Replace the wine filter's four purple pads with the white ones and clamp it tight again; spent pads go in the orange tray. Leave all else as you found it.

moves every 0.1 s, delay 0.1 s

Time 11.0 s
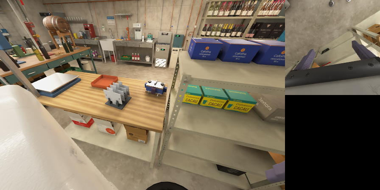C539 R582573255500600499418500557110e559549175

hold
R500497500
R500490500e500491500
R500482500e500482500
R500479500e500477499
R500483500e500482499
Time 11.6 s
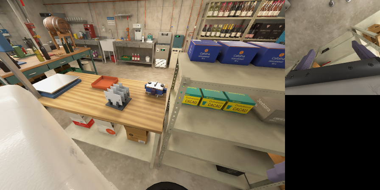C539 R582572255500600499418500557110e559549175

R500491500e500490500
hold
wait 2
R500499500
hold
hold
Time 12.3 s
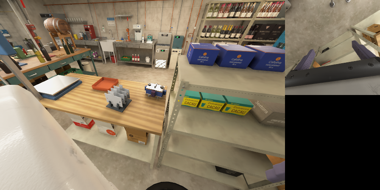C539 R582573255500600499418500557110e559549175

B501503502
B503507504
B505513506
B507517508
B509522511
B511525513
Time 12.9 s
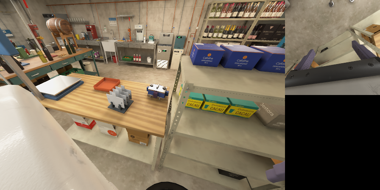C539 R582573255500600499418500557110e558549175

B512529515
B513533517
B514536519
B516539520
B517542521
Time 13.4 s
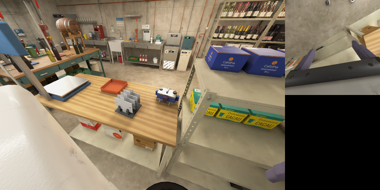C539 R582573255500600499418500557110e558549175

B518544523
B518545524
B518546524
B518548524
B519548524
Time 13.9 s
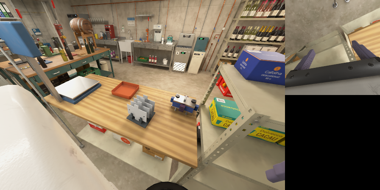C539 R582573255500600499418500557110e557549178

B519548525
B519547524
B518546524
B518544522
B517542522
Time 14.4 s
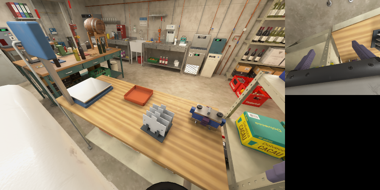C539 R582573255500600499418500557110e557549178

B516539520
B514537519
B513534517
B512530516
B511526514
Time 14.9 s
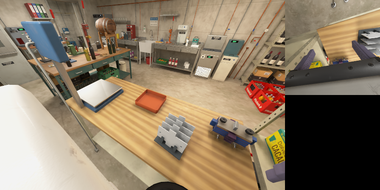C539 R582573255500600499418500557110e559549175

B509522512
B508518509
B506513507
B504509504
hold
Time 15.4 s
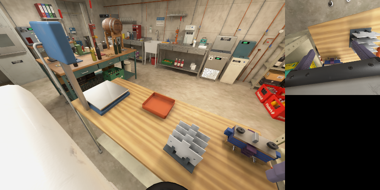C539 R582573255500600499418500557110e559549175

hold
hold
hold
hold
hold
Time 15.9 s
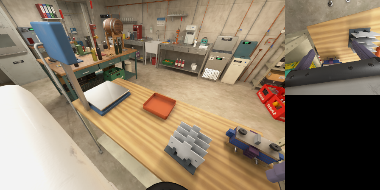C539 R582573255500600499418500557110e558549175

hold
R502499502500503500460
R504499505500507500460
R507501509500512500460
R510504512500516500500e506493509
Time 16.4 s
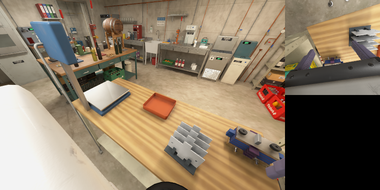C539 R584573256500600499424500565096e559547176

R512506514500519500460e512498511
R513507514500520500470e512499511
R513507514500521500500e512499511
R512507514500521500500e510497511
R512507515500520499500e511499511
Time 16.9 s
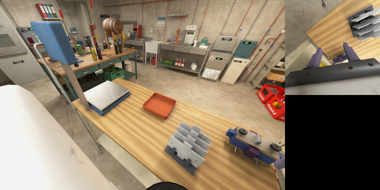C539 R590576263499600499451500587051e565545182

R512508514500520499500e510499511
R512508514500520500500e511501511
R512508514500520500500e511500511
R512508514500520500500e511501511
R511509514501520500500e510501511
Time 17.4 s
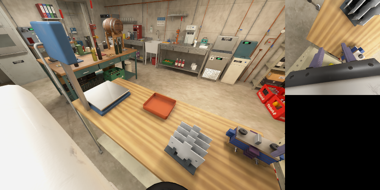C539 R595579270499600499480501598052e569545187

R512509514501520500500e511503511
R512508514500520499500e511503511
R512508514500520499500e511503513
R512509514500521500500e510503512
R511509513500521500500e508500512
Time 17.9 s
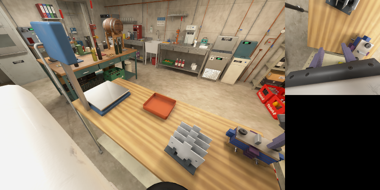C539 R602584278500600499520501598052e576547194

R512509514500520500500e506496512
R512509513500520500500e508500512
R512508514500520500500e513509513
R511509514500520500500e512509513
R511509514500520499500e508503512
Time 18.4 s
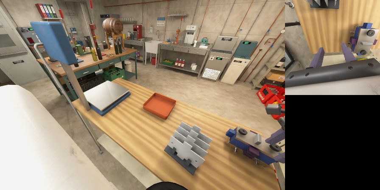C539 R607588284499600499550501587052e580547199

R511509514500520499500
R512508514501520500500
R512509513500520500500
R512509513500520500500
R511509514500520499500
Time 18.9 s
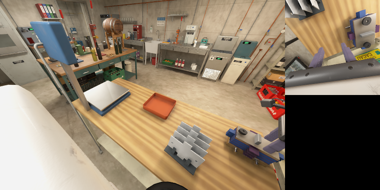C539 R613593291499600499577501564052e583548206

R511509514500520499500
R511509513500520500500
R512509513500520500500e507506512
R512510513501521500500e511514514
R511510514500520500500e510512515
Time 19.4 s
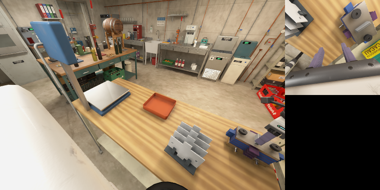C539 R619597297500600499594501533052e586547213

R511510514500520500500
R511509513500520499500
R511509513500520499500
R512510513500520500500
R512510514500520500500
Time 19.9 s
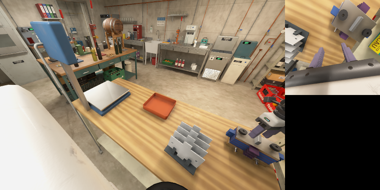C539 R625603305500600500600500494052e590551223

R511510514500520500500
R511509513500520499500
R511510513501520499500
R511510513500521500500
R511511513500520500500
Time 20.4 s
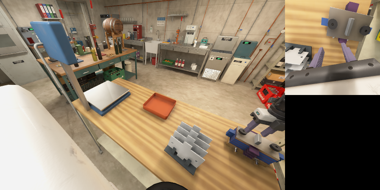C539 R631608312500600500591500459052e592552231

R511510513500520500500
R511510512500519500500
R507506508500512500500
R503503503500505499500
R500500500
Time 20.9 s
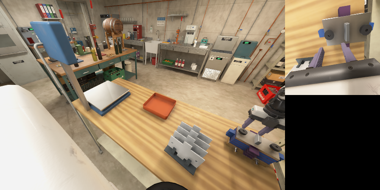C539 R635611316499600500578500438052e593554237

hold
hold
R504504505500507500500
R508508510500515500500
R510512512500520500500
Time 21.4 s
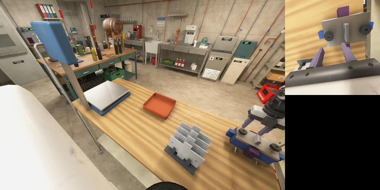C539 R637613318500600500572500430052e594555239

R510512511500519500500
R507510508500515500500
R505507505500511500500
R502504503
hold
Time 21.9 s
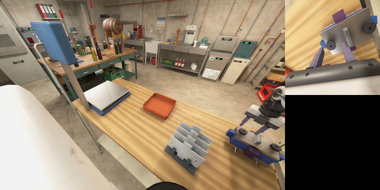C539 R640617322500600500553500415052e595557244

hold
hold
R498503500
R495508501500501500500
R494515501
R496518501
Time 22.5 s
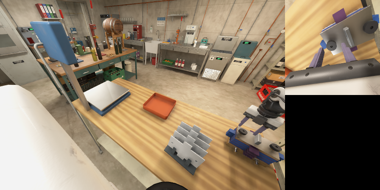C539 R639619322500600500553500415052e595558244

R498518501
R499514501
R500508500
R500503500
hold
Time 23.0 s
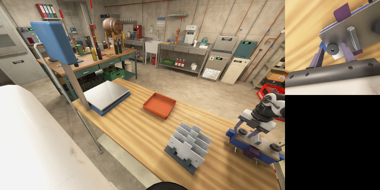C539 R638626322500600500553500415052e596561243

R500500500500500500460
R500500500500500500460
R500500500500500500460
R500500500500500500460
R500500500500500500467
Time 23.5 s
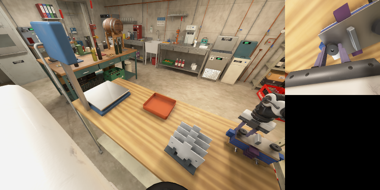C539 R638626322500600500553500415033e596561243

hold
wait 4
R500500500500478500500
R500499500500456500500
R500499500500444500500
R500498500500443500500
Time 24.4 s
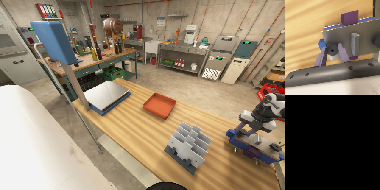C539 R638626322500600500586500449033e596562243

R499497500500443500500
R499497500500443500500
R499497500500444501500
R499497500500444501500
R499497500500443501500
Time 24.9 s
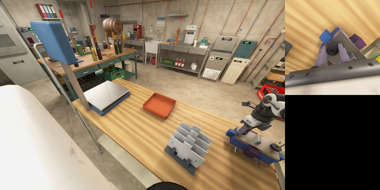C539 R638626322500600500590500543033e596566242

R499497500500443501500
R499497500500443501500
R499497500500444501500
R498497500500444501500
R498497499500443501500
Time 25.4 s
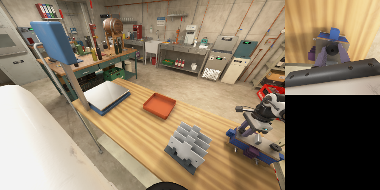C539 R638626322500600500514500599033e597568242

R498497499499443501500
R498497499499443501500
R498497499499443501500
R498497499499447500500
R499497499499465500500
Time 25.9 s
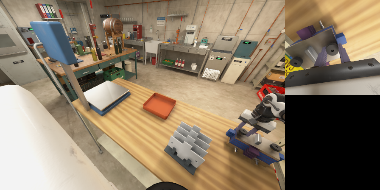C539 R638626323500600500432500573033e597570242

hold
hold
hold
R499497499499500500510
hold
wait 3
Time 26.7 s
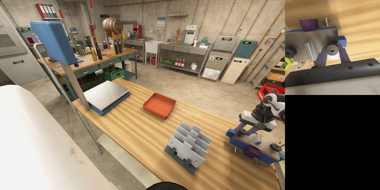C539 R638626323500600501418500557033e597571242

R499500499
R500502499500513500500
R500502500500534500500
R500501500500552500500
R500501500500558500500
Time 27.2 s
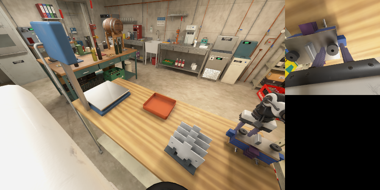C539 R638625323500600500438500578043e597570242

R500501500500559500500
R500501500500559500500
R500501500500559500500
R500501500500559500500
R500500500500559500500
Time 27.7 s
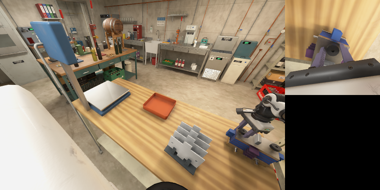C539 R638626322500600500535500594043e597568242

R500500500500559500500
R500500500500559500500
R500500500500559500500
R500499500500559500500
R500500500500559500500
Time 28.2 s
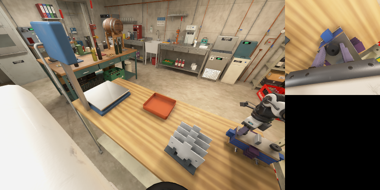C539 R638626322500600500598500518043e597565242

R500500501500559499500
R500500501500559499500
R500499500500559500500
R500499500500559500500
R500500500500559500500
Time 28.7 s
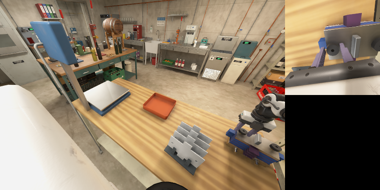C539 R638626322500600500566500425043e596561243

R500500500500559500500
R500500500500559500500
R500499501500559500500
R500500501500559500500
R500500500500559500500
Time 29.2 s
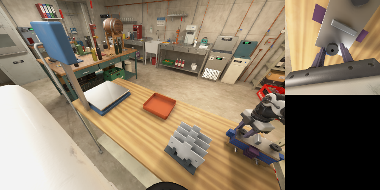C539 R638626323500600500470500405043e595557244

R500500500500559500500
R500500500500558500500e496487505
R500500500500558500500
R500499500500559500500
R500500500500547500460
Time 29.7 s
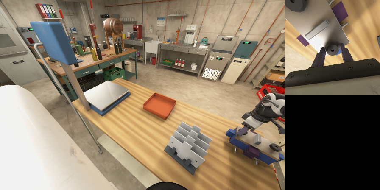C539 R638626322500600500406500466043e593553246

R500500500500526500460
R500500500500508500460
R500499500500501500465
hold
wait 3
R499499500500477500500
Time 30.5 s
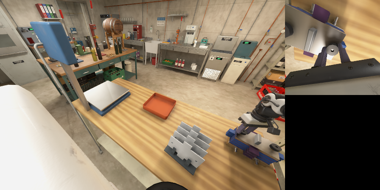C539 R638626322500600500400500509033e592550247

R499498500500454500500
R499498500500442500500
R499497500500441500500
R499497500500442500500
R499496500500442500500
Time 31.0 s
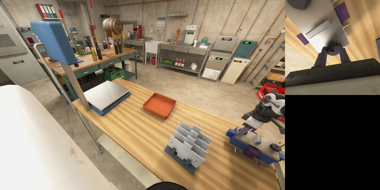C539 R638626322500600500418500442033e593554245

R500496500500442500500
R500496500500441500500
R500496500500441500500
R500496500500441500500
R500496500500442500500
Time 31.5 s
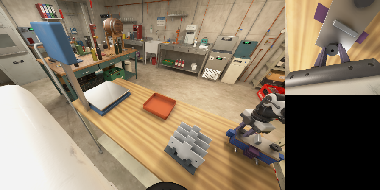C539 R638626322500600500506500400033e595559243

R500497500500442500500
R500497500500441500500
R500497500500441500500
R499497500500441500500
R499497500500442500500
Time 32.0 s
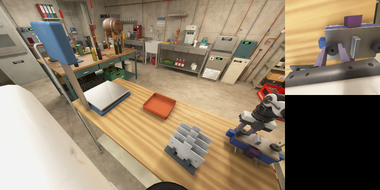C539 R638626322500600500588500453033e596563242

R499497500500442500500
R499497500500441500500
R499497500500441500500
R499497500500441500500
R499497500500441500500
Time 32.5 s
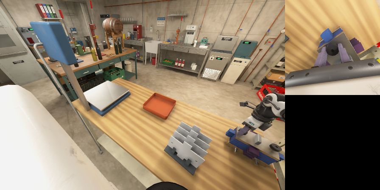C539 R638626322500600500581500559033e597567242

R499497500500441500500
R499497500500442500500
R499497500500442500500
R498497499500441500500
R498497499500441500500
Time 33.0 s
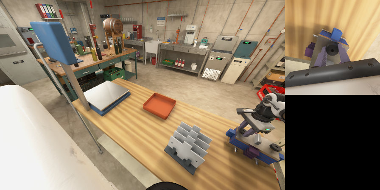C539 R638626322500600500492500600033e597569242

R498497499500441500500
R499497499500445501500
R499497499500464501500
hold
hold
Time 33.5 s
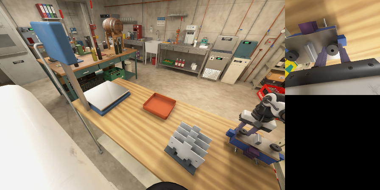C539 R638626323500600500422501563033e597570242

hold
R499497499500500501510
hold
hold
hold
R500502500500512500500
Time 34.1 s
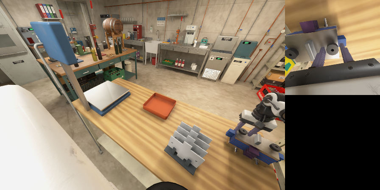C539 R638625323500600500421500561043e597570242

R500502500500534500500
R499501500500551500500
R500501500500558500500
R500502500500559500500
R500502500500559500500
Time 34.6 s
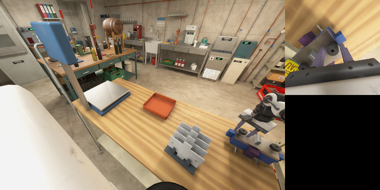C539 R638626322500600500479500598043e597569242

R500501500500559500500
R500500500500559500500
R500500500500559500500
R500500500500559500500
R500500500500559500500
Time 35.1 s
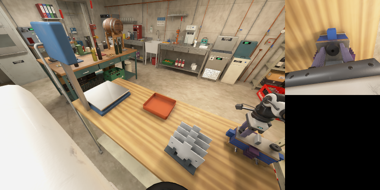C539 R638626322500600500573500568043e597567242

R500499500500559500500
R500500500500559500500
R500500500500559500500
R500500500500559500500
R500499500500559500500
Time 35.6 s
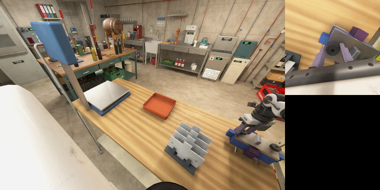C539 R638626322500600500598500483043e596564242

R500500500500559500500
R500500501499559500500
R500500501499559500500
R500499500500559500500
R500499500500559499500
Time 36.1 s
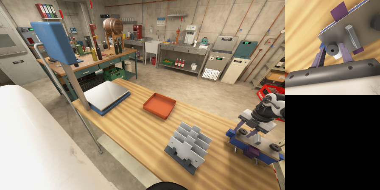C539 R638626323500600500536500407043e596561244

R500499500500559500500
R499500501500559500500
R500500500500559500500
R500500500500559500500
R500500500500559500500
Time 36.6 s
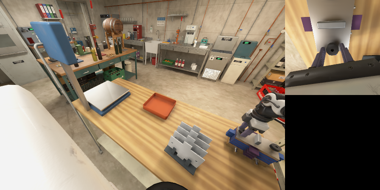C539 R638626323500600500439500421043e594556244

R500500500500559500500
R500500500500559500500
R500500500500547500460
R500500500500525500460
R500500500500507500460
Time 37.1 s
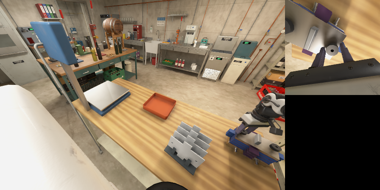C539 R638626323500600500401500512043e593551247

hold
R500499500500500500460
hold
hold
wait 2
R499499500500477500500
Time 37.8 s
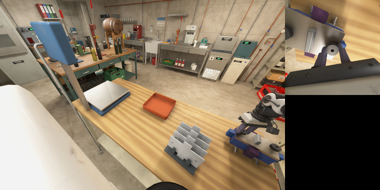C539 R638626322500600500401500514033e592551246

R499498500500454500500
R499498500500441500500
R499497500500440500500
R499497500500441500500
R499497500500441500500
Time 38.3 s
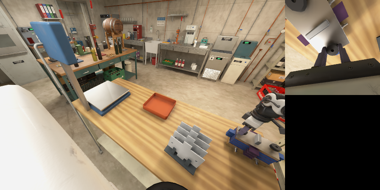C539 R638626322500600500422500438033e594555244

R500496500500441500500
R500496500500441500500
R500497500500441500500
R500497500500441500500
R500497500500441500500
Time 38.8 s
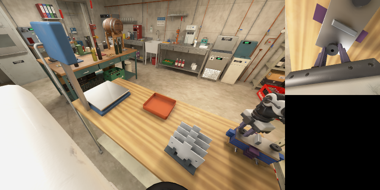C539 R638626322500600500503500400033e595559243

R500497500500441500500
R500497500500441500500
R500497500500441500500
R499497500500441500500
R499497500500441500500
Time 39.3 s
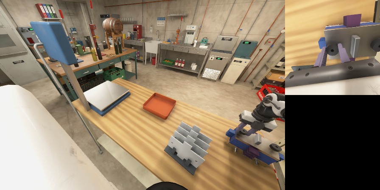C539 R638626322500600500587500450033e596563242

R499497500500441500500
R499497500500440500500
R499497500500440500500
R499497500500441500500
R499497500500441500500
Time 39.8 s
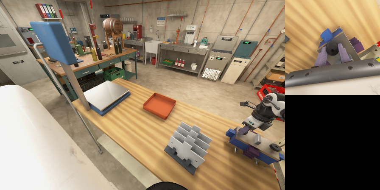C539 R638626322500600500582500558033e597567242

R499497500500441500500
R499497500500441500500
R499497500500441500500
R499497499500441500500
R499497499500441500500
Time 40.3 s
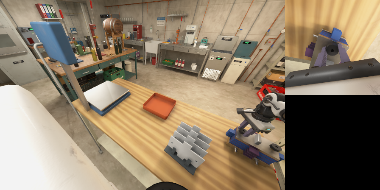C539 R638625322500600500493500600033e597569242

R499497499500440500500
R499497499500444500500
R499497499500464500500
R499497499500485500500
hold
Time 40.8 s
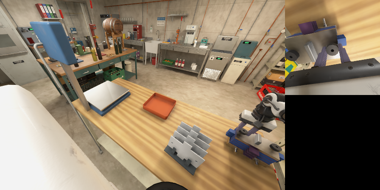C539 R638625323501600500421500562033e597570242

hold
R499497499500500500510
hold
hold
hold
hold
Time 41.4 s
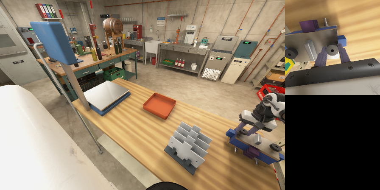C539 R638625323501600500420500560038e597570242

hold
R500502500499505501500
R500502500499523501500
R500501500500544500500
R500501500500556499500
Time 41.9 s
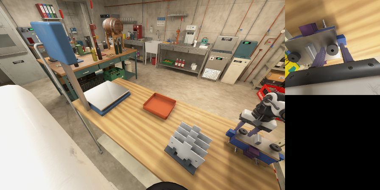C539 R638625322500600499434500575043e597570242

R500501500500559499500
R500501500500559500500
R500501500500559500500
R500501500500559500500
R500501500500559500500
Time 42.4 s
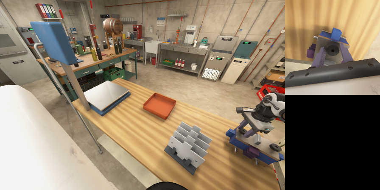C539 R638626322500600499540501592043e597568243

R500500500500559500500
R500500500500559499500
R500499500500559499500
R500500500500559500500
R500500500500559500500
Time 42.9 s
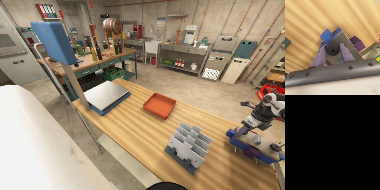C539 R638626322500600500599500513043e597565243

R500500500500559500500
R500499500500559499500
R500500500500559499500
R500500500500559500500
R500500501500559500500
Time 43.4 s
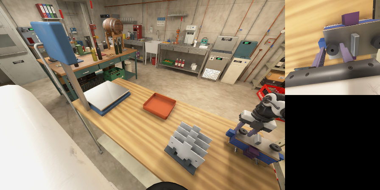C539 R638626322500600500563500422043e596562243

R500499501500559500500
R500500500500559500500
R500500500500559499500
R500500500500559499500
R500499501500559500500
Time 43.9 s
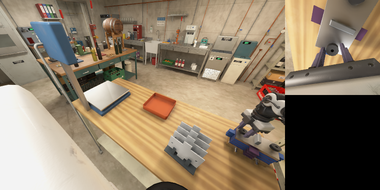C539 R638626323501600500466500406043e595558244

R500499500500559500500
R500500500500559500500
R500500500500558500500
R500500500500559500500
R500500500501555500460
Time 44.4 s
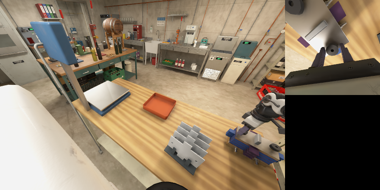C539 R638626323500600500402500481043e593553246

R499500500501537500460
R500500500500516500460
hold
R500500500
R499500500500499500467
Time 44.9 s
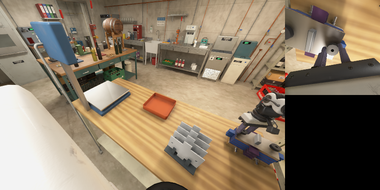C539 R638626322500600500401500514033e593551246

hold
hold
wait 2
R499499500500477500500
R499499500500454500500
R499498500500441500500
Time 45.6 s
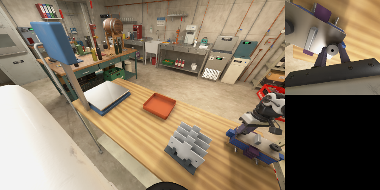C539 R638626322500600500400500495033e593552246

R499498500500440500500
R499497500500441500500
R500497500500441500500
R500497500500441500500
R500497500500441500500
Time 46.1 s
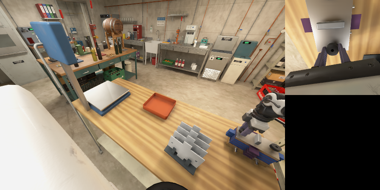C539 R638625322500600500463500407033e595557244

R500497500500441500500
R500497500500441500500
R500497500500441500500
R500497500500441500500
R500497500500441500500
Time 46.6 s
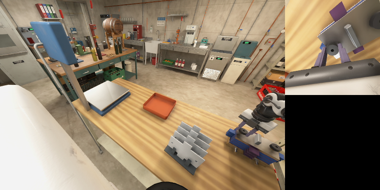C539 R638625322500600500551500414033e595561243

R500497500500441500500
R499497500500441500500
R499497500500441500500
R499497500500441500500
R499497500500440500500
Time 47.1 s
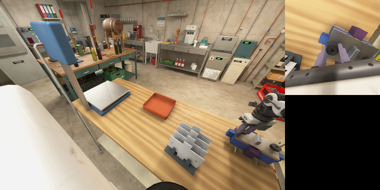C539 R638625322500600500600500500033e596564242

R499497500500440500500
R499497500500441500500
R499497500500441500500
R499497500500441500500
R499497500500441500500
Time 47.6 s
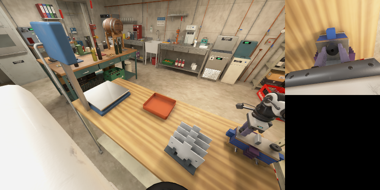C539 R638625322500600500552500586033e597567242

R499497500500441500500
R498498499500441500500
R498498499500441500500
R498498499500440500500
R498498499500444500500
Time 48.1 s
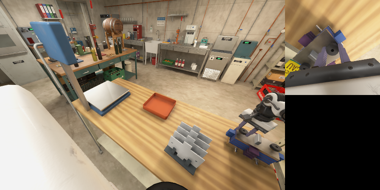C539 R638625322500600500454500589033e597569242

R499498499500463500500
hold
hold
hold
R499498499500500500510
hold
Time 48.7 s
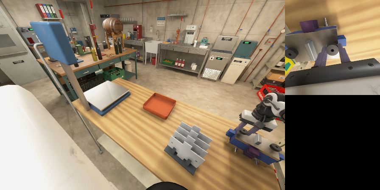C539 R638625323500600500420500561033e597571242

hold
hold
hold
hold
R500501500500513501500
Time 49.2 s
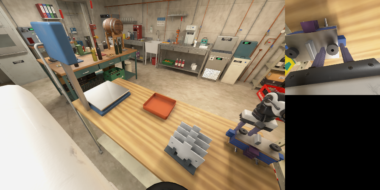C539 R638624323501600500421500561043e597570242

R499501500500534501500
R500501500500552500500
R500501500499558500500
R500501499499559500500
R500501500500559500500
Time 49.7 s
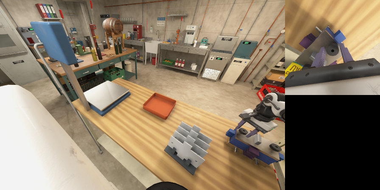C539 R638625322500600500479500598043e597569242

R500501500500559499500
R500501500500559500500
R500500500500559500500
R500500500500559500500
R500499500500559500500
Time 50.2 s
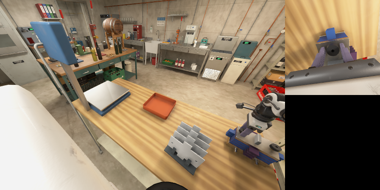C539 R638625322500600500580500561043e597567242

R500500500500559500500
R500500500500559499500
R500500500500559499500
R500500500500559500500
R500499501500559500500
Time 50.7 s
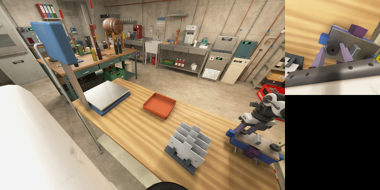C539 R638625322500600500593500463043e596564242

R500500501500559500500
R500500500500559500500
R500500500500559500500
R500499500500559500500
R500500500500559500500
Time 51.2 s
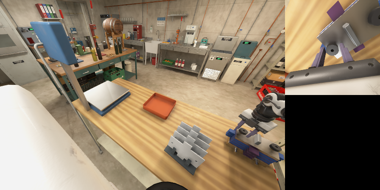C539 R638625322500600500526500404043e596561243

R500500500500559500500
R500500500500559500500
R500499501500559500500
R500499500500559500500
R500500500500559500500
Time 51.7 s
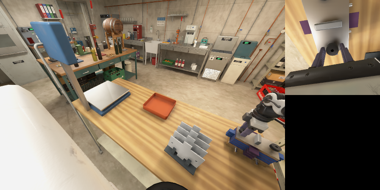C539 R638625323500600500431500428043e594557244

R500500500500559500500
R500500500500558500500
R500500500500546500460
R500500500500525500460
R500500500500508500460
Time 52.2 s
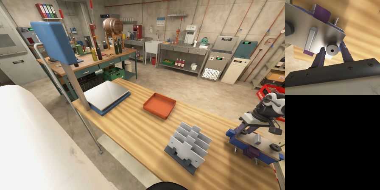C539 R638625322500600500401500512043e593551246

R500500500
hold
R499500500500500500466
hold
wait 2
R499499500500478500500
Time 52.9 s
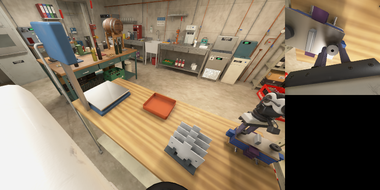C539 R638625322500600500401500514033e593551246

R499499500500457500500
R499498500500445500500
R499498500500444500500
R499497500500444500500
R499497500500444500500
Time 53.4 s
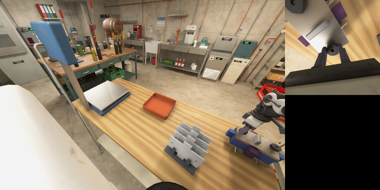C539 R638625322500600500419500442033e594555244

R499497500500444500500
R499497500500444500500
R499497500500444500500
R499497500500444500500
R499497500500443500500
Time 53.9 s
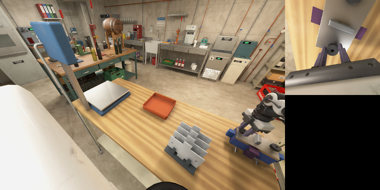C539 R638625322500600500501500400033e595559243

R499497500500443500500
R499497500500444500500
R499497500500444500500
R499497500500444500500
R499497500500443500500
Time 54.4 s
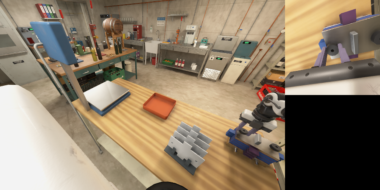C539 R638625322500600500583500444033e596563243

R499497499500443500500
R499497499500444500500
R499497499500444500500
R499497500500444500500
R499497500500444500500
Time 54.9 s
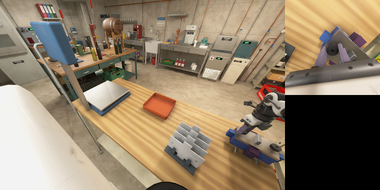C539 R638625322500600500593500536033e596566242

R499498499500444500500
R499498499500444500500
R499498499500443500500
R499498499500443500500
R499498499500444500500
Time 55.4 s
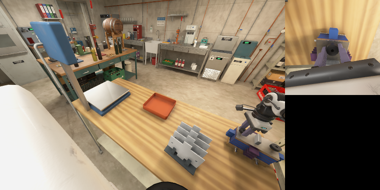C539 R638625322500600500523500597033e597568242

R499500500500445501500
R499500500500448501500
R499500499499465500500
hold
hold
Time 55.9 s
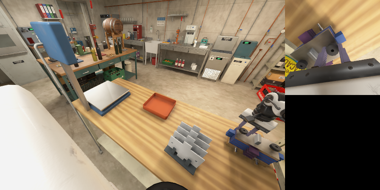C539 R638624323501600500448500585033e597570242

R499499499500500501500
hold
hold
R500495500
R500491500
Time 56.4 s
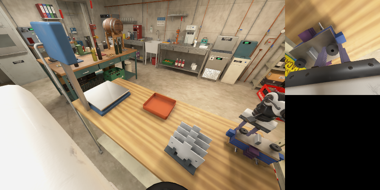C539 R638624322500600500447500585033e597569242

R500487500
R500489499
R500493499
R500497500
hold
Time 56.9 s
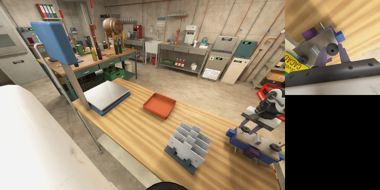C539 R638620322500600500447500585033e597567242

hold
hold
R496498495500503500500
R491497489500507500500
R482500480500512500500
R475506473500516500500
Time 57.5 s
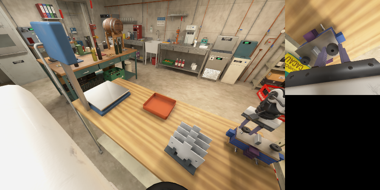C539 R636619320500600500453500588033e597566237

R470511467500518500500
R469514466500520500500
R469517466500520501500
R469520466500521501500e490508459
R470522467500521501500
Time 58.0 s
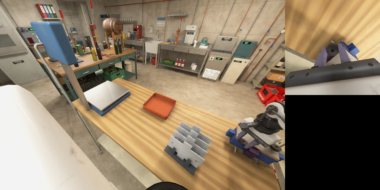C539 R622625305501600500480500598033e594567219

R471524468500520500500
R473527470500520500500
R475530472500520500500
R481531479500518501500
R487531486500515501500
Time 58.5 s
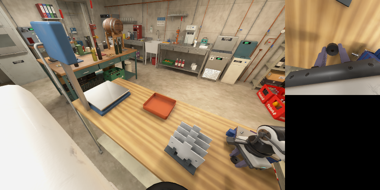C539 R606639288500600500519500598033e587572199

R494526494500509500500
R498520498
R500514500
R500511500500500500513
R501506500
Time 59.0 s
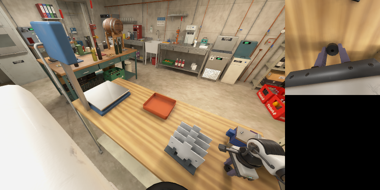C539 R604650285500600500530500595033e587577198

hold
hold
hold
hold
hold
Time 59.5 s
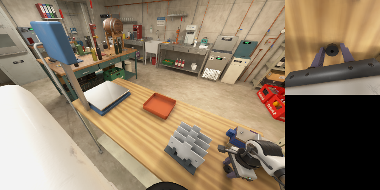C539 R604651285500600500530500595046e587577198

R500500500
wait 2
R500497500
R500493500
R500488500
R500485500500501500506
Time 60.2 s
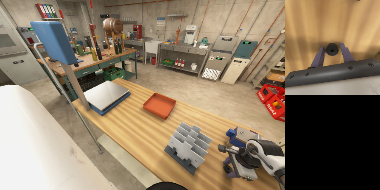C539 R604650286500600500530500595046e587576198

R501483500500506500500
R502483501500512500500
R505482502500517501500
R508482502500519500500
R511482503500520500500
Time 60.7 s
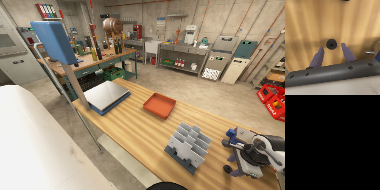C539 R606641286500600500546500589052e586571199

R513483503500520500500
R514485504500520500500
R515486505500520500500
R516487505500520500500
R517487504500520500500
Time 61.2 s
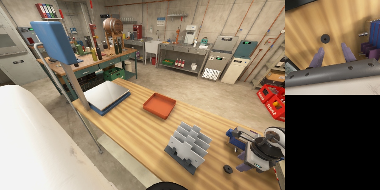C539 R612633288500600500574500567052e587566202

R517488504500520500500
R518489505500520500500
R518490506500520500500
R518491505500520500500
R518491505500520500500
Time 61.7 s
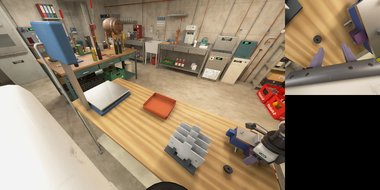C539 R621627290499600500592501540052e589564206

R519491505500520500500
R519492506500520500500
R519492505500520500500
R519492505500520499500
R519493505500520499500
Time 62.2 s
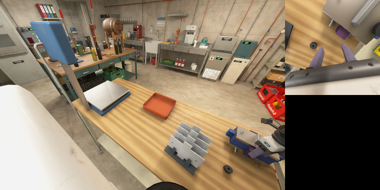C539 R631623293499600500600501502052e591561213

R519494506500520500500
R519494506500520500500
R519493505500520500500
R520494505500520500500
R520495505500519500500
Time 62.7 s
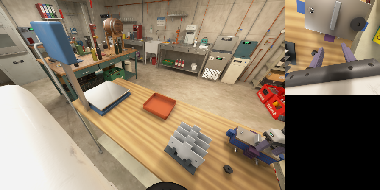C539 R640619296499600500596501470052e592560219

R520495506500520499500
R520495506500520499500
R520495506500520500500
R520497505500520500500
R520498505500520500500
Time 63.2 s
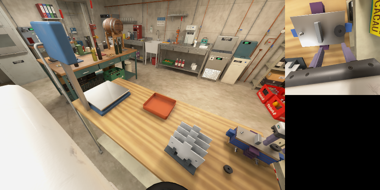C539 R651616299499600500577501437052e594560230

R519499505500519499500
R518500505500518499500
R514502504499514500500
R509503503499510500500
hold
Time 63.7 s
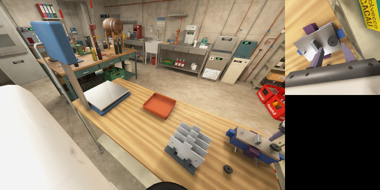C539 R659616301500600500556500417052e595561238

R501501500
hold
hold
hold
R501508500
R502517501
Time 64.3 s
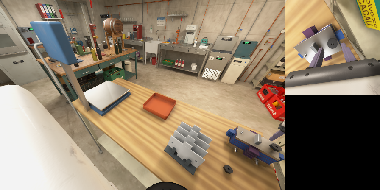C539 R660617301500600500553500415052e596561239

R501523501
R500521500
R500513499
hold
hold
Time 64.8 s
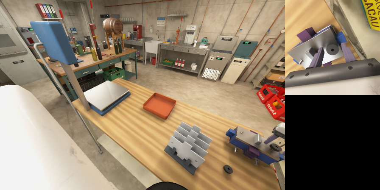C539 R661626301500600500553500415052e596565238

R500500501500500500460
R500500500500501500460
R500500500500501500460
hold
R500500500500499500460
R500500500500499500466
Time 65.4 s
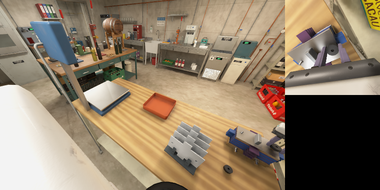C539 R661626301500600500553500415033e597565238

hold
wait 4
R500500500500478500500
R500499500500455500500
R500499500500443500500
R500498500501442500500
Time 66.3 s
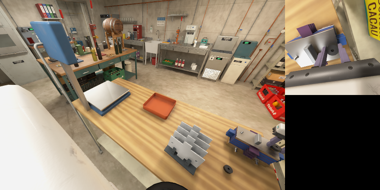C539 R661626301500600500581500442033e597566238

R500497500501441501500
R500497500500441501500
R500497500500442501500
R499497500500442501500
R499497500500442501500
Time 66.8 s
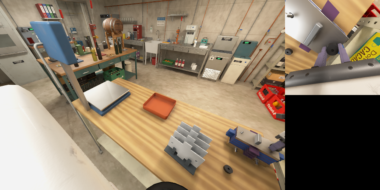C539 R661626301501600500593500538033e597568237

R499497500500442501500
R499497500500442501500
R499497500500441501500
R499497500500441501500
R499497500500442501500
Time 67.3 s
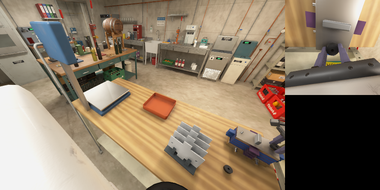C539 R661626301501600500527500596033e597570237

R499497499499442501500
R499497499499445501500
R499497499499464501500
R499497499499485501500
hold
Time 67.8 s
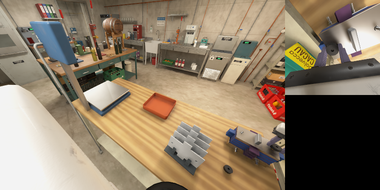C539 R661625301500600501439500579033e597571237

hold
R499497499499500500510
hold
hold
hold
R500501500500504500500
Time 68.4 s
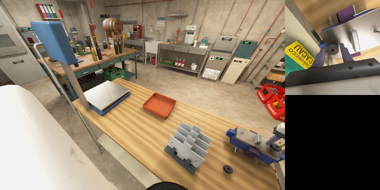C539 R661624301500600500439500579043e597571238

R500502500500523500500
R500502500500544500500
R500501500500556500500
R500501500500559500500
R500501500500559500500
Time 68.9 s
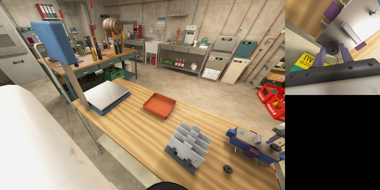C539 R661625301500600500494500600043e597570237

R500501500500559500500
R500501501500559500500
R500501500500559500500
R500500500500559500500
R500500500500559500500
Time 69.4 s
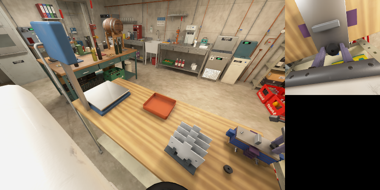C539 R661626302500600500576500565043e597569238

R500500500500559500500
R500500500500559500500
R500499500500559500500
R500499500500559500500
R500500500500559500500
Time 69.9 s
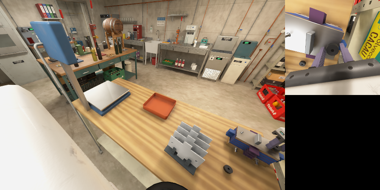C539 R661626301500600500591500459043e597567238

R500500500499559500500
R500500500499559500500
R500500501500559500500
R500500500500559499500
R500499500500559499500
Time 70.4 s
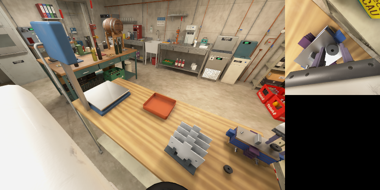C539 R661626302500600500512500401043e596565238

R500500500500559500500
R500500500500559500500
R500500500500559500500
R500500500500559500500
R500500500500559500500
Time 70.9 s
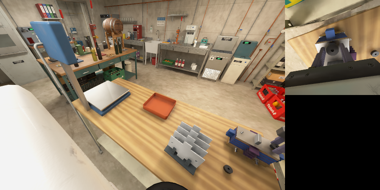C539 R661626301500600500421500439043e596562239

R500500500500559500500
R500499500500559500500
R500499500500555500460
R500500500500536500460
R500501500500515500460
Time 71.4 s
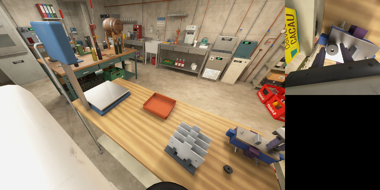C539 R661625301500600500403500525043e595560240

R500500500500503500500
hold
R500500500500500500490
R500500500500500500490
R500500500500500500490
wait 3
R500499500500477500500
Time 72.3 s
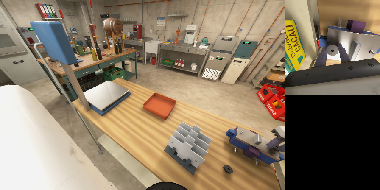C539 R661626301500600500408500538033e595559240

R500498500500454500500
R500498500500442500500
R500497500500442500500
R500497500500442500500
R500497500500441500500
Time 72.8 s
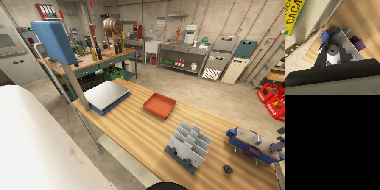C539 R661626301500600500413500451033e596562239

R500497500500441501500
R500497500500441501500
R500497500500441500500
R500497500500441500500
R500497500500441500500
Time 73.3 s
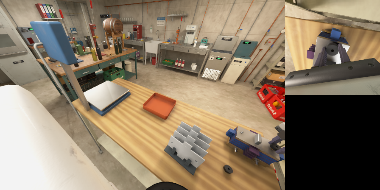C539 R661625301500600500487500401033e596564238

R500497500500441500500
R500497500500441500500
R500497500500441500500
R500497500500441500500
R499497500500441500500
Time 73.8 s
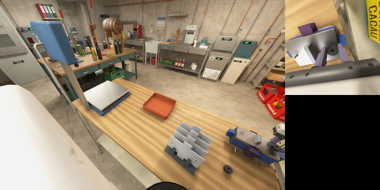C539 R661625301500600500584500446033e597567238

R500497500500441500500
R500497500500441500500
R500497500500442500500
R500497500500442500500
R499497500500441500500
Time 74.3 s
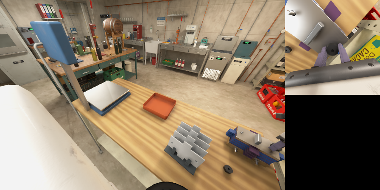C539 R661625301500600500594500534033e597568238

R499497500500441500500
R500497499500441500500
R500497499500441500500
R500497499500441500500
R499497500500441500500
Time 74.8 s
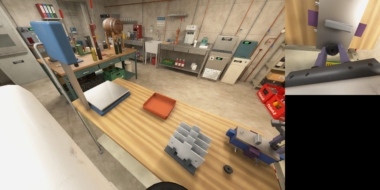C539 R661625301500600500520500598033e597570237

R499497500500441500500
R499497500500445500500
R500497499500464500500
R500497499500485500500
R500497499500497500500
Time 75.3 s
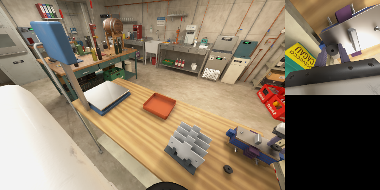C539 R661625301500600500441500581033e597571237

hold
hold
R499497500500500500510
hold
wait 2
R500502500500512501500
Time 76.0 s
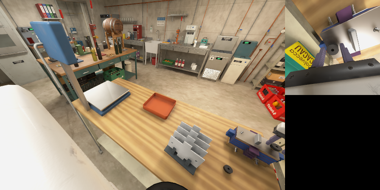C539 R661624302501600500441500581043e597571237

R500503500500534501500
R500502500500551500500
R500501500499558500500
R500501500500559500500
R500501500500559500500
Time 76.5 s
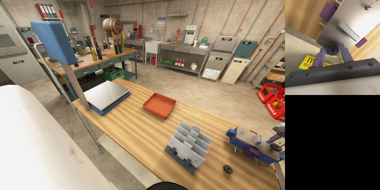C539 R661625301500600500507500600043e597570238

R500501500500559499500
R500500500499559500500
R500500500500559500500
R500500500500559500500
R500500500500559500500
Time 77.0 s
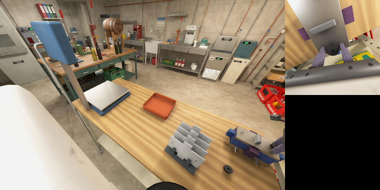C539 R661625302500600500584500555043e597569238

R500500500500559500500
R500500500500559500500
R500500500500559500500
R500499500500559500500
R500499500499559500500
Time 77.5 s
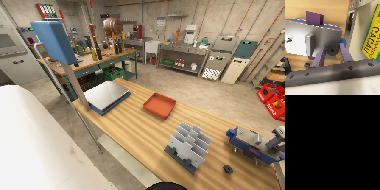C539 R661625301500600500590501457043e597568238

R500500500499559500500
R500500501500559499500
R500500500500559499500
R500500499500559500500
R500500500500559500500
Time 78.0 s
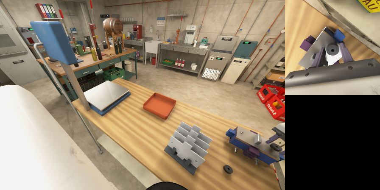C539 R661625301500600500499500400043e596565238

R500500501500559500500
R500500501500559500500
R500499500500559500500
R500499499500559500500
R500499500500559500500
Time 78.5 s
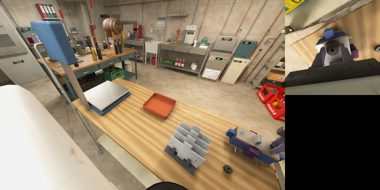C539 R661625301500600500414500449043e596562239

R500500500500559500500
R500500500500559500500
R500500500500547500460
R500500500500525500460
R500500500500508500460
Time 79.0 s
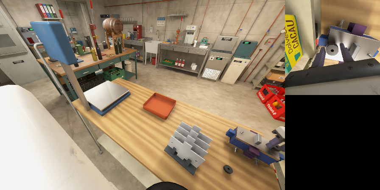C539 R661625301500600500406500534043e595560240

hold
hold
R500500500500499500466
hold
hold
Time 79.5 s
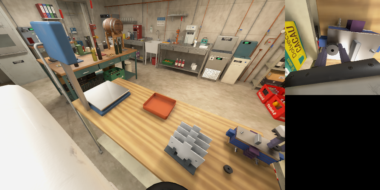C539 R661625301500600500408500540033e595560240

hold
R500500500500478500500
R500499500500455500500
R500499500500442500500
R500498500500441501500
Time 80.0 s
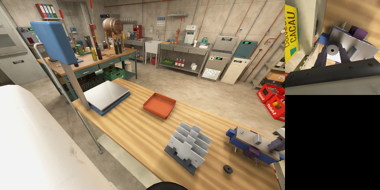C539 R661625301500600500400500502033e595560239

R500498500500441501500
R500497500500441500500
R500497500500441500500
R500497500500441501500
R500498500500441500500
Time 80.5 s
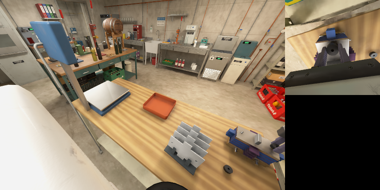C539 R661625301500600500456500410033e596564238

R500498500500441500500
R500498500500441500500
R499498500500441500500
R499498500500441500500
R499498500500441500500
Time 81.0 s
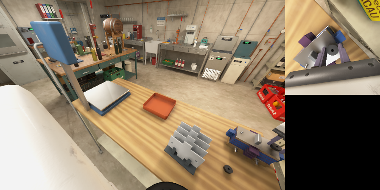C539 R661625301500600500545500411033e596566238

R500498500500440500500
R500498500500440500500
R500498500500441500500
R499498500500441500500
R499498500500441500500
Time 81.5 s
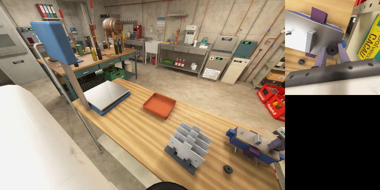C539 R661625302500600500600500492033e597568238

R500498499500441500500
R500498499500441500500
R500498500500441500500
R499498500500441500500
R499498500500441500500
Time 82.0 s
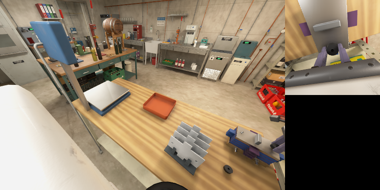C539 R661625302500600500549500587033e597570238

R500498499500441500500
R500498499500441501500
R500498499500440501500
R499498500500444501500
R499498500500464500500
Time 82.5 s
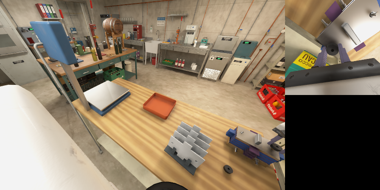C539 R661625301500600500452500588033e597571237

R499498500500485500500
hold
hold
R500498499500500501510
hold
hold
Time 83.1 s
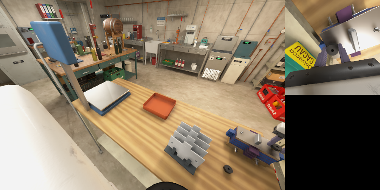C539 R661625301500600500441500580033e597571238

hold
hold
R499500501500500500500
R499501501500504500500
R500501500500523500500
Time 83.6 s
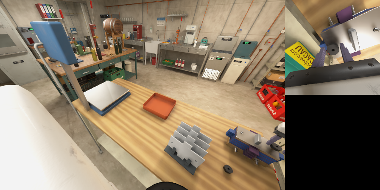C539 R661624301500600500441500581043e597571238

R500501499500544500500
R500502500500556500500
R500502500500558500500
R500501500500559500500
R500501500499559500500
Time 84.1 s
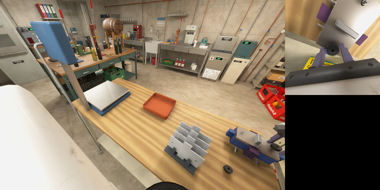C539 R661625301500600500507500600043e597570238

R500500500499559500500
R500500501500559500500
R500500500500559499500
R500500500500559500500
R500500500500559500500
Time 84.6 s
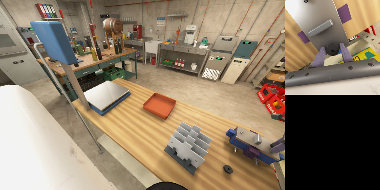C539 R661625301500600500589500546043e597569238

R500500500500559500500
R500500500500559500500
R500500500500559500500
R500500500500559500500
R500499500499559500500
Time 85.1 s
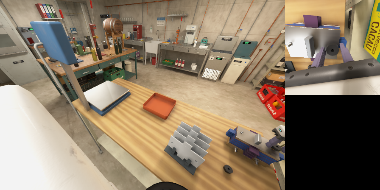C539 R661625301500600500579501439043e597567238

R500499500499559500500
R500500501500559499500
R500500500500559499500
R500500499500559500500
R500500500500559500500
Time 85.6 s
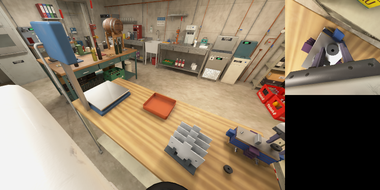C539 R661625301500600500499500400043e596565238

R500500501500559500500
R500500501500559500500
R500499500500559500500
R500500499500559500500
R500500500500559500500
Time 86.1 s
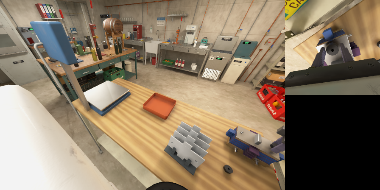C539 R661625302500600500409500459043e596562239

R500500500500559500500
R500500500500555500460
R500499500500536500460
R500500500500516500460
R500500500500503500460
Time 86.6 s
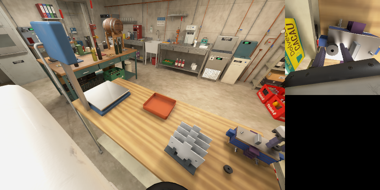C539 R661625301500600500407500538041e595560240

hold
hold
hold
hold
R500500500500477500500
R500499500500454500500
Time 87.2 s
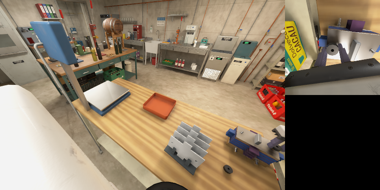C539 R661625301500600500408500540033e595560240

R500499500500442500500
R500498500500442500500
R500498500500441500500
R500497500500441500500
R500497500500441500500
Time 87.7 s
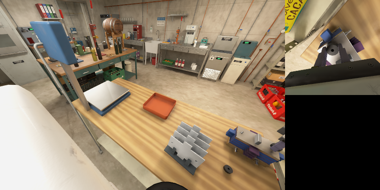C539 R661625301500600500412500452033e596562239

R500497500500441500500
R500497500500441500500
R500497500500441500500
R500498500500441500500
R500498500500440500500
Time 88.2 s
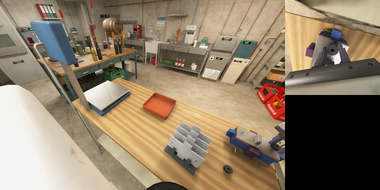C539 R661625301500600500495500400033e596565238

R500498500500440500500
R500498500500441500500
R500498500500441500500
R500498500500441500500
R500498500500441500500
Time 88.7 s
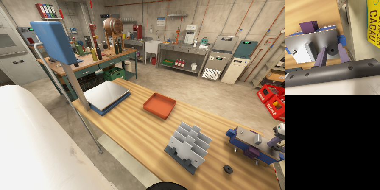C539 R661625301500600500589500454033e597568238

R500498500500441500500
R500498500500441500500
R499498500500441500500
R499498500500441500500
R499498500500440500500
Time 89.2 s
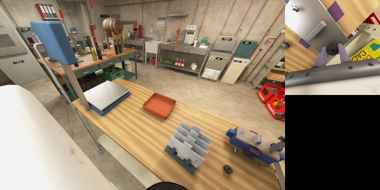C539 R661624301500600500586500552033e597569238

R500498500500440500500
R500498500500441500500
R499498500500441500500
R499498500500441500500
R499498499500441501500
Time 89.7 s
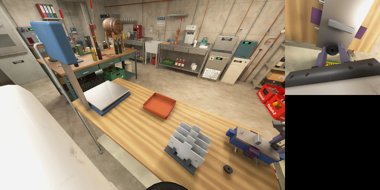C539 R661624302500600500500500600033e597570237

R499498499500444501500
R499498499500463500500
hold
hold
hold
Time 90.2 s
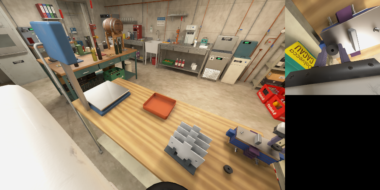C539 R661624301501600500440500580033e597571237

R499498500500500501510
hold
hold
hold
hold
hold
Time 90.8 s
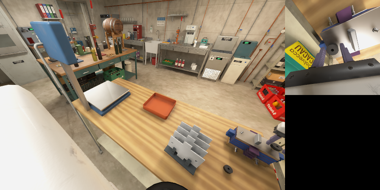C539 R661624302500600500440500580043e597571238

R500501500500513500500
R500501499500534500500
R500501499500551500500
R500502500500558500500
R500502500499559500500
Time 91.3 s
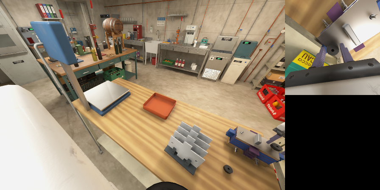C539 R661624301500600500486500599043e597570237

R500501500499559500500
R500500500500559500500
R500500500500559499500
R500500500500559500500
R500500500500559500500
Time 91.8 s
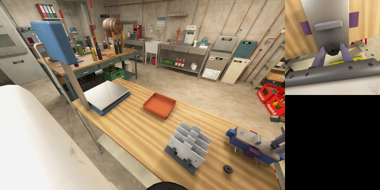C539 R661625301500600500577500563043e597569238

R501500500500559500500
R500500500500559500500
R500500501500559500500
R500500500499559500500
R500500500499559500500
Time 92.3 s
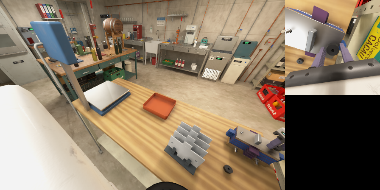C539 R661625302500600500594500466043e597568238

R500500500500559499500
R500500500500559499500
R500500500500559500500
R500500501500559500500
R500500500500559500500
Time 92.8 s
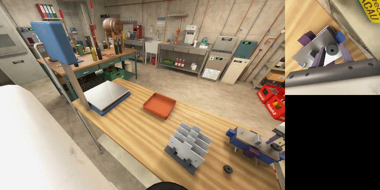C539 R661625302500600500520500402043e597566238

R500499500500559500500
R500499499500559500500
R500500500500559500500
R500500500500559500500
R500500501500559500500
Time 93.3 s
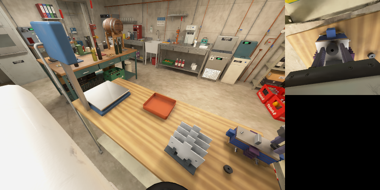C539 R661625301500600500434500425043e596564238

R500499500500559500500
R500500500500559500500
R500500500500559500500
R500500500500547500460
R500499500500525500460
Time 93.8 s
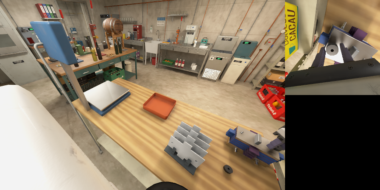C539 R661625302500600500402500518043e596561239

R500500500500508500460
hold
hold
R500500500500499500490
R500500500500500500490
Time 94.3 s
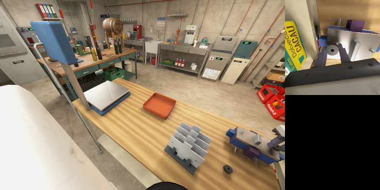C539 R661625301500600500408500540033e595560240

R500500500500500500490
hold
hold
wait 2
R500500500500477500500
R500499500500455500500
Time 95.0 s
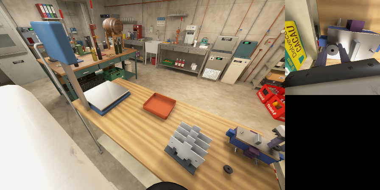C539 R661625301500600500405500531033e595560239

R500499500500443500500
R500498500500442500500
R500498500500442500500
R500497500500442500500
R500497500500442500500
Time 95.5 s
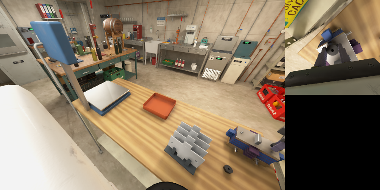C539 R661625301500600500423500436033e596563238

R500497500500442500500
R500497500500441500500
R500497500500441500500
R500497500500442500500
R500497500500442500500
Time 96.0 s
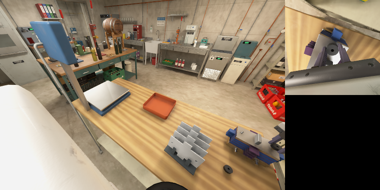C539 R661624301500600500513500401033e596565238

R500497500500442500500
R500497500500442500500
R500497500500442500500
R500497500500441500500
R500498500500441500500
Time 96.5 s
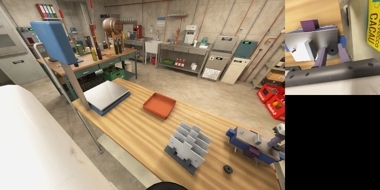C539 R661624301500600500586500450033e597567238

R500498500500442500500
R500498500500442500500
R499498500500442500500
R499498500500441500500
R499498500500441500500
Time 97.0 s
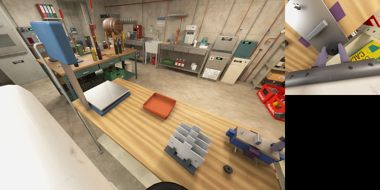C539 R661624301500600500588500547033e597569238

R500498500500442500500
R500498500500442501500
R499498500500442500500
R499498500500441500500
R500500499500442500500
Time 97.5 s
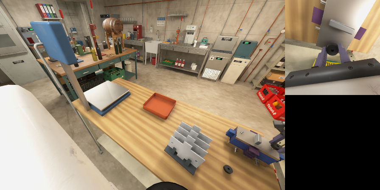C539 R661624302501600500496500600033e597570237

R500501500500446501500
R500500500500464501500
hold
hold
hold
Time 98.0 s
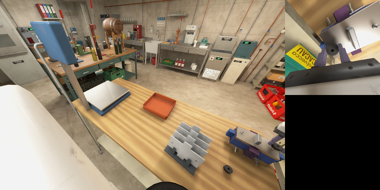C539 R661624302500600500447500585033e597571238

R500496500
R500491500
R500488500
R500489500
R500493500
hold
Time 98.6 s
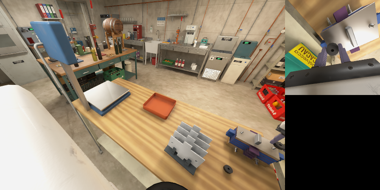C539 R661619302500600500447500585033e597569239

hold
hold
R496498495500503500500
R490497489500506500500
R481500480500511500500
R475506473500516500500
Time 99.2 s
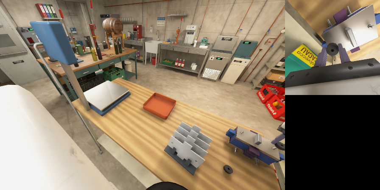C539 R658618299500600500452500588033e596568231

R470511468500519500500
R468514466500520500500
R468517466500521500500
R468519467500521501500
R469522468500521501500
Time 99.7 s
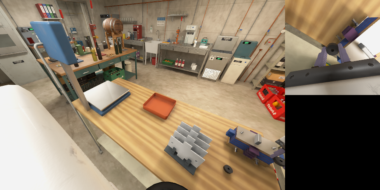C539 R643625283501600500484500599033e590569207

R470524468500521501500
R472528470500520500500
R474530472500520500500
R480532479500518501500
R488531487500515501500
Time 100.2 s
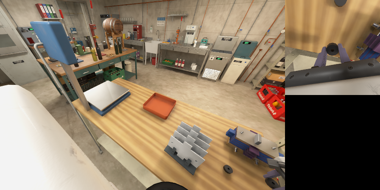C539 R628639267500600500520500598033e581573190

R494526494500509500500
R498520498
R500514499
R500511500500500500513
R500506500
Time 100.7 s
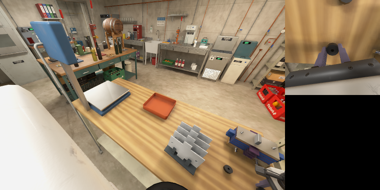C539 R626649265500600500531500595033e580577189

hold
hold
hold
hold
hold
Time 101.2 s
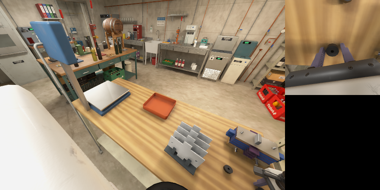C539 R626651265500600500531500595046e580578189

hold
R500497500
R500493500
R500488500
R501485501500501500490
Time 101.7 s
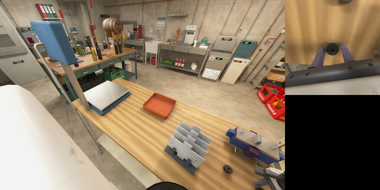C539 R626649265500600500531500595046e580577189

R501483502500506500500
R502483504500512500500
R504483508500517500500
R505483511500519500500
R507484513500520500500
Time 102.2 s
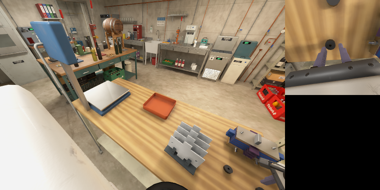C539 R628640268500600500550500587036e582572191

R507485514500520500500
R507486515500521500500
R508486516500521500500
R508487517500520500500
R508487517500520500500
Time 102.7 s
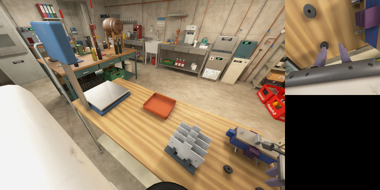C539 R631633276500600500577500563036e586568198

R508488517500520500500
R508488517500520500500
R509489517500520500500
R509489517501520500500
R509489517500520500500
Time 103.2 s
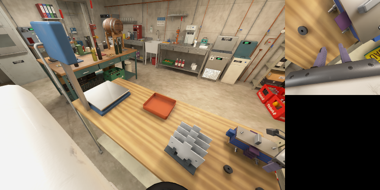C539 R636627284499600500595501532036e589564207

R508489517500520500500
R508490518500520500500
R508491518500520500500
R509490518500520499500
R509490518500520499500
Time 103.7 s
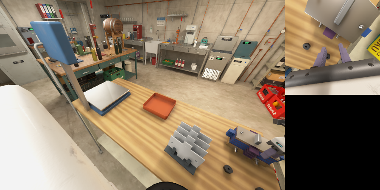C539 R640621293499600500600501497036e592561217

R509491518500520500500
R509492518500521500500
R509492518500521500500
R509492518500520500500
R509492519500520500500
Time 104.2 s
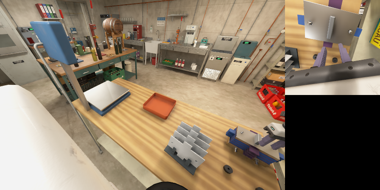C539 R644617301499600500594501465036e594559226

R509493519500520499500
R509495519500519499500
R509496517500518500500
R507499513500514500500
R504502508500510500500
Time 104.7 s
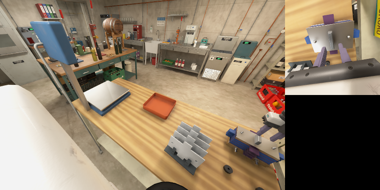C539 R649614310499600500577500436036e595559237

R502503504
R501501501
hold
hold
R500505500
R500511500
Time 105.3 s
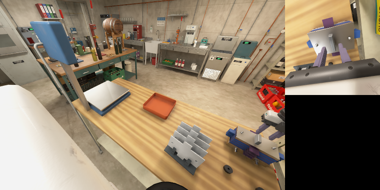C539 R650616312500600500573500432036e595559240

R500519500
R500522500
R500521500
R500516500
R500509500
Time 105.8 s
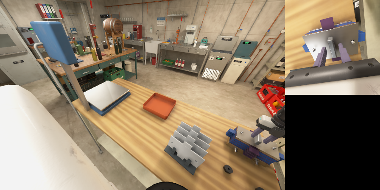C539 R650624312500600500573500432036e596563240

hold
hold
R500500500500500500464
hold
hold
hold
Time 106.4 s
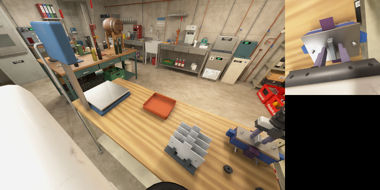C539 R650626312500600500573500432020e596564239

hold
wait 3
R500499500
R500491500
R500482500
R500475500
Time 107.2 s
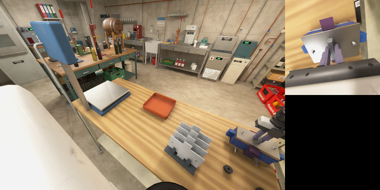C539 R649624312499600500573500432013e596564239

R499473500
R499481500
hold
hold
hold
hold
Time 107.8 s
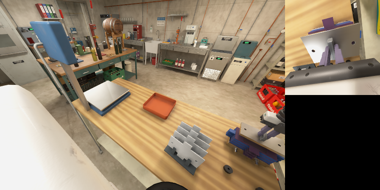C539 R649617312500600500573500432013e595560240

R496493496
R491489492
R480489483
R470495475
R463503469500500500500
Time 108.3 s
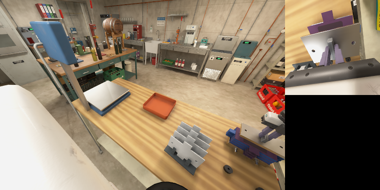C539 R642614306500600500573500432013e593556230

R461508467
R459511467500500500500
R460513467
R460515467
R460516467
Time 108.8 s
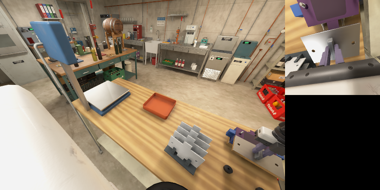C539 R622621289500600500573500432013e586553207

R461517467
R461518468500499500500
R462519468e479506464
R462520468
R463522469
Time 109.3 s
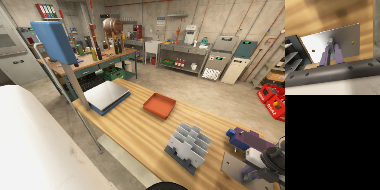C539 R603631273500600500574500432013e575555189

R464524470500500500500
R470524475
R478523481
R488520490
R495517496
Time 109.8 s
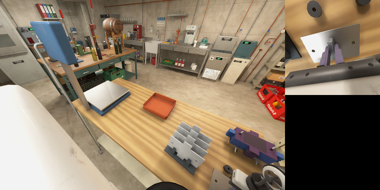C539 R589643262500600500574500432013e567559178

R499512500
R500511500500500500512
hold
hold
hold
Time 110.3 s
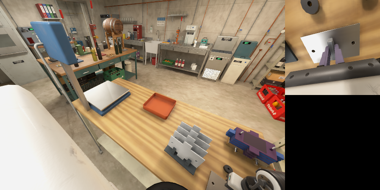C539 R589648262500600501574500432017e569561179

R500501500
hold
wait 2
R500496500
R500491500
R500485500
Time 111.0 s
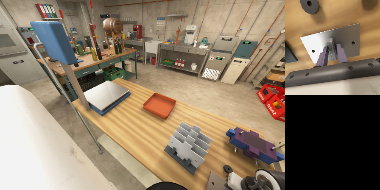C539 R589646262500600500574500432025e568560178

R502481501500500500528
R510478507501500499500
R520477516503500498500
R530479524504500497500
R536480528504500496500
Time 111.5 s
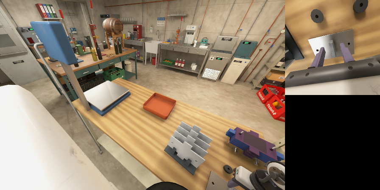C539 R596636267503600503574500432053e570556181

R540482530505501495500
R540483531505501495500
R540484531505500496500
R541484531505500496500
R541486531505500496500
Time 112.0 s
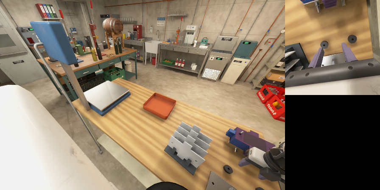C539 R617627283510599511573500432053e579557193

R541488531504501495500
R538490530504500495500
R534493527504500496500
R526498520503500497500
R517502512502501498500
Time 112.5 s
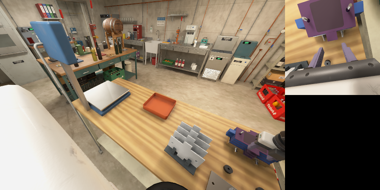C539 R635623297516597518573500432053e587559205

R508502506
R503501502501500499500
hold
hold
hold
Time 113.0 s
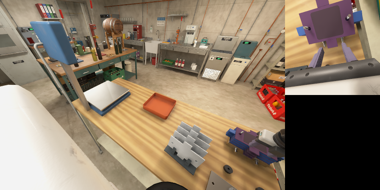C539 R637624298518597519573500432053e588560206

R500508502
R500516503
R502522504
R503521503
R502513502
hold
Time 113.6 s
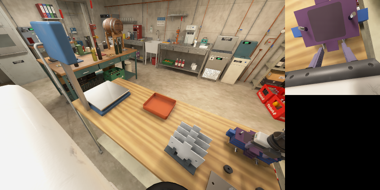C539 R638632300518597519573500432053e589564208

hold
R500500500500500500460
R500500500500500500460
R500500500500500500460
hold
R501500500500500500460
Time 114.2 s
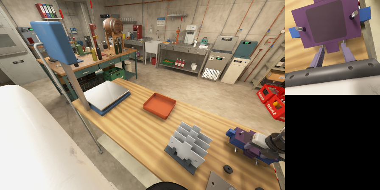C539 R638632300518597519573500432036e589564208

R500500500500500500490
R500500500500500500490
R500500500500500500490
R500499500
R500495500
R500490500
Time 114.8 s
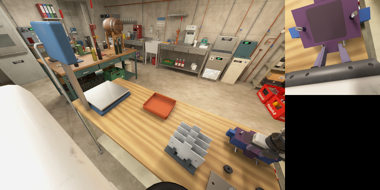C539 R638632300518597519573500432035e589564208

R500482500
R500478500
R500479500
R500485500
R500492500
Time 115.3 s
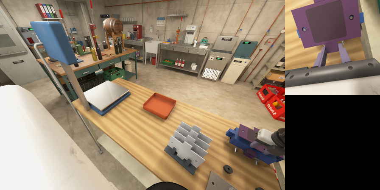C539 R638623300518597519573500432035e588560208

hold
hold
hold
R494497505
R486495511
R474493520500499500500
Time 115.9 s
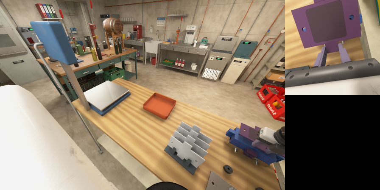C539 R636621301518597519573500432035e588558208

R465494527500498500500
R458495532500498500500
R455496534500498500500
R454497535
R454498536500498500500e506495526
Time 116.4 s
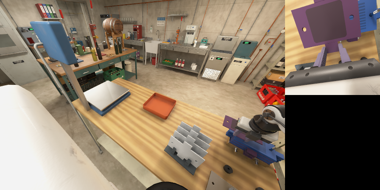C539 R620619314518597519574500433035e589554215

R454499536501498500500
R453500535e508505531
R454501534500498500500e509510534
R454502535500498501500e508509537
R454502535
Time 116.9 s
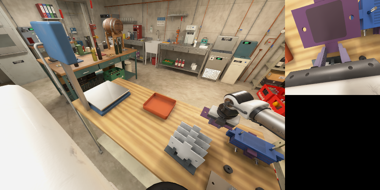C539 R594619333517596520577500436035e594555234

R454503535500499500500
R454504535500498500500
R454505535
R454505534501498500500
R454506534501498500500
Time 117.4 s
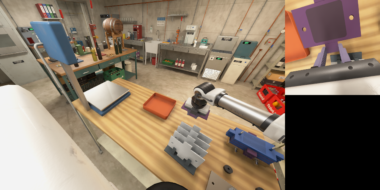C539 R573620349516597520578500438035e593554252

R454508534501498500500
R454510535500498500500
R454512534
R455513534500498500500
R456516533
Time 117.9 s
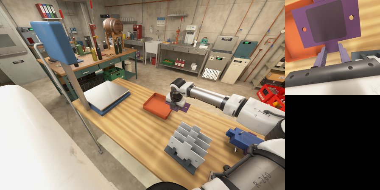C539 R550625366516597521580500440035e586555277

R457519532501498500500
R459525530501498500500
R463531527
R473535520500499500500
R483535512500499500500
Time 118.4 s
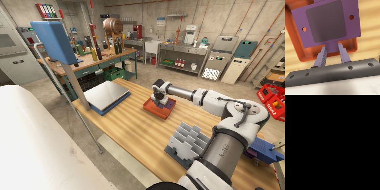C539 R528638383515596521582500442035e573564302

R493528506
R497520502501499500500
R500514500
R500511499500500500513
hold
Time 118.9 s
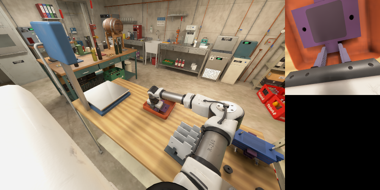C539 R525650385515596522583500443035e571570305

hold
R500502500
hold
hold
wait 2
R499495498
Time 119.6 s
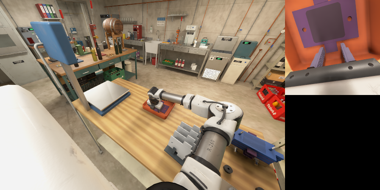C539 R525650385515596522582500443047e571570305

R499487496500501500540
R505474494501505502540
R514466490501511504540
R527464483500515505540
R537469478499517505540
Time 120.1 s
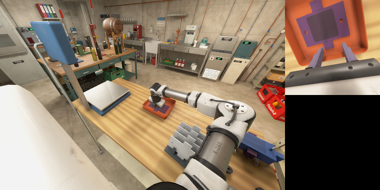C539 R530638381514597521574504433069e576563298

R544475474500518505540
R547480472500519505527
R548484472500519505500
R549487472499518505500
R549490472499518505500
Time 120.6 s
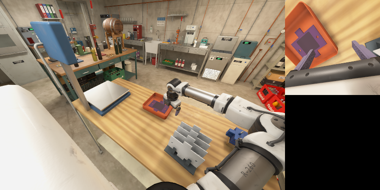C539 R553628367511598517549509413110e587558278

R550491471499518505500
R550492471499518504500
R550493471499519504500
R550495471499519504500
R550495471499518504500e507503466
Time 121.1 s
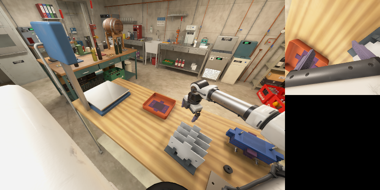C539 R578624352508599512517511402110e593557258

R550496471499518503500e505503470
R550497472498519503500e504504472
R550498471498519503500e502502475
R551498471499518503500
R551499471499518503500
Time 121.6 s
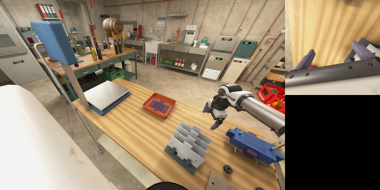C539 R601622339505600508488509401110e595558246

R550500471498518503500
R550501471498519503500
R550501471498519502500
R550502471498519502500
R549502472498518502500
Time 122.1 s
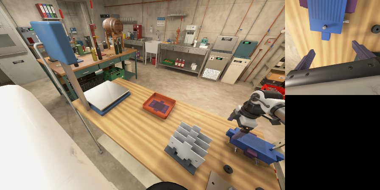C539 R629622323502600504453504412110e595560237

R547504473497518502500
R544505474497516501500
R533506481498513501500
R522506487499509500500
R510504495
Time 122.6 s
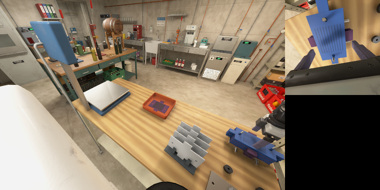C539 R648625312500600500432500426110e596563239

R504502498
hold
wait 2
R501508501
R502516501500501500500
R501522500
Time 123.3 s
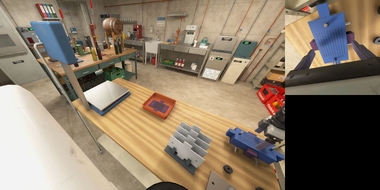C539 R649626312500600500432501427110e596564239

R501520500
R500512500
hold
hold
R500500500500500500460
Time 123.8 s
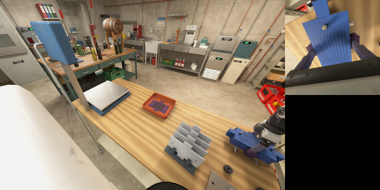C539 R649633312500600500431500427110e597567239

R500500500500500500460
R500500500500500500460
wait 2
R500500500500500500460
R500500500500500500490
R500500500500500500490
R500499500500500500490
R500494500
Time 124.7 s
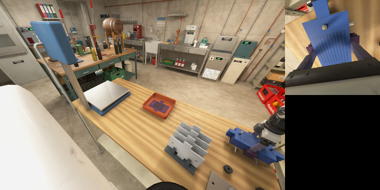C539 R649633312500600500431500427099e597567239

R500487500
R500476500
R500470500
R500472500
R500480500
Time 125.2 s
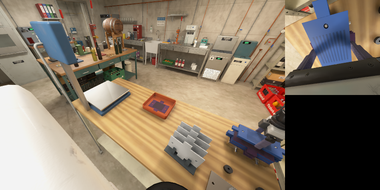C539 R649623312500600500431500427099e596562239

R500489500
hold
hold
hold
R496495504
R490490510
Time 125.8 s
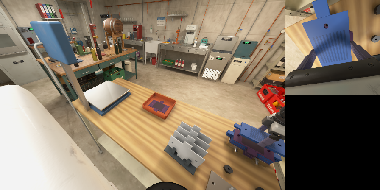C539 R649620312500600500431500428099e595561240

R479486520
R469487528
R462489535
R459493538
R458498539500499500500
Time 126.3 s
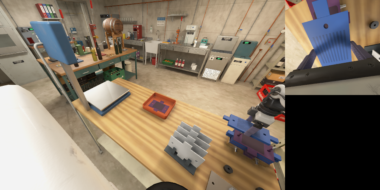C539 R636615324500600500431500428099e595557243

R458504539
R459511538
R460518536
R464527533
R469535529e501518521
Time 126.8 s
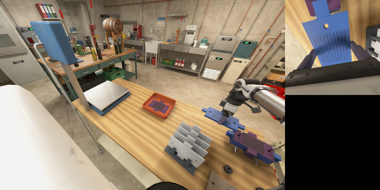C539 R615620343501600500432500427099e593556255

R475543523
R482548516
R489547510501500499500
R494542505
R498531502
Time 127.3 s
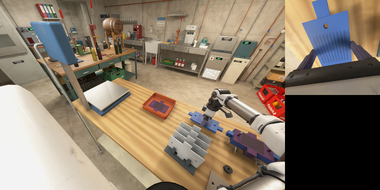C539 R605644353501600501432501427099e594569264

R500521500
R500513500
R500510499500500500511
R500506500
hold
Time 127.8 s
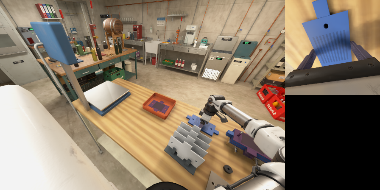C539 R605651353501600501432501427099e595573265

hold
hold
hold
R500494500
R500487499500499500460
R503481496501494499460
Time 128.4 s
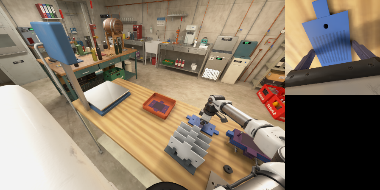C539 R605650353501600500432501427110e594572265

R505479492501488498460
R509480486502483497460
R511481481502480497468
R514483477501480497500
R514485476501480497500
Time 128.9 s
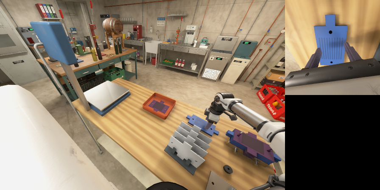C539 R609641346504600504452505412060e595567257

R514487476501480497500
R514489475501480497500
R514490475501480497500
R515490474501481497500
R515491474501481497500
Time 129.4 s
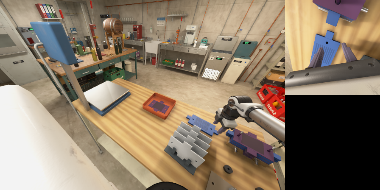C539 R616635334508599508486509401054e596563243

R515491474500480496500
R515492474500480496500
R515492474500480496500
R515493474500480496500
R515493474500480495500e495503472
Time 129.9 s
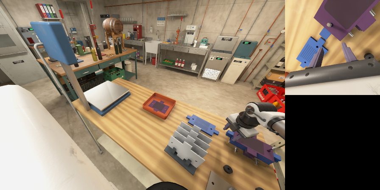C539 R623630321511599512521509403054e595562228

R515494474500481495500
R516494474500481495500
R516495474499480495500
R516496474499481495500
R515498475499481495500
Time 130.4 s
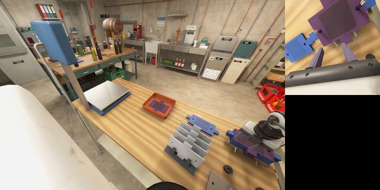C539 R631627308515598516554505416054e592563215

R514499477499483495500
R511501482499486496500
R508503489500491497500
R504503495500495498500
hold
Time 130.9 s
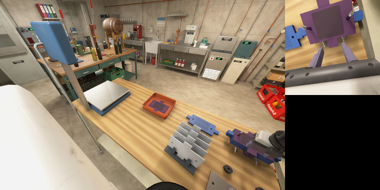C539 R637628299518597519573500431054e589565206

hold
R500508502
R501517503
R502522504
R503521503
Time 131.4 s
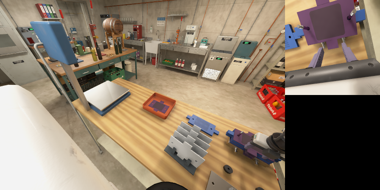C539 R637633300518597519573500432054e590567207

R502513502
R501505501
hold
R500500500500500500460
R500500500500499500460
R500500500500500500460
R501500500500500500500
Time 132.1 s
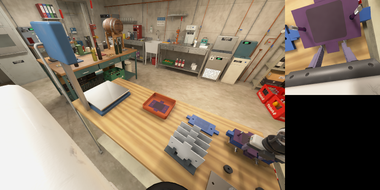C539 R638636300518597519573500432049e590569207

R500500500500500500460
R500500500500500500490
R500500500500500500490
R500500500500500500490
R500499500
R500493500
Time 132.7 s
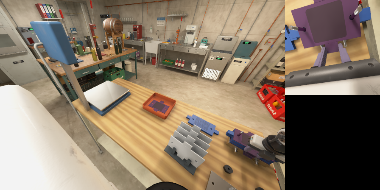C539 R638636300518597519573500432035e590569207

R500485500
R500475500
R500469500
R500471500
R500479500
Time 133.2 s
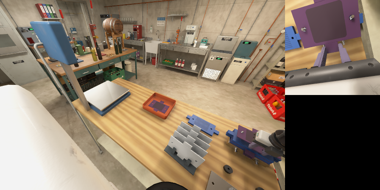C539 R638625300518597519573500432035e589564207

R500489500
hold
hold
hold
R495495504
R488490509500499500500
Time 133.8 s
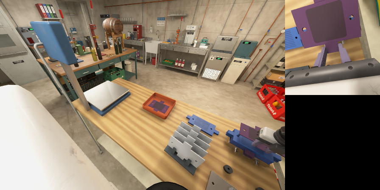C539 R637621300518597519573500432035e589562208

R476488518
R466490526500499500500
R458493532500498500500
R456496534
R454499535
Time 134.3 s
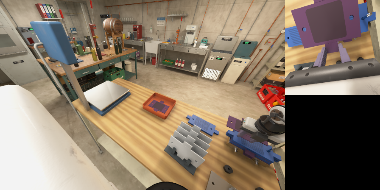C539 R620617313518597519575500433035e590557214

R454501535500498501500
R454502535
R455503535501498500500
R455504535
R454505534500498500500
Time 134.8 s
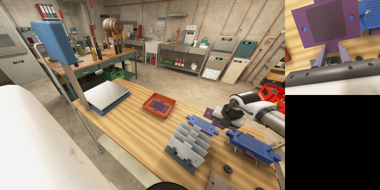C539 R600618329517597520576500435035e592553226

R454505534500498500500
R454506535500498500500
R455507535e501503543
R455508534501498500500e498504545
R455509534
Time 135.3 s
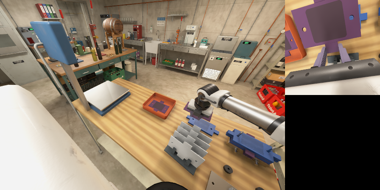C539 R574622348516597520578500438035e593553251

R455509534500498500500
R455510534500498500500
R454511534
R455512533501498500500
R455513533
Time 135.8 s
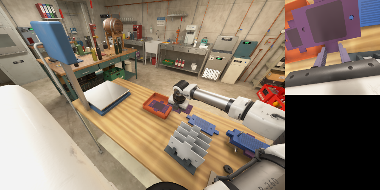C539 R552627365516596521580500440035e587554276

R456516533500498500500
R456518533
R458522531500498500500
R461525529
R470529522501498500500
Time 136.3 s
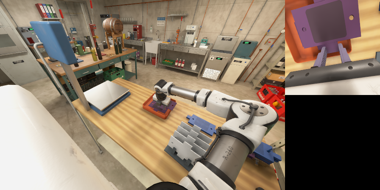C539 R532635379516597521582499442035e577559295

R479530516
R490526508
R497520502
R500514500
R500511499500500500513
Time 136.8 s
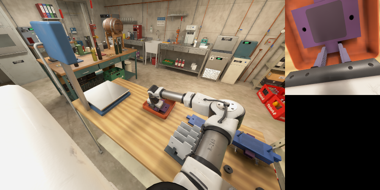C539 R525649385515596522582500443035e571568305

R500506500
hold
hold
hold
hold
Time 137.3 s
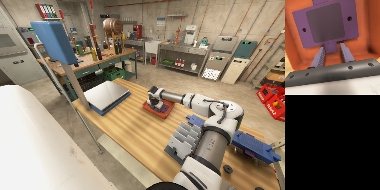C539 R525649385515596522582500443047e571568305

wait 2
R499498498
R499490496499501500540
R505476493500506502540
R514465489500511504540
R527464483500515505540
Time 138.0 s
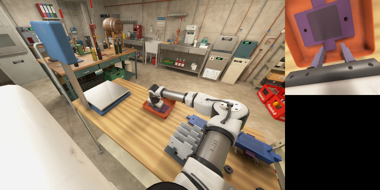C539 R526643383515597521579502439048e572566303

R538470478500517505540
R545477474500518505540
R547482472500518505540
R548486471499518505540
R550489472499519505530
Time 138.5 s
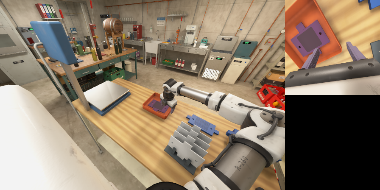C539 R546630371512598518557508418087e583558286

R550491472499519505500
R550493471499518504500
R550494471499518504500
R550495471499518504500
R550496472499518504500
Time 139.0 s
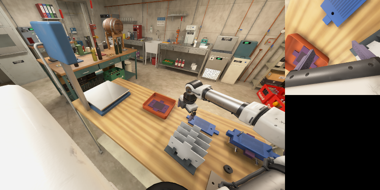C539 R573626355508599513524510403110e592556261

R550497471499518503500
R550498471499519503500
R551498471499519503500
R550499471499519503500
R550500471498518503500
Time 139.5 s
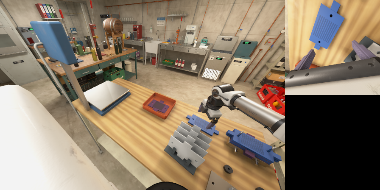C539 R599625341506599509491509401110e594557246

R550501471498518503500
R550502471498519503500e502507484
R550503471498519503500
R550503472498518502500
R550503471498518502500
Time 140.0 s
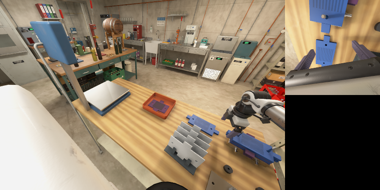C539 R621625328503600505462505408110e595559239

R549504472498519502500
R547506473498518502500
R543507475498516501500
R533507481498513501500
R522507487499509500500
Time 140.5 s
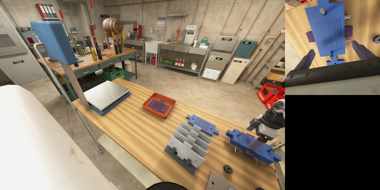C539 R646628313500600501435500424110e596563239

R510504494
hold
R500500500499500500500
hold
hold
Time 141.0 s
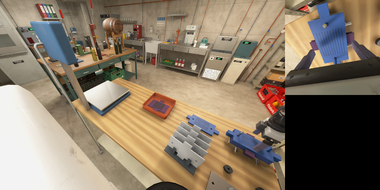C539 R649629312500600500432500427110e596564239

hold
R501508500
R502516500
R502522500
R501520500
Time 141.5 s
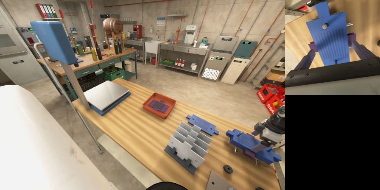C539 R649633312500600500432500427110e597566239

R500513500
hold
hold
R500499500500500500460
R500500500500500500460
R500500501500500500460
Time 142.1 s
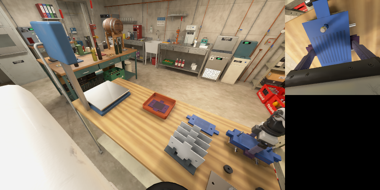C539 R650638312500600500432500427105e597568240

R500500500500500500460
R500500500500500500490
R500500500500500500490
R500500500500500500490
hold
R500499500
R500491500
R500482500
R500469500
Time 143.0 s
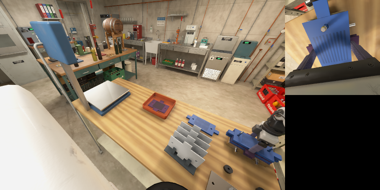C539 R650634312500600500432500427099e597567240

R500463500
R500465500
R500474500
R500486500
hold
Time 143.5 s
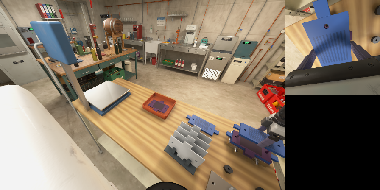C539 R650620312500600500432500427099e595560240

hold
R495495504
R489489510
R479484520
R471485527
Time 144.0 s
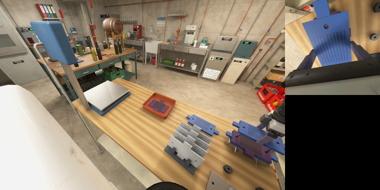C539 R646617316500600500432500427099e595558241

R463487534
R460490537
R458495539501500500500
R458501538
R459508538
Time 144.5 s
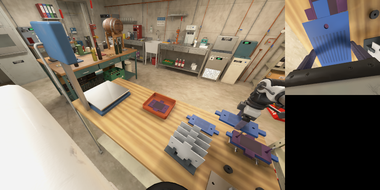C539 R626614334500600500432500427099e593554250

R460515537500499500500
R463524534
R467533530
R475542523e502521518
R482548517e503525515
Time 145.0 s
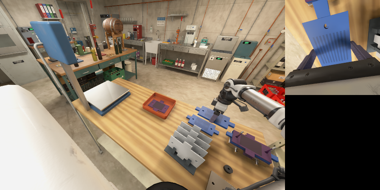C539 R608627350500600500432500426099e593559262

R489546510e503524510
R494541505500500499500e503522507
R498530501e502515503
R500521500
R500514500
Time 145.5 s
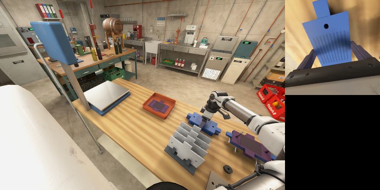C539 R605646353501600500432501427099e594569265

R500511500500500500511
R500506500
hold
hold
hold
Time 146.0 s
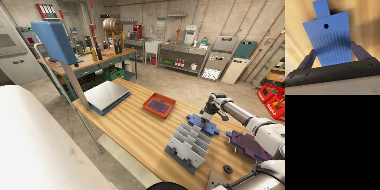C539 R605649353501600499432500427109e594570266

hold
hold
hold
hold
R500493500
R500486499500499500460
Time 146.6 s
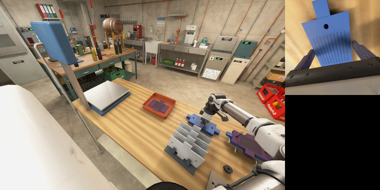C539 R605649353501600500432501427110e594570265

R503483494501494499460
R507486487501488498460
R512488481502483498500
R513489478502481498460
R514490476502480498464
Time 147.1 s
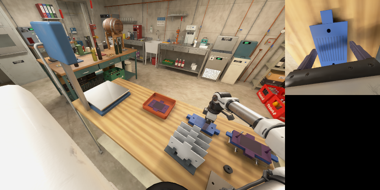C539 R607642348503600502444503418090e595566259

R514491476501480497500
R514492476501480497500
R514492476501480497500
R514493475501480497500
R515493475501480496500
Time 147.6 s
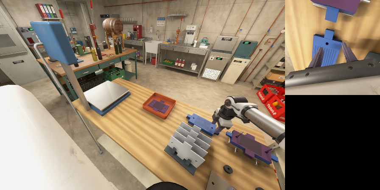C539 R614638336506600506476508403054e596564245

R514493475501480496500
R514493475500480496500
R515494475500481496500
R515495475500481496500
R515495475500481496500
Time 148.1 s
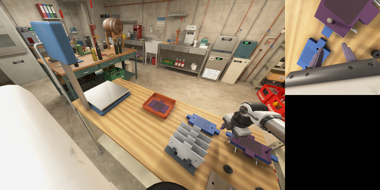C539 R622634322511599511514509401054e595562228

R514494475500480495500
R514495475500480495500
R515495475500480495500
R515496475500481495500
R515496475499481495500
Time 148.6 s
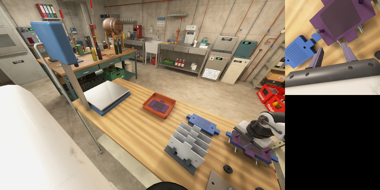C539 R630632310514598515548507412054e592562215

R514498476499481495500
R514500478499482495500
R511502483499487496500
R508503490499491497500
R504503496
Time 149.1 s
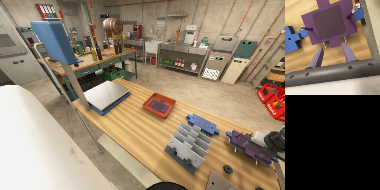C539 R636631300517597518570501428054e589564207

R501502498500498499500
hold
R500500500
hold
R500504501
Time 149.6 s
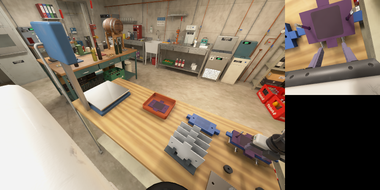C539 R637632298518596519573500432054e589564206

R500512502
R501519504
R502521504
R503517503
hold
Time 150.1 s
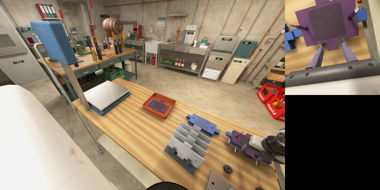C539 R637639300518597519573500432054e590568208

R501502501
hold
R500500500500500500460
R500500500500500500460
R500500500500500500460
hold
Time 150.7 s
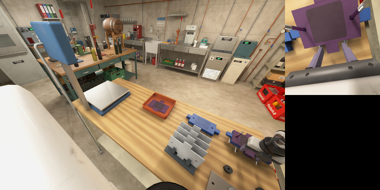C539 R638640300518597519573500432050e590569208

R500500500500500500460
R500500500500500500464
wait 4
R500495500
R500486500
R500474500
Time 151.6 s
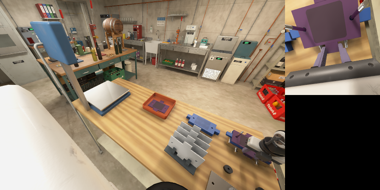C539 R638640300518597519573500432035e590568208

R500464500
R500463500
R500468500
R499479500
R500490500
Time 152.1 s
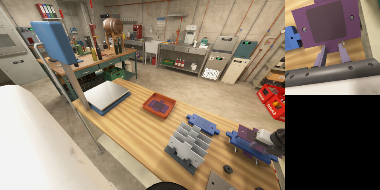C539 R638623300518597519573500432035e588560208

hold
hold
hold
R494498504
R487496510
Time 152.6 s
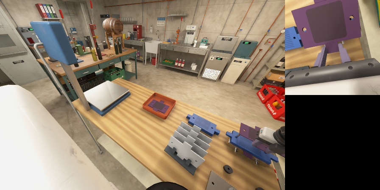C539 R637622301518597519573500432035e588560208

R475495519500499500500
R466496526
R459497532500498500500e504494515
R456499534
R455500535501498501500
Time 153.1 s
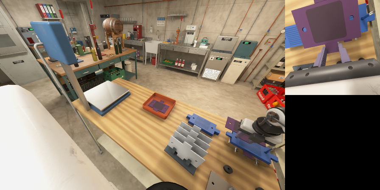C539 R620620313518597519574500433035e590556214

R455501535500498500500
R455501534500498500500
R454502534500498500500
R455503534
R455504535501498500500
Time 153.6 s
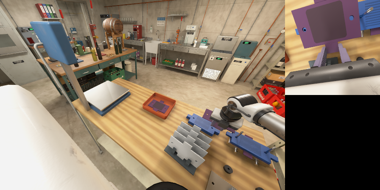C539 R599621329517597520576500435035e592553226

R455504535
R455504535500498500500e502502542
R454505534500498500500e504514543
R454506534e503517544
R455507534501498500500
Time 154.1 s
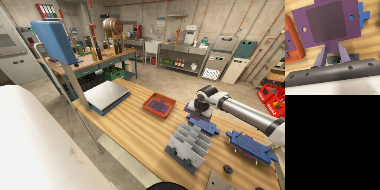C539 R574624348517596520578500438035e594556251

R456507534500498500500
R455508533500498500500
R455509533500498500500
R455510534
R456511534
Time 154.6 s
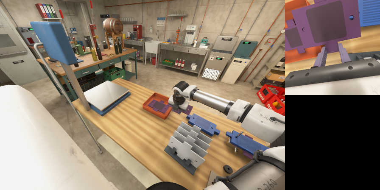C539 R552628365516596521580499440035e588558276

R456513533501498500500
R456515532
R458519531500498500500
R460522530500498500500
R469527523
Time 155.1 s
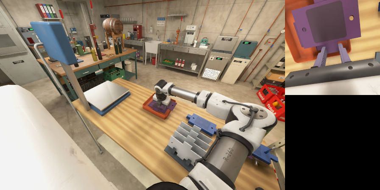C539 R533635379516597521582499442035e579562295

R479528516501499500500
R490525507
R497520502
R500515500
R500511500500500500513
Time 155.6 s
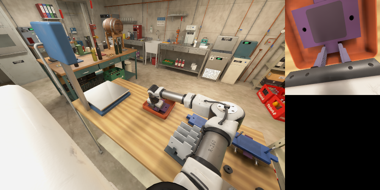C539 R525647385515596522582500443035e572569305

R500506500
hold
hold
hold
hold
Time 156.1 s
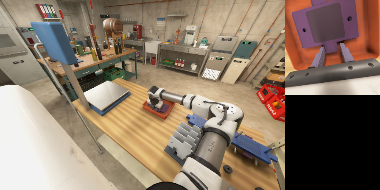C539 R525648385515596522582500443047e572571305

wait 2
R499498498
R499490496499501500540
R505476493500505501540
R514466489500511503540
R528465483500515505540
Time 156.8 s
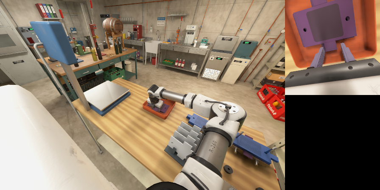C539 R525644384515596521581500441054e573568303

R538472477500517505540
R546479473500518505527
R547483472500518505500
R549487471500519505500
R550491472500519505500
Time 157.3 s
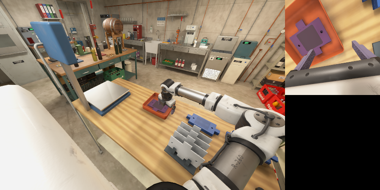C539 R546630371512598518558507419110e586561282

R550494471499518505500
R550495471499518505500
R550496471499519504500
R550497471499519504500
R550498472499518504500
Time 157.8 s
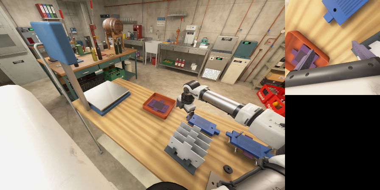C539 R571627356509599513527510404110e593560261

R550499471499518504500
R550500471499518503500e505504470
R550501471499519503500e504506471
R549501471499519503500
R550501471498519503500
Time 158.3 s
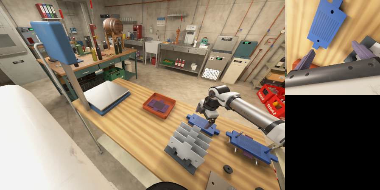C539 R596627342506599509494510401110e596562245

R550502471498518503500
R550504471498518503500
R550505471498519503500
R549505472498519502500
R549505472498519502500
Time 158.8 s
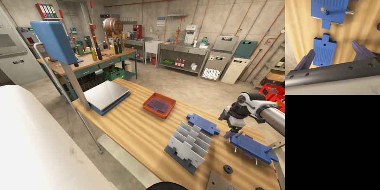C539 R622628328503600505462505408110e596564238

R549506472498518502500
R547508472498518502500
R543509475498516501500
R533509481498513501500
R521507488499509500500
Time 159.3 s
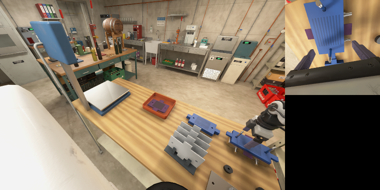C539 R645631314500600501436501423110e597567238

R510504494
hold
R501500500500500500500
hold
hold
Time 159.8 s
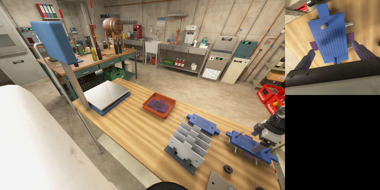C539 R649633312500600500431500427110e597568238

R501508500
R502516500
R501522500
R500521500
R500513500
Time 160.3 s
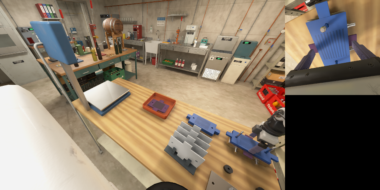C539 R649639312500600500432500427110e597572239

hold
hold
R500500500500500500460
R500500500500500500460
R500500500500500500460
hold
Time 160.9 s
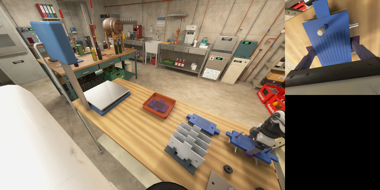C539 R650641312500600500432500427099e598572239

R500500500500500500490
R500500500500500500490
R500500500500500500490
hold
R500499500
R500493500
R500485500
R500475500
R500468500
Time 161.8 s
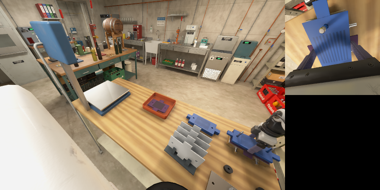C539 R649636312500600500432500427099e597570239

R500464500
R500465500
R500471500
R500478500
R500489500
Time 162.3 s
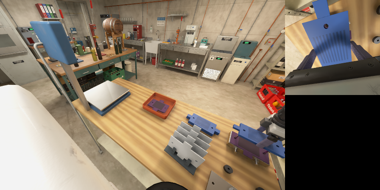C539 R650621312500600500432500427099e596562239

hold
hold
hold
R497492502
R493485507
R482481516
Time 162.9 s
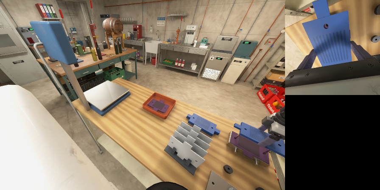C539 R649619313500600500431500427099e595561240

R472483525
R464488533
R461493536
R460500537
R460504537e500503519
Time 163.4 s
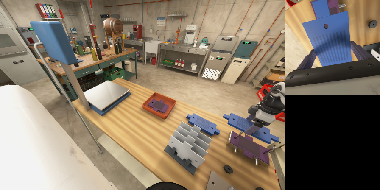C539 R635613325500600500431500427099e594557244

R460510537e500506520
R461515536e499506522
R463522534500499500500
R466528531
R471535526
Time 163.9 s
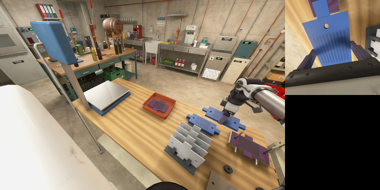C539 R614620345500600500432500427099e594560258

R477541522501500499500
R485541514
R491537507
R497529502
R499521501
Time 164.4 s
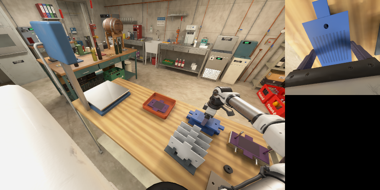C539 R605640353501600501432501427099e594569264

R501514500
R500510500500500500511
R500506500
R500504500
hold
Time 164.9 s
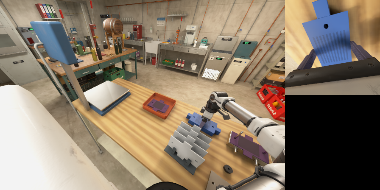C539 R605645353501600500432501427099e595571265

hold
hold
hold
hold
hold
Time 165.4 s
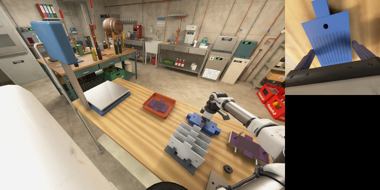C539 R605646353501600501432501427110e595571264

R500493500
R501486499500499500460
R504484493501494499460
R507487487501488498460
R511490481501483498500
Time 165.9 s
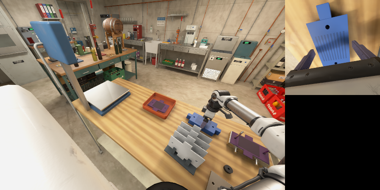C539 R606640350502600502438503421097e595568261

R513492478501481498460
R514494475502480498471
R514494475502480497500
R514495475501480497500
R514496476501480497500
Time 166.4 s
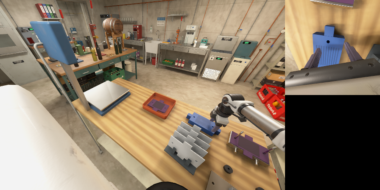C539 R613637338506600506469507405057e597566247

R514496475501480496500
R515496475501480496500
R515496475501480496500
R515497476500481496500
R514497475500481496500
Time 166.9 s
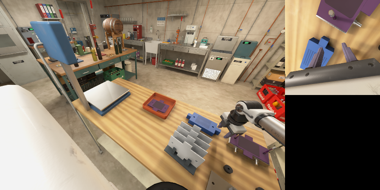C539 R620635326510599510504510401054e596565232

R514497475500480496500
R515497474500480496500
R515498475500480495500
R515498475500481495500
R514499475499481495500
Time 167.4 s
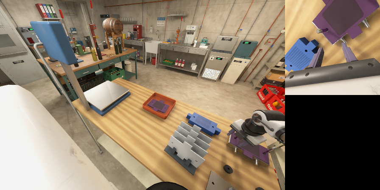C539 R628634313513598514538508408054e594565219

R514499475499481495500
R515500476499480495500
R515501476499481495500
R514503478499483495500
R510504484499486496500
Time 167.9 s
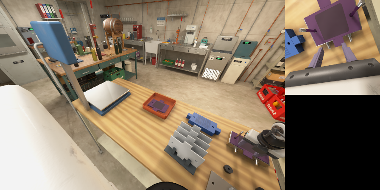C539 R635634301517597518566502425054e590567208

R507505490499490497500
hold
hold
R500500500
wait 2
R501508501e502509501
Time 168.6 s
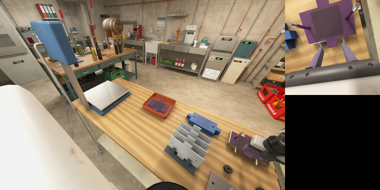C539 R637635299518597519573500431054e589568206

R501516503e503513502
R502522504e504514505
R503521504e503509505
R502513503e502507503
R501505501e501502502
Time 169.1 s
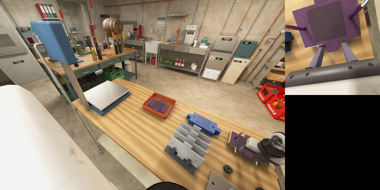C539 R638644300518597519573500431054e591574208

hold
R500500500500499500460
R500499500500499500460
R500500500500500500460
hold
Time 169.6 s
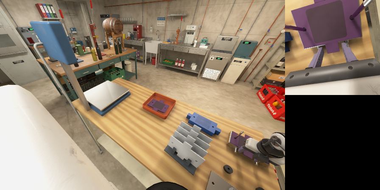C539 R638644300518597519573500432052e591574208

R500500500500500500460
R500500500500500500463
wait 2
R500499500
R500492500
R500484500
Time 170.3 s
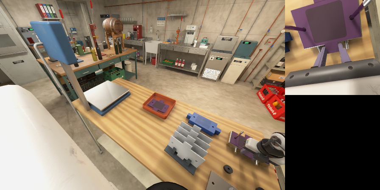C539 R638643300518597519573500432035e591573208

R500474500
R500468500
R500464500
R500465500
R500470500
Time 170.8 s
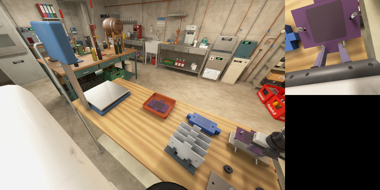C539 R638628300518597519573500432035e590565208

R500478500
R500488500
hold
hold
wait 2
R494498504
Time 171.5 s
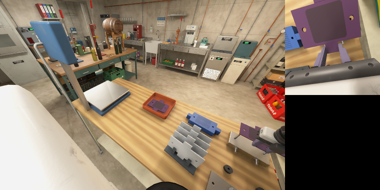C539 R638622300518597518573500432035e589562208

R487496510
R475495519501499500500
R466496526500498500500
R459497532500498500500
R456498534500498500500
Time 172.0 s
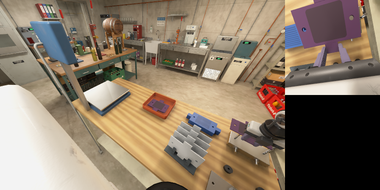C539 R627620308517597519574500433035e589560210

R455500535
R455500534500498500500
R455501534
R454502534500498500500
R454503535
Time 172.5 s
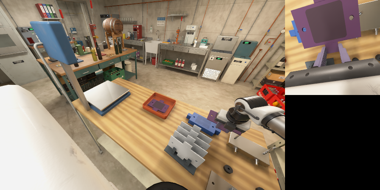C539 R602620327517597519576499435035e593555226

R455503535501498500500
R455503534
R455504534500498501500
R455505534500498500500
R455505534500498500500e498502546
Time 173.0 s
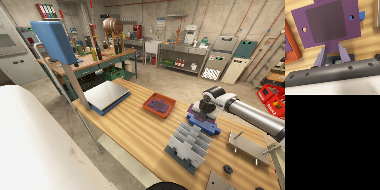C539 R579622344516597520578500437035e593553247

R455506534
R455507534500498500500
R455508534
R454508534501498500500
R455509533
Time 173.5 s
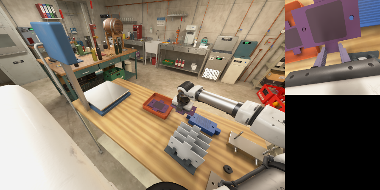C539 R559626360516597520579499439035e590555266

R455511533500498501500
R456512533500498500500
R457515533
R457518532501498500500
R460523529
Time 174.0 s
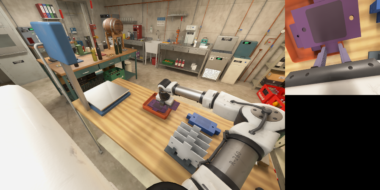C539 R534633378516597520581499442035e578560295

R469527523
R479529516500499500500
R490525508
R497519503
R500514500
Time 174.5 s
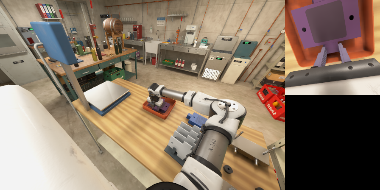C539 R525645385515597521582499443035e571567305

R500511499500500500513
hold
hold
R500504500
hold
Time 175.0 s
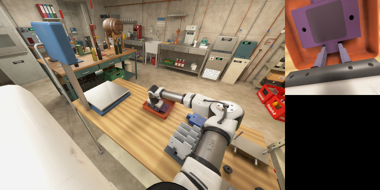C539 R525648385515597521582500443047e571569305

hold
R500504500
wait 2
R499498498
R499490495499500500507
R507480486496500503500
R517472475493501506500
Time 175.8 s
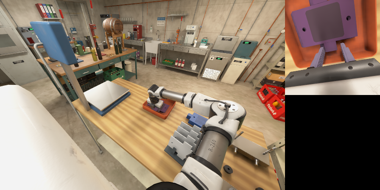C539 R525645384514597520582500443048e571568304

R527470466490502509500
R531470461489503510500
R534471459488503511500
R534471458487503511500
R535471458487502511500
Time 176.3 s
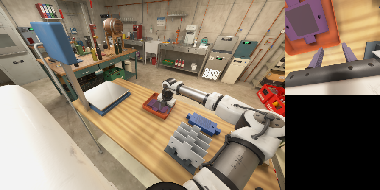C539 R539631366499600503579503439054e583562289

R535472458487502510500
R535472457487503510500
R535472457487503510500
R536473457487502510500e510500469
R535474457486502510500
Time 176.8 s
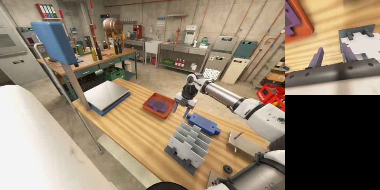C539 R556616345481597482576503435054e591560270

R534476457486502510500
R531478460488502509500e501484475
R524485468491502507500e499482480
R515492477493501504500e499489487
R507498488
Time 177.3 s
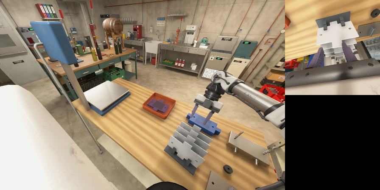C539 R571606325466587465573501432054e593555256

hold
hold
hold
R498504498500501500500
R497509495499501500500
R495515493
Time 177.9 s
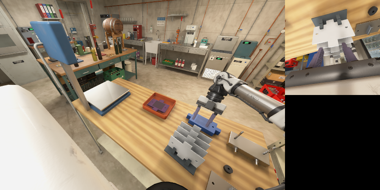C539 R571607323466587463573500432054e593555255

R494517493
R494516493
R495513494
R497508497
hold
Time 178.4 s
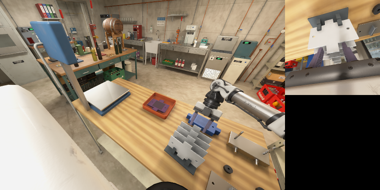C539 R569614320466586463573500432054e594558252

hold
R500500500500500500460
R500500500500500500460
R500500500500501500460
hold
R500500500500500500460
R500500500500499500490
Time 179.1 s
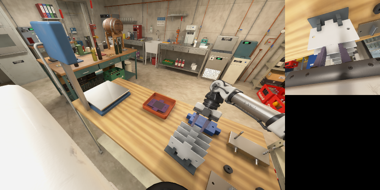C539 R569614320465586463572500431035e594558252

R500500500500500500490
R500500500500500500490
hold
hold
hold
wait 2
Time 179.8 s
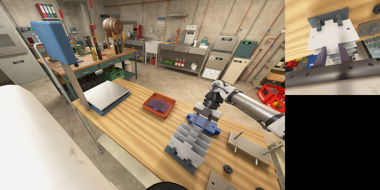C539 R568614320466586463573500431035e594558252

R500494500
R500486500
R500476500
R500471499
R504468500504500496500
R508468499509500492500
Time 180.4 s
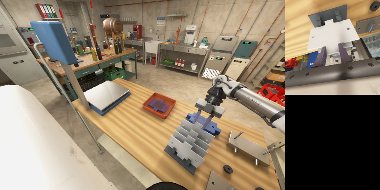C539 R569605320466587463573500431035e593552251

R517469497513500488500
R525472493514500487500
R533479491515500486500
R538486489515500486500
R541493488514500486500
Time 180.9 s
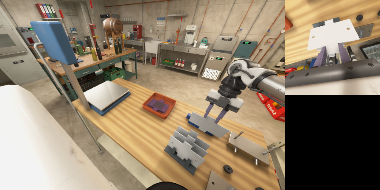C539 R578592318484597482573500431035e590544239

R542498487514500486500
R541503488514500486500
R541505488515500486500
R541508488515500487500
R540510488515500487500
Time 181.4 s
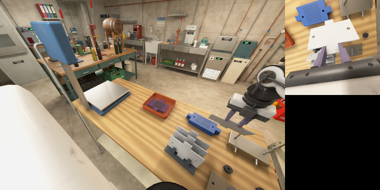C539 R599591312508599508573499432035e587546219

R539512488514500486500
R538514488514501486500
R538517489515501486500
R537519489515500486500
R534521490514500486500
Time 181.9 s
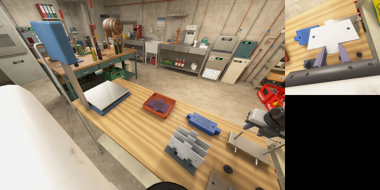C539 R618598306530590532573500431035e584558200

R532524490514500486500e489543469
R529527491515500486500
R526529492515500486500
R521530494514500486500
R516531496513500487500
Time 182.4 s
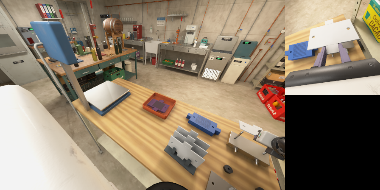C539 R635612302551566555573500432035e576585183

R510527497511500489500
R505520499508501492500
R502511500
R500504500502500498500
R500501500
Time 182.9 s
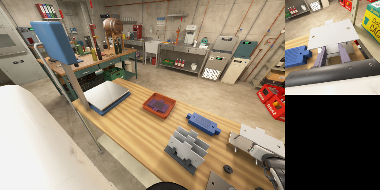C539 R639621301559550563573500431035e571602181

R500500500500500500500
hold
hold
hold
R500501501500499501500
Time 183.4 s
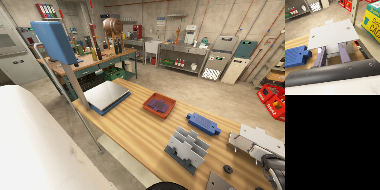C539 R639622301560550563573500431035e571602180

R499503502
R499506501500499501500
R500510500
R501518500
R500527500e495516501
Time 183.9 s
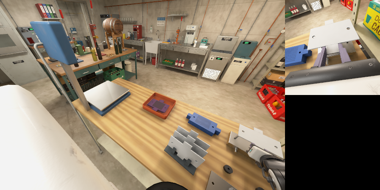C539 R639626302558550564574501432035e571604181

R500533500e493520501
R500534500e492522501
R499532500e493521502
R499527500
R500517499
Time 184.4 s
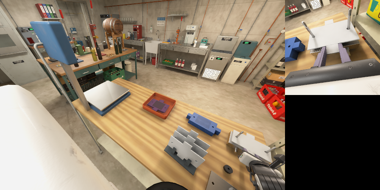C539 R638641302558550564574501432035e567614182

R500508500500500500513
hold
hold
hold
hold
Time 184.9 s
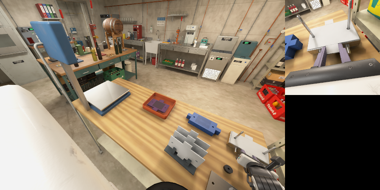C539 R638643302558550564574501432046e566616182

hold
hold
hold
R498498497
R495496494
R491492490
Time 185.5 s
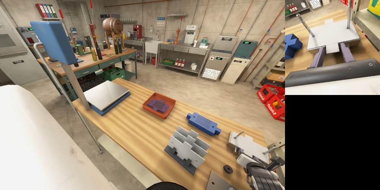C539 R638643300558550564574501432048e566615181

R489490489500500501540
R489487494501503506540
R490487502501506511540
R489488512501508515540e518490513
R489491517501509517540e523490519
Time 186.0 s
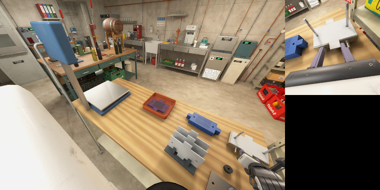C539 R633637299556555561569509429053e565612179

R488493521501510518540e525493523
R488495521501511517535e525496528
R488496522500512517500
R488497522500512516500
R488498523500512516500
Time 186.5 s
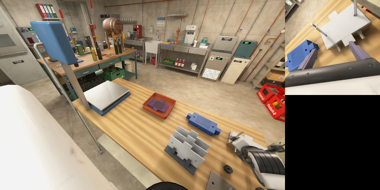C539 R626634310547572551547529416109e579609193

R489498523499513516500
R489498522499513516500
R489499522498514515500
R489499522498514514500
R489499523498514514500
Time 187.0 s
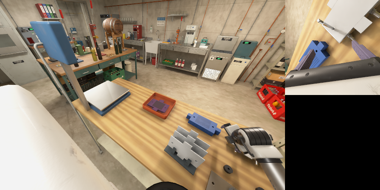C539 R621634320537583541520536409109e587607207

R488500523498514514500
R488500523497515513500
R488501522496515513500
R489500522496516512500
R489501522496516512500
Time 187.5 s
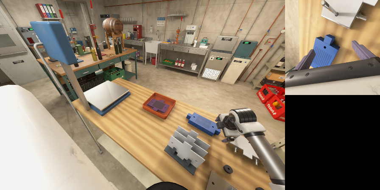C539 R615634333524593526484531406109e595603230

R489501523495516511500
R489501522495516511500
R489501522494516510500
R489502522494516510500
R488502522494516509500e499487536
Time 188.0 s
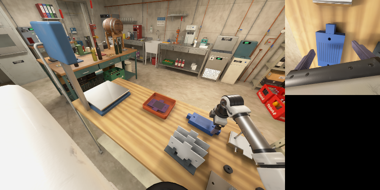C539 R610634344511599512453516413109e596600250

R489503521493516509500e499480533
R490504519493515508500e497484531
R493505515495512506500e496491524
R495505510497509504500e497494515
Re499495507
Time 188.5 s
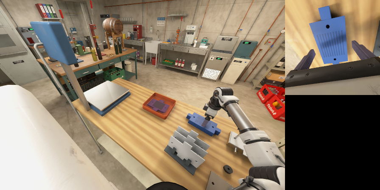C539 R605637352500600501433501426109e595594264

R499502501
hold
R500501500
R501500500499500500500
hold
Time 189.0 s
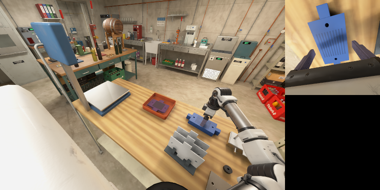C539 R605638353500600500432500427109e595594264

hold
hold
R500507501
R500514501
R499520501
R500519501
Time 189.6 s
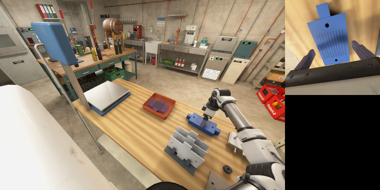C539 R605641353500600500432500427109e594596264

R500512500
hold
R500500500
R500500500500500500460
R500500500500500500460
R500500500500500500460
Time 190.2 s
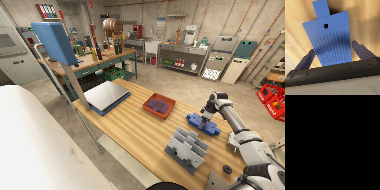C539 R605645353500600500432500427109e594597264

hold
R500500500500500500460
R500500500500500500490
R500500500500500500490
R500500500500500500490
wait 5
R501490500
R502479498
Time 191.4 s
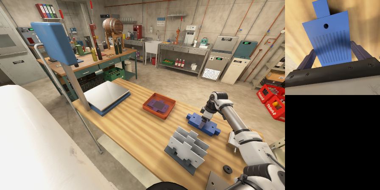C539 R605644353500600500432500427099e594597264

R507464493
R514456487e506468489
R523455480501500500500e507463481
R529461474e505460476
R535469468e504470473
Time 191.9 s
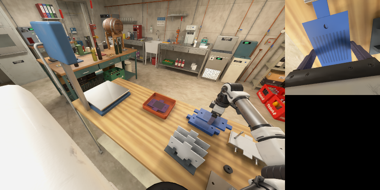C539 R613625345500600500432500426099e597582258

R538476465
R540484463
R541488462
R541494461499501500500
R541498461
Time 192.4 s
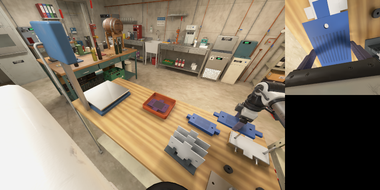C539 R634616327500600500432500427099e598575246

R539504463
R536507467
R526510476
R516510485
R507507493
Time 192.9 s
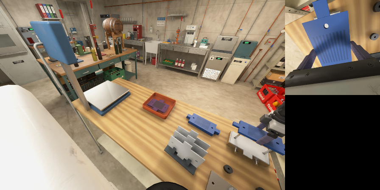C539 R648619313500600500432500427099e598575241

hold
hold
hold
R500504500
R500511501
R500520500
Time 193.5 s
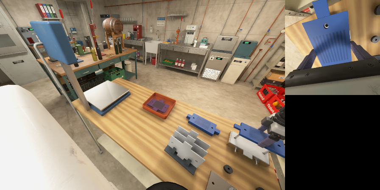C539 R650622312500600500432500427099e598577240

R500526500
R500530500
R500531500
R500530500
R500525500
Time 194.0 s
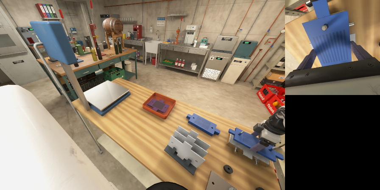C539 R650637312500600500432500427099e598584239

R499516500
R500507499500500500511
R500502499
R500502500
hold
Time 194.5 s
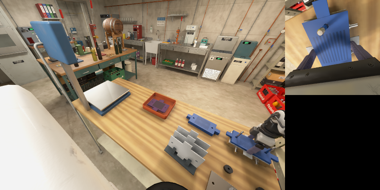C539 R650641312500600500432500427110e598587239

hold
hold
R500493500
R500485500500499500460
R497476500499494501460
R494472500498489503460
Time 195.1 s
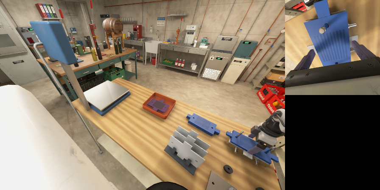C539 R649636312500600499434499425110e598584239

R487469501497484504500
R481468501496482505500
R474470502496481505460e499479502
R471473503497482506469e498473500
R468477503497482506500e496468497
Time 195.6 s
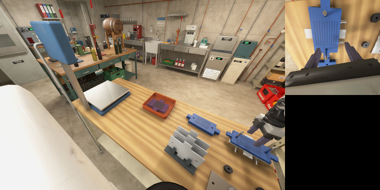C539 R641623313494600493457491410063e598577240

R466479503497482506500e495466499
R464482503498482507500e494466500
R463483503498482507500e495474501
R463485503498482507500
R462487503498482508500
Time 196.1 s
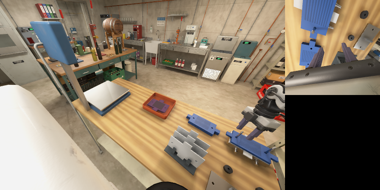C539 R623613314486598485488483402053e596561240

R462489503499482508500e497488502
R462490503499482508500e495483502
R461490503499482508500
R460491503499483509500
R461492503500483509500
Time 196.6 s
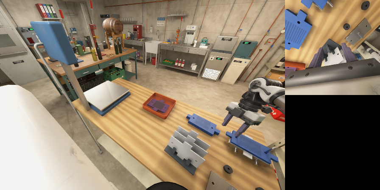C539 R601608315479595476525482405053e594555241

R461493503500483509500
R461494503500483510500
R460495503501483510500e499497507
R460496502501483510500e497491507
R460496502501484510500e498495508
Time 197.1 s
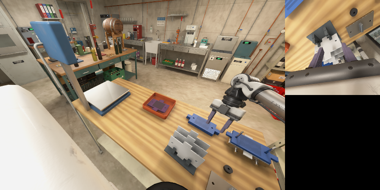C539 R583605316472591470552488415053e594555243

R462498502501484510500
R466500501501486510500
R473502500501489508500
R482503499501493506500
R491503499
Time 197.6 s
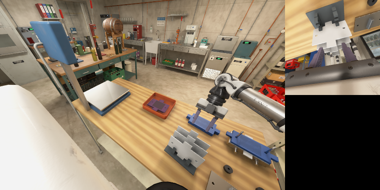C539 R566605317466587464571499430053e594556248

R497501499500499501500
R500500500
hold
hold
R499505498
R497510497
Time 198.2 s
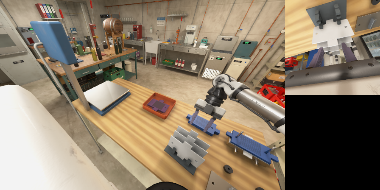C539 R565606316466587464573500431053e594557248

R495516494499500500500
R493518493
R493517493
R494513495500500501500
R497508497
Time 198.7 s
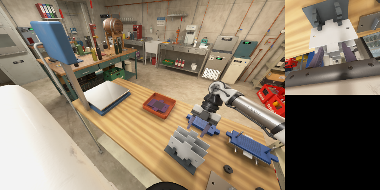C539 R562613313465586463573500431053e596561246

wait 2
R500500500500500500460
R500500500500500500460
R500500500500500500460
hold
R500500500500500500460
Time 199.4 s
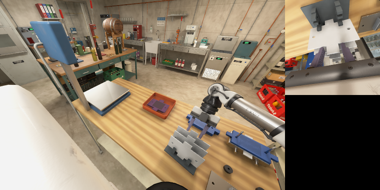C539 R562614313465586463573500431041e596561246

hold
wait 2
R500494500
R500486500
R500476500
R501470499501500499500
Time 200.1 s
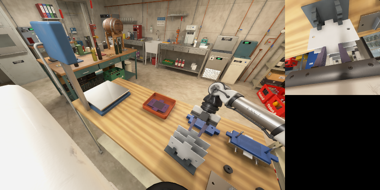C539 R562611313465586463573500431035e595559245

R504467500505500495500
R509468500509500491500
R519470498512500489500
R528473496514500488500
R537479494515500487500
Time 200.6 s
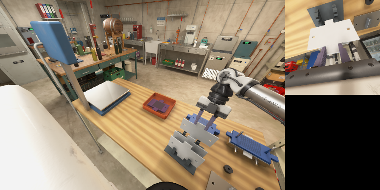C539 R567595313476594475573500431035e592549236

R541486493515500486500
R544493492514500486500
R544498493514500486500
R545502493514500486500
R544505492515500486500
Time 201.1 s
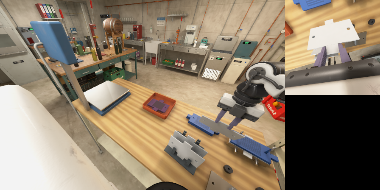C539 R588590309499600500573501432035e589550219

R544508492515500486500
R543510492515500486500
R543512493514500486500
R542514493514500486500
R540516493514500486500
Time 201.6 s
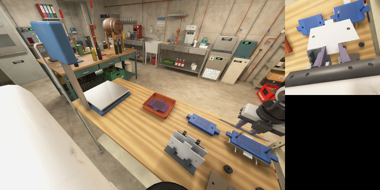C539 R610595306523594525574500432035e586561202

R539518493515500486500e491538470
R537521494515500486500e490543472
R536524494515500486500
R532527494515500486500
R529529494514500487500
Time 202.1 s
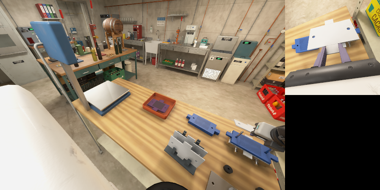C539 R627604303541579546574500433035e582577190

R523531496514500487500
R518532498513500487500
R511528499511500489500
R505521500508500492500
R502511500
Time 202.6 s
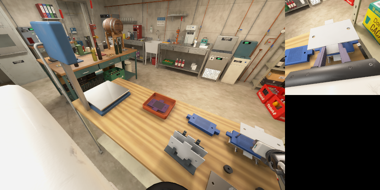C539 R638620302557553563574500433035e571606182

R501504500502501499500
hold
R500501500500500500500
hold
hold
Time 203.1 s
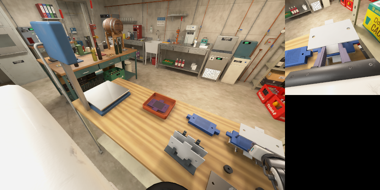C539 R638621302558550564574500433035e570609182

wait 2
R501501499
R501504499
R500509500
R499516500
R500522500
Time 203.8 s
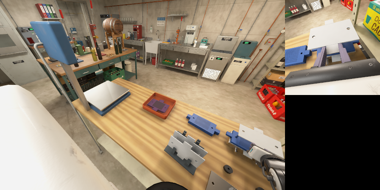C539 R638625302558550564574500433035e569611182

R500526500e494514501
R500527500e494514502
R499525500e494513502
R500520500
R500513500
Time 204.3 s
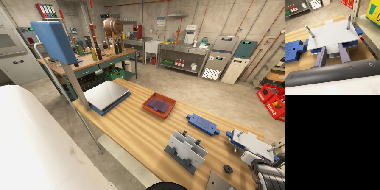C539 R638637302558550564574500433035e566618183

R500507499499501500513
hold
R500501500500500500500
hold
hold
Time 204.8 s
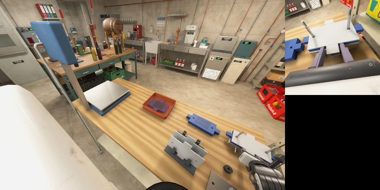C539 R639639301558550564574500432048e565619183

hold
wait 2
R498498498
R495496495
R491492490
R489490488500501501540
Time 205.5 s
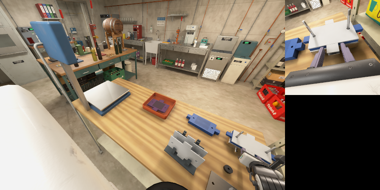C539 R637637300558550564574500432048e564619181

R489487494500503506540
R489486503501505511540
R489488512501508515540e520489513
R488491518501510517540e524492519
R488493522501510518540e527492525
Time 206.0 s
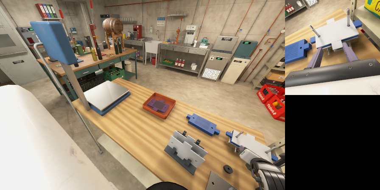C539 R631632302554561558565514425073e569615184

R488495523501511517537e526494527
R488496523501512517500
R488497523500512516500
R488498523499512516500
R488499523499512516500
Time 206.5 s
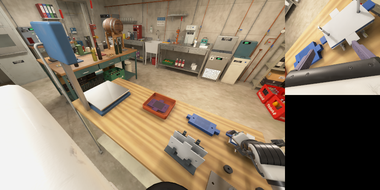C539 R625630312546574550544529415110e580612196

R488499523499513515500
R488499524499514515500
R488500524498514514500
R489501523498514514500
R489501523498515514500
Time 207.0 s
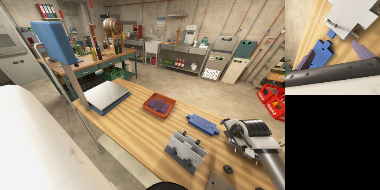C539 R620630324535586538515535407110e590609214

R489501523497515513500
R488502524496515513500
R488502523496515512500
R488503523496516512500
R489503523496516511500
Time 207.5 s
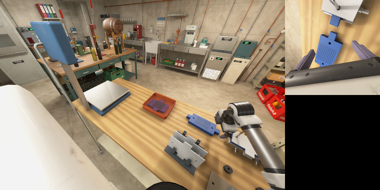C539 R613630336522595524478528407110e595605237

R489504523495516511500
R489505523494516510500e502485535
R489506522494516510500e502479532
R489507522494516509500e500479531
R490510520494516508500e498483530
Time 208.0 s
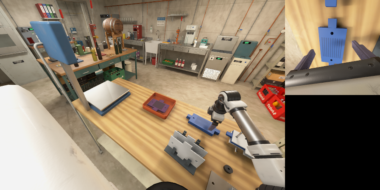C539 R609633347510599511451514414110e596599252

R491512518494515507500e496490528
R494513511495513506500e496498521
R496511506496509505500
R498507502498505502500
hold
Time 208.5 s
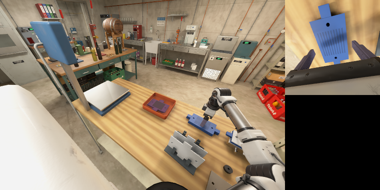C539 R605639353500600500432500426110e594595265

R500500500500500500500
hold
hold
R500504500
R500509500
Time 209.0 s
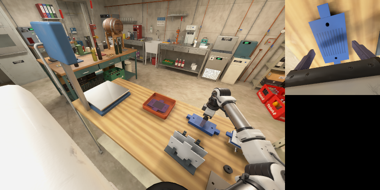C539 R605639353500600500432500426110e594596265

R500515500
R500518500
R500518500
R500514500
R501507499
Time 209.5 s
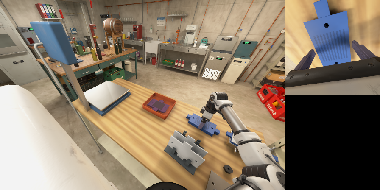C539 R605647353500600500432500426110e594599264

hold
R500500500
R500500500500500500460
R500500500500500500460
R500500500500500500460
R500500500500500500460
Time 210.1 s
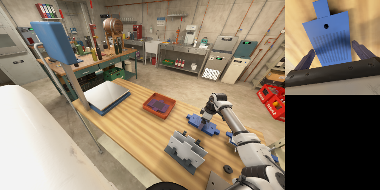C539 R605647353500600500432500426108e594600264

R500500500500500500490
R500500500500500500490
R500500500500500500490
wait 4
R500488500
R502475499
R506458495e505473497
R510449490e507460493
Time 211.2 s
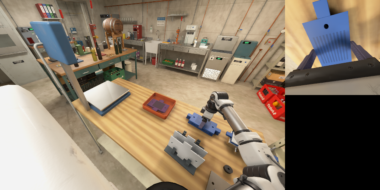C539 R605643353500600500432500426099e594597264

R518446483e507452485
R525451477
R533460471e503464476
R537471466e502470473
R542479462
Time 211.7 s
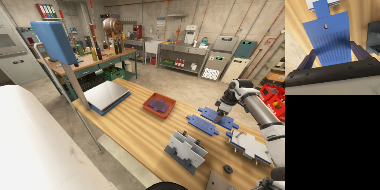C539 R617618342500600500432500426099e597574254

R543487460
R544496459
R544502459
R542509461
R538513465500501500500
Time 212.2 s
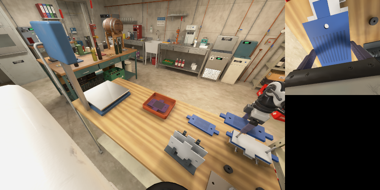C539 R639614322500600500432500426099e598572243

R528515474
R517514484
R507508493
R503503498
hold
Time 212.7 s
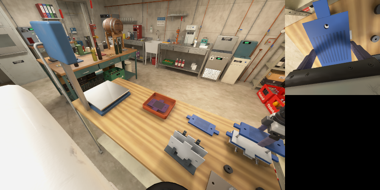C539 R650620312500600500432500427099e598575239

hold
R499499500
hold
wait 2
R500505500
R500510500500499500500
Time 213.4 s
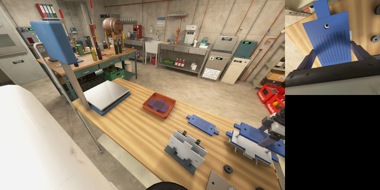C539 R650620312500600500432500427099e598575240

R500517499
R500520500
R500524500
R500525500
R500523500
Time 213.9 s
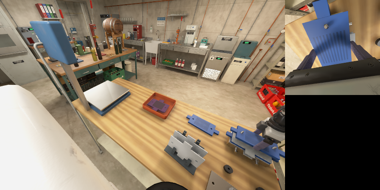C539 R650632312500600500432500426099e598581239

R500519499
R500512500
R500506500500500500511
R500502500500500500500
hold
hold
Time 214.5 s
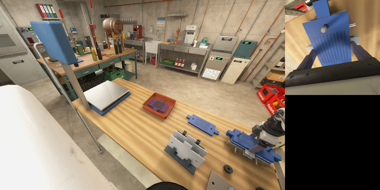C539 R650637312500600500432500426099e598583238

hold
hold
hold
hold
R500493500
R499485500500499500460
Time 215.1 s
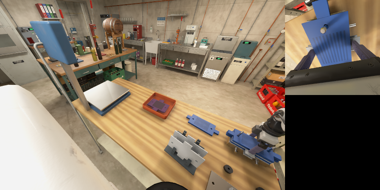C539 R650637312500600500432500427110e598583238

R495477500499494501460
R489473500498489503460
R480472500497485504500
R473472500496483505500
R467475500496482505460e498481495
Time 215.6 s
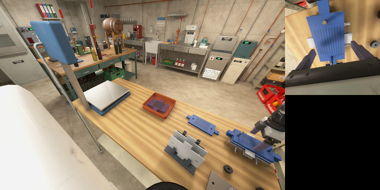C539 R644625312497600497445495417090e598576238

R465477500497481506471e497472495
R463480500497481506500e495466494
R463482500497482506500e494468496
R462483500498482507500e495476496
R461485499498482507500e495480496
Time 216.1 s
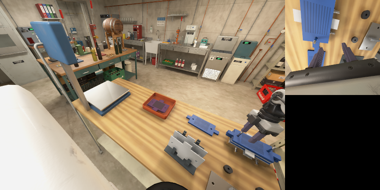C539 R628616312490599489472487405054e596565236

R460485500498482507500e495480498
R460487500498482508500e496485500
R460487500499483508500e498493500
R460489500499483508500
R460489500499483508500
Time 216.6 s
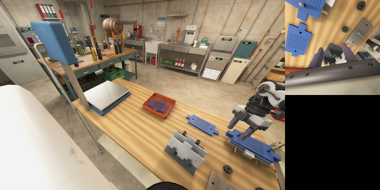C539 R606608311482597481508482402054e594556235

R459490499499482509500
R459491499499483509500e499496504
R459492499500483509500e497489504
R459492500500483509500e497489505
R459493500501483510500e499496506
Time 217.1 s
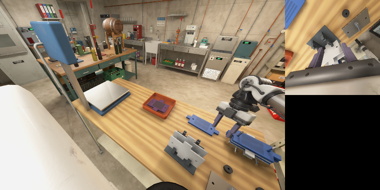C539 R585604311475593473540485409054e593553237

R459496499501483510500e502505507
R459498498501484510500
R460501498501485510500
R463504499501486510500
R473508499501488508500e501503507
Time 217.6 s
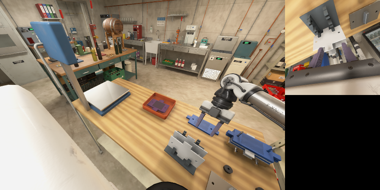C539 R564603310468589467565495424054e595557241

R484509498500492506500e498494504
R493506498500496503500e497491502
hold
hold
hold
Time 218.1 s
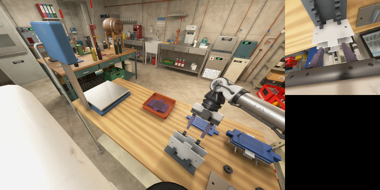C539 R558605309466587464573500432054e594555242

R501500500
hold
R501500500
R501500500
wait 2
R498505498
R496510496499500500500
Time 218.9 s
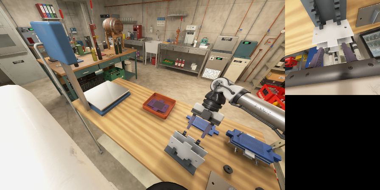C539 R559605309466587464573500431054e594555241

R494515494
R493517493
R493517492
R495514494
R497508497
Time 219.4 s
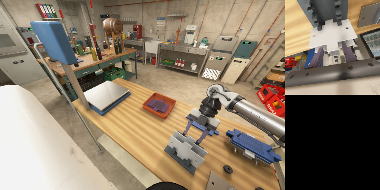C539 R555613306465586463573500431054e595558239

hold
hold
R500500500500500501460
R500500500500500501460
R500500500500500500460
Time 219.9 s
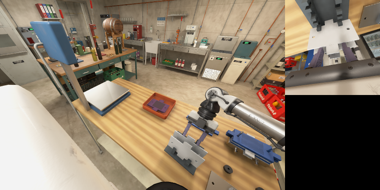C539 R555614305465586463573500431054e595559239

hold
R500500500500500500460
R500500500500500500490
R500500500500500500490
R500500500500500500490
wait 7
R499500500
hold
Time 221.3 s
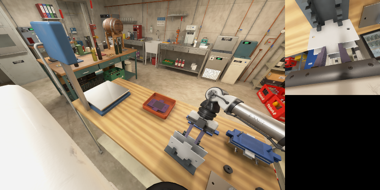C539 R555614305465586463573500431035e595559239

hold
hold
R500494500
R500487500
R500477500
R501470500500500499500
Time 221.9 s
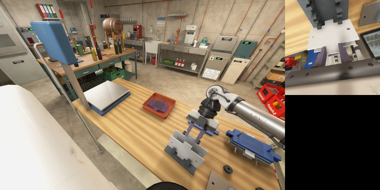C539 R555610305465586463573500431035e594556239

R505467500504500496500
R511468500509500492500
R521471499513500488500
R531476499514500487500
R540484498514500487500
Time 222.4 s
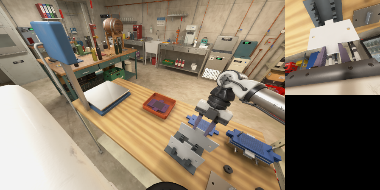C539 R563595306479595478573500431035e590547230

R544491498515500487500
R546498497515500486500
R545502497515500486500
R545505497515500486500
R545507497515500486500
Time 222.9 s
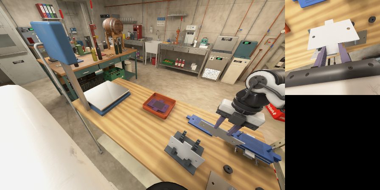C539 R585594304502600503573501432035e587550213

R545509497514500486500
R545511497514500486500e495525470
R544513497515500486500e494529470
R543514497515500486500e493531470
R542515497515500485500
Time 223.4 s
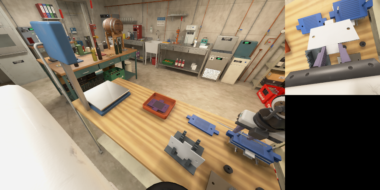C539 R607599303525593528574501432035e584563198

R541516498515500485500
R540519497515500486500
R539520497514500486500
R538523497514501486500
R535524498515501486500
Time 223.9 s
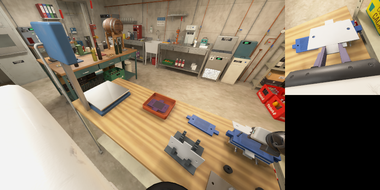C539 R626607302544576548574500433035e580578188

R530527498515500487500
R525528498513500488500
R516526499510500490500
R508520500508500492500
R502511500
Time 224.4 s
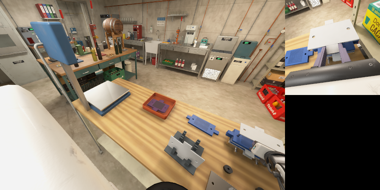C539 R638621302558552563574500433035e571606182

R501504500
R500500500500500500500
hold
R500500500
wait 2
R500501500
R500503500500501501500
R501506500
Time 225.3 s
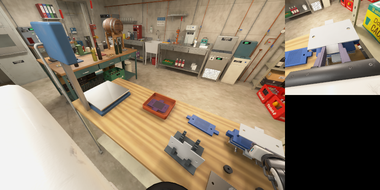C539 R638622302558550564574500433035e570608182

R500509500
R500517500
R500524500
R500527500
R500524500
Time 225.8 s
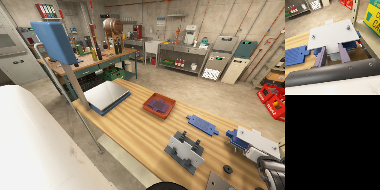C539 R639630302558550564573501432035e568614183

R500516500
R500508500500500500513
hold
hold
hold
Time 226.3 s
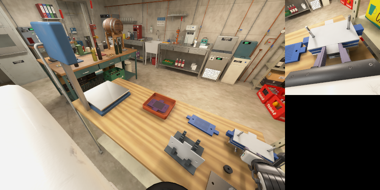C539 R639635302558550564573501432035e567617183

hold
hold
hold
hold
R497498497e499495496
R495496494
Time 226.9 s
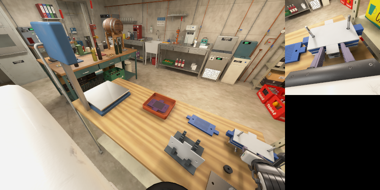C539 R638635301558550564573501432048e566616183

R491492490
R488490490500500501540
R488487495500503505540
R489486503501505511540
R489488513501508515540
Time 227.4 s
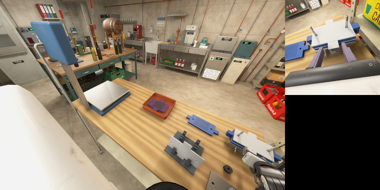C539 R634630298558553562571504430060e564614179

R488491519501509517540
R487493523501510517528e527491525
R488495523501511517500e527490528
R488496524501512517500e527491532
R487498524500512517500e525492533
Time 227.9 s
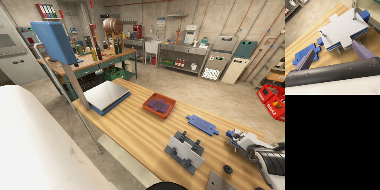C539 R627626309549569553552526419110e579609193

R488499524500512516500e523492534
R488499524499512515500
R488500525499513515500
R488500525499513515500
R488502524498514515500
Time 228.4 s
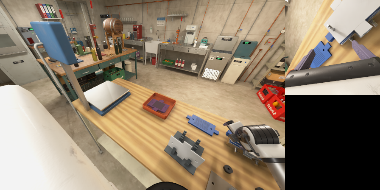C539 R622626320540581543527535410110e588605207

R488502524498514514500
R488502525497515513500
R488503524497515513500
R488504524497515513500
R488505524497515513500
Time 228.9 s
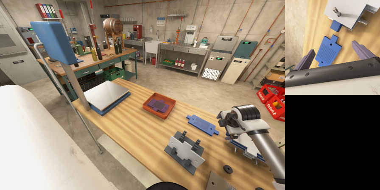C539 R616627332528591531495533406110e595602227

R489506524496515512500
R489507523495516511500
R488509523495516510500
R489510522494516510500
R489512521494516510500e498494535
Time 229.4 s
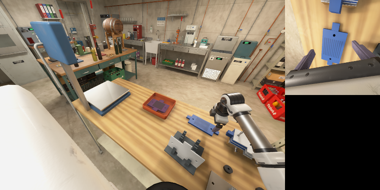C539 R609631345515598515460520410110e596600250

R490514520494516509500e498488531
R491517517494516509500e497491528
R493519513493516508500
R495519508494513506500
R497515503496509504500
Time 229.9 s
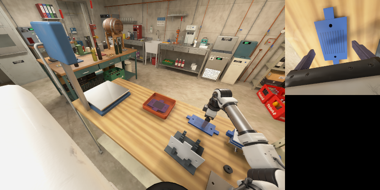C539 R606640353502600502436503424110e594598264

R498508500498505502500
hold
hold
hold
R501504501
R500509501
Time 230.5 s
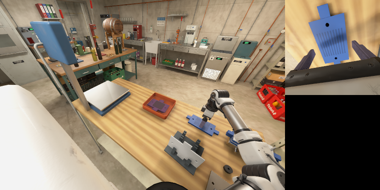C539 R605642353501600500432500427110e594599265

R500515501
R500518500
R500518499
R500514500
R500507500
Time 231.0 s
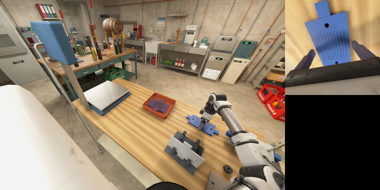C539 R605649353500600500432500427110e593602265

hold
hold
R500500500500500500460
R500500500500500500460
R500501500500500500460
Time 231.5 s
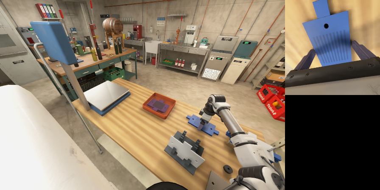C539 R605650353501600500432500426101e593603264

R500500500500500500460
R500500500500500500490
R500500500500500500490
R500500500500500500490
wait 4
R501490500
R502477499
R504462496e506474497
R507453493e507465494
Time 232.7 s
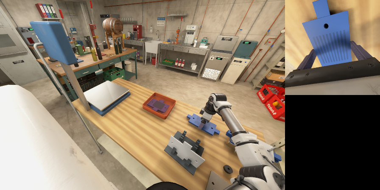C539 R606645353501600500432500426099e594598264

R514449488e507459490
R519450483e506458485
R525456477e505455481
R530461473e503463477
R534468469
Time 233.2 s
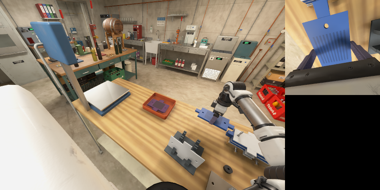C539 R614621345501600500432500426099e597577257

R536475467e501478477
R539483464e500480475
R540489463e500486477
R540496462
R540503463
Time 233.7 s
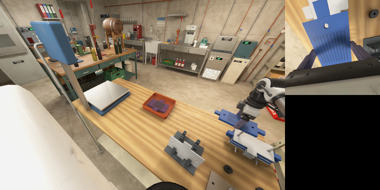C539 R633612327500600500432500426099e597570245

R538511465500501500500
R533517469
R522519479
R512518489
R504511497
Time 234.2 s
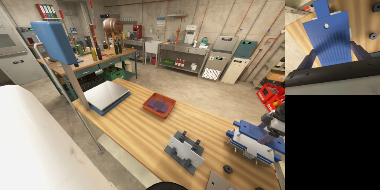C539 R649617313500600500432500427099e597572240

R501504499
hold
hold
hold
R500501500
R500503500
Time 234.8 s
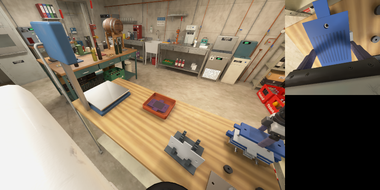C539 R650621312500600500432500427099e598574239

R499506500500499500500
R499509500
R500515500
R500522500
R500524500
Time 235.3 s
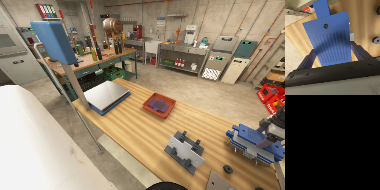C539 R650626312500600500432500426099e598577239

R500521500
R500513500
R500508500500500500511
hold
hold
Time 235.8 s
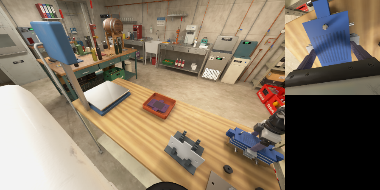C539 R650633312501600500432500426099e598580239

hold
hold
hold
R500493500
R499485500500499500460
R494477499499495501460
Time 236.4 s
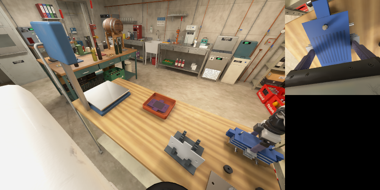C539 R650632312500600500432500426110e598579238

R487474499498489503460
R477473498497485504500
R469475498496482505460
R463479497496482505467e497482490
R461481497497481506500e496473491
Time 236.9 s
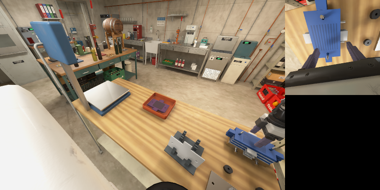C539 R639620311496600495451493413067e597572236

R460484496497482506500e495471491
R459486496497482507500e494473492
R458488497497482507500e494477493
R458489496498482507500e495483493
R458490496498482508500
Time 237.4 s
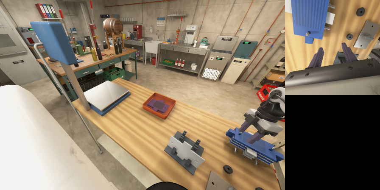C539 R619613309488598487482485403054e595559232

R457491496498482508500
R458492497499482508500
R458492497499482508500e496487498
R457492496499483509500e495484499
R457493496499483509500e497491499
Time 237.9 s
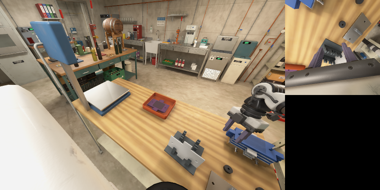C539 R599609307481596480512482402054e594557230

R457494496500483509500e501503501
R457495497500483509500e502505503
R457495496500483510500
R457496496500483510500
R457496496501483510500e501502506
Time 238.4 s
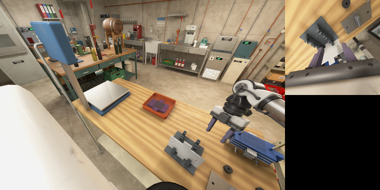C539 R577606305474593473543485411054e593555231

R457497496501483510500e499494507
R459498495501484510500e499494507
R462500495501486510500e501501508
R471502496501490508500
R481503497501493506500
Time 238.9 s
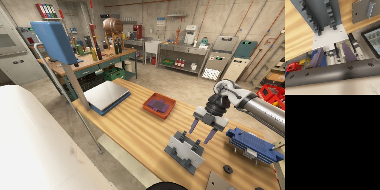C539 R557605303468588465568496427054e594555234

R491502498
hold
R500500500
hold
hold
R498505499
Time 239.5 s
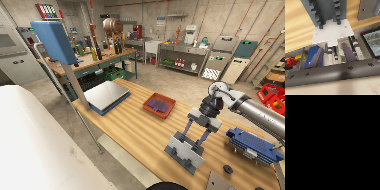C539 R551605302465587464572500431054e594557235

R496510497499499500500
R495516494
R494518493499499501500
R493517493
R494513494
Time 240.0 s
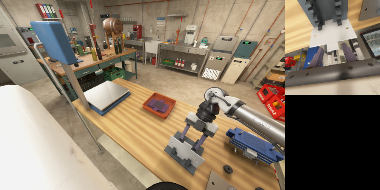C539 R549612299465586463573500432054e595559235

R497508496
hold
hold
R500500500500500500460
R500500500500500500460
R500500500500500500460
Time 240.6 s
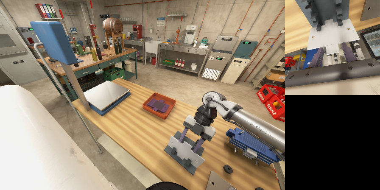C539 R548615298465586463573500432054e595561234

hold
R500500500500500500460
R500500500500500500464
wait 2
R500494500
R500486500
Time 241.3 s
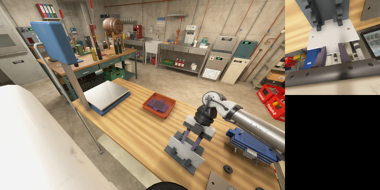C539 R548615298465586463573500432035e595561234

R500476500
R501470500501500499500
R505467501505500495500
R512467502509500491500
R524471501512500489500
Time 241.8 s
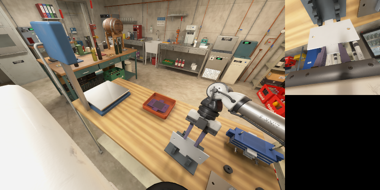C539 R549601298469589467573500432035e592552230

R535476501514500488500
R543484501515501487500
R547492501515500486500
R548499501514500486500
R549502501514500486500
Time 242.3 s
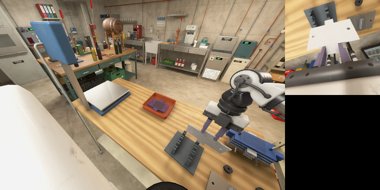C539 R566593299487598488573501432035e589550219

R549505502515500486500
R548507501515500486500
R547510501515500486500e495524472
R547511501515500486500e495528474
R547513501515500485500
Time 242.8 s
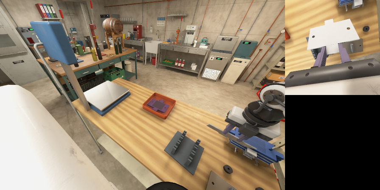C539 R593596300513598516573501432035e586562202

R546514501514500485500
R545515501514500486500
R544516501515500486500
R544519501515500486500
R542521501515500486500
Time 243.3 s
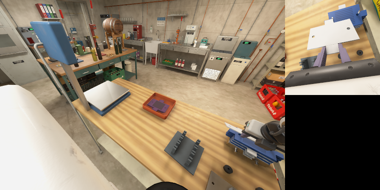C539 R616603301536585539574500432035e582579190

R540523501515500486500
R538525501515500486500
R534528501514500486500
R528529501513500487500
R517526502511500490500
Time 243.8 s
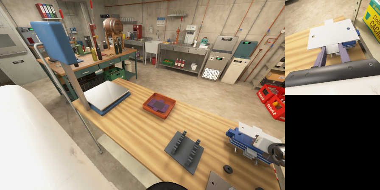C539 R635615301554561558574499433035e574603184

R509520502508500493500
R503512501505500496500
hold
R500501500
hold
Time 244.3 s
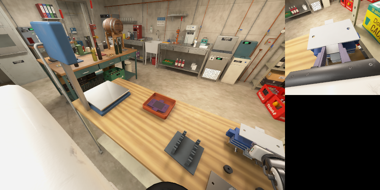C539 R639621301559550564574500433035e569613183

hold
R500502501
R500503501
R500506501
R500509500
R500514499
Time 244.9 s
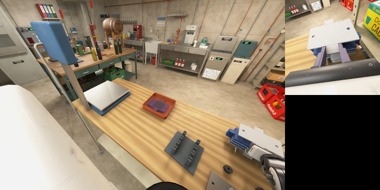C539 R639624302558550564574500433035e569614184

R500517499
R500517500499500501500
R500514501
R500510501
R500506500500500500513
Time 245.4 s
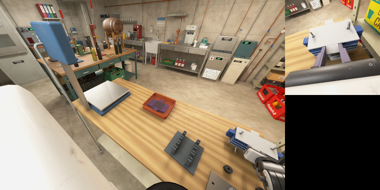C539 R639630302558551564574500433035e567618184

hold
hold
hold
hold
hold
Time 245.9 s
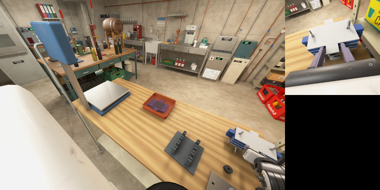C539 R639631302558551564574500433048e567619184

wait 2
R497498498
R495495495
R491492490
R488490487500500500488e491492487
R483492484496500504500
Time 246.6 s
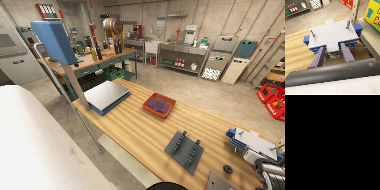C539 R636629299558551563574500433048e564617181

R479496481491500509500
R474500478487500512500
R470503476485500514500
R468504476484500514500
R468504476484500514500
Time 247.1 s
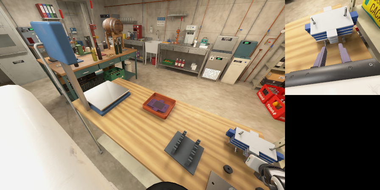C539 R624629288548571552574500432036e565601174

R468505476485500515500
R468505475485500515500
R467505475485500515500
R467506475484500515500
R467507475484500515500
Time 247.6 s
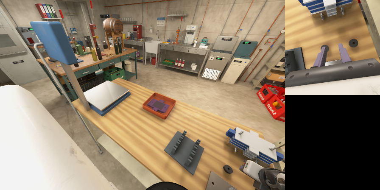C539 R607631276528591530574500432036e565587172

R467507475484500515500
R468508476485500514500
R471509478486500513500
R478509484489500511500
R486508490492500508500
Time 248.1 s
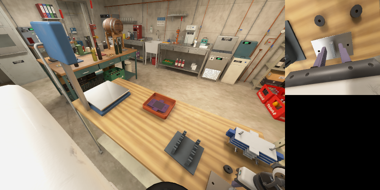C539 R592635264505600505573500432036e567579173

R494505495
R498502498
hold
hold
hold
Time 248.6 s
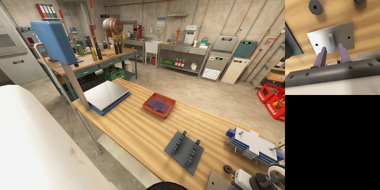C539 R589637262500600500573500432036e567578174

R500506500
R500512500
R500518500
R500521501
R500520501
R500516500
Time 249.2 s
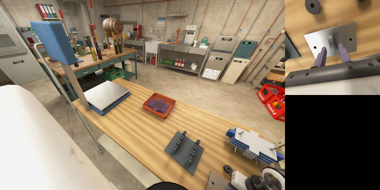C539 R589644262500600500573500432036e568582174

R500509500
R499504500
hold
R500500500500500500464
hold
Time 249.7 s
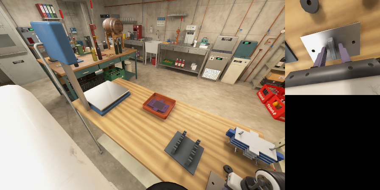C539 R589648262500600500573500432036e568583174

hold
hold
R500500500
hold
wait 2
R503493503
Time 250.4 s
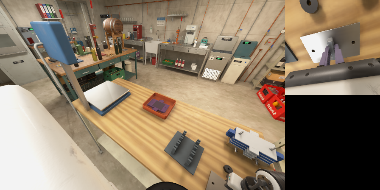C539 R589648262500600500573500432013e568583174

R508484507
R518475515
R528468523
R535467529
R538468532
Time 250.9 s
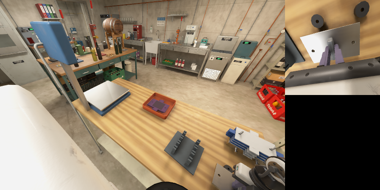C539 R599636270500600500573500432013e576577183

R539471532
R539472533
R540475533
R540476534
R541477534
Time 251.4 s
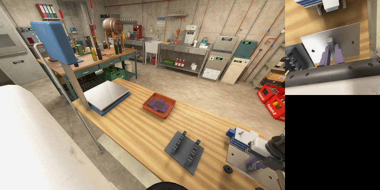C539 R618624285500600500573500432013e586572198

R541478534500501500500
R542481535
R542484535
R541488534
R539494531
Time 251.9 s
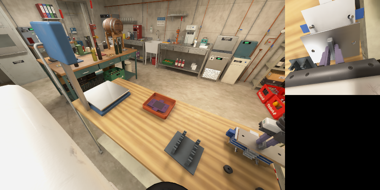C539 R641615305499600500573501431013e596567228

R529502523
R518508513
R508508505
hold
hold
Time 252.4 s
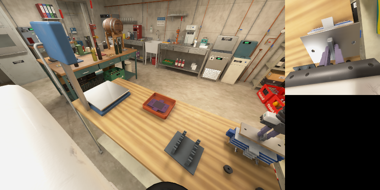C539 R649617312500600500573500431013e597568239

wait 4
R500497499
hold
hold
hold
R499504500
R499510500500499500500
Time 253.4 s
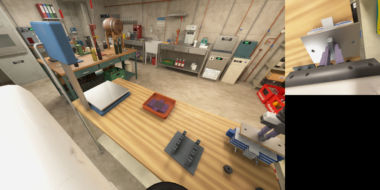C539 R650617312500600500573500431013e597568239

R499514499
R500513500
R500512500
R500511500
R499507499
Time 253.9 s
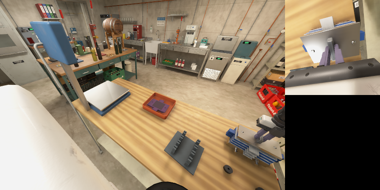C539 R649624312500600500573500432013e597571238

R499505500500500500512
hold
R500501500
hold
hold
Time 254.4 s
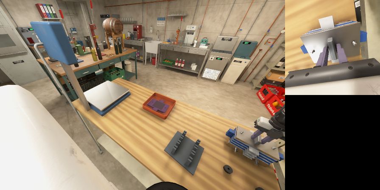C539 R649626312500600500573500432025e598573238

hold
R499496500
R500491500
R500485500
R499481498500499500526
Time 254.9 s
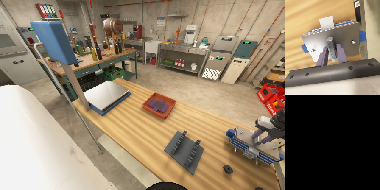C539 R649623312500600500573500432025e597571238

R496481491500494500500e499494491
R492484482500488500500
R487494472500484500500
R484503466500481500500
R482511464500480500500
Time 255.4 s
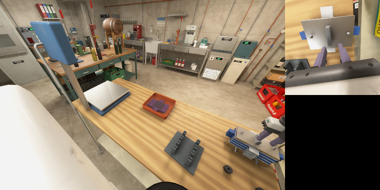C539 R645618304500600500584500446042e596569231

R483514464500480500500
R483517465500480501500
R483517465500480501500
R483518466500480501500
R483520466500480500500
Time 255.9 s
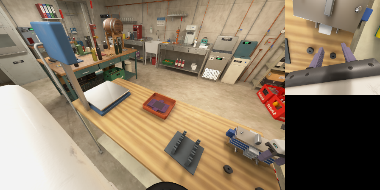C539 R636626284500600501598500482051e590574206

R484521467499480500500
R484522467499481500500
R485522469500481501500
R487522472500483501500
R491519480500486500500
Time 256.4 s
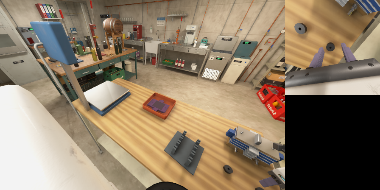C539 R628637268500600500599500515051e582580190

R494514488500491500500e493510489
R498507495500495500500e497508497
hold
R500500500
hold
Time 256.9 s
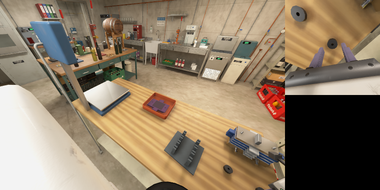C539 R626641265500600500597500524051e580583187

hold
R500504500500501500500
R500509500500502500500
R500516500500502500500
R500519500500502500500
R499518500
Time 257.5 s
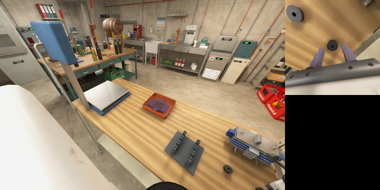C539 R626646265500600500598500522051e580586187

R499513500
R500507500
hold
R500500500
R500500500500500500460
R500500500500500500460
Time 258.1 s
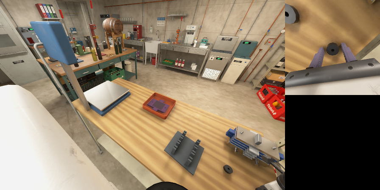C539 R626650265500600500598500521051e580587187

R500500500500500500460
R500500500500500500460
R500500500500500500466
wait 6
R500501500
hold
hold
R501493502499497500500
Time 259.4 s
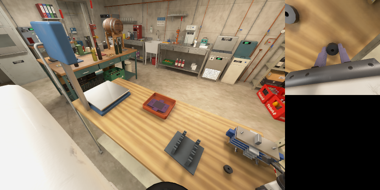C539 R626650265500600500598500521033e580587187

R503484504500493500500
R508472509500488500500
R514466514500485500500
R520463521500482500500
R523465525500481500500
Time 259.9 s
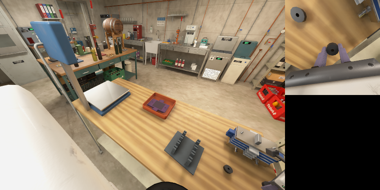C539 R630639269500600500592500538033e582582191

R526467527500481500500
R527469528500481500500
R528472530500480500500
R529474531500480500500
R530476531500481500500
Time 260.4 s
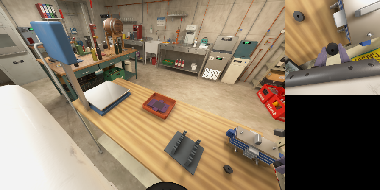C539 R645621285499600500572501570033e593572213

R530478532500481500500
R529481531500481499500
R527485529500483499500
R521493522500487499500
R514500514500491499500
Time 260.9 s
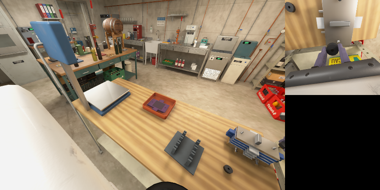C539 R659612300499600500548500588033e597568236

R508503506
hold
R501501500500500500500
hold
hold
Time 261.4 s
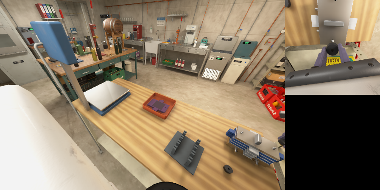C539 R661613301500600500544500590033e597569239

hold
R500505500
R500512500
R501517500
R501518501
R500516500
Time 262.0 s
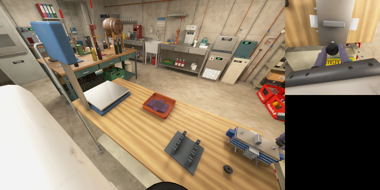C539 R661617302500600500544500590033e597570239

R499512500
R500508500
R500507500
R500506500
R500505500
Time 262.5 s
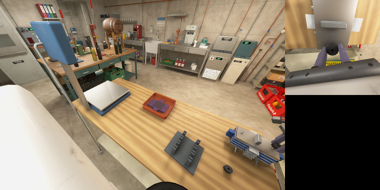C539 R661623302500600500544500590033e598573238

hold
hold
R500501500500522500500
R500501500500544500500
R500501500500556500500
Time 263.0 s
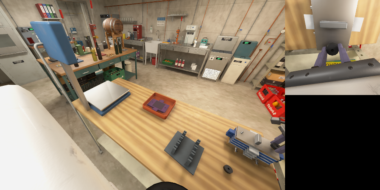C539 R661624302500600500560500580033e598574238

R500501500500556500500
R500501501499556500500
R500501501499557500500
R500501501500557500500e501503501
R500501501500557500500
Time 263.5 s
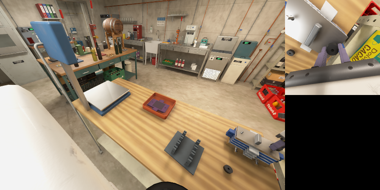C539 R661624302500600500600500494033e598574238

R501501501499557500500
R501501501499556500500
R501501501500556500500
R501501501500557500500
R501501500500557500500
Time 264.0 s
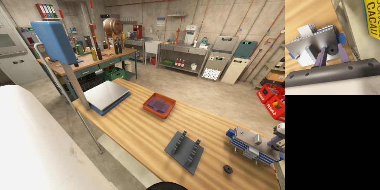C539 R661624302500600500551500414033e598574238

R501501500500557500500
R501501500499557500500
R501501500499557500500
R501501500499556500500
R501501500499556500500
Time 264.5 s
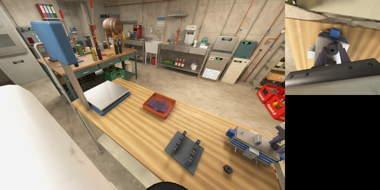C539 R661624302500600501456501410033e598573238

R501501500499557500500
R501501500499557500500
R501501499499557500500
R501501499499557500500
R501501499499557500500
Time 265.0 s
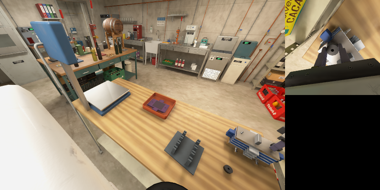C539 R661625302500600500401501487033e597571238

R501501499500553500500
R500501499500535500500
hold
hold
hold
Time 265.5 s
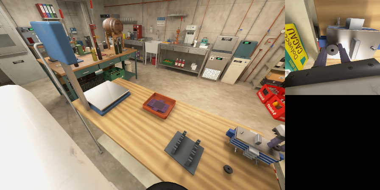C539 R661625302501600500411500546033e597571237

R500501499499500501510
hold
hold
R500501500
R500500501500487500500
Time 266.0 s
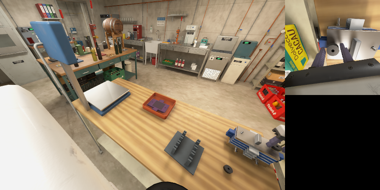C539 R661625301500600500411500546043e597571238

R500500501501466500500e500505498
R500499500501449500500
R500499499500442500500
R500498500500441500500
R500499501500441500500
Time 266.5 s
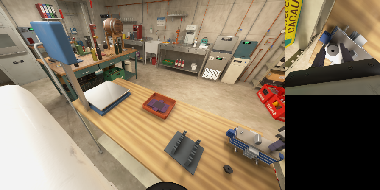C539 R661624301500600500405500468043e597572238

R500500501500441500500
R500500500500441500500
R500500500500441500500
R500500500500441500500
R500500500500441500500
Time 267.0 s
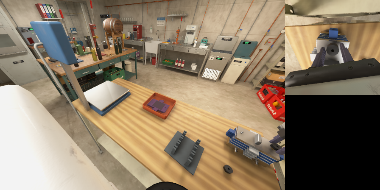C539 R661624302500600500479500402043e598573238

R500500500501441500500
R500500500501441501500
R500500500500441500500
R500500500500441500500
R500500500500441500500
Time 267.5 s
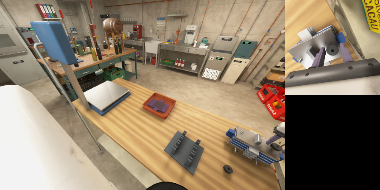C539 R661624302500600500565500424043e598573238

R500500500500441500500
R500500500500440500500
R500500499500441501500
R500500500500441501500
R500501500501441500500
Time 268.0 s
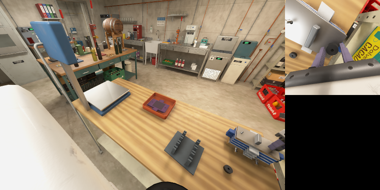C539 R661624302500600500596500527043e598573238

R500501500501441500500
R500500499500441500500
R500499501500441500500
R500500501500441500500
R500500500500441501500
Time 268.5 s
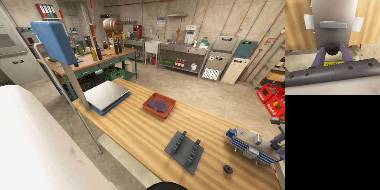C539 R661624302500600500527500596043e598574238

R500500500500441501500
R500500500500441500500
R500500500500453500460
R500500499500475500460
R500500500500492500460
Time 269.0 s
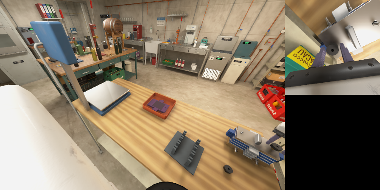C539 R661624302500600500448500585043e598574238

hold
R500500500500500500464
hold
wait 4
R500500500500523500500e501504501
R500500500500546500500
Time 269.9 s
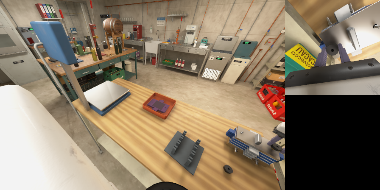C539 R661624302500600500447500585033e598574238

R500500500500558500500
R500501500500559500500
R500501500500559500500
R500501500499559500500
R500501500499559500500
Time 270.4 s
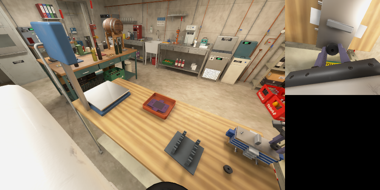C539 R661625302500600500533500594033e598575238

R500501500499559500500
R500501500499559500500
R500501500499560500500
R500501500499560500500
R500501500499559500500
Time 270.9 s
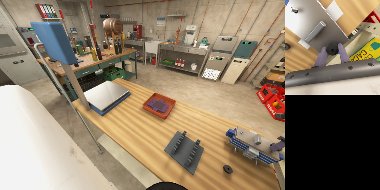C539 R661625302500600501598500520033e598575238

R501501500499559500500
R501501500499559500500
R501501500499559500500
R501501500499559500500
R501501500499560500500
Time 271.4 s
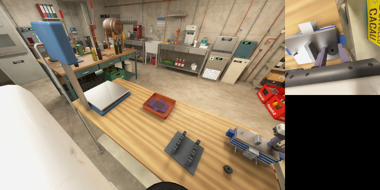C539 R661625302500600501568500427033e598574237

R501501500499560500500
R501501500499559500500
R501501500500559500500
R501501500500559501500
R501501500499559501500e499503502
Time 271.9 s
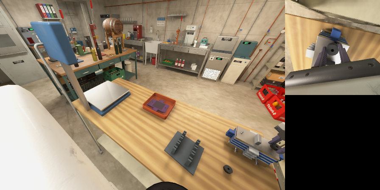C539 R661625302501600501462501407033e598573237

R501501500500559500500
R501501500500560500500
R501501500499560500500
R501501500499559500500
R501501500500559500500
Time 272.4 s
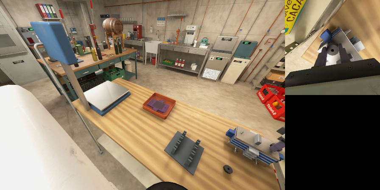C539 R661625302501600500403501475033e598573238

R501501500500556500500
R501501500500537500500
hold
hold
R500501500500500500500
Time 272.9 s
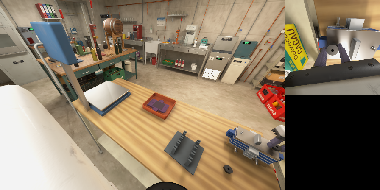C539 R661625302501600500411500546033e598572238

hold
hold
R500501500500500501510
hold
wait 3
R500500500
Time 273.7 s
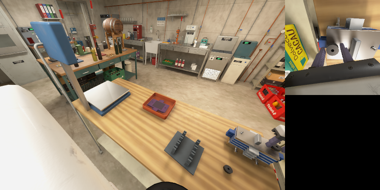C539 R661625302500600500411500546043e597572238

R500499500500487500500
R500499500500466500500
R500499500500449500500
R500500500500442500500
R500500500500441500500
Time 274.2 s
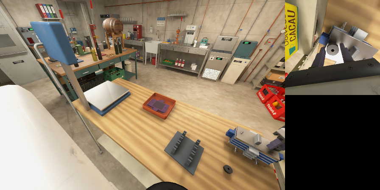C539 R661625302500600500400500498043e598572238

R500500500500441500500
R500499500501441500500
R500500500501441500500
R500500500500441500500
R500500500500441500500
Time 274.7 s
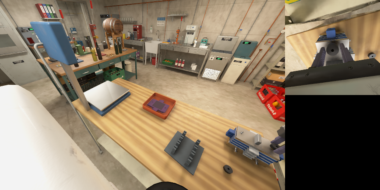C539 R661625302500600500459500409043e598573238

R500500500500441500500
R500500500500441500500
R500500500500441500500
R500500500500441500500
R500501500501441501500
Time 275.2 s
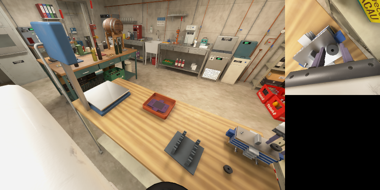C539 R661625302500600500557500418043e598573238

R500500500501441501500
R500500500500441500500
R500500500500441500500
R500500500500441500500
R500500500501441500500
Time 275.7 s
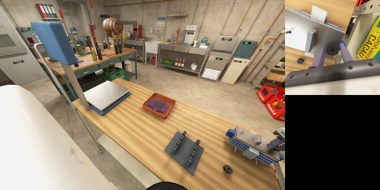C539 R661625302500600500600500496043e598574238

R500500500501441500500
R500500500500441500500
R500500500500441500500e501503502
R500500500500441500500
R500500500500441500500
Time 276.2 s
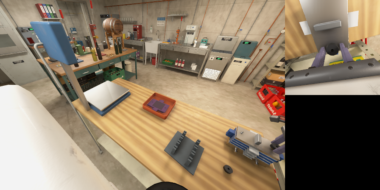C539 R661625302500600500555500583043e598574238

R500500500500441500500
R500500500500441500500
R500500500500441500500
R500500500500453500460
R500500500500474500460
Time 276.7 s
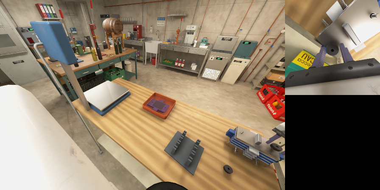C539 R661625302500600500452500588043e598575238

R500500500500492500460
hold
hold
hold
R500500500500500500464
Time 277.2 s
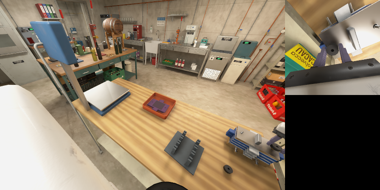C539 R661625302500600500446500584033e598575238

hold
hold
R500500500500523500500
R500500500500546500500
R500501500500558500500
R500501500500558500500
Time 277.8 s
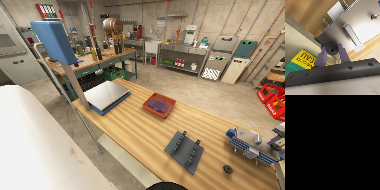C539 R661625302500600500473500596033e598574238

R500501500499559500500
R500501500499559500500
R500501500500559500500e501502501
R500501500499559500500
R500501500499559500500
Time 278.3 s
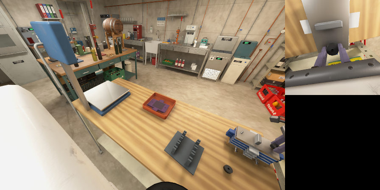C539 R661624302500600500575500566033e598574238

R500501500500559500500
R500501500500559500500
R500501500499559500500
R500501500499559500500
R501501500500559500500
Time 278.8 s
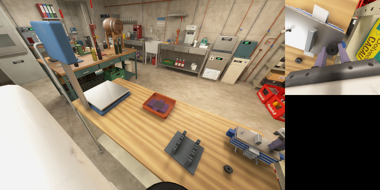C539 R661625302500600500595500470033e598573238

R501501500500559500500
R501501500500560500500
R501501500500560500500e501502501
R501501500500559500500
R501501500500559500500
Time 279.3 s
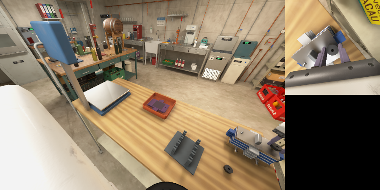C539 R661625302500600500523500403033e598574237

R501501500500559500500
R501501500500559500500
R501501500500559500500
R501501500500559500500
R501501500500559500500
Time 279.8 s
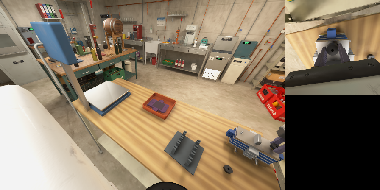C539 R661625302500600500436501423033e598573237

R501501500500559500500
R501501500500560500500
R501501500500560500500
R501501500500555500500
R501501500500536500500
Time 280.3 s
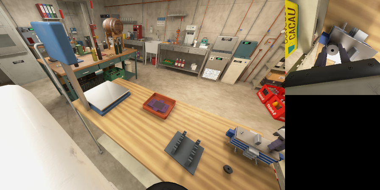C539 R661625302500600500403500525033e598572238

hold
R501501500500503500500
hold
hold
R500501500500499500510
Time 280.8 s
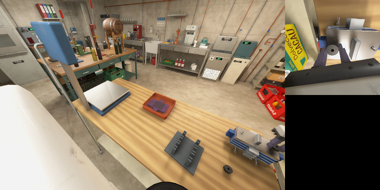C539 R661625302500600500411500546033e598572238

hold
hold
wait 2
R501499500500500500500
R500499500500488500500
R500499500500466500500
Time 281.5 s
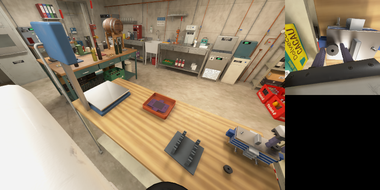C539 R661626302500600500411500545043e597572238

R500500500500448500500
R500500500500442500500
R500500500500441500500
R500500500500441500500
R500500500500441500500
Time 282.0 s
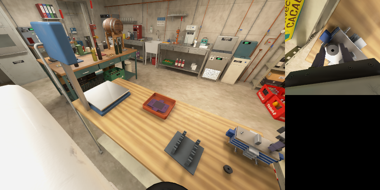C539 R661625302500600500410500457043e598573238

R500500500500441500500
R500500500500441500500
R500500500500441500500e501505501
R500500500500441500500
R500500500500441500500
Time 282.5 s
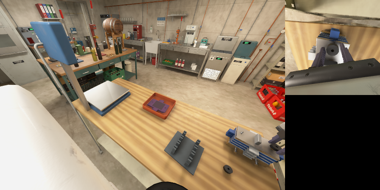C539 R661625302500600500490500401043e598574238

R500500500500441500500
R500500500500441500500
R500500500500441501500
R500500500500441501500
R500500500501441500500
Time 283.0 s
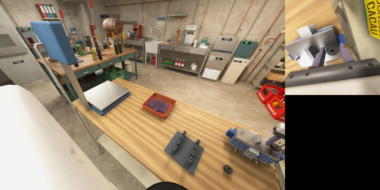C539 R661625302500600500580500440043e598574238

R500500500501441500500
R500500500500441500500
R500500500500441500500
R500500500500441500500
R500500500500441500500
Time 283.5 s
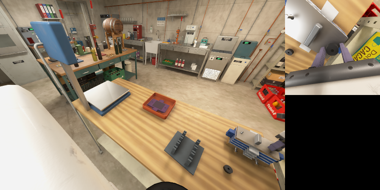C539 R661625302500600500593500537043e598574238

R500500500500441500500
R500500500500441501500
R500500500500441501500
R500500500500441500500
R500500500501441500500
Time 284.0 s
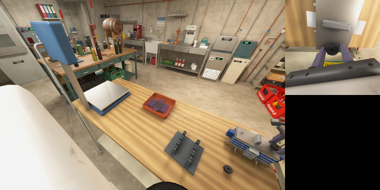C539 R661625302500600500516500599043e598574238

R500500499501441500500
R500500500500453500460
R500500500500475500460
R500500501500492500460
R500500500
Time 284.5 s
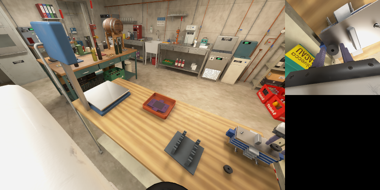C539 R661625302500600500446500584039e598575238

R500500500500500500466
hold
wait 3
R500500500499523500500
R500500500499546500500
R500501500499558500500e499503500
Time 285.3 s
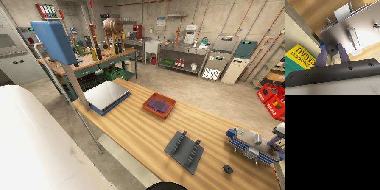C539 R661625302500600500463500593033e598574238

R500501500499559500500
R500501500499559500500
R500501500499559500500
R500501500499559500500
R500501500499560500500
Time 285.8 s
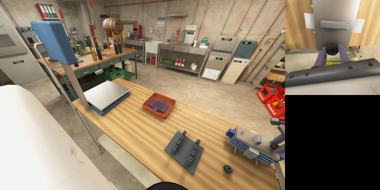C539 R661625302500600501551499586033e598575238

R500501500499560500500
R500501500499559501500
R500501500499559501500
R500501500499559501500
R500501500499559501500
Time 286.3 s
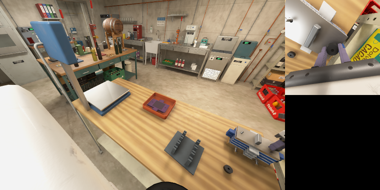C539 R661625302501600501599500490033e598574237

R500501500499559501500
R501501500500560501500
R501501500500560501500
R501501500500559500500
R501501500500559500500e500502500
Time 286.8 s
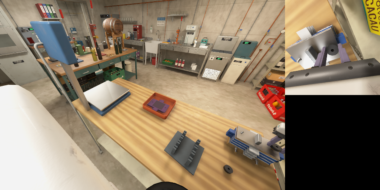C539 R661625302500600500542500409033e598573237

R501501500500559500500
R501501500500560500500
R501501500500560500500
R501501500500560500500
R501501500500559500500
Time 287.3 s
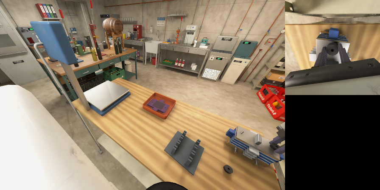C539 R661625302500600500444500417033e598573238

R501501500500559500500
R501501500500559500500
R501501500500559500500
R501501500500559500500
R501501500500556500500
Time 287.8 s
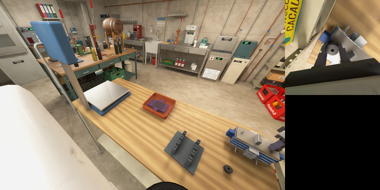C539 R661625302500600500400500505033e598572238

R501501500500537500500
hold
R500501500500503500500
hold
hold
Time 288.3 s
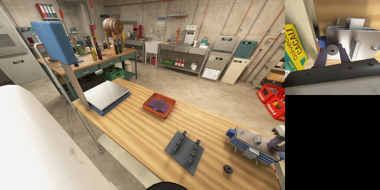C539 R661625302500600500411500546033e597572238

hold
R500501500500499500510
hold
hold
hold
hold
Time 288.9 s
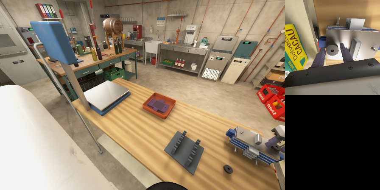C539 R661626302500600500411500546043e597572238

hold
R501499500500488500500
R501499500500466500500
R500499500500449500500
R499500500500442500500
R500500500500441500500
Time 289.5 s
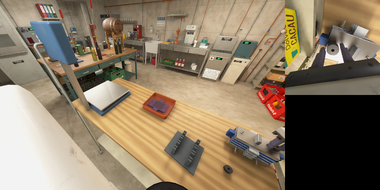C539 R661625302500600500400500498043e597572238

R500500500500441500500
R500500500500441500500e502505502
R500500500500441500500
R500500500500441500500
R500500500500441500500
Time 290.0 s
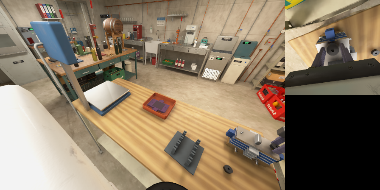C539 R661625302500600500450500413043e598574238

R500500500500441500500
R500500500500441500500
R500500500500441500500
R500500500500441501500
R500500500500441501500
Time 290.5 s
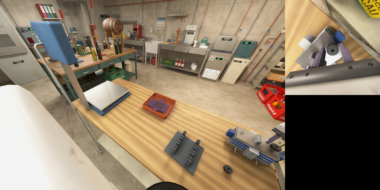C539 R661625302500600500548500413043e598574238

R500500500501441500500
R500500500501441500500
R500500499500441500500
R500500500500441500500
R500500500500441500500
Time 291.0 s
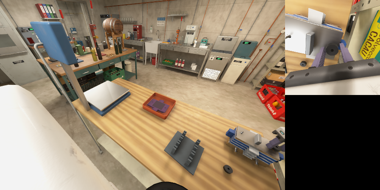C539 R661625302500600500599500486043e598574238

R500500500500441500500
R500500500500441500500
R500500500500441501500
R500500500500441501500
R500500500500441501500
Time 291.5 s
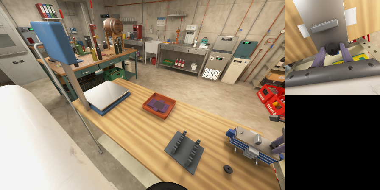C539 R661625302500600500555500584043e598574238

R500500500501441500500
R500500500501441500500
R500500500500441500500
R500500500500453500460
R500500500500475500460
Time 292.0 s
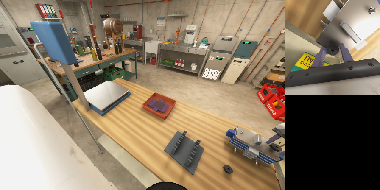C539 R661625302500600500458500591043e598575238

R500500500500492500460
R500500500500499500465
hold
hold
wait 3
R500500500500523500500
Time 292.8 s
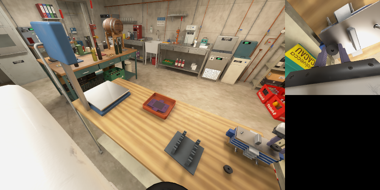C539 R661625302500600500446500584033e598575238

R500500500499546500500e499503500
R500501500499559500500
R500501500499559500500
R500501500499559500500
R500501500499560500500
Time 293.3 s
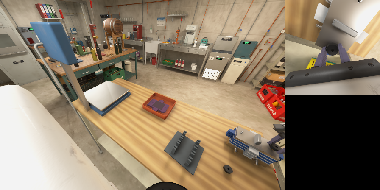C539 R661626302500600500524500597033e598575238

R500501500499560500500
R500501500499560500500
R500501500499559500500
R500501500499559501500
R500501500499560501500
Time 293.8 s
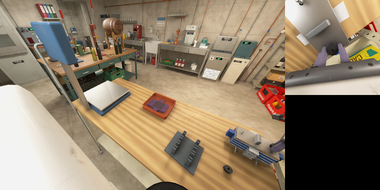C539 R661626302500600501592499538033e598575237

R500501500499560501500
R500501500499560501500
R501501500499560501500
R501501500500560501500
R501501500500559500500
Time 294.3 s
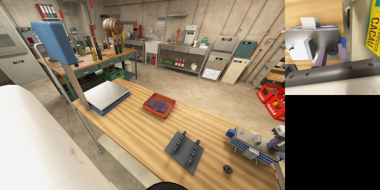C539 R661626302500600500573500432033e598574238

R501501500500560500500
R501501500500559500500
R501501500500555500500e500502500
R501501500500549500500
R501501500499541500500
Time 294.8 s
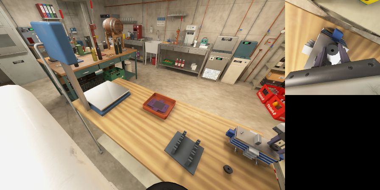C539 R661626302500600500493500400033e598574237

R501501500499534500500
R501501500500521500500
hold
hold
hold
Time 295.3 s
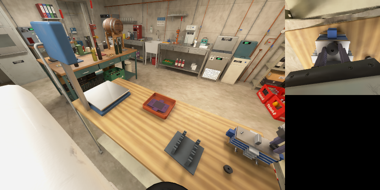C539 R661626302500600500450500413033e598574238

R501501500500502500515
hold
hold
hold
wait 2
R499498500
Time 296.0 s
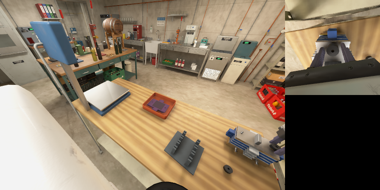C539 R661626302500600500449500414048e598574238

R500495500
R500490500
R500485500
R493481498500497500504
R481478495500492500500
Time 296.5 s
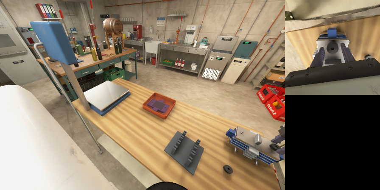C539 R661622302500600500448500414048e597572238

R466482490500487500500
R455491487500483500500
R448501485500482500500
R446508485500481500500
R446513485500482501500e490510461
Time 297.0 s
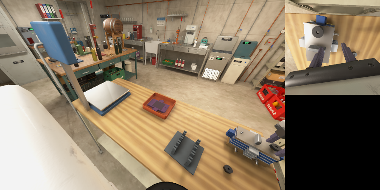C539 R641617296501600500472500404052e594569217

R447517485500482501500e489514463
R448521485500481501500
R450525486500481501500
R454531487500482501500
R460536489500482500500
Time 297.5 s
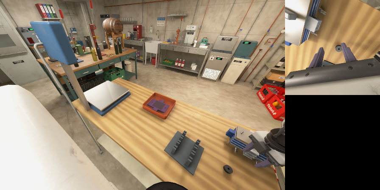C539 R615627288501600500504500400052e588576201

R470536492500484500500
R483530496500488501500
R493520498500493501500
R498510500
hold
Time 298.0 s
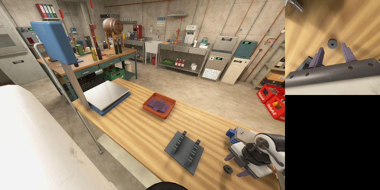C539 R604640285500600500524500403052e586582197

hold
hold
R500504500
R499509500500501500500
R499515500500502500500
R500518500
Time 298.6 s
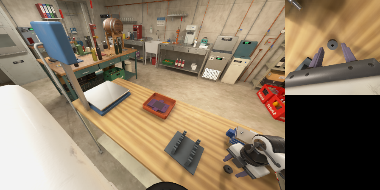C539 R604643286500600500524500403052e586583197

R500517500500501500500
R500514500
R500508500
hold
hold
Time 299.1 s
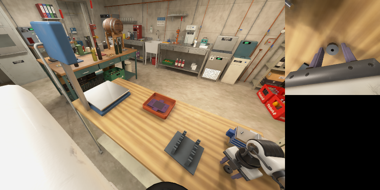C539 R604650286500600500523500403052e586586197

R500499500500500500460
R500500500500500500460
R500500500500500500460
hold
R500500500500500500461
hold
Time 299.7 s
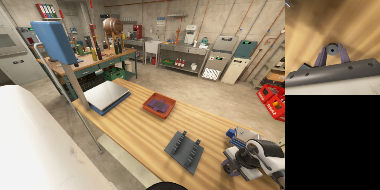C539 R604650285500600500523500403033e586586197

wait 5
R501495501500497500500
R503490503500493500500
R506483507500488500500
R509480510500484500500
R512478513500482500500
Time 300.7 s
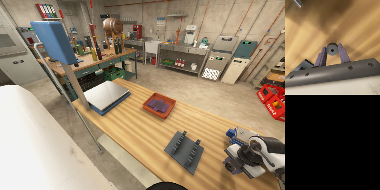C539 R606645287500600500534500406033e587584198

R513479514500481500500
R514480516500480500500e508493517
R515480516500480500500e508495518
R515481517500480500500
R516482517500480500500
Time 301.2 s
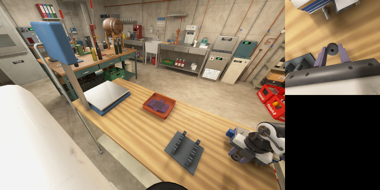C539 R613635296500600500566500425033e591580208

R516483518500480500500
R516482518500481500500
R516483518500481499500
R516483518500480499500
R517484518500480500500
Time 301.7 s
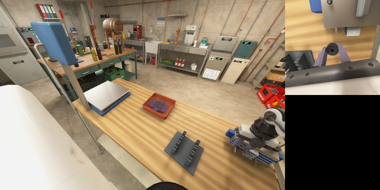C539 R622626305500600500588500452033e595575219

R517484518500480500500
R517484518500480500500
R517485519501480500500
R517486519500481500500
R517487519500481500500
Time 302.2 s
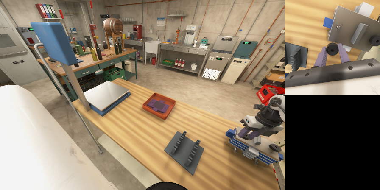C539 R630618314499600500599501485033e597572232

R517488519500481499500
R516491518500482499500
R512496513500486500500
R508501508500491500500
R504502504500495500500
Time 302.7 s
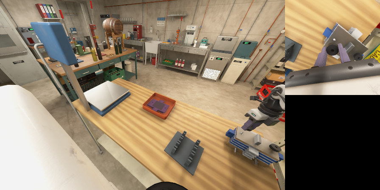C539 R637615322500600500599500512033e597570242

R502501502
hold
hold
hold
R501506499
R501512499
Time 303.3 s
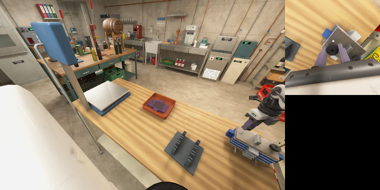C539 R638615323500600500599500514033e597570243

R501517500
R501518501
R500515500
R500511499
R500508500
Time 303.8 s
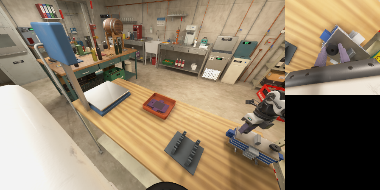C539 R638623322500600500599500514033e598574242

R500508500
R500506500
R500504499
R500503499
hold
hold
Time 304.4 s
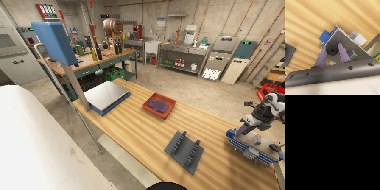C539 R638625323500600500599500514033e598575242

R500503499500521500500
R500503499500542500500
R500503499500554500500e500504498
R500502499500556500500
R500502499500556500500
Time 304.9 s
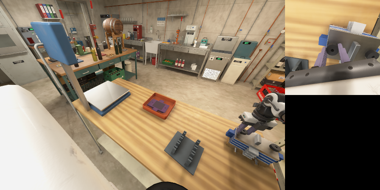C539 R638625323500600500587500451033e598575242

R500502499500556500500
R500502499500556500500
R500502499500556500500
R500502499499555500500
R501502499499555500500
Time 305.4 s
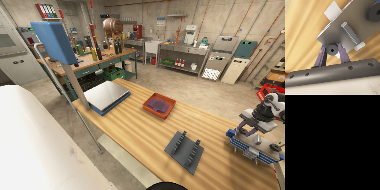C539 R638625323500600501520501402033e598574242

R501502499500556500500
R501502499499556500500
R501502499499556500500
R500502499500556500500
R500502499499556500500
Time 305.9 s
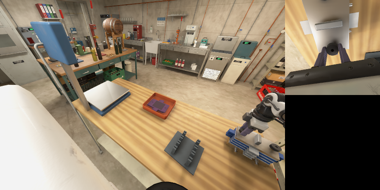C539 R638625323500600501425501434033e598573242

R500502498499556500500e500501500
R500502498500555500500
R500502498499552500500
R500502498499535500500
hold
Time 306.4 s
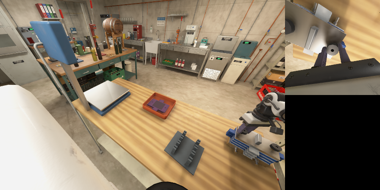C539 R638625323501600500401501513033e598572242

hold
hold
R500502498500500501510
hold
hold
hold
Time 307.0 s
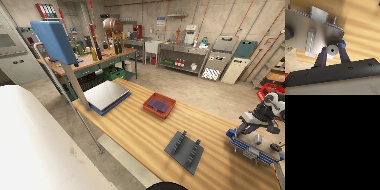C539 R638625323500600501401500516033e598572242

hold
hold
R500499500500488500500
R500499500500466500500
R500499500500449500500
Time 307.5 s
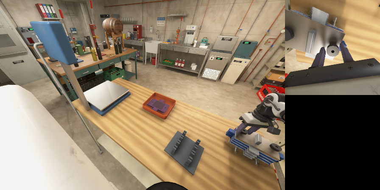C539 R638625322500600500400500505043e598572242

R500499500500442500500
R500499500500441500500
R500499500500441500500
R500500500500441500500
R500500501500441500500
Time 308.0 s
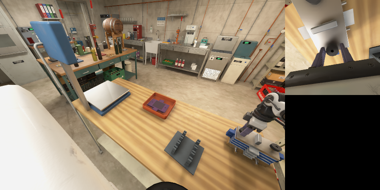C539 R638624322500600500442500418043e598573242

R500500501500441500500
R500500500501441500500
R500500500501441500500
R500500500500441500500
R500500500500441500500e501505502
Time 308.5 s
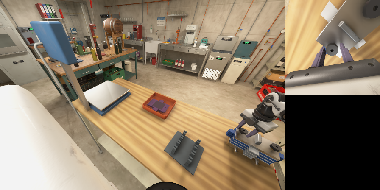C539 R638624322500600500540500408043e598573242

R500501500500441500500
R500501499500441500500
R500500500500441500500
R500499500500441500500
R500500500500441500500
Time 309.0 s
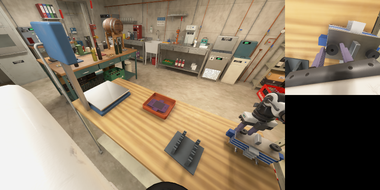C539 R638625322500600500599500487043e598575242

R500500500500441500500
R500500500500441501500
R500500500500441501500
R500500500500441500500
R500500500501441500500
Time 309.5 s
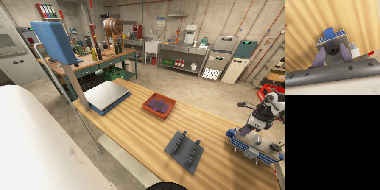C539 R638625322500600500562500578043e598575242

R500500500500441500500
R500500500500441500500e501505502
R500500500500441500500
R500501500500441501500
R500500500500441500500
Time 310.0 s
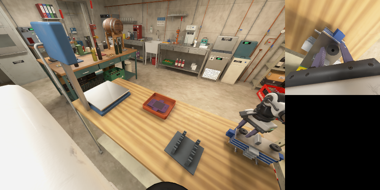C539 R638625322500600500465500594043e598577242

R500500500500453500460
R500500500500475500460
R500500500500492500460
hold
R500500500500500500462
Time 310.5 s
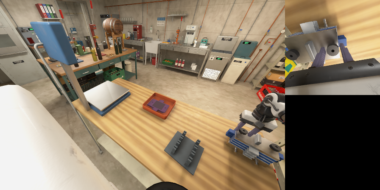C539 R638625322500600500422500563037e598577242

hold
hold
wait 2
R500500499500523500500
R500500499500546500500
R500500499500558500500
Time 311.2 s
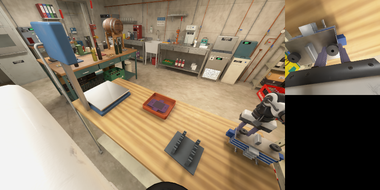C539 R638625322500600500444500583033e598576242

R501500499500559500500
R501501499499560500500
R501501499499560500500
R501501499500560500500
R501501499499560500500e500503501
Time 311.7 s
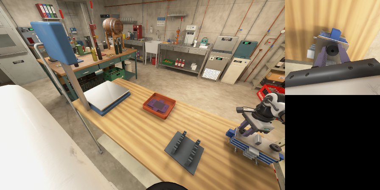C539 R638625323500600500541500591033e598576242

R501501498499560500500
R500501498499560500500
R500501498499560500500
R500501498499560500500
R500501498499559500500
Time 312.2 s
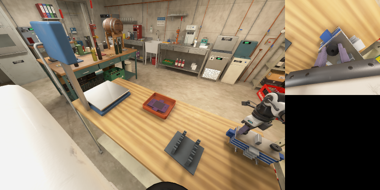C539 R638625323500600501599500511033e598576242

R500501498499559500500
R500501498499560500500
R500501498499560500500
R500501498500560501500
R499501498500560501500
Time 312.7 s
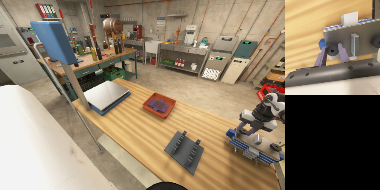C539 R638625323500600501569500427033e598575242

R499501498499560500500
R499501498499559501500
R499501499500559501500
R499500499500560500500e501501501
R499500499500560500500
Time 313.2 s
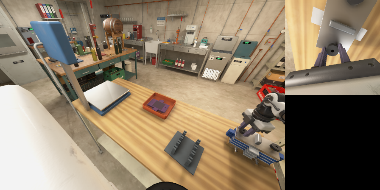C539 R638625323501600500463500407033e598574242

R499500499500560500500
R499500499500559500500
R499500499500559500500
R500500500500559500500
R500500500500555500500
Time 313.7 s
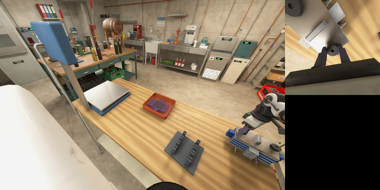C539 R638625322500600500401500484033e598573242

R500500500500536500500
R500500500500515500500
hold
hold
R500500500500500500510
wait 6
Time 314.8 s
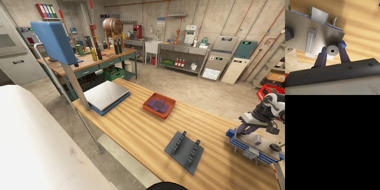C539 R638625322500600500401500516033e598572242

hold
R500500500500496500500
R500500500500477500500
R500500500500456500500
R500500500500444500500
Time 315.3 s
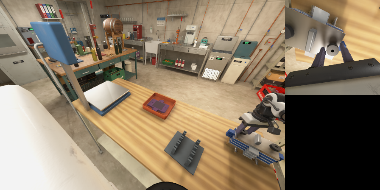C539 R638625322500600500400500496043e598573242

R500500500500442500500
R500500500500441500500
R500500500500441500500
R500500500500441500500
R500500500500441500500e500505499
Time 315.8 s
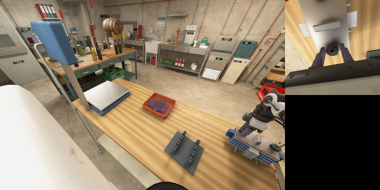C539 R638625322500600500451500413043e598573242

R500500500500441500500
R500500500500441500500
R500499500500441500500
R500500500500441500500
R500500500500441500500
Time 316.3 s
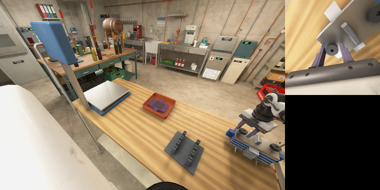C539 R638625322500600500549500413043e598574242

R500500500500441501500
R500500500500441501500
R500500500500441500500
R500500500500441500500
R500500500500441500500
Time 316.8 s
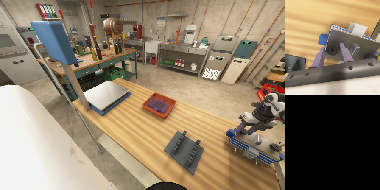C539 R638625322500600500599500487043e598575242

R500500500500441500500e500506499
R500500500501441500500
R500500500500441501500
R500500500500441500500
R500500500500441500500
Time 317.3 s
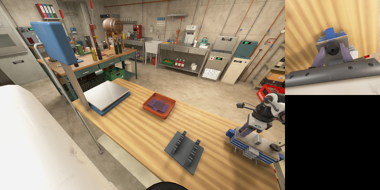C539 R638625322500600500554500584043e598576242

R500500500500441500500
R500500500500441501500
R500500500500441500500
R500500500500441500500
R500500500500445500460
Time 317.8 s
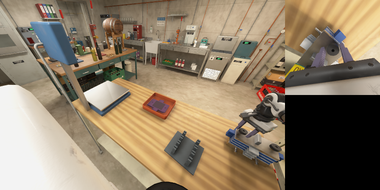C539 R638625322500600500465500594043e598576242

R500500500500464500460
R500501500500484500460
hold
R500500500500500500490
R500500500500500500490
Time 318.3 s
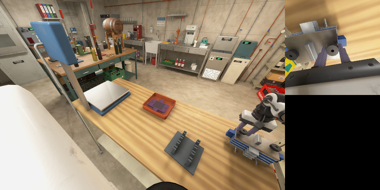C539 R638625322500600500422500563033e598576242

R500500500500500500490
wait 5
R501501499500523500500
R501501499500546500500
R501501499500559500500e501503502
R501501499500559500500
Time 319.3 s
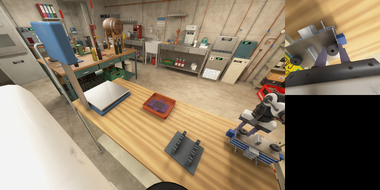C539 R638625322500600500444500583033e598576242

R501501499500559500500
R501501499500560500500
R501501499500560500500
R501501499500560500500
R501501498499560500500
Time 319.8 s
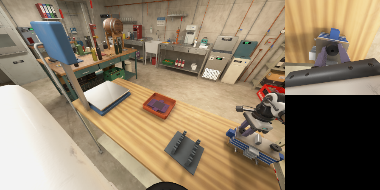C539 R638625323500600500551500586033e598576242

R501501498499560500500
R501501498500559500500
R500501498499559500500
R500501498499560500500
R500501498499560500500
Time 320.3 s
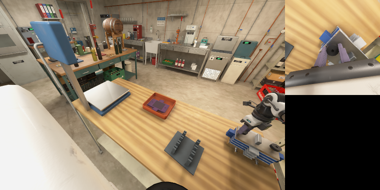C539 R638625323500600500600500501033e598575242

R500501498499560500500e500502500
R500501498499560500500
R500501498499560500500
R499501498499559500500
R499501498500559500500
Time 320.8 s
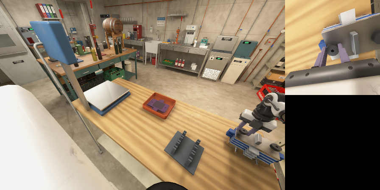C539 R638625323500600501552500415033e598575242

R499501498500559500500
R499501498500560500500
R499501499500560500500
R499501499500560500500
R499501499500559500500
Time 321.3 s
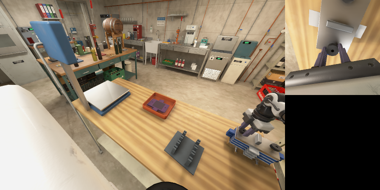C539 R638625323501600500463501407033e598573242

R499501499500559500500
R499501499500559500500e501501501
R499501500500560500500
R500501500500556500500
R500501500500536500500
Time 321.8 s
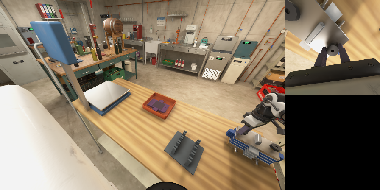C539 R638625322500600500400500493033e598573242

R500501500500515500500
hold
hold
R500501500500500500510
hold
hold
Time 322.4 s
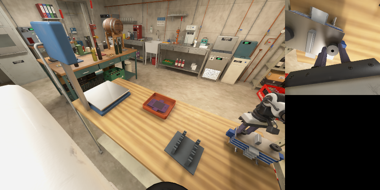C539 R638625322500600500401500516033e598573242

hold
R500500500500496500500
R500500500500477500500
R500500500500456500500
R500499500500444500500
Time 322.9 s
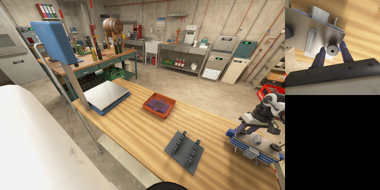C539 R638626322500600500400500496043e598573242

R500499500500441500500
R500499500500441500500
R500500500500441500500
R500500500500441500500
R500500500500441500500
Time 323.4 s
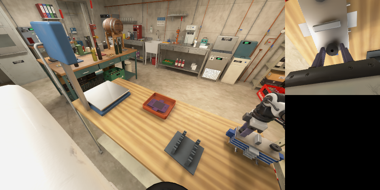C539 R638625322500600500451500413043e598573242

R500500500500441500500e501506501
R500500500500441500500
R500501500500441501500
R500500500500441500500
R500500500500441500500
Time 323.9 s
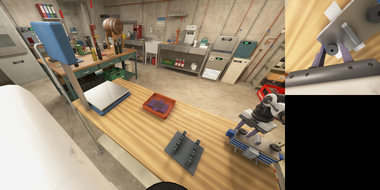C539 R638626322500600500550500413043e598576242

R500500500500441500500
R500500500500441500500
R500500500500441500500
R500500500500441501500
R500500500500441501500
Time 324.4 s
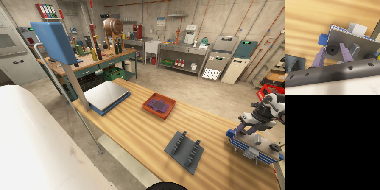C539 R638626322500600500600500498043e598576242

R500500500500441500500
R500500500501441500500
R500500500500441500500e500504500
R500500500500441500500
R500500500500441500500
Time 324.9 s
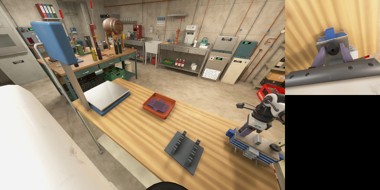C539 R638625322500600500562500578043e598576242

R500500500500441501500
R500500500500441501500
R500500500500441500500
R500500500500441500500
R500500500500445500460
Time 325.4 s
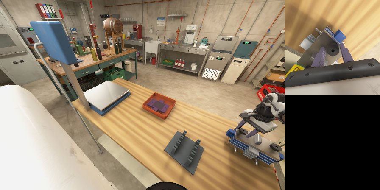C539 R638625322500600500456500590043e598576242

R500500500500463500460
R500500500500484500460
hold
hold
R501500500500501500467
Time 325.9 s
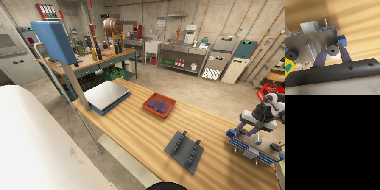C539 R638625322500600500422500563033e598576242

hold
hold
R501500500500500500500
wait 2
R501500500500523500500
R501501500500546500500
R501501500500559500500e500503500
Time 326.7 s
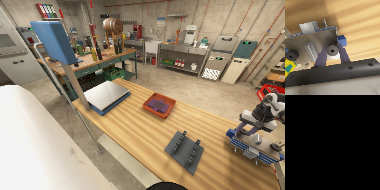C539 R638625322500600500435500576033e598576242

R501501499500560500500
R501501499500560500500
R501501499499560500500
R501501499499560500500
R501501499499560500500
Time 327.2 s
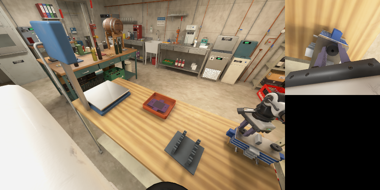C539 R638625323500600500531500595033e598576242

R501501498499560500500
R501501498499560500500
R501501498499560500500
R501501498499560500500e500501500
R500501498499560500500
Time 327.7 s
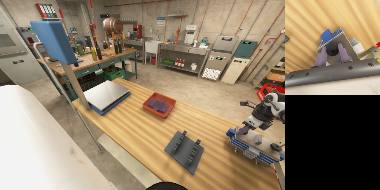C539 R638625323500600501597500522033e598575242

R500501498499561500500
R500501498499561501500
R500501497499560501500
R499501498499560501500
R499501498499560501500
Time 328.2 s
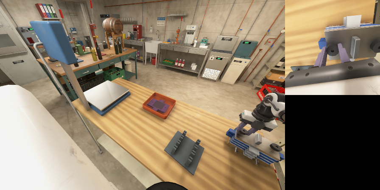C539 R639625323501600501569500428033e598574242

R499501498500560501500e500501498
R499501498500560501500
R499501498500560501500
R499501499500560501500
R499501499500560501500
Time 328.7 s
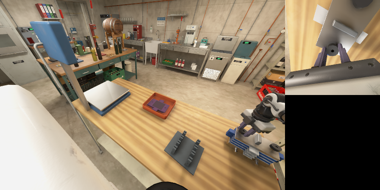C539 R639625323501600500474500403033e598574242

R499501499500560501500
R499501499500560500500e500503498
R499501500500559500500
R499501500500559500500
R500501500500555500500
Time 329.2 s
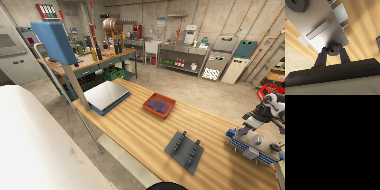C539 R638626322500600500407500464033e598574242

R500501500500536500500
R500501500500515500500
hold
hold
R500501500500500500510
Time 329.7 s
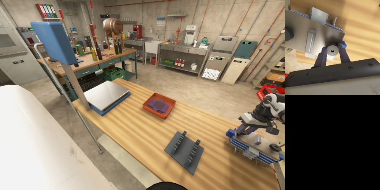C539 R638626322500600500401500516033e598574242

hold
hold
hold
R500500500500496500500
R500499500500477500500
R500499500500456500500
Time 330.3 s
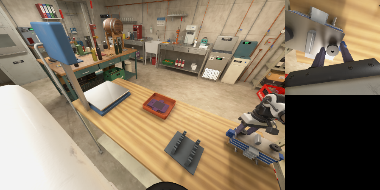C539 R638626322500600500401500514043e598574242

R500500500500444500500
R500500500500441500500
R500500500500441500500
R500499500500441501500
R500500500500441501500
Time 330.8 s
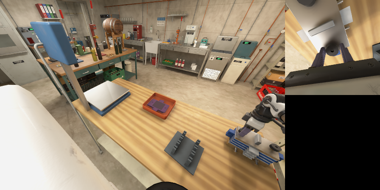C539 R638626322500600500427500432043e598574242

R500500501501441500500
R500500500501441500500
R500500500500441500500
R500500500500441500500
R500500500500441500500e500504500
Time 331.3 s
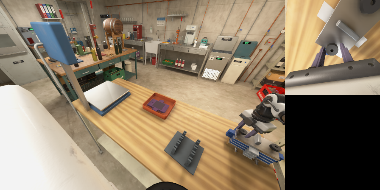C539 R638626322500600500531500405043e598575242

R500500499500441500500
R500500500500441500500
R500500500500441500500
R500500500500441500500
R500500500500441500500
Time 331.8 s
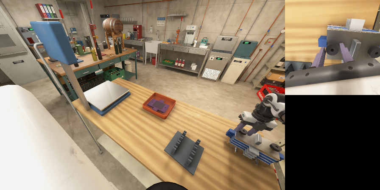C539 R638625322500600500597500477043e598575242

R500500500500441501500
R500500500500441501500
R500500500500441500500
R500500500501441500500
R500500500500441500500
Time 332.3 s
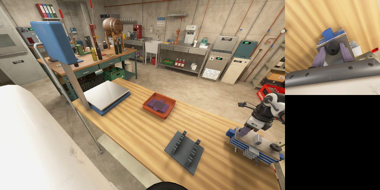C539 R638625322500600500577500564043e598575242

R500500500500441500500e501505502
R500500500500441500500
R500501500500441501500
R501500500500441500500
R500500500500441500500
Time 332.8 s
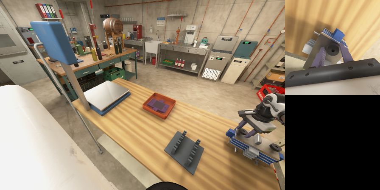C539 R638626322500600500475500597043e598577242

R500500500500445500460
R500500500500464500460
R500500500500484500460
hold
R501500499500500500467
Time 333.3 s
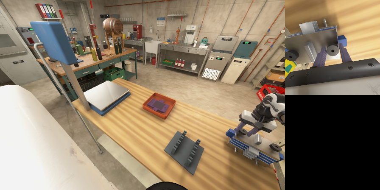C539 R638626322500600500422500563033e598577242

hold
hold
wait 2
R500500500500522500500
R500500500500543500500
R501500499500555500500
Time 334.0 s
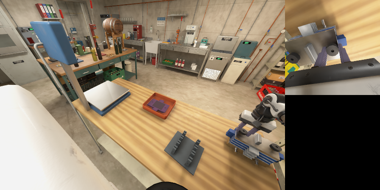C539 R638626322500600500435500576033e598577242

R501500499500556500500
R501501499500556500500
R501501499499556500500
R501501499499555500500e500504501
R501501499499555500500
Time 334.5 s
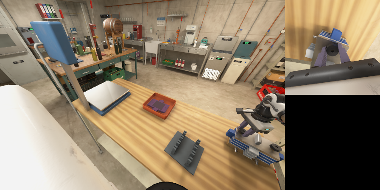C539 R638626323500600500525500597033e598576242

R501501498499556500500
R501501498499556500500
R501501498499556500500
R500501498499556500500
R500501498499556500500
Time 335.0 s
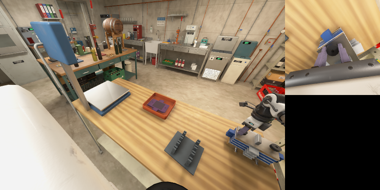C539 R638626323500600501594500534033e598577242

R500501498499556500500
R500501498499555500500
R500501498499555500500
R500501498500556500500
R499501498500556500500
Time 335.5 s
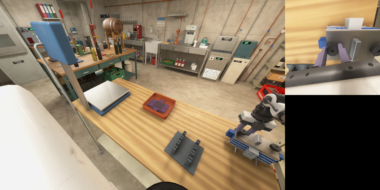C539 R638626323500600501582500442033e598576242

R499501498500556501500
R499501498500555501500
R499501498500555500500
R499501499500556500500
R499501499500556501500
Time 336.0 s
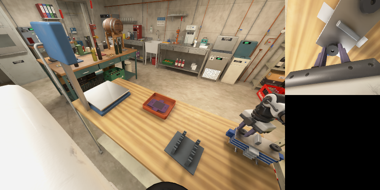C539 R638626323501600500489500401033e598575242

R499501499500556500500
R499501499500556500500
R499501499500555500500e500501499
R499501499500552500500
R499501500500547500500
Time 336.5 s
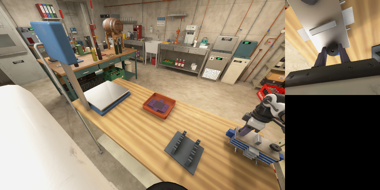C539 R638626322500600500418500443033e598574242

R499501500500541500500
R500501500500534500500
R500501500500521500500
hold
hold
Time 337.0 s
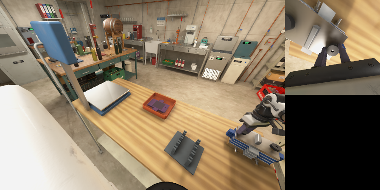C539 R638626322500600500400500493033e598573242

hold
R500500500500502500515
hold
hold
hold
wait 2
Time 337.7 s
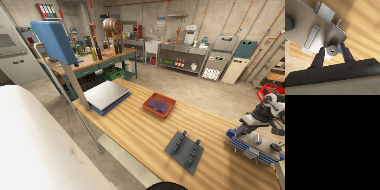C539 R638626322500600500400500494048e598573242

R500499500
R500496500
R500490500
R500485500
R496478498500500500540
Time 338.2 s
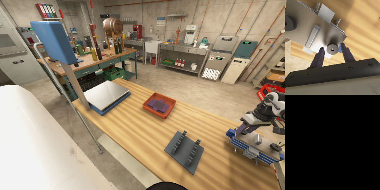C539 R638622322500600500400500495048e598572242

R489471494500500500540
R481466488500500500540
R474463483500500500540e495477476
R469464481500500500540e492471472
R468467481500500501537e491473474
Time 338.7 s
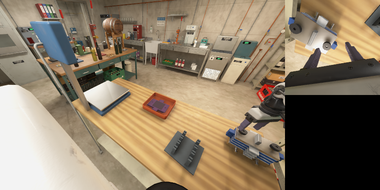C539 R630608317501600500400501494080e596565236

R473475483500500501500
R480484488
R488491493
hold
hold
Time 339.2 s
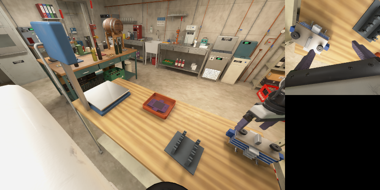C539 R619598311500600500400500495110e593556226

hold
hold
hold
hold
hold
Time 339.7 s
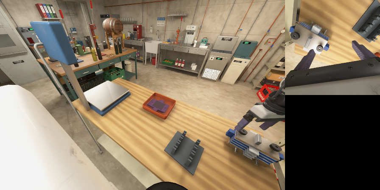C539 R619599311500600500400500495110e593556226

hold
hold
hold
hold
hold
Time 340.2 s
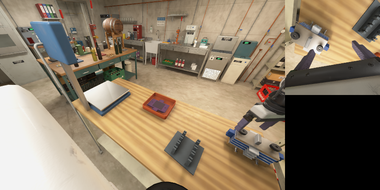C539 R619599311500600500400500495110e593556226

done
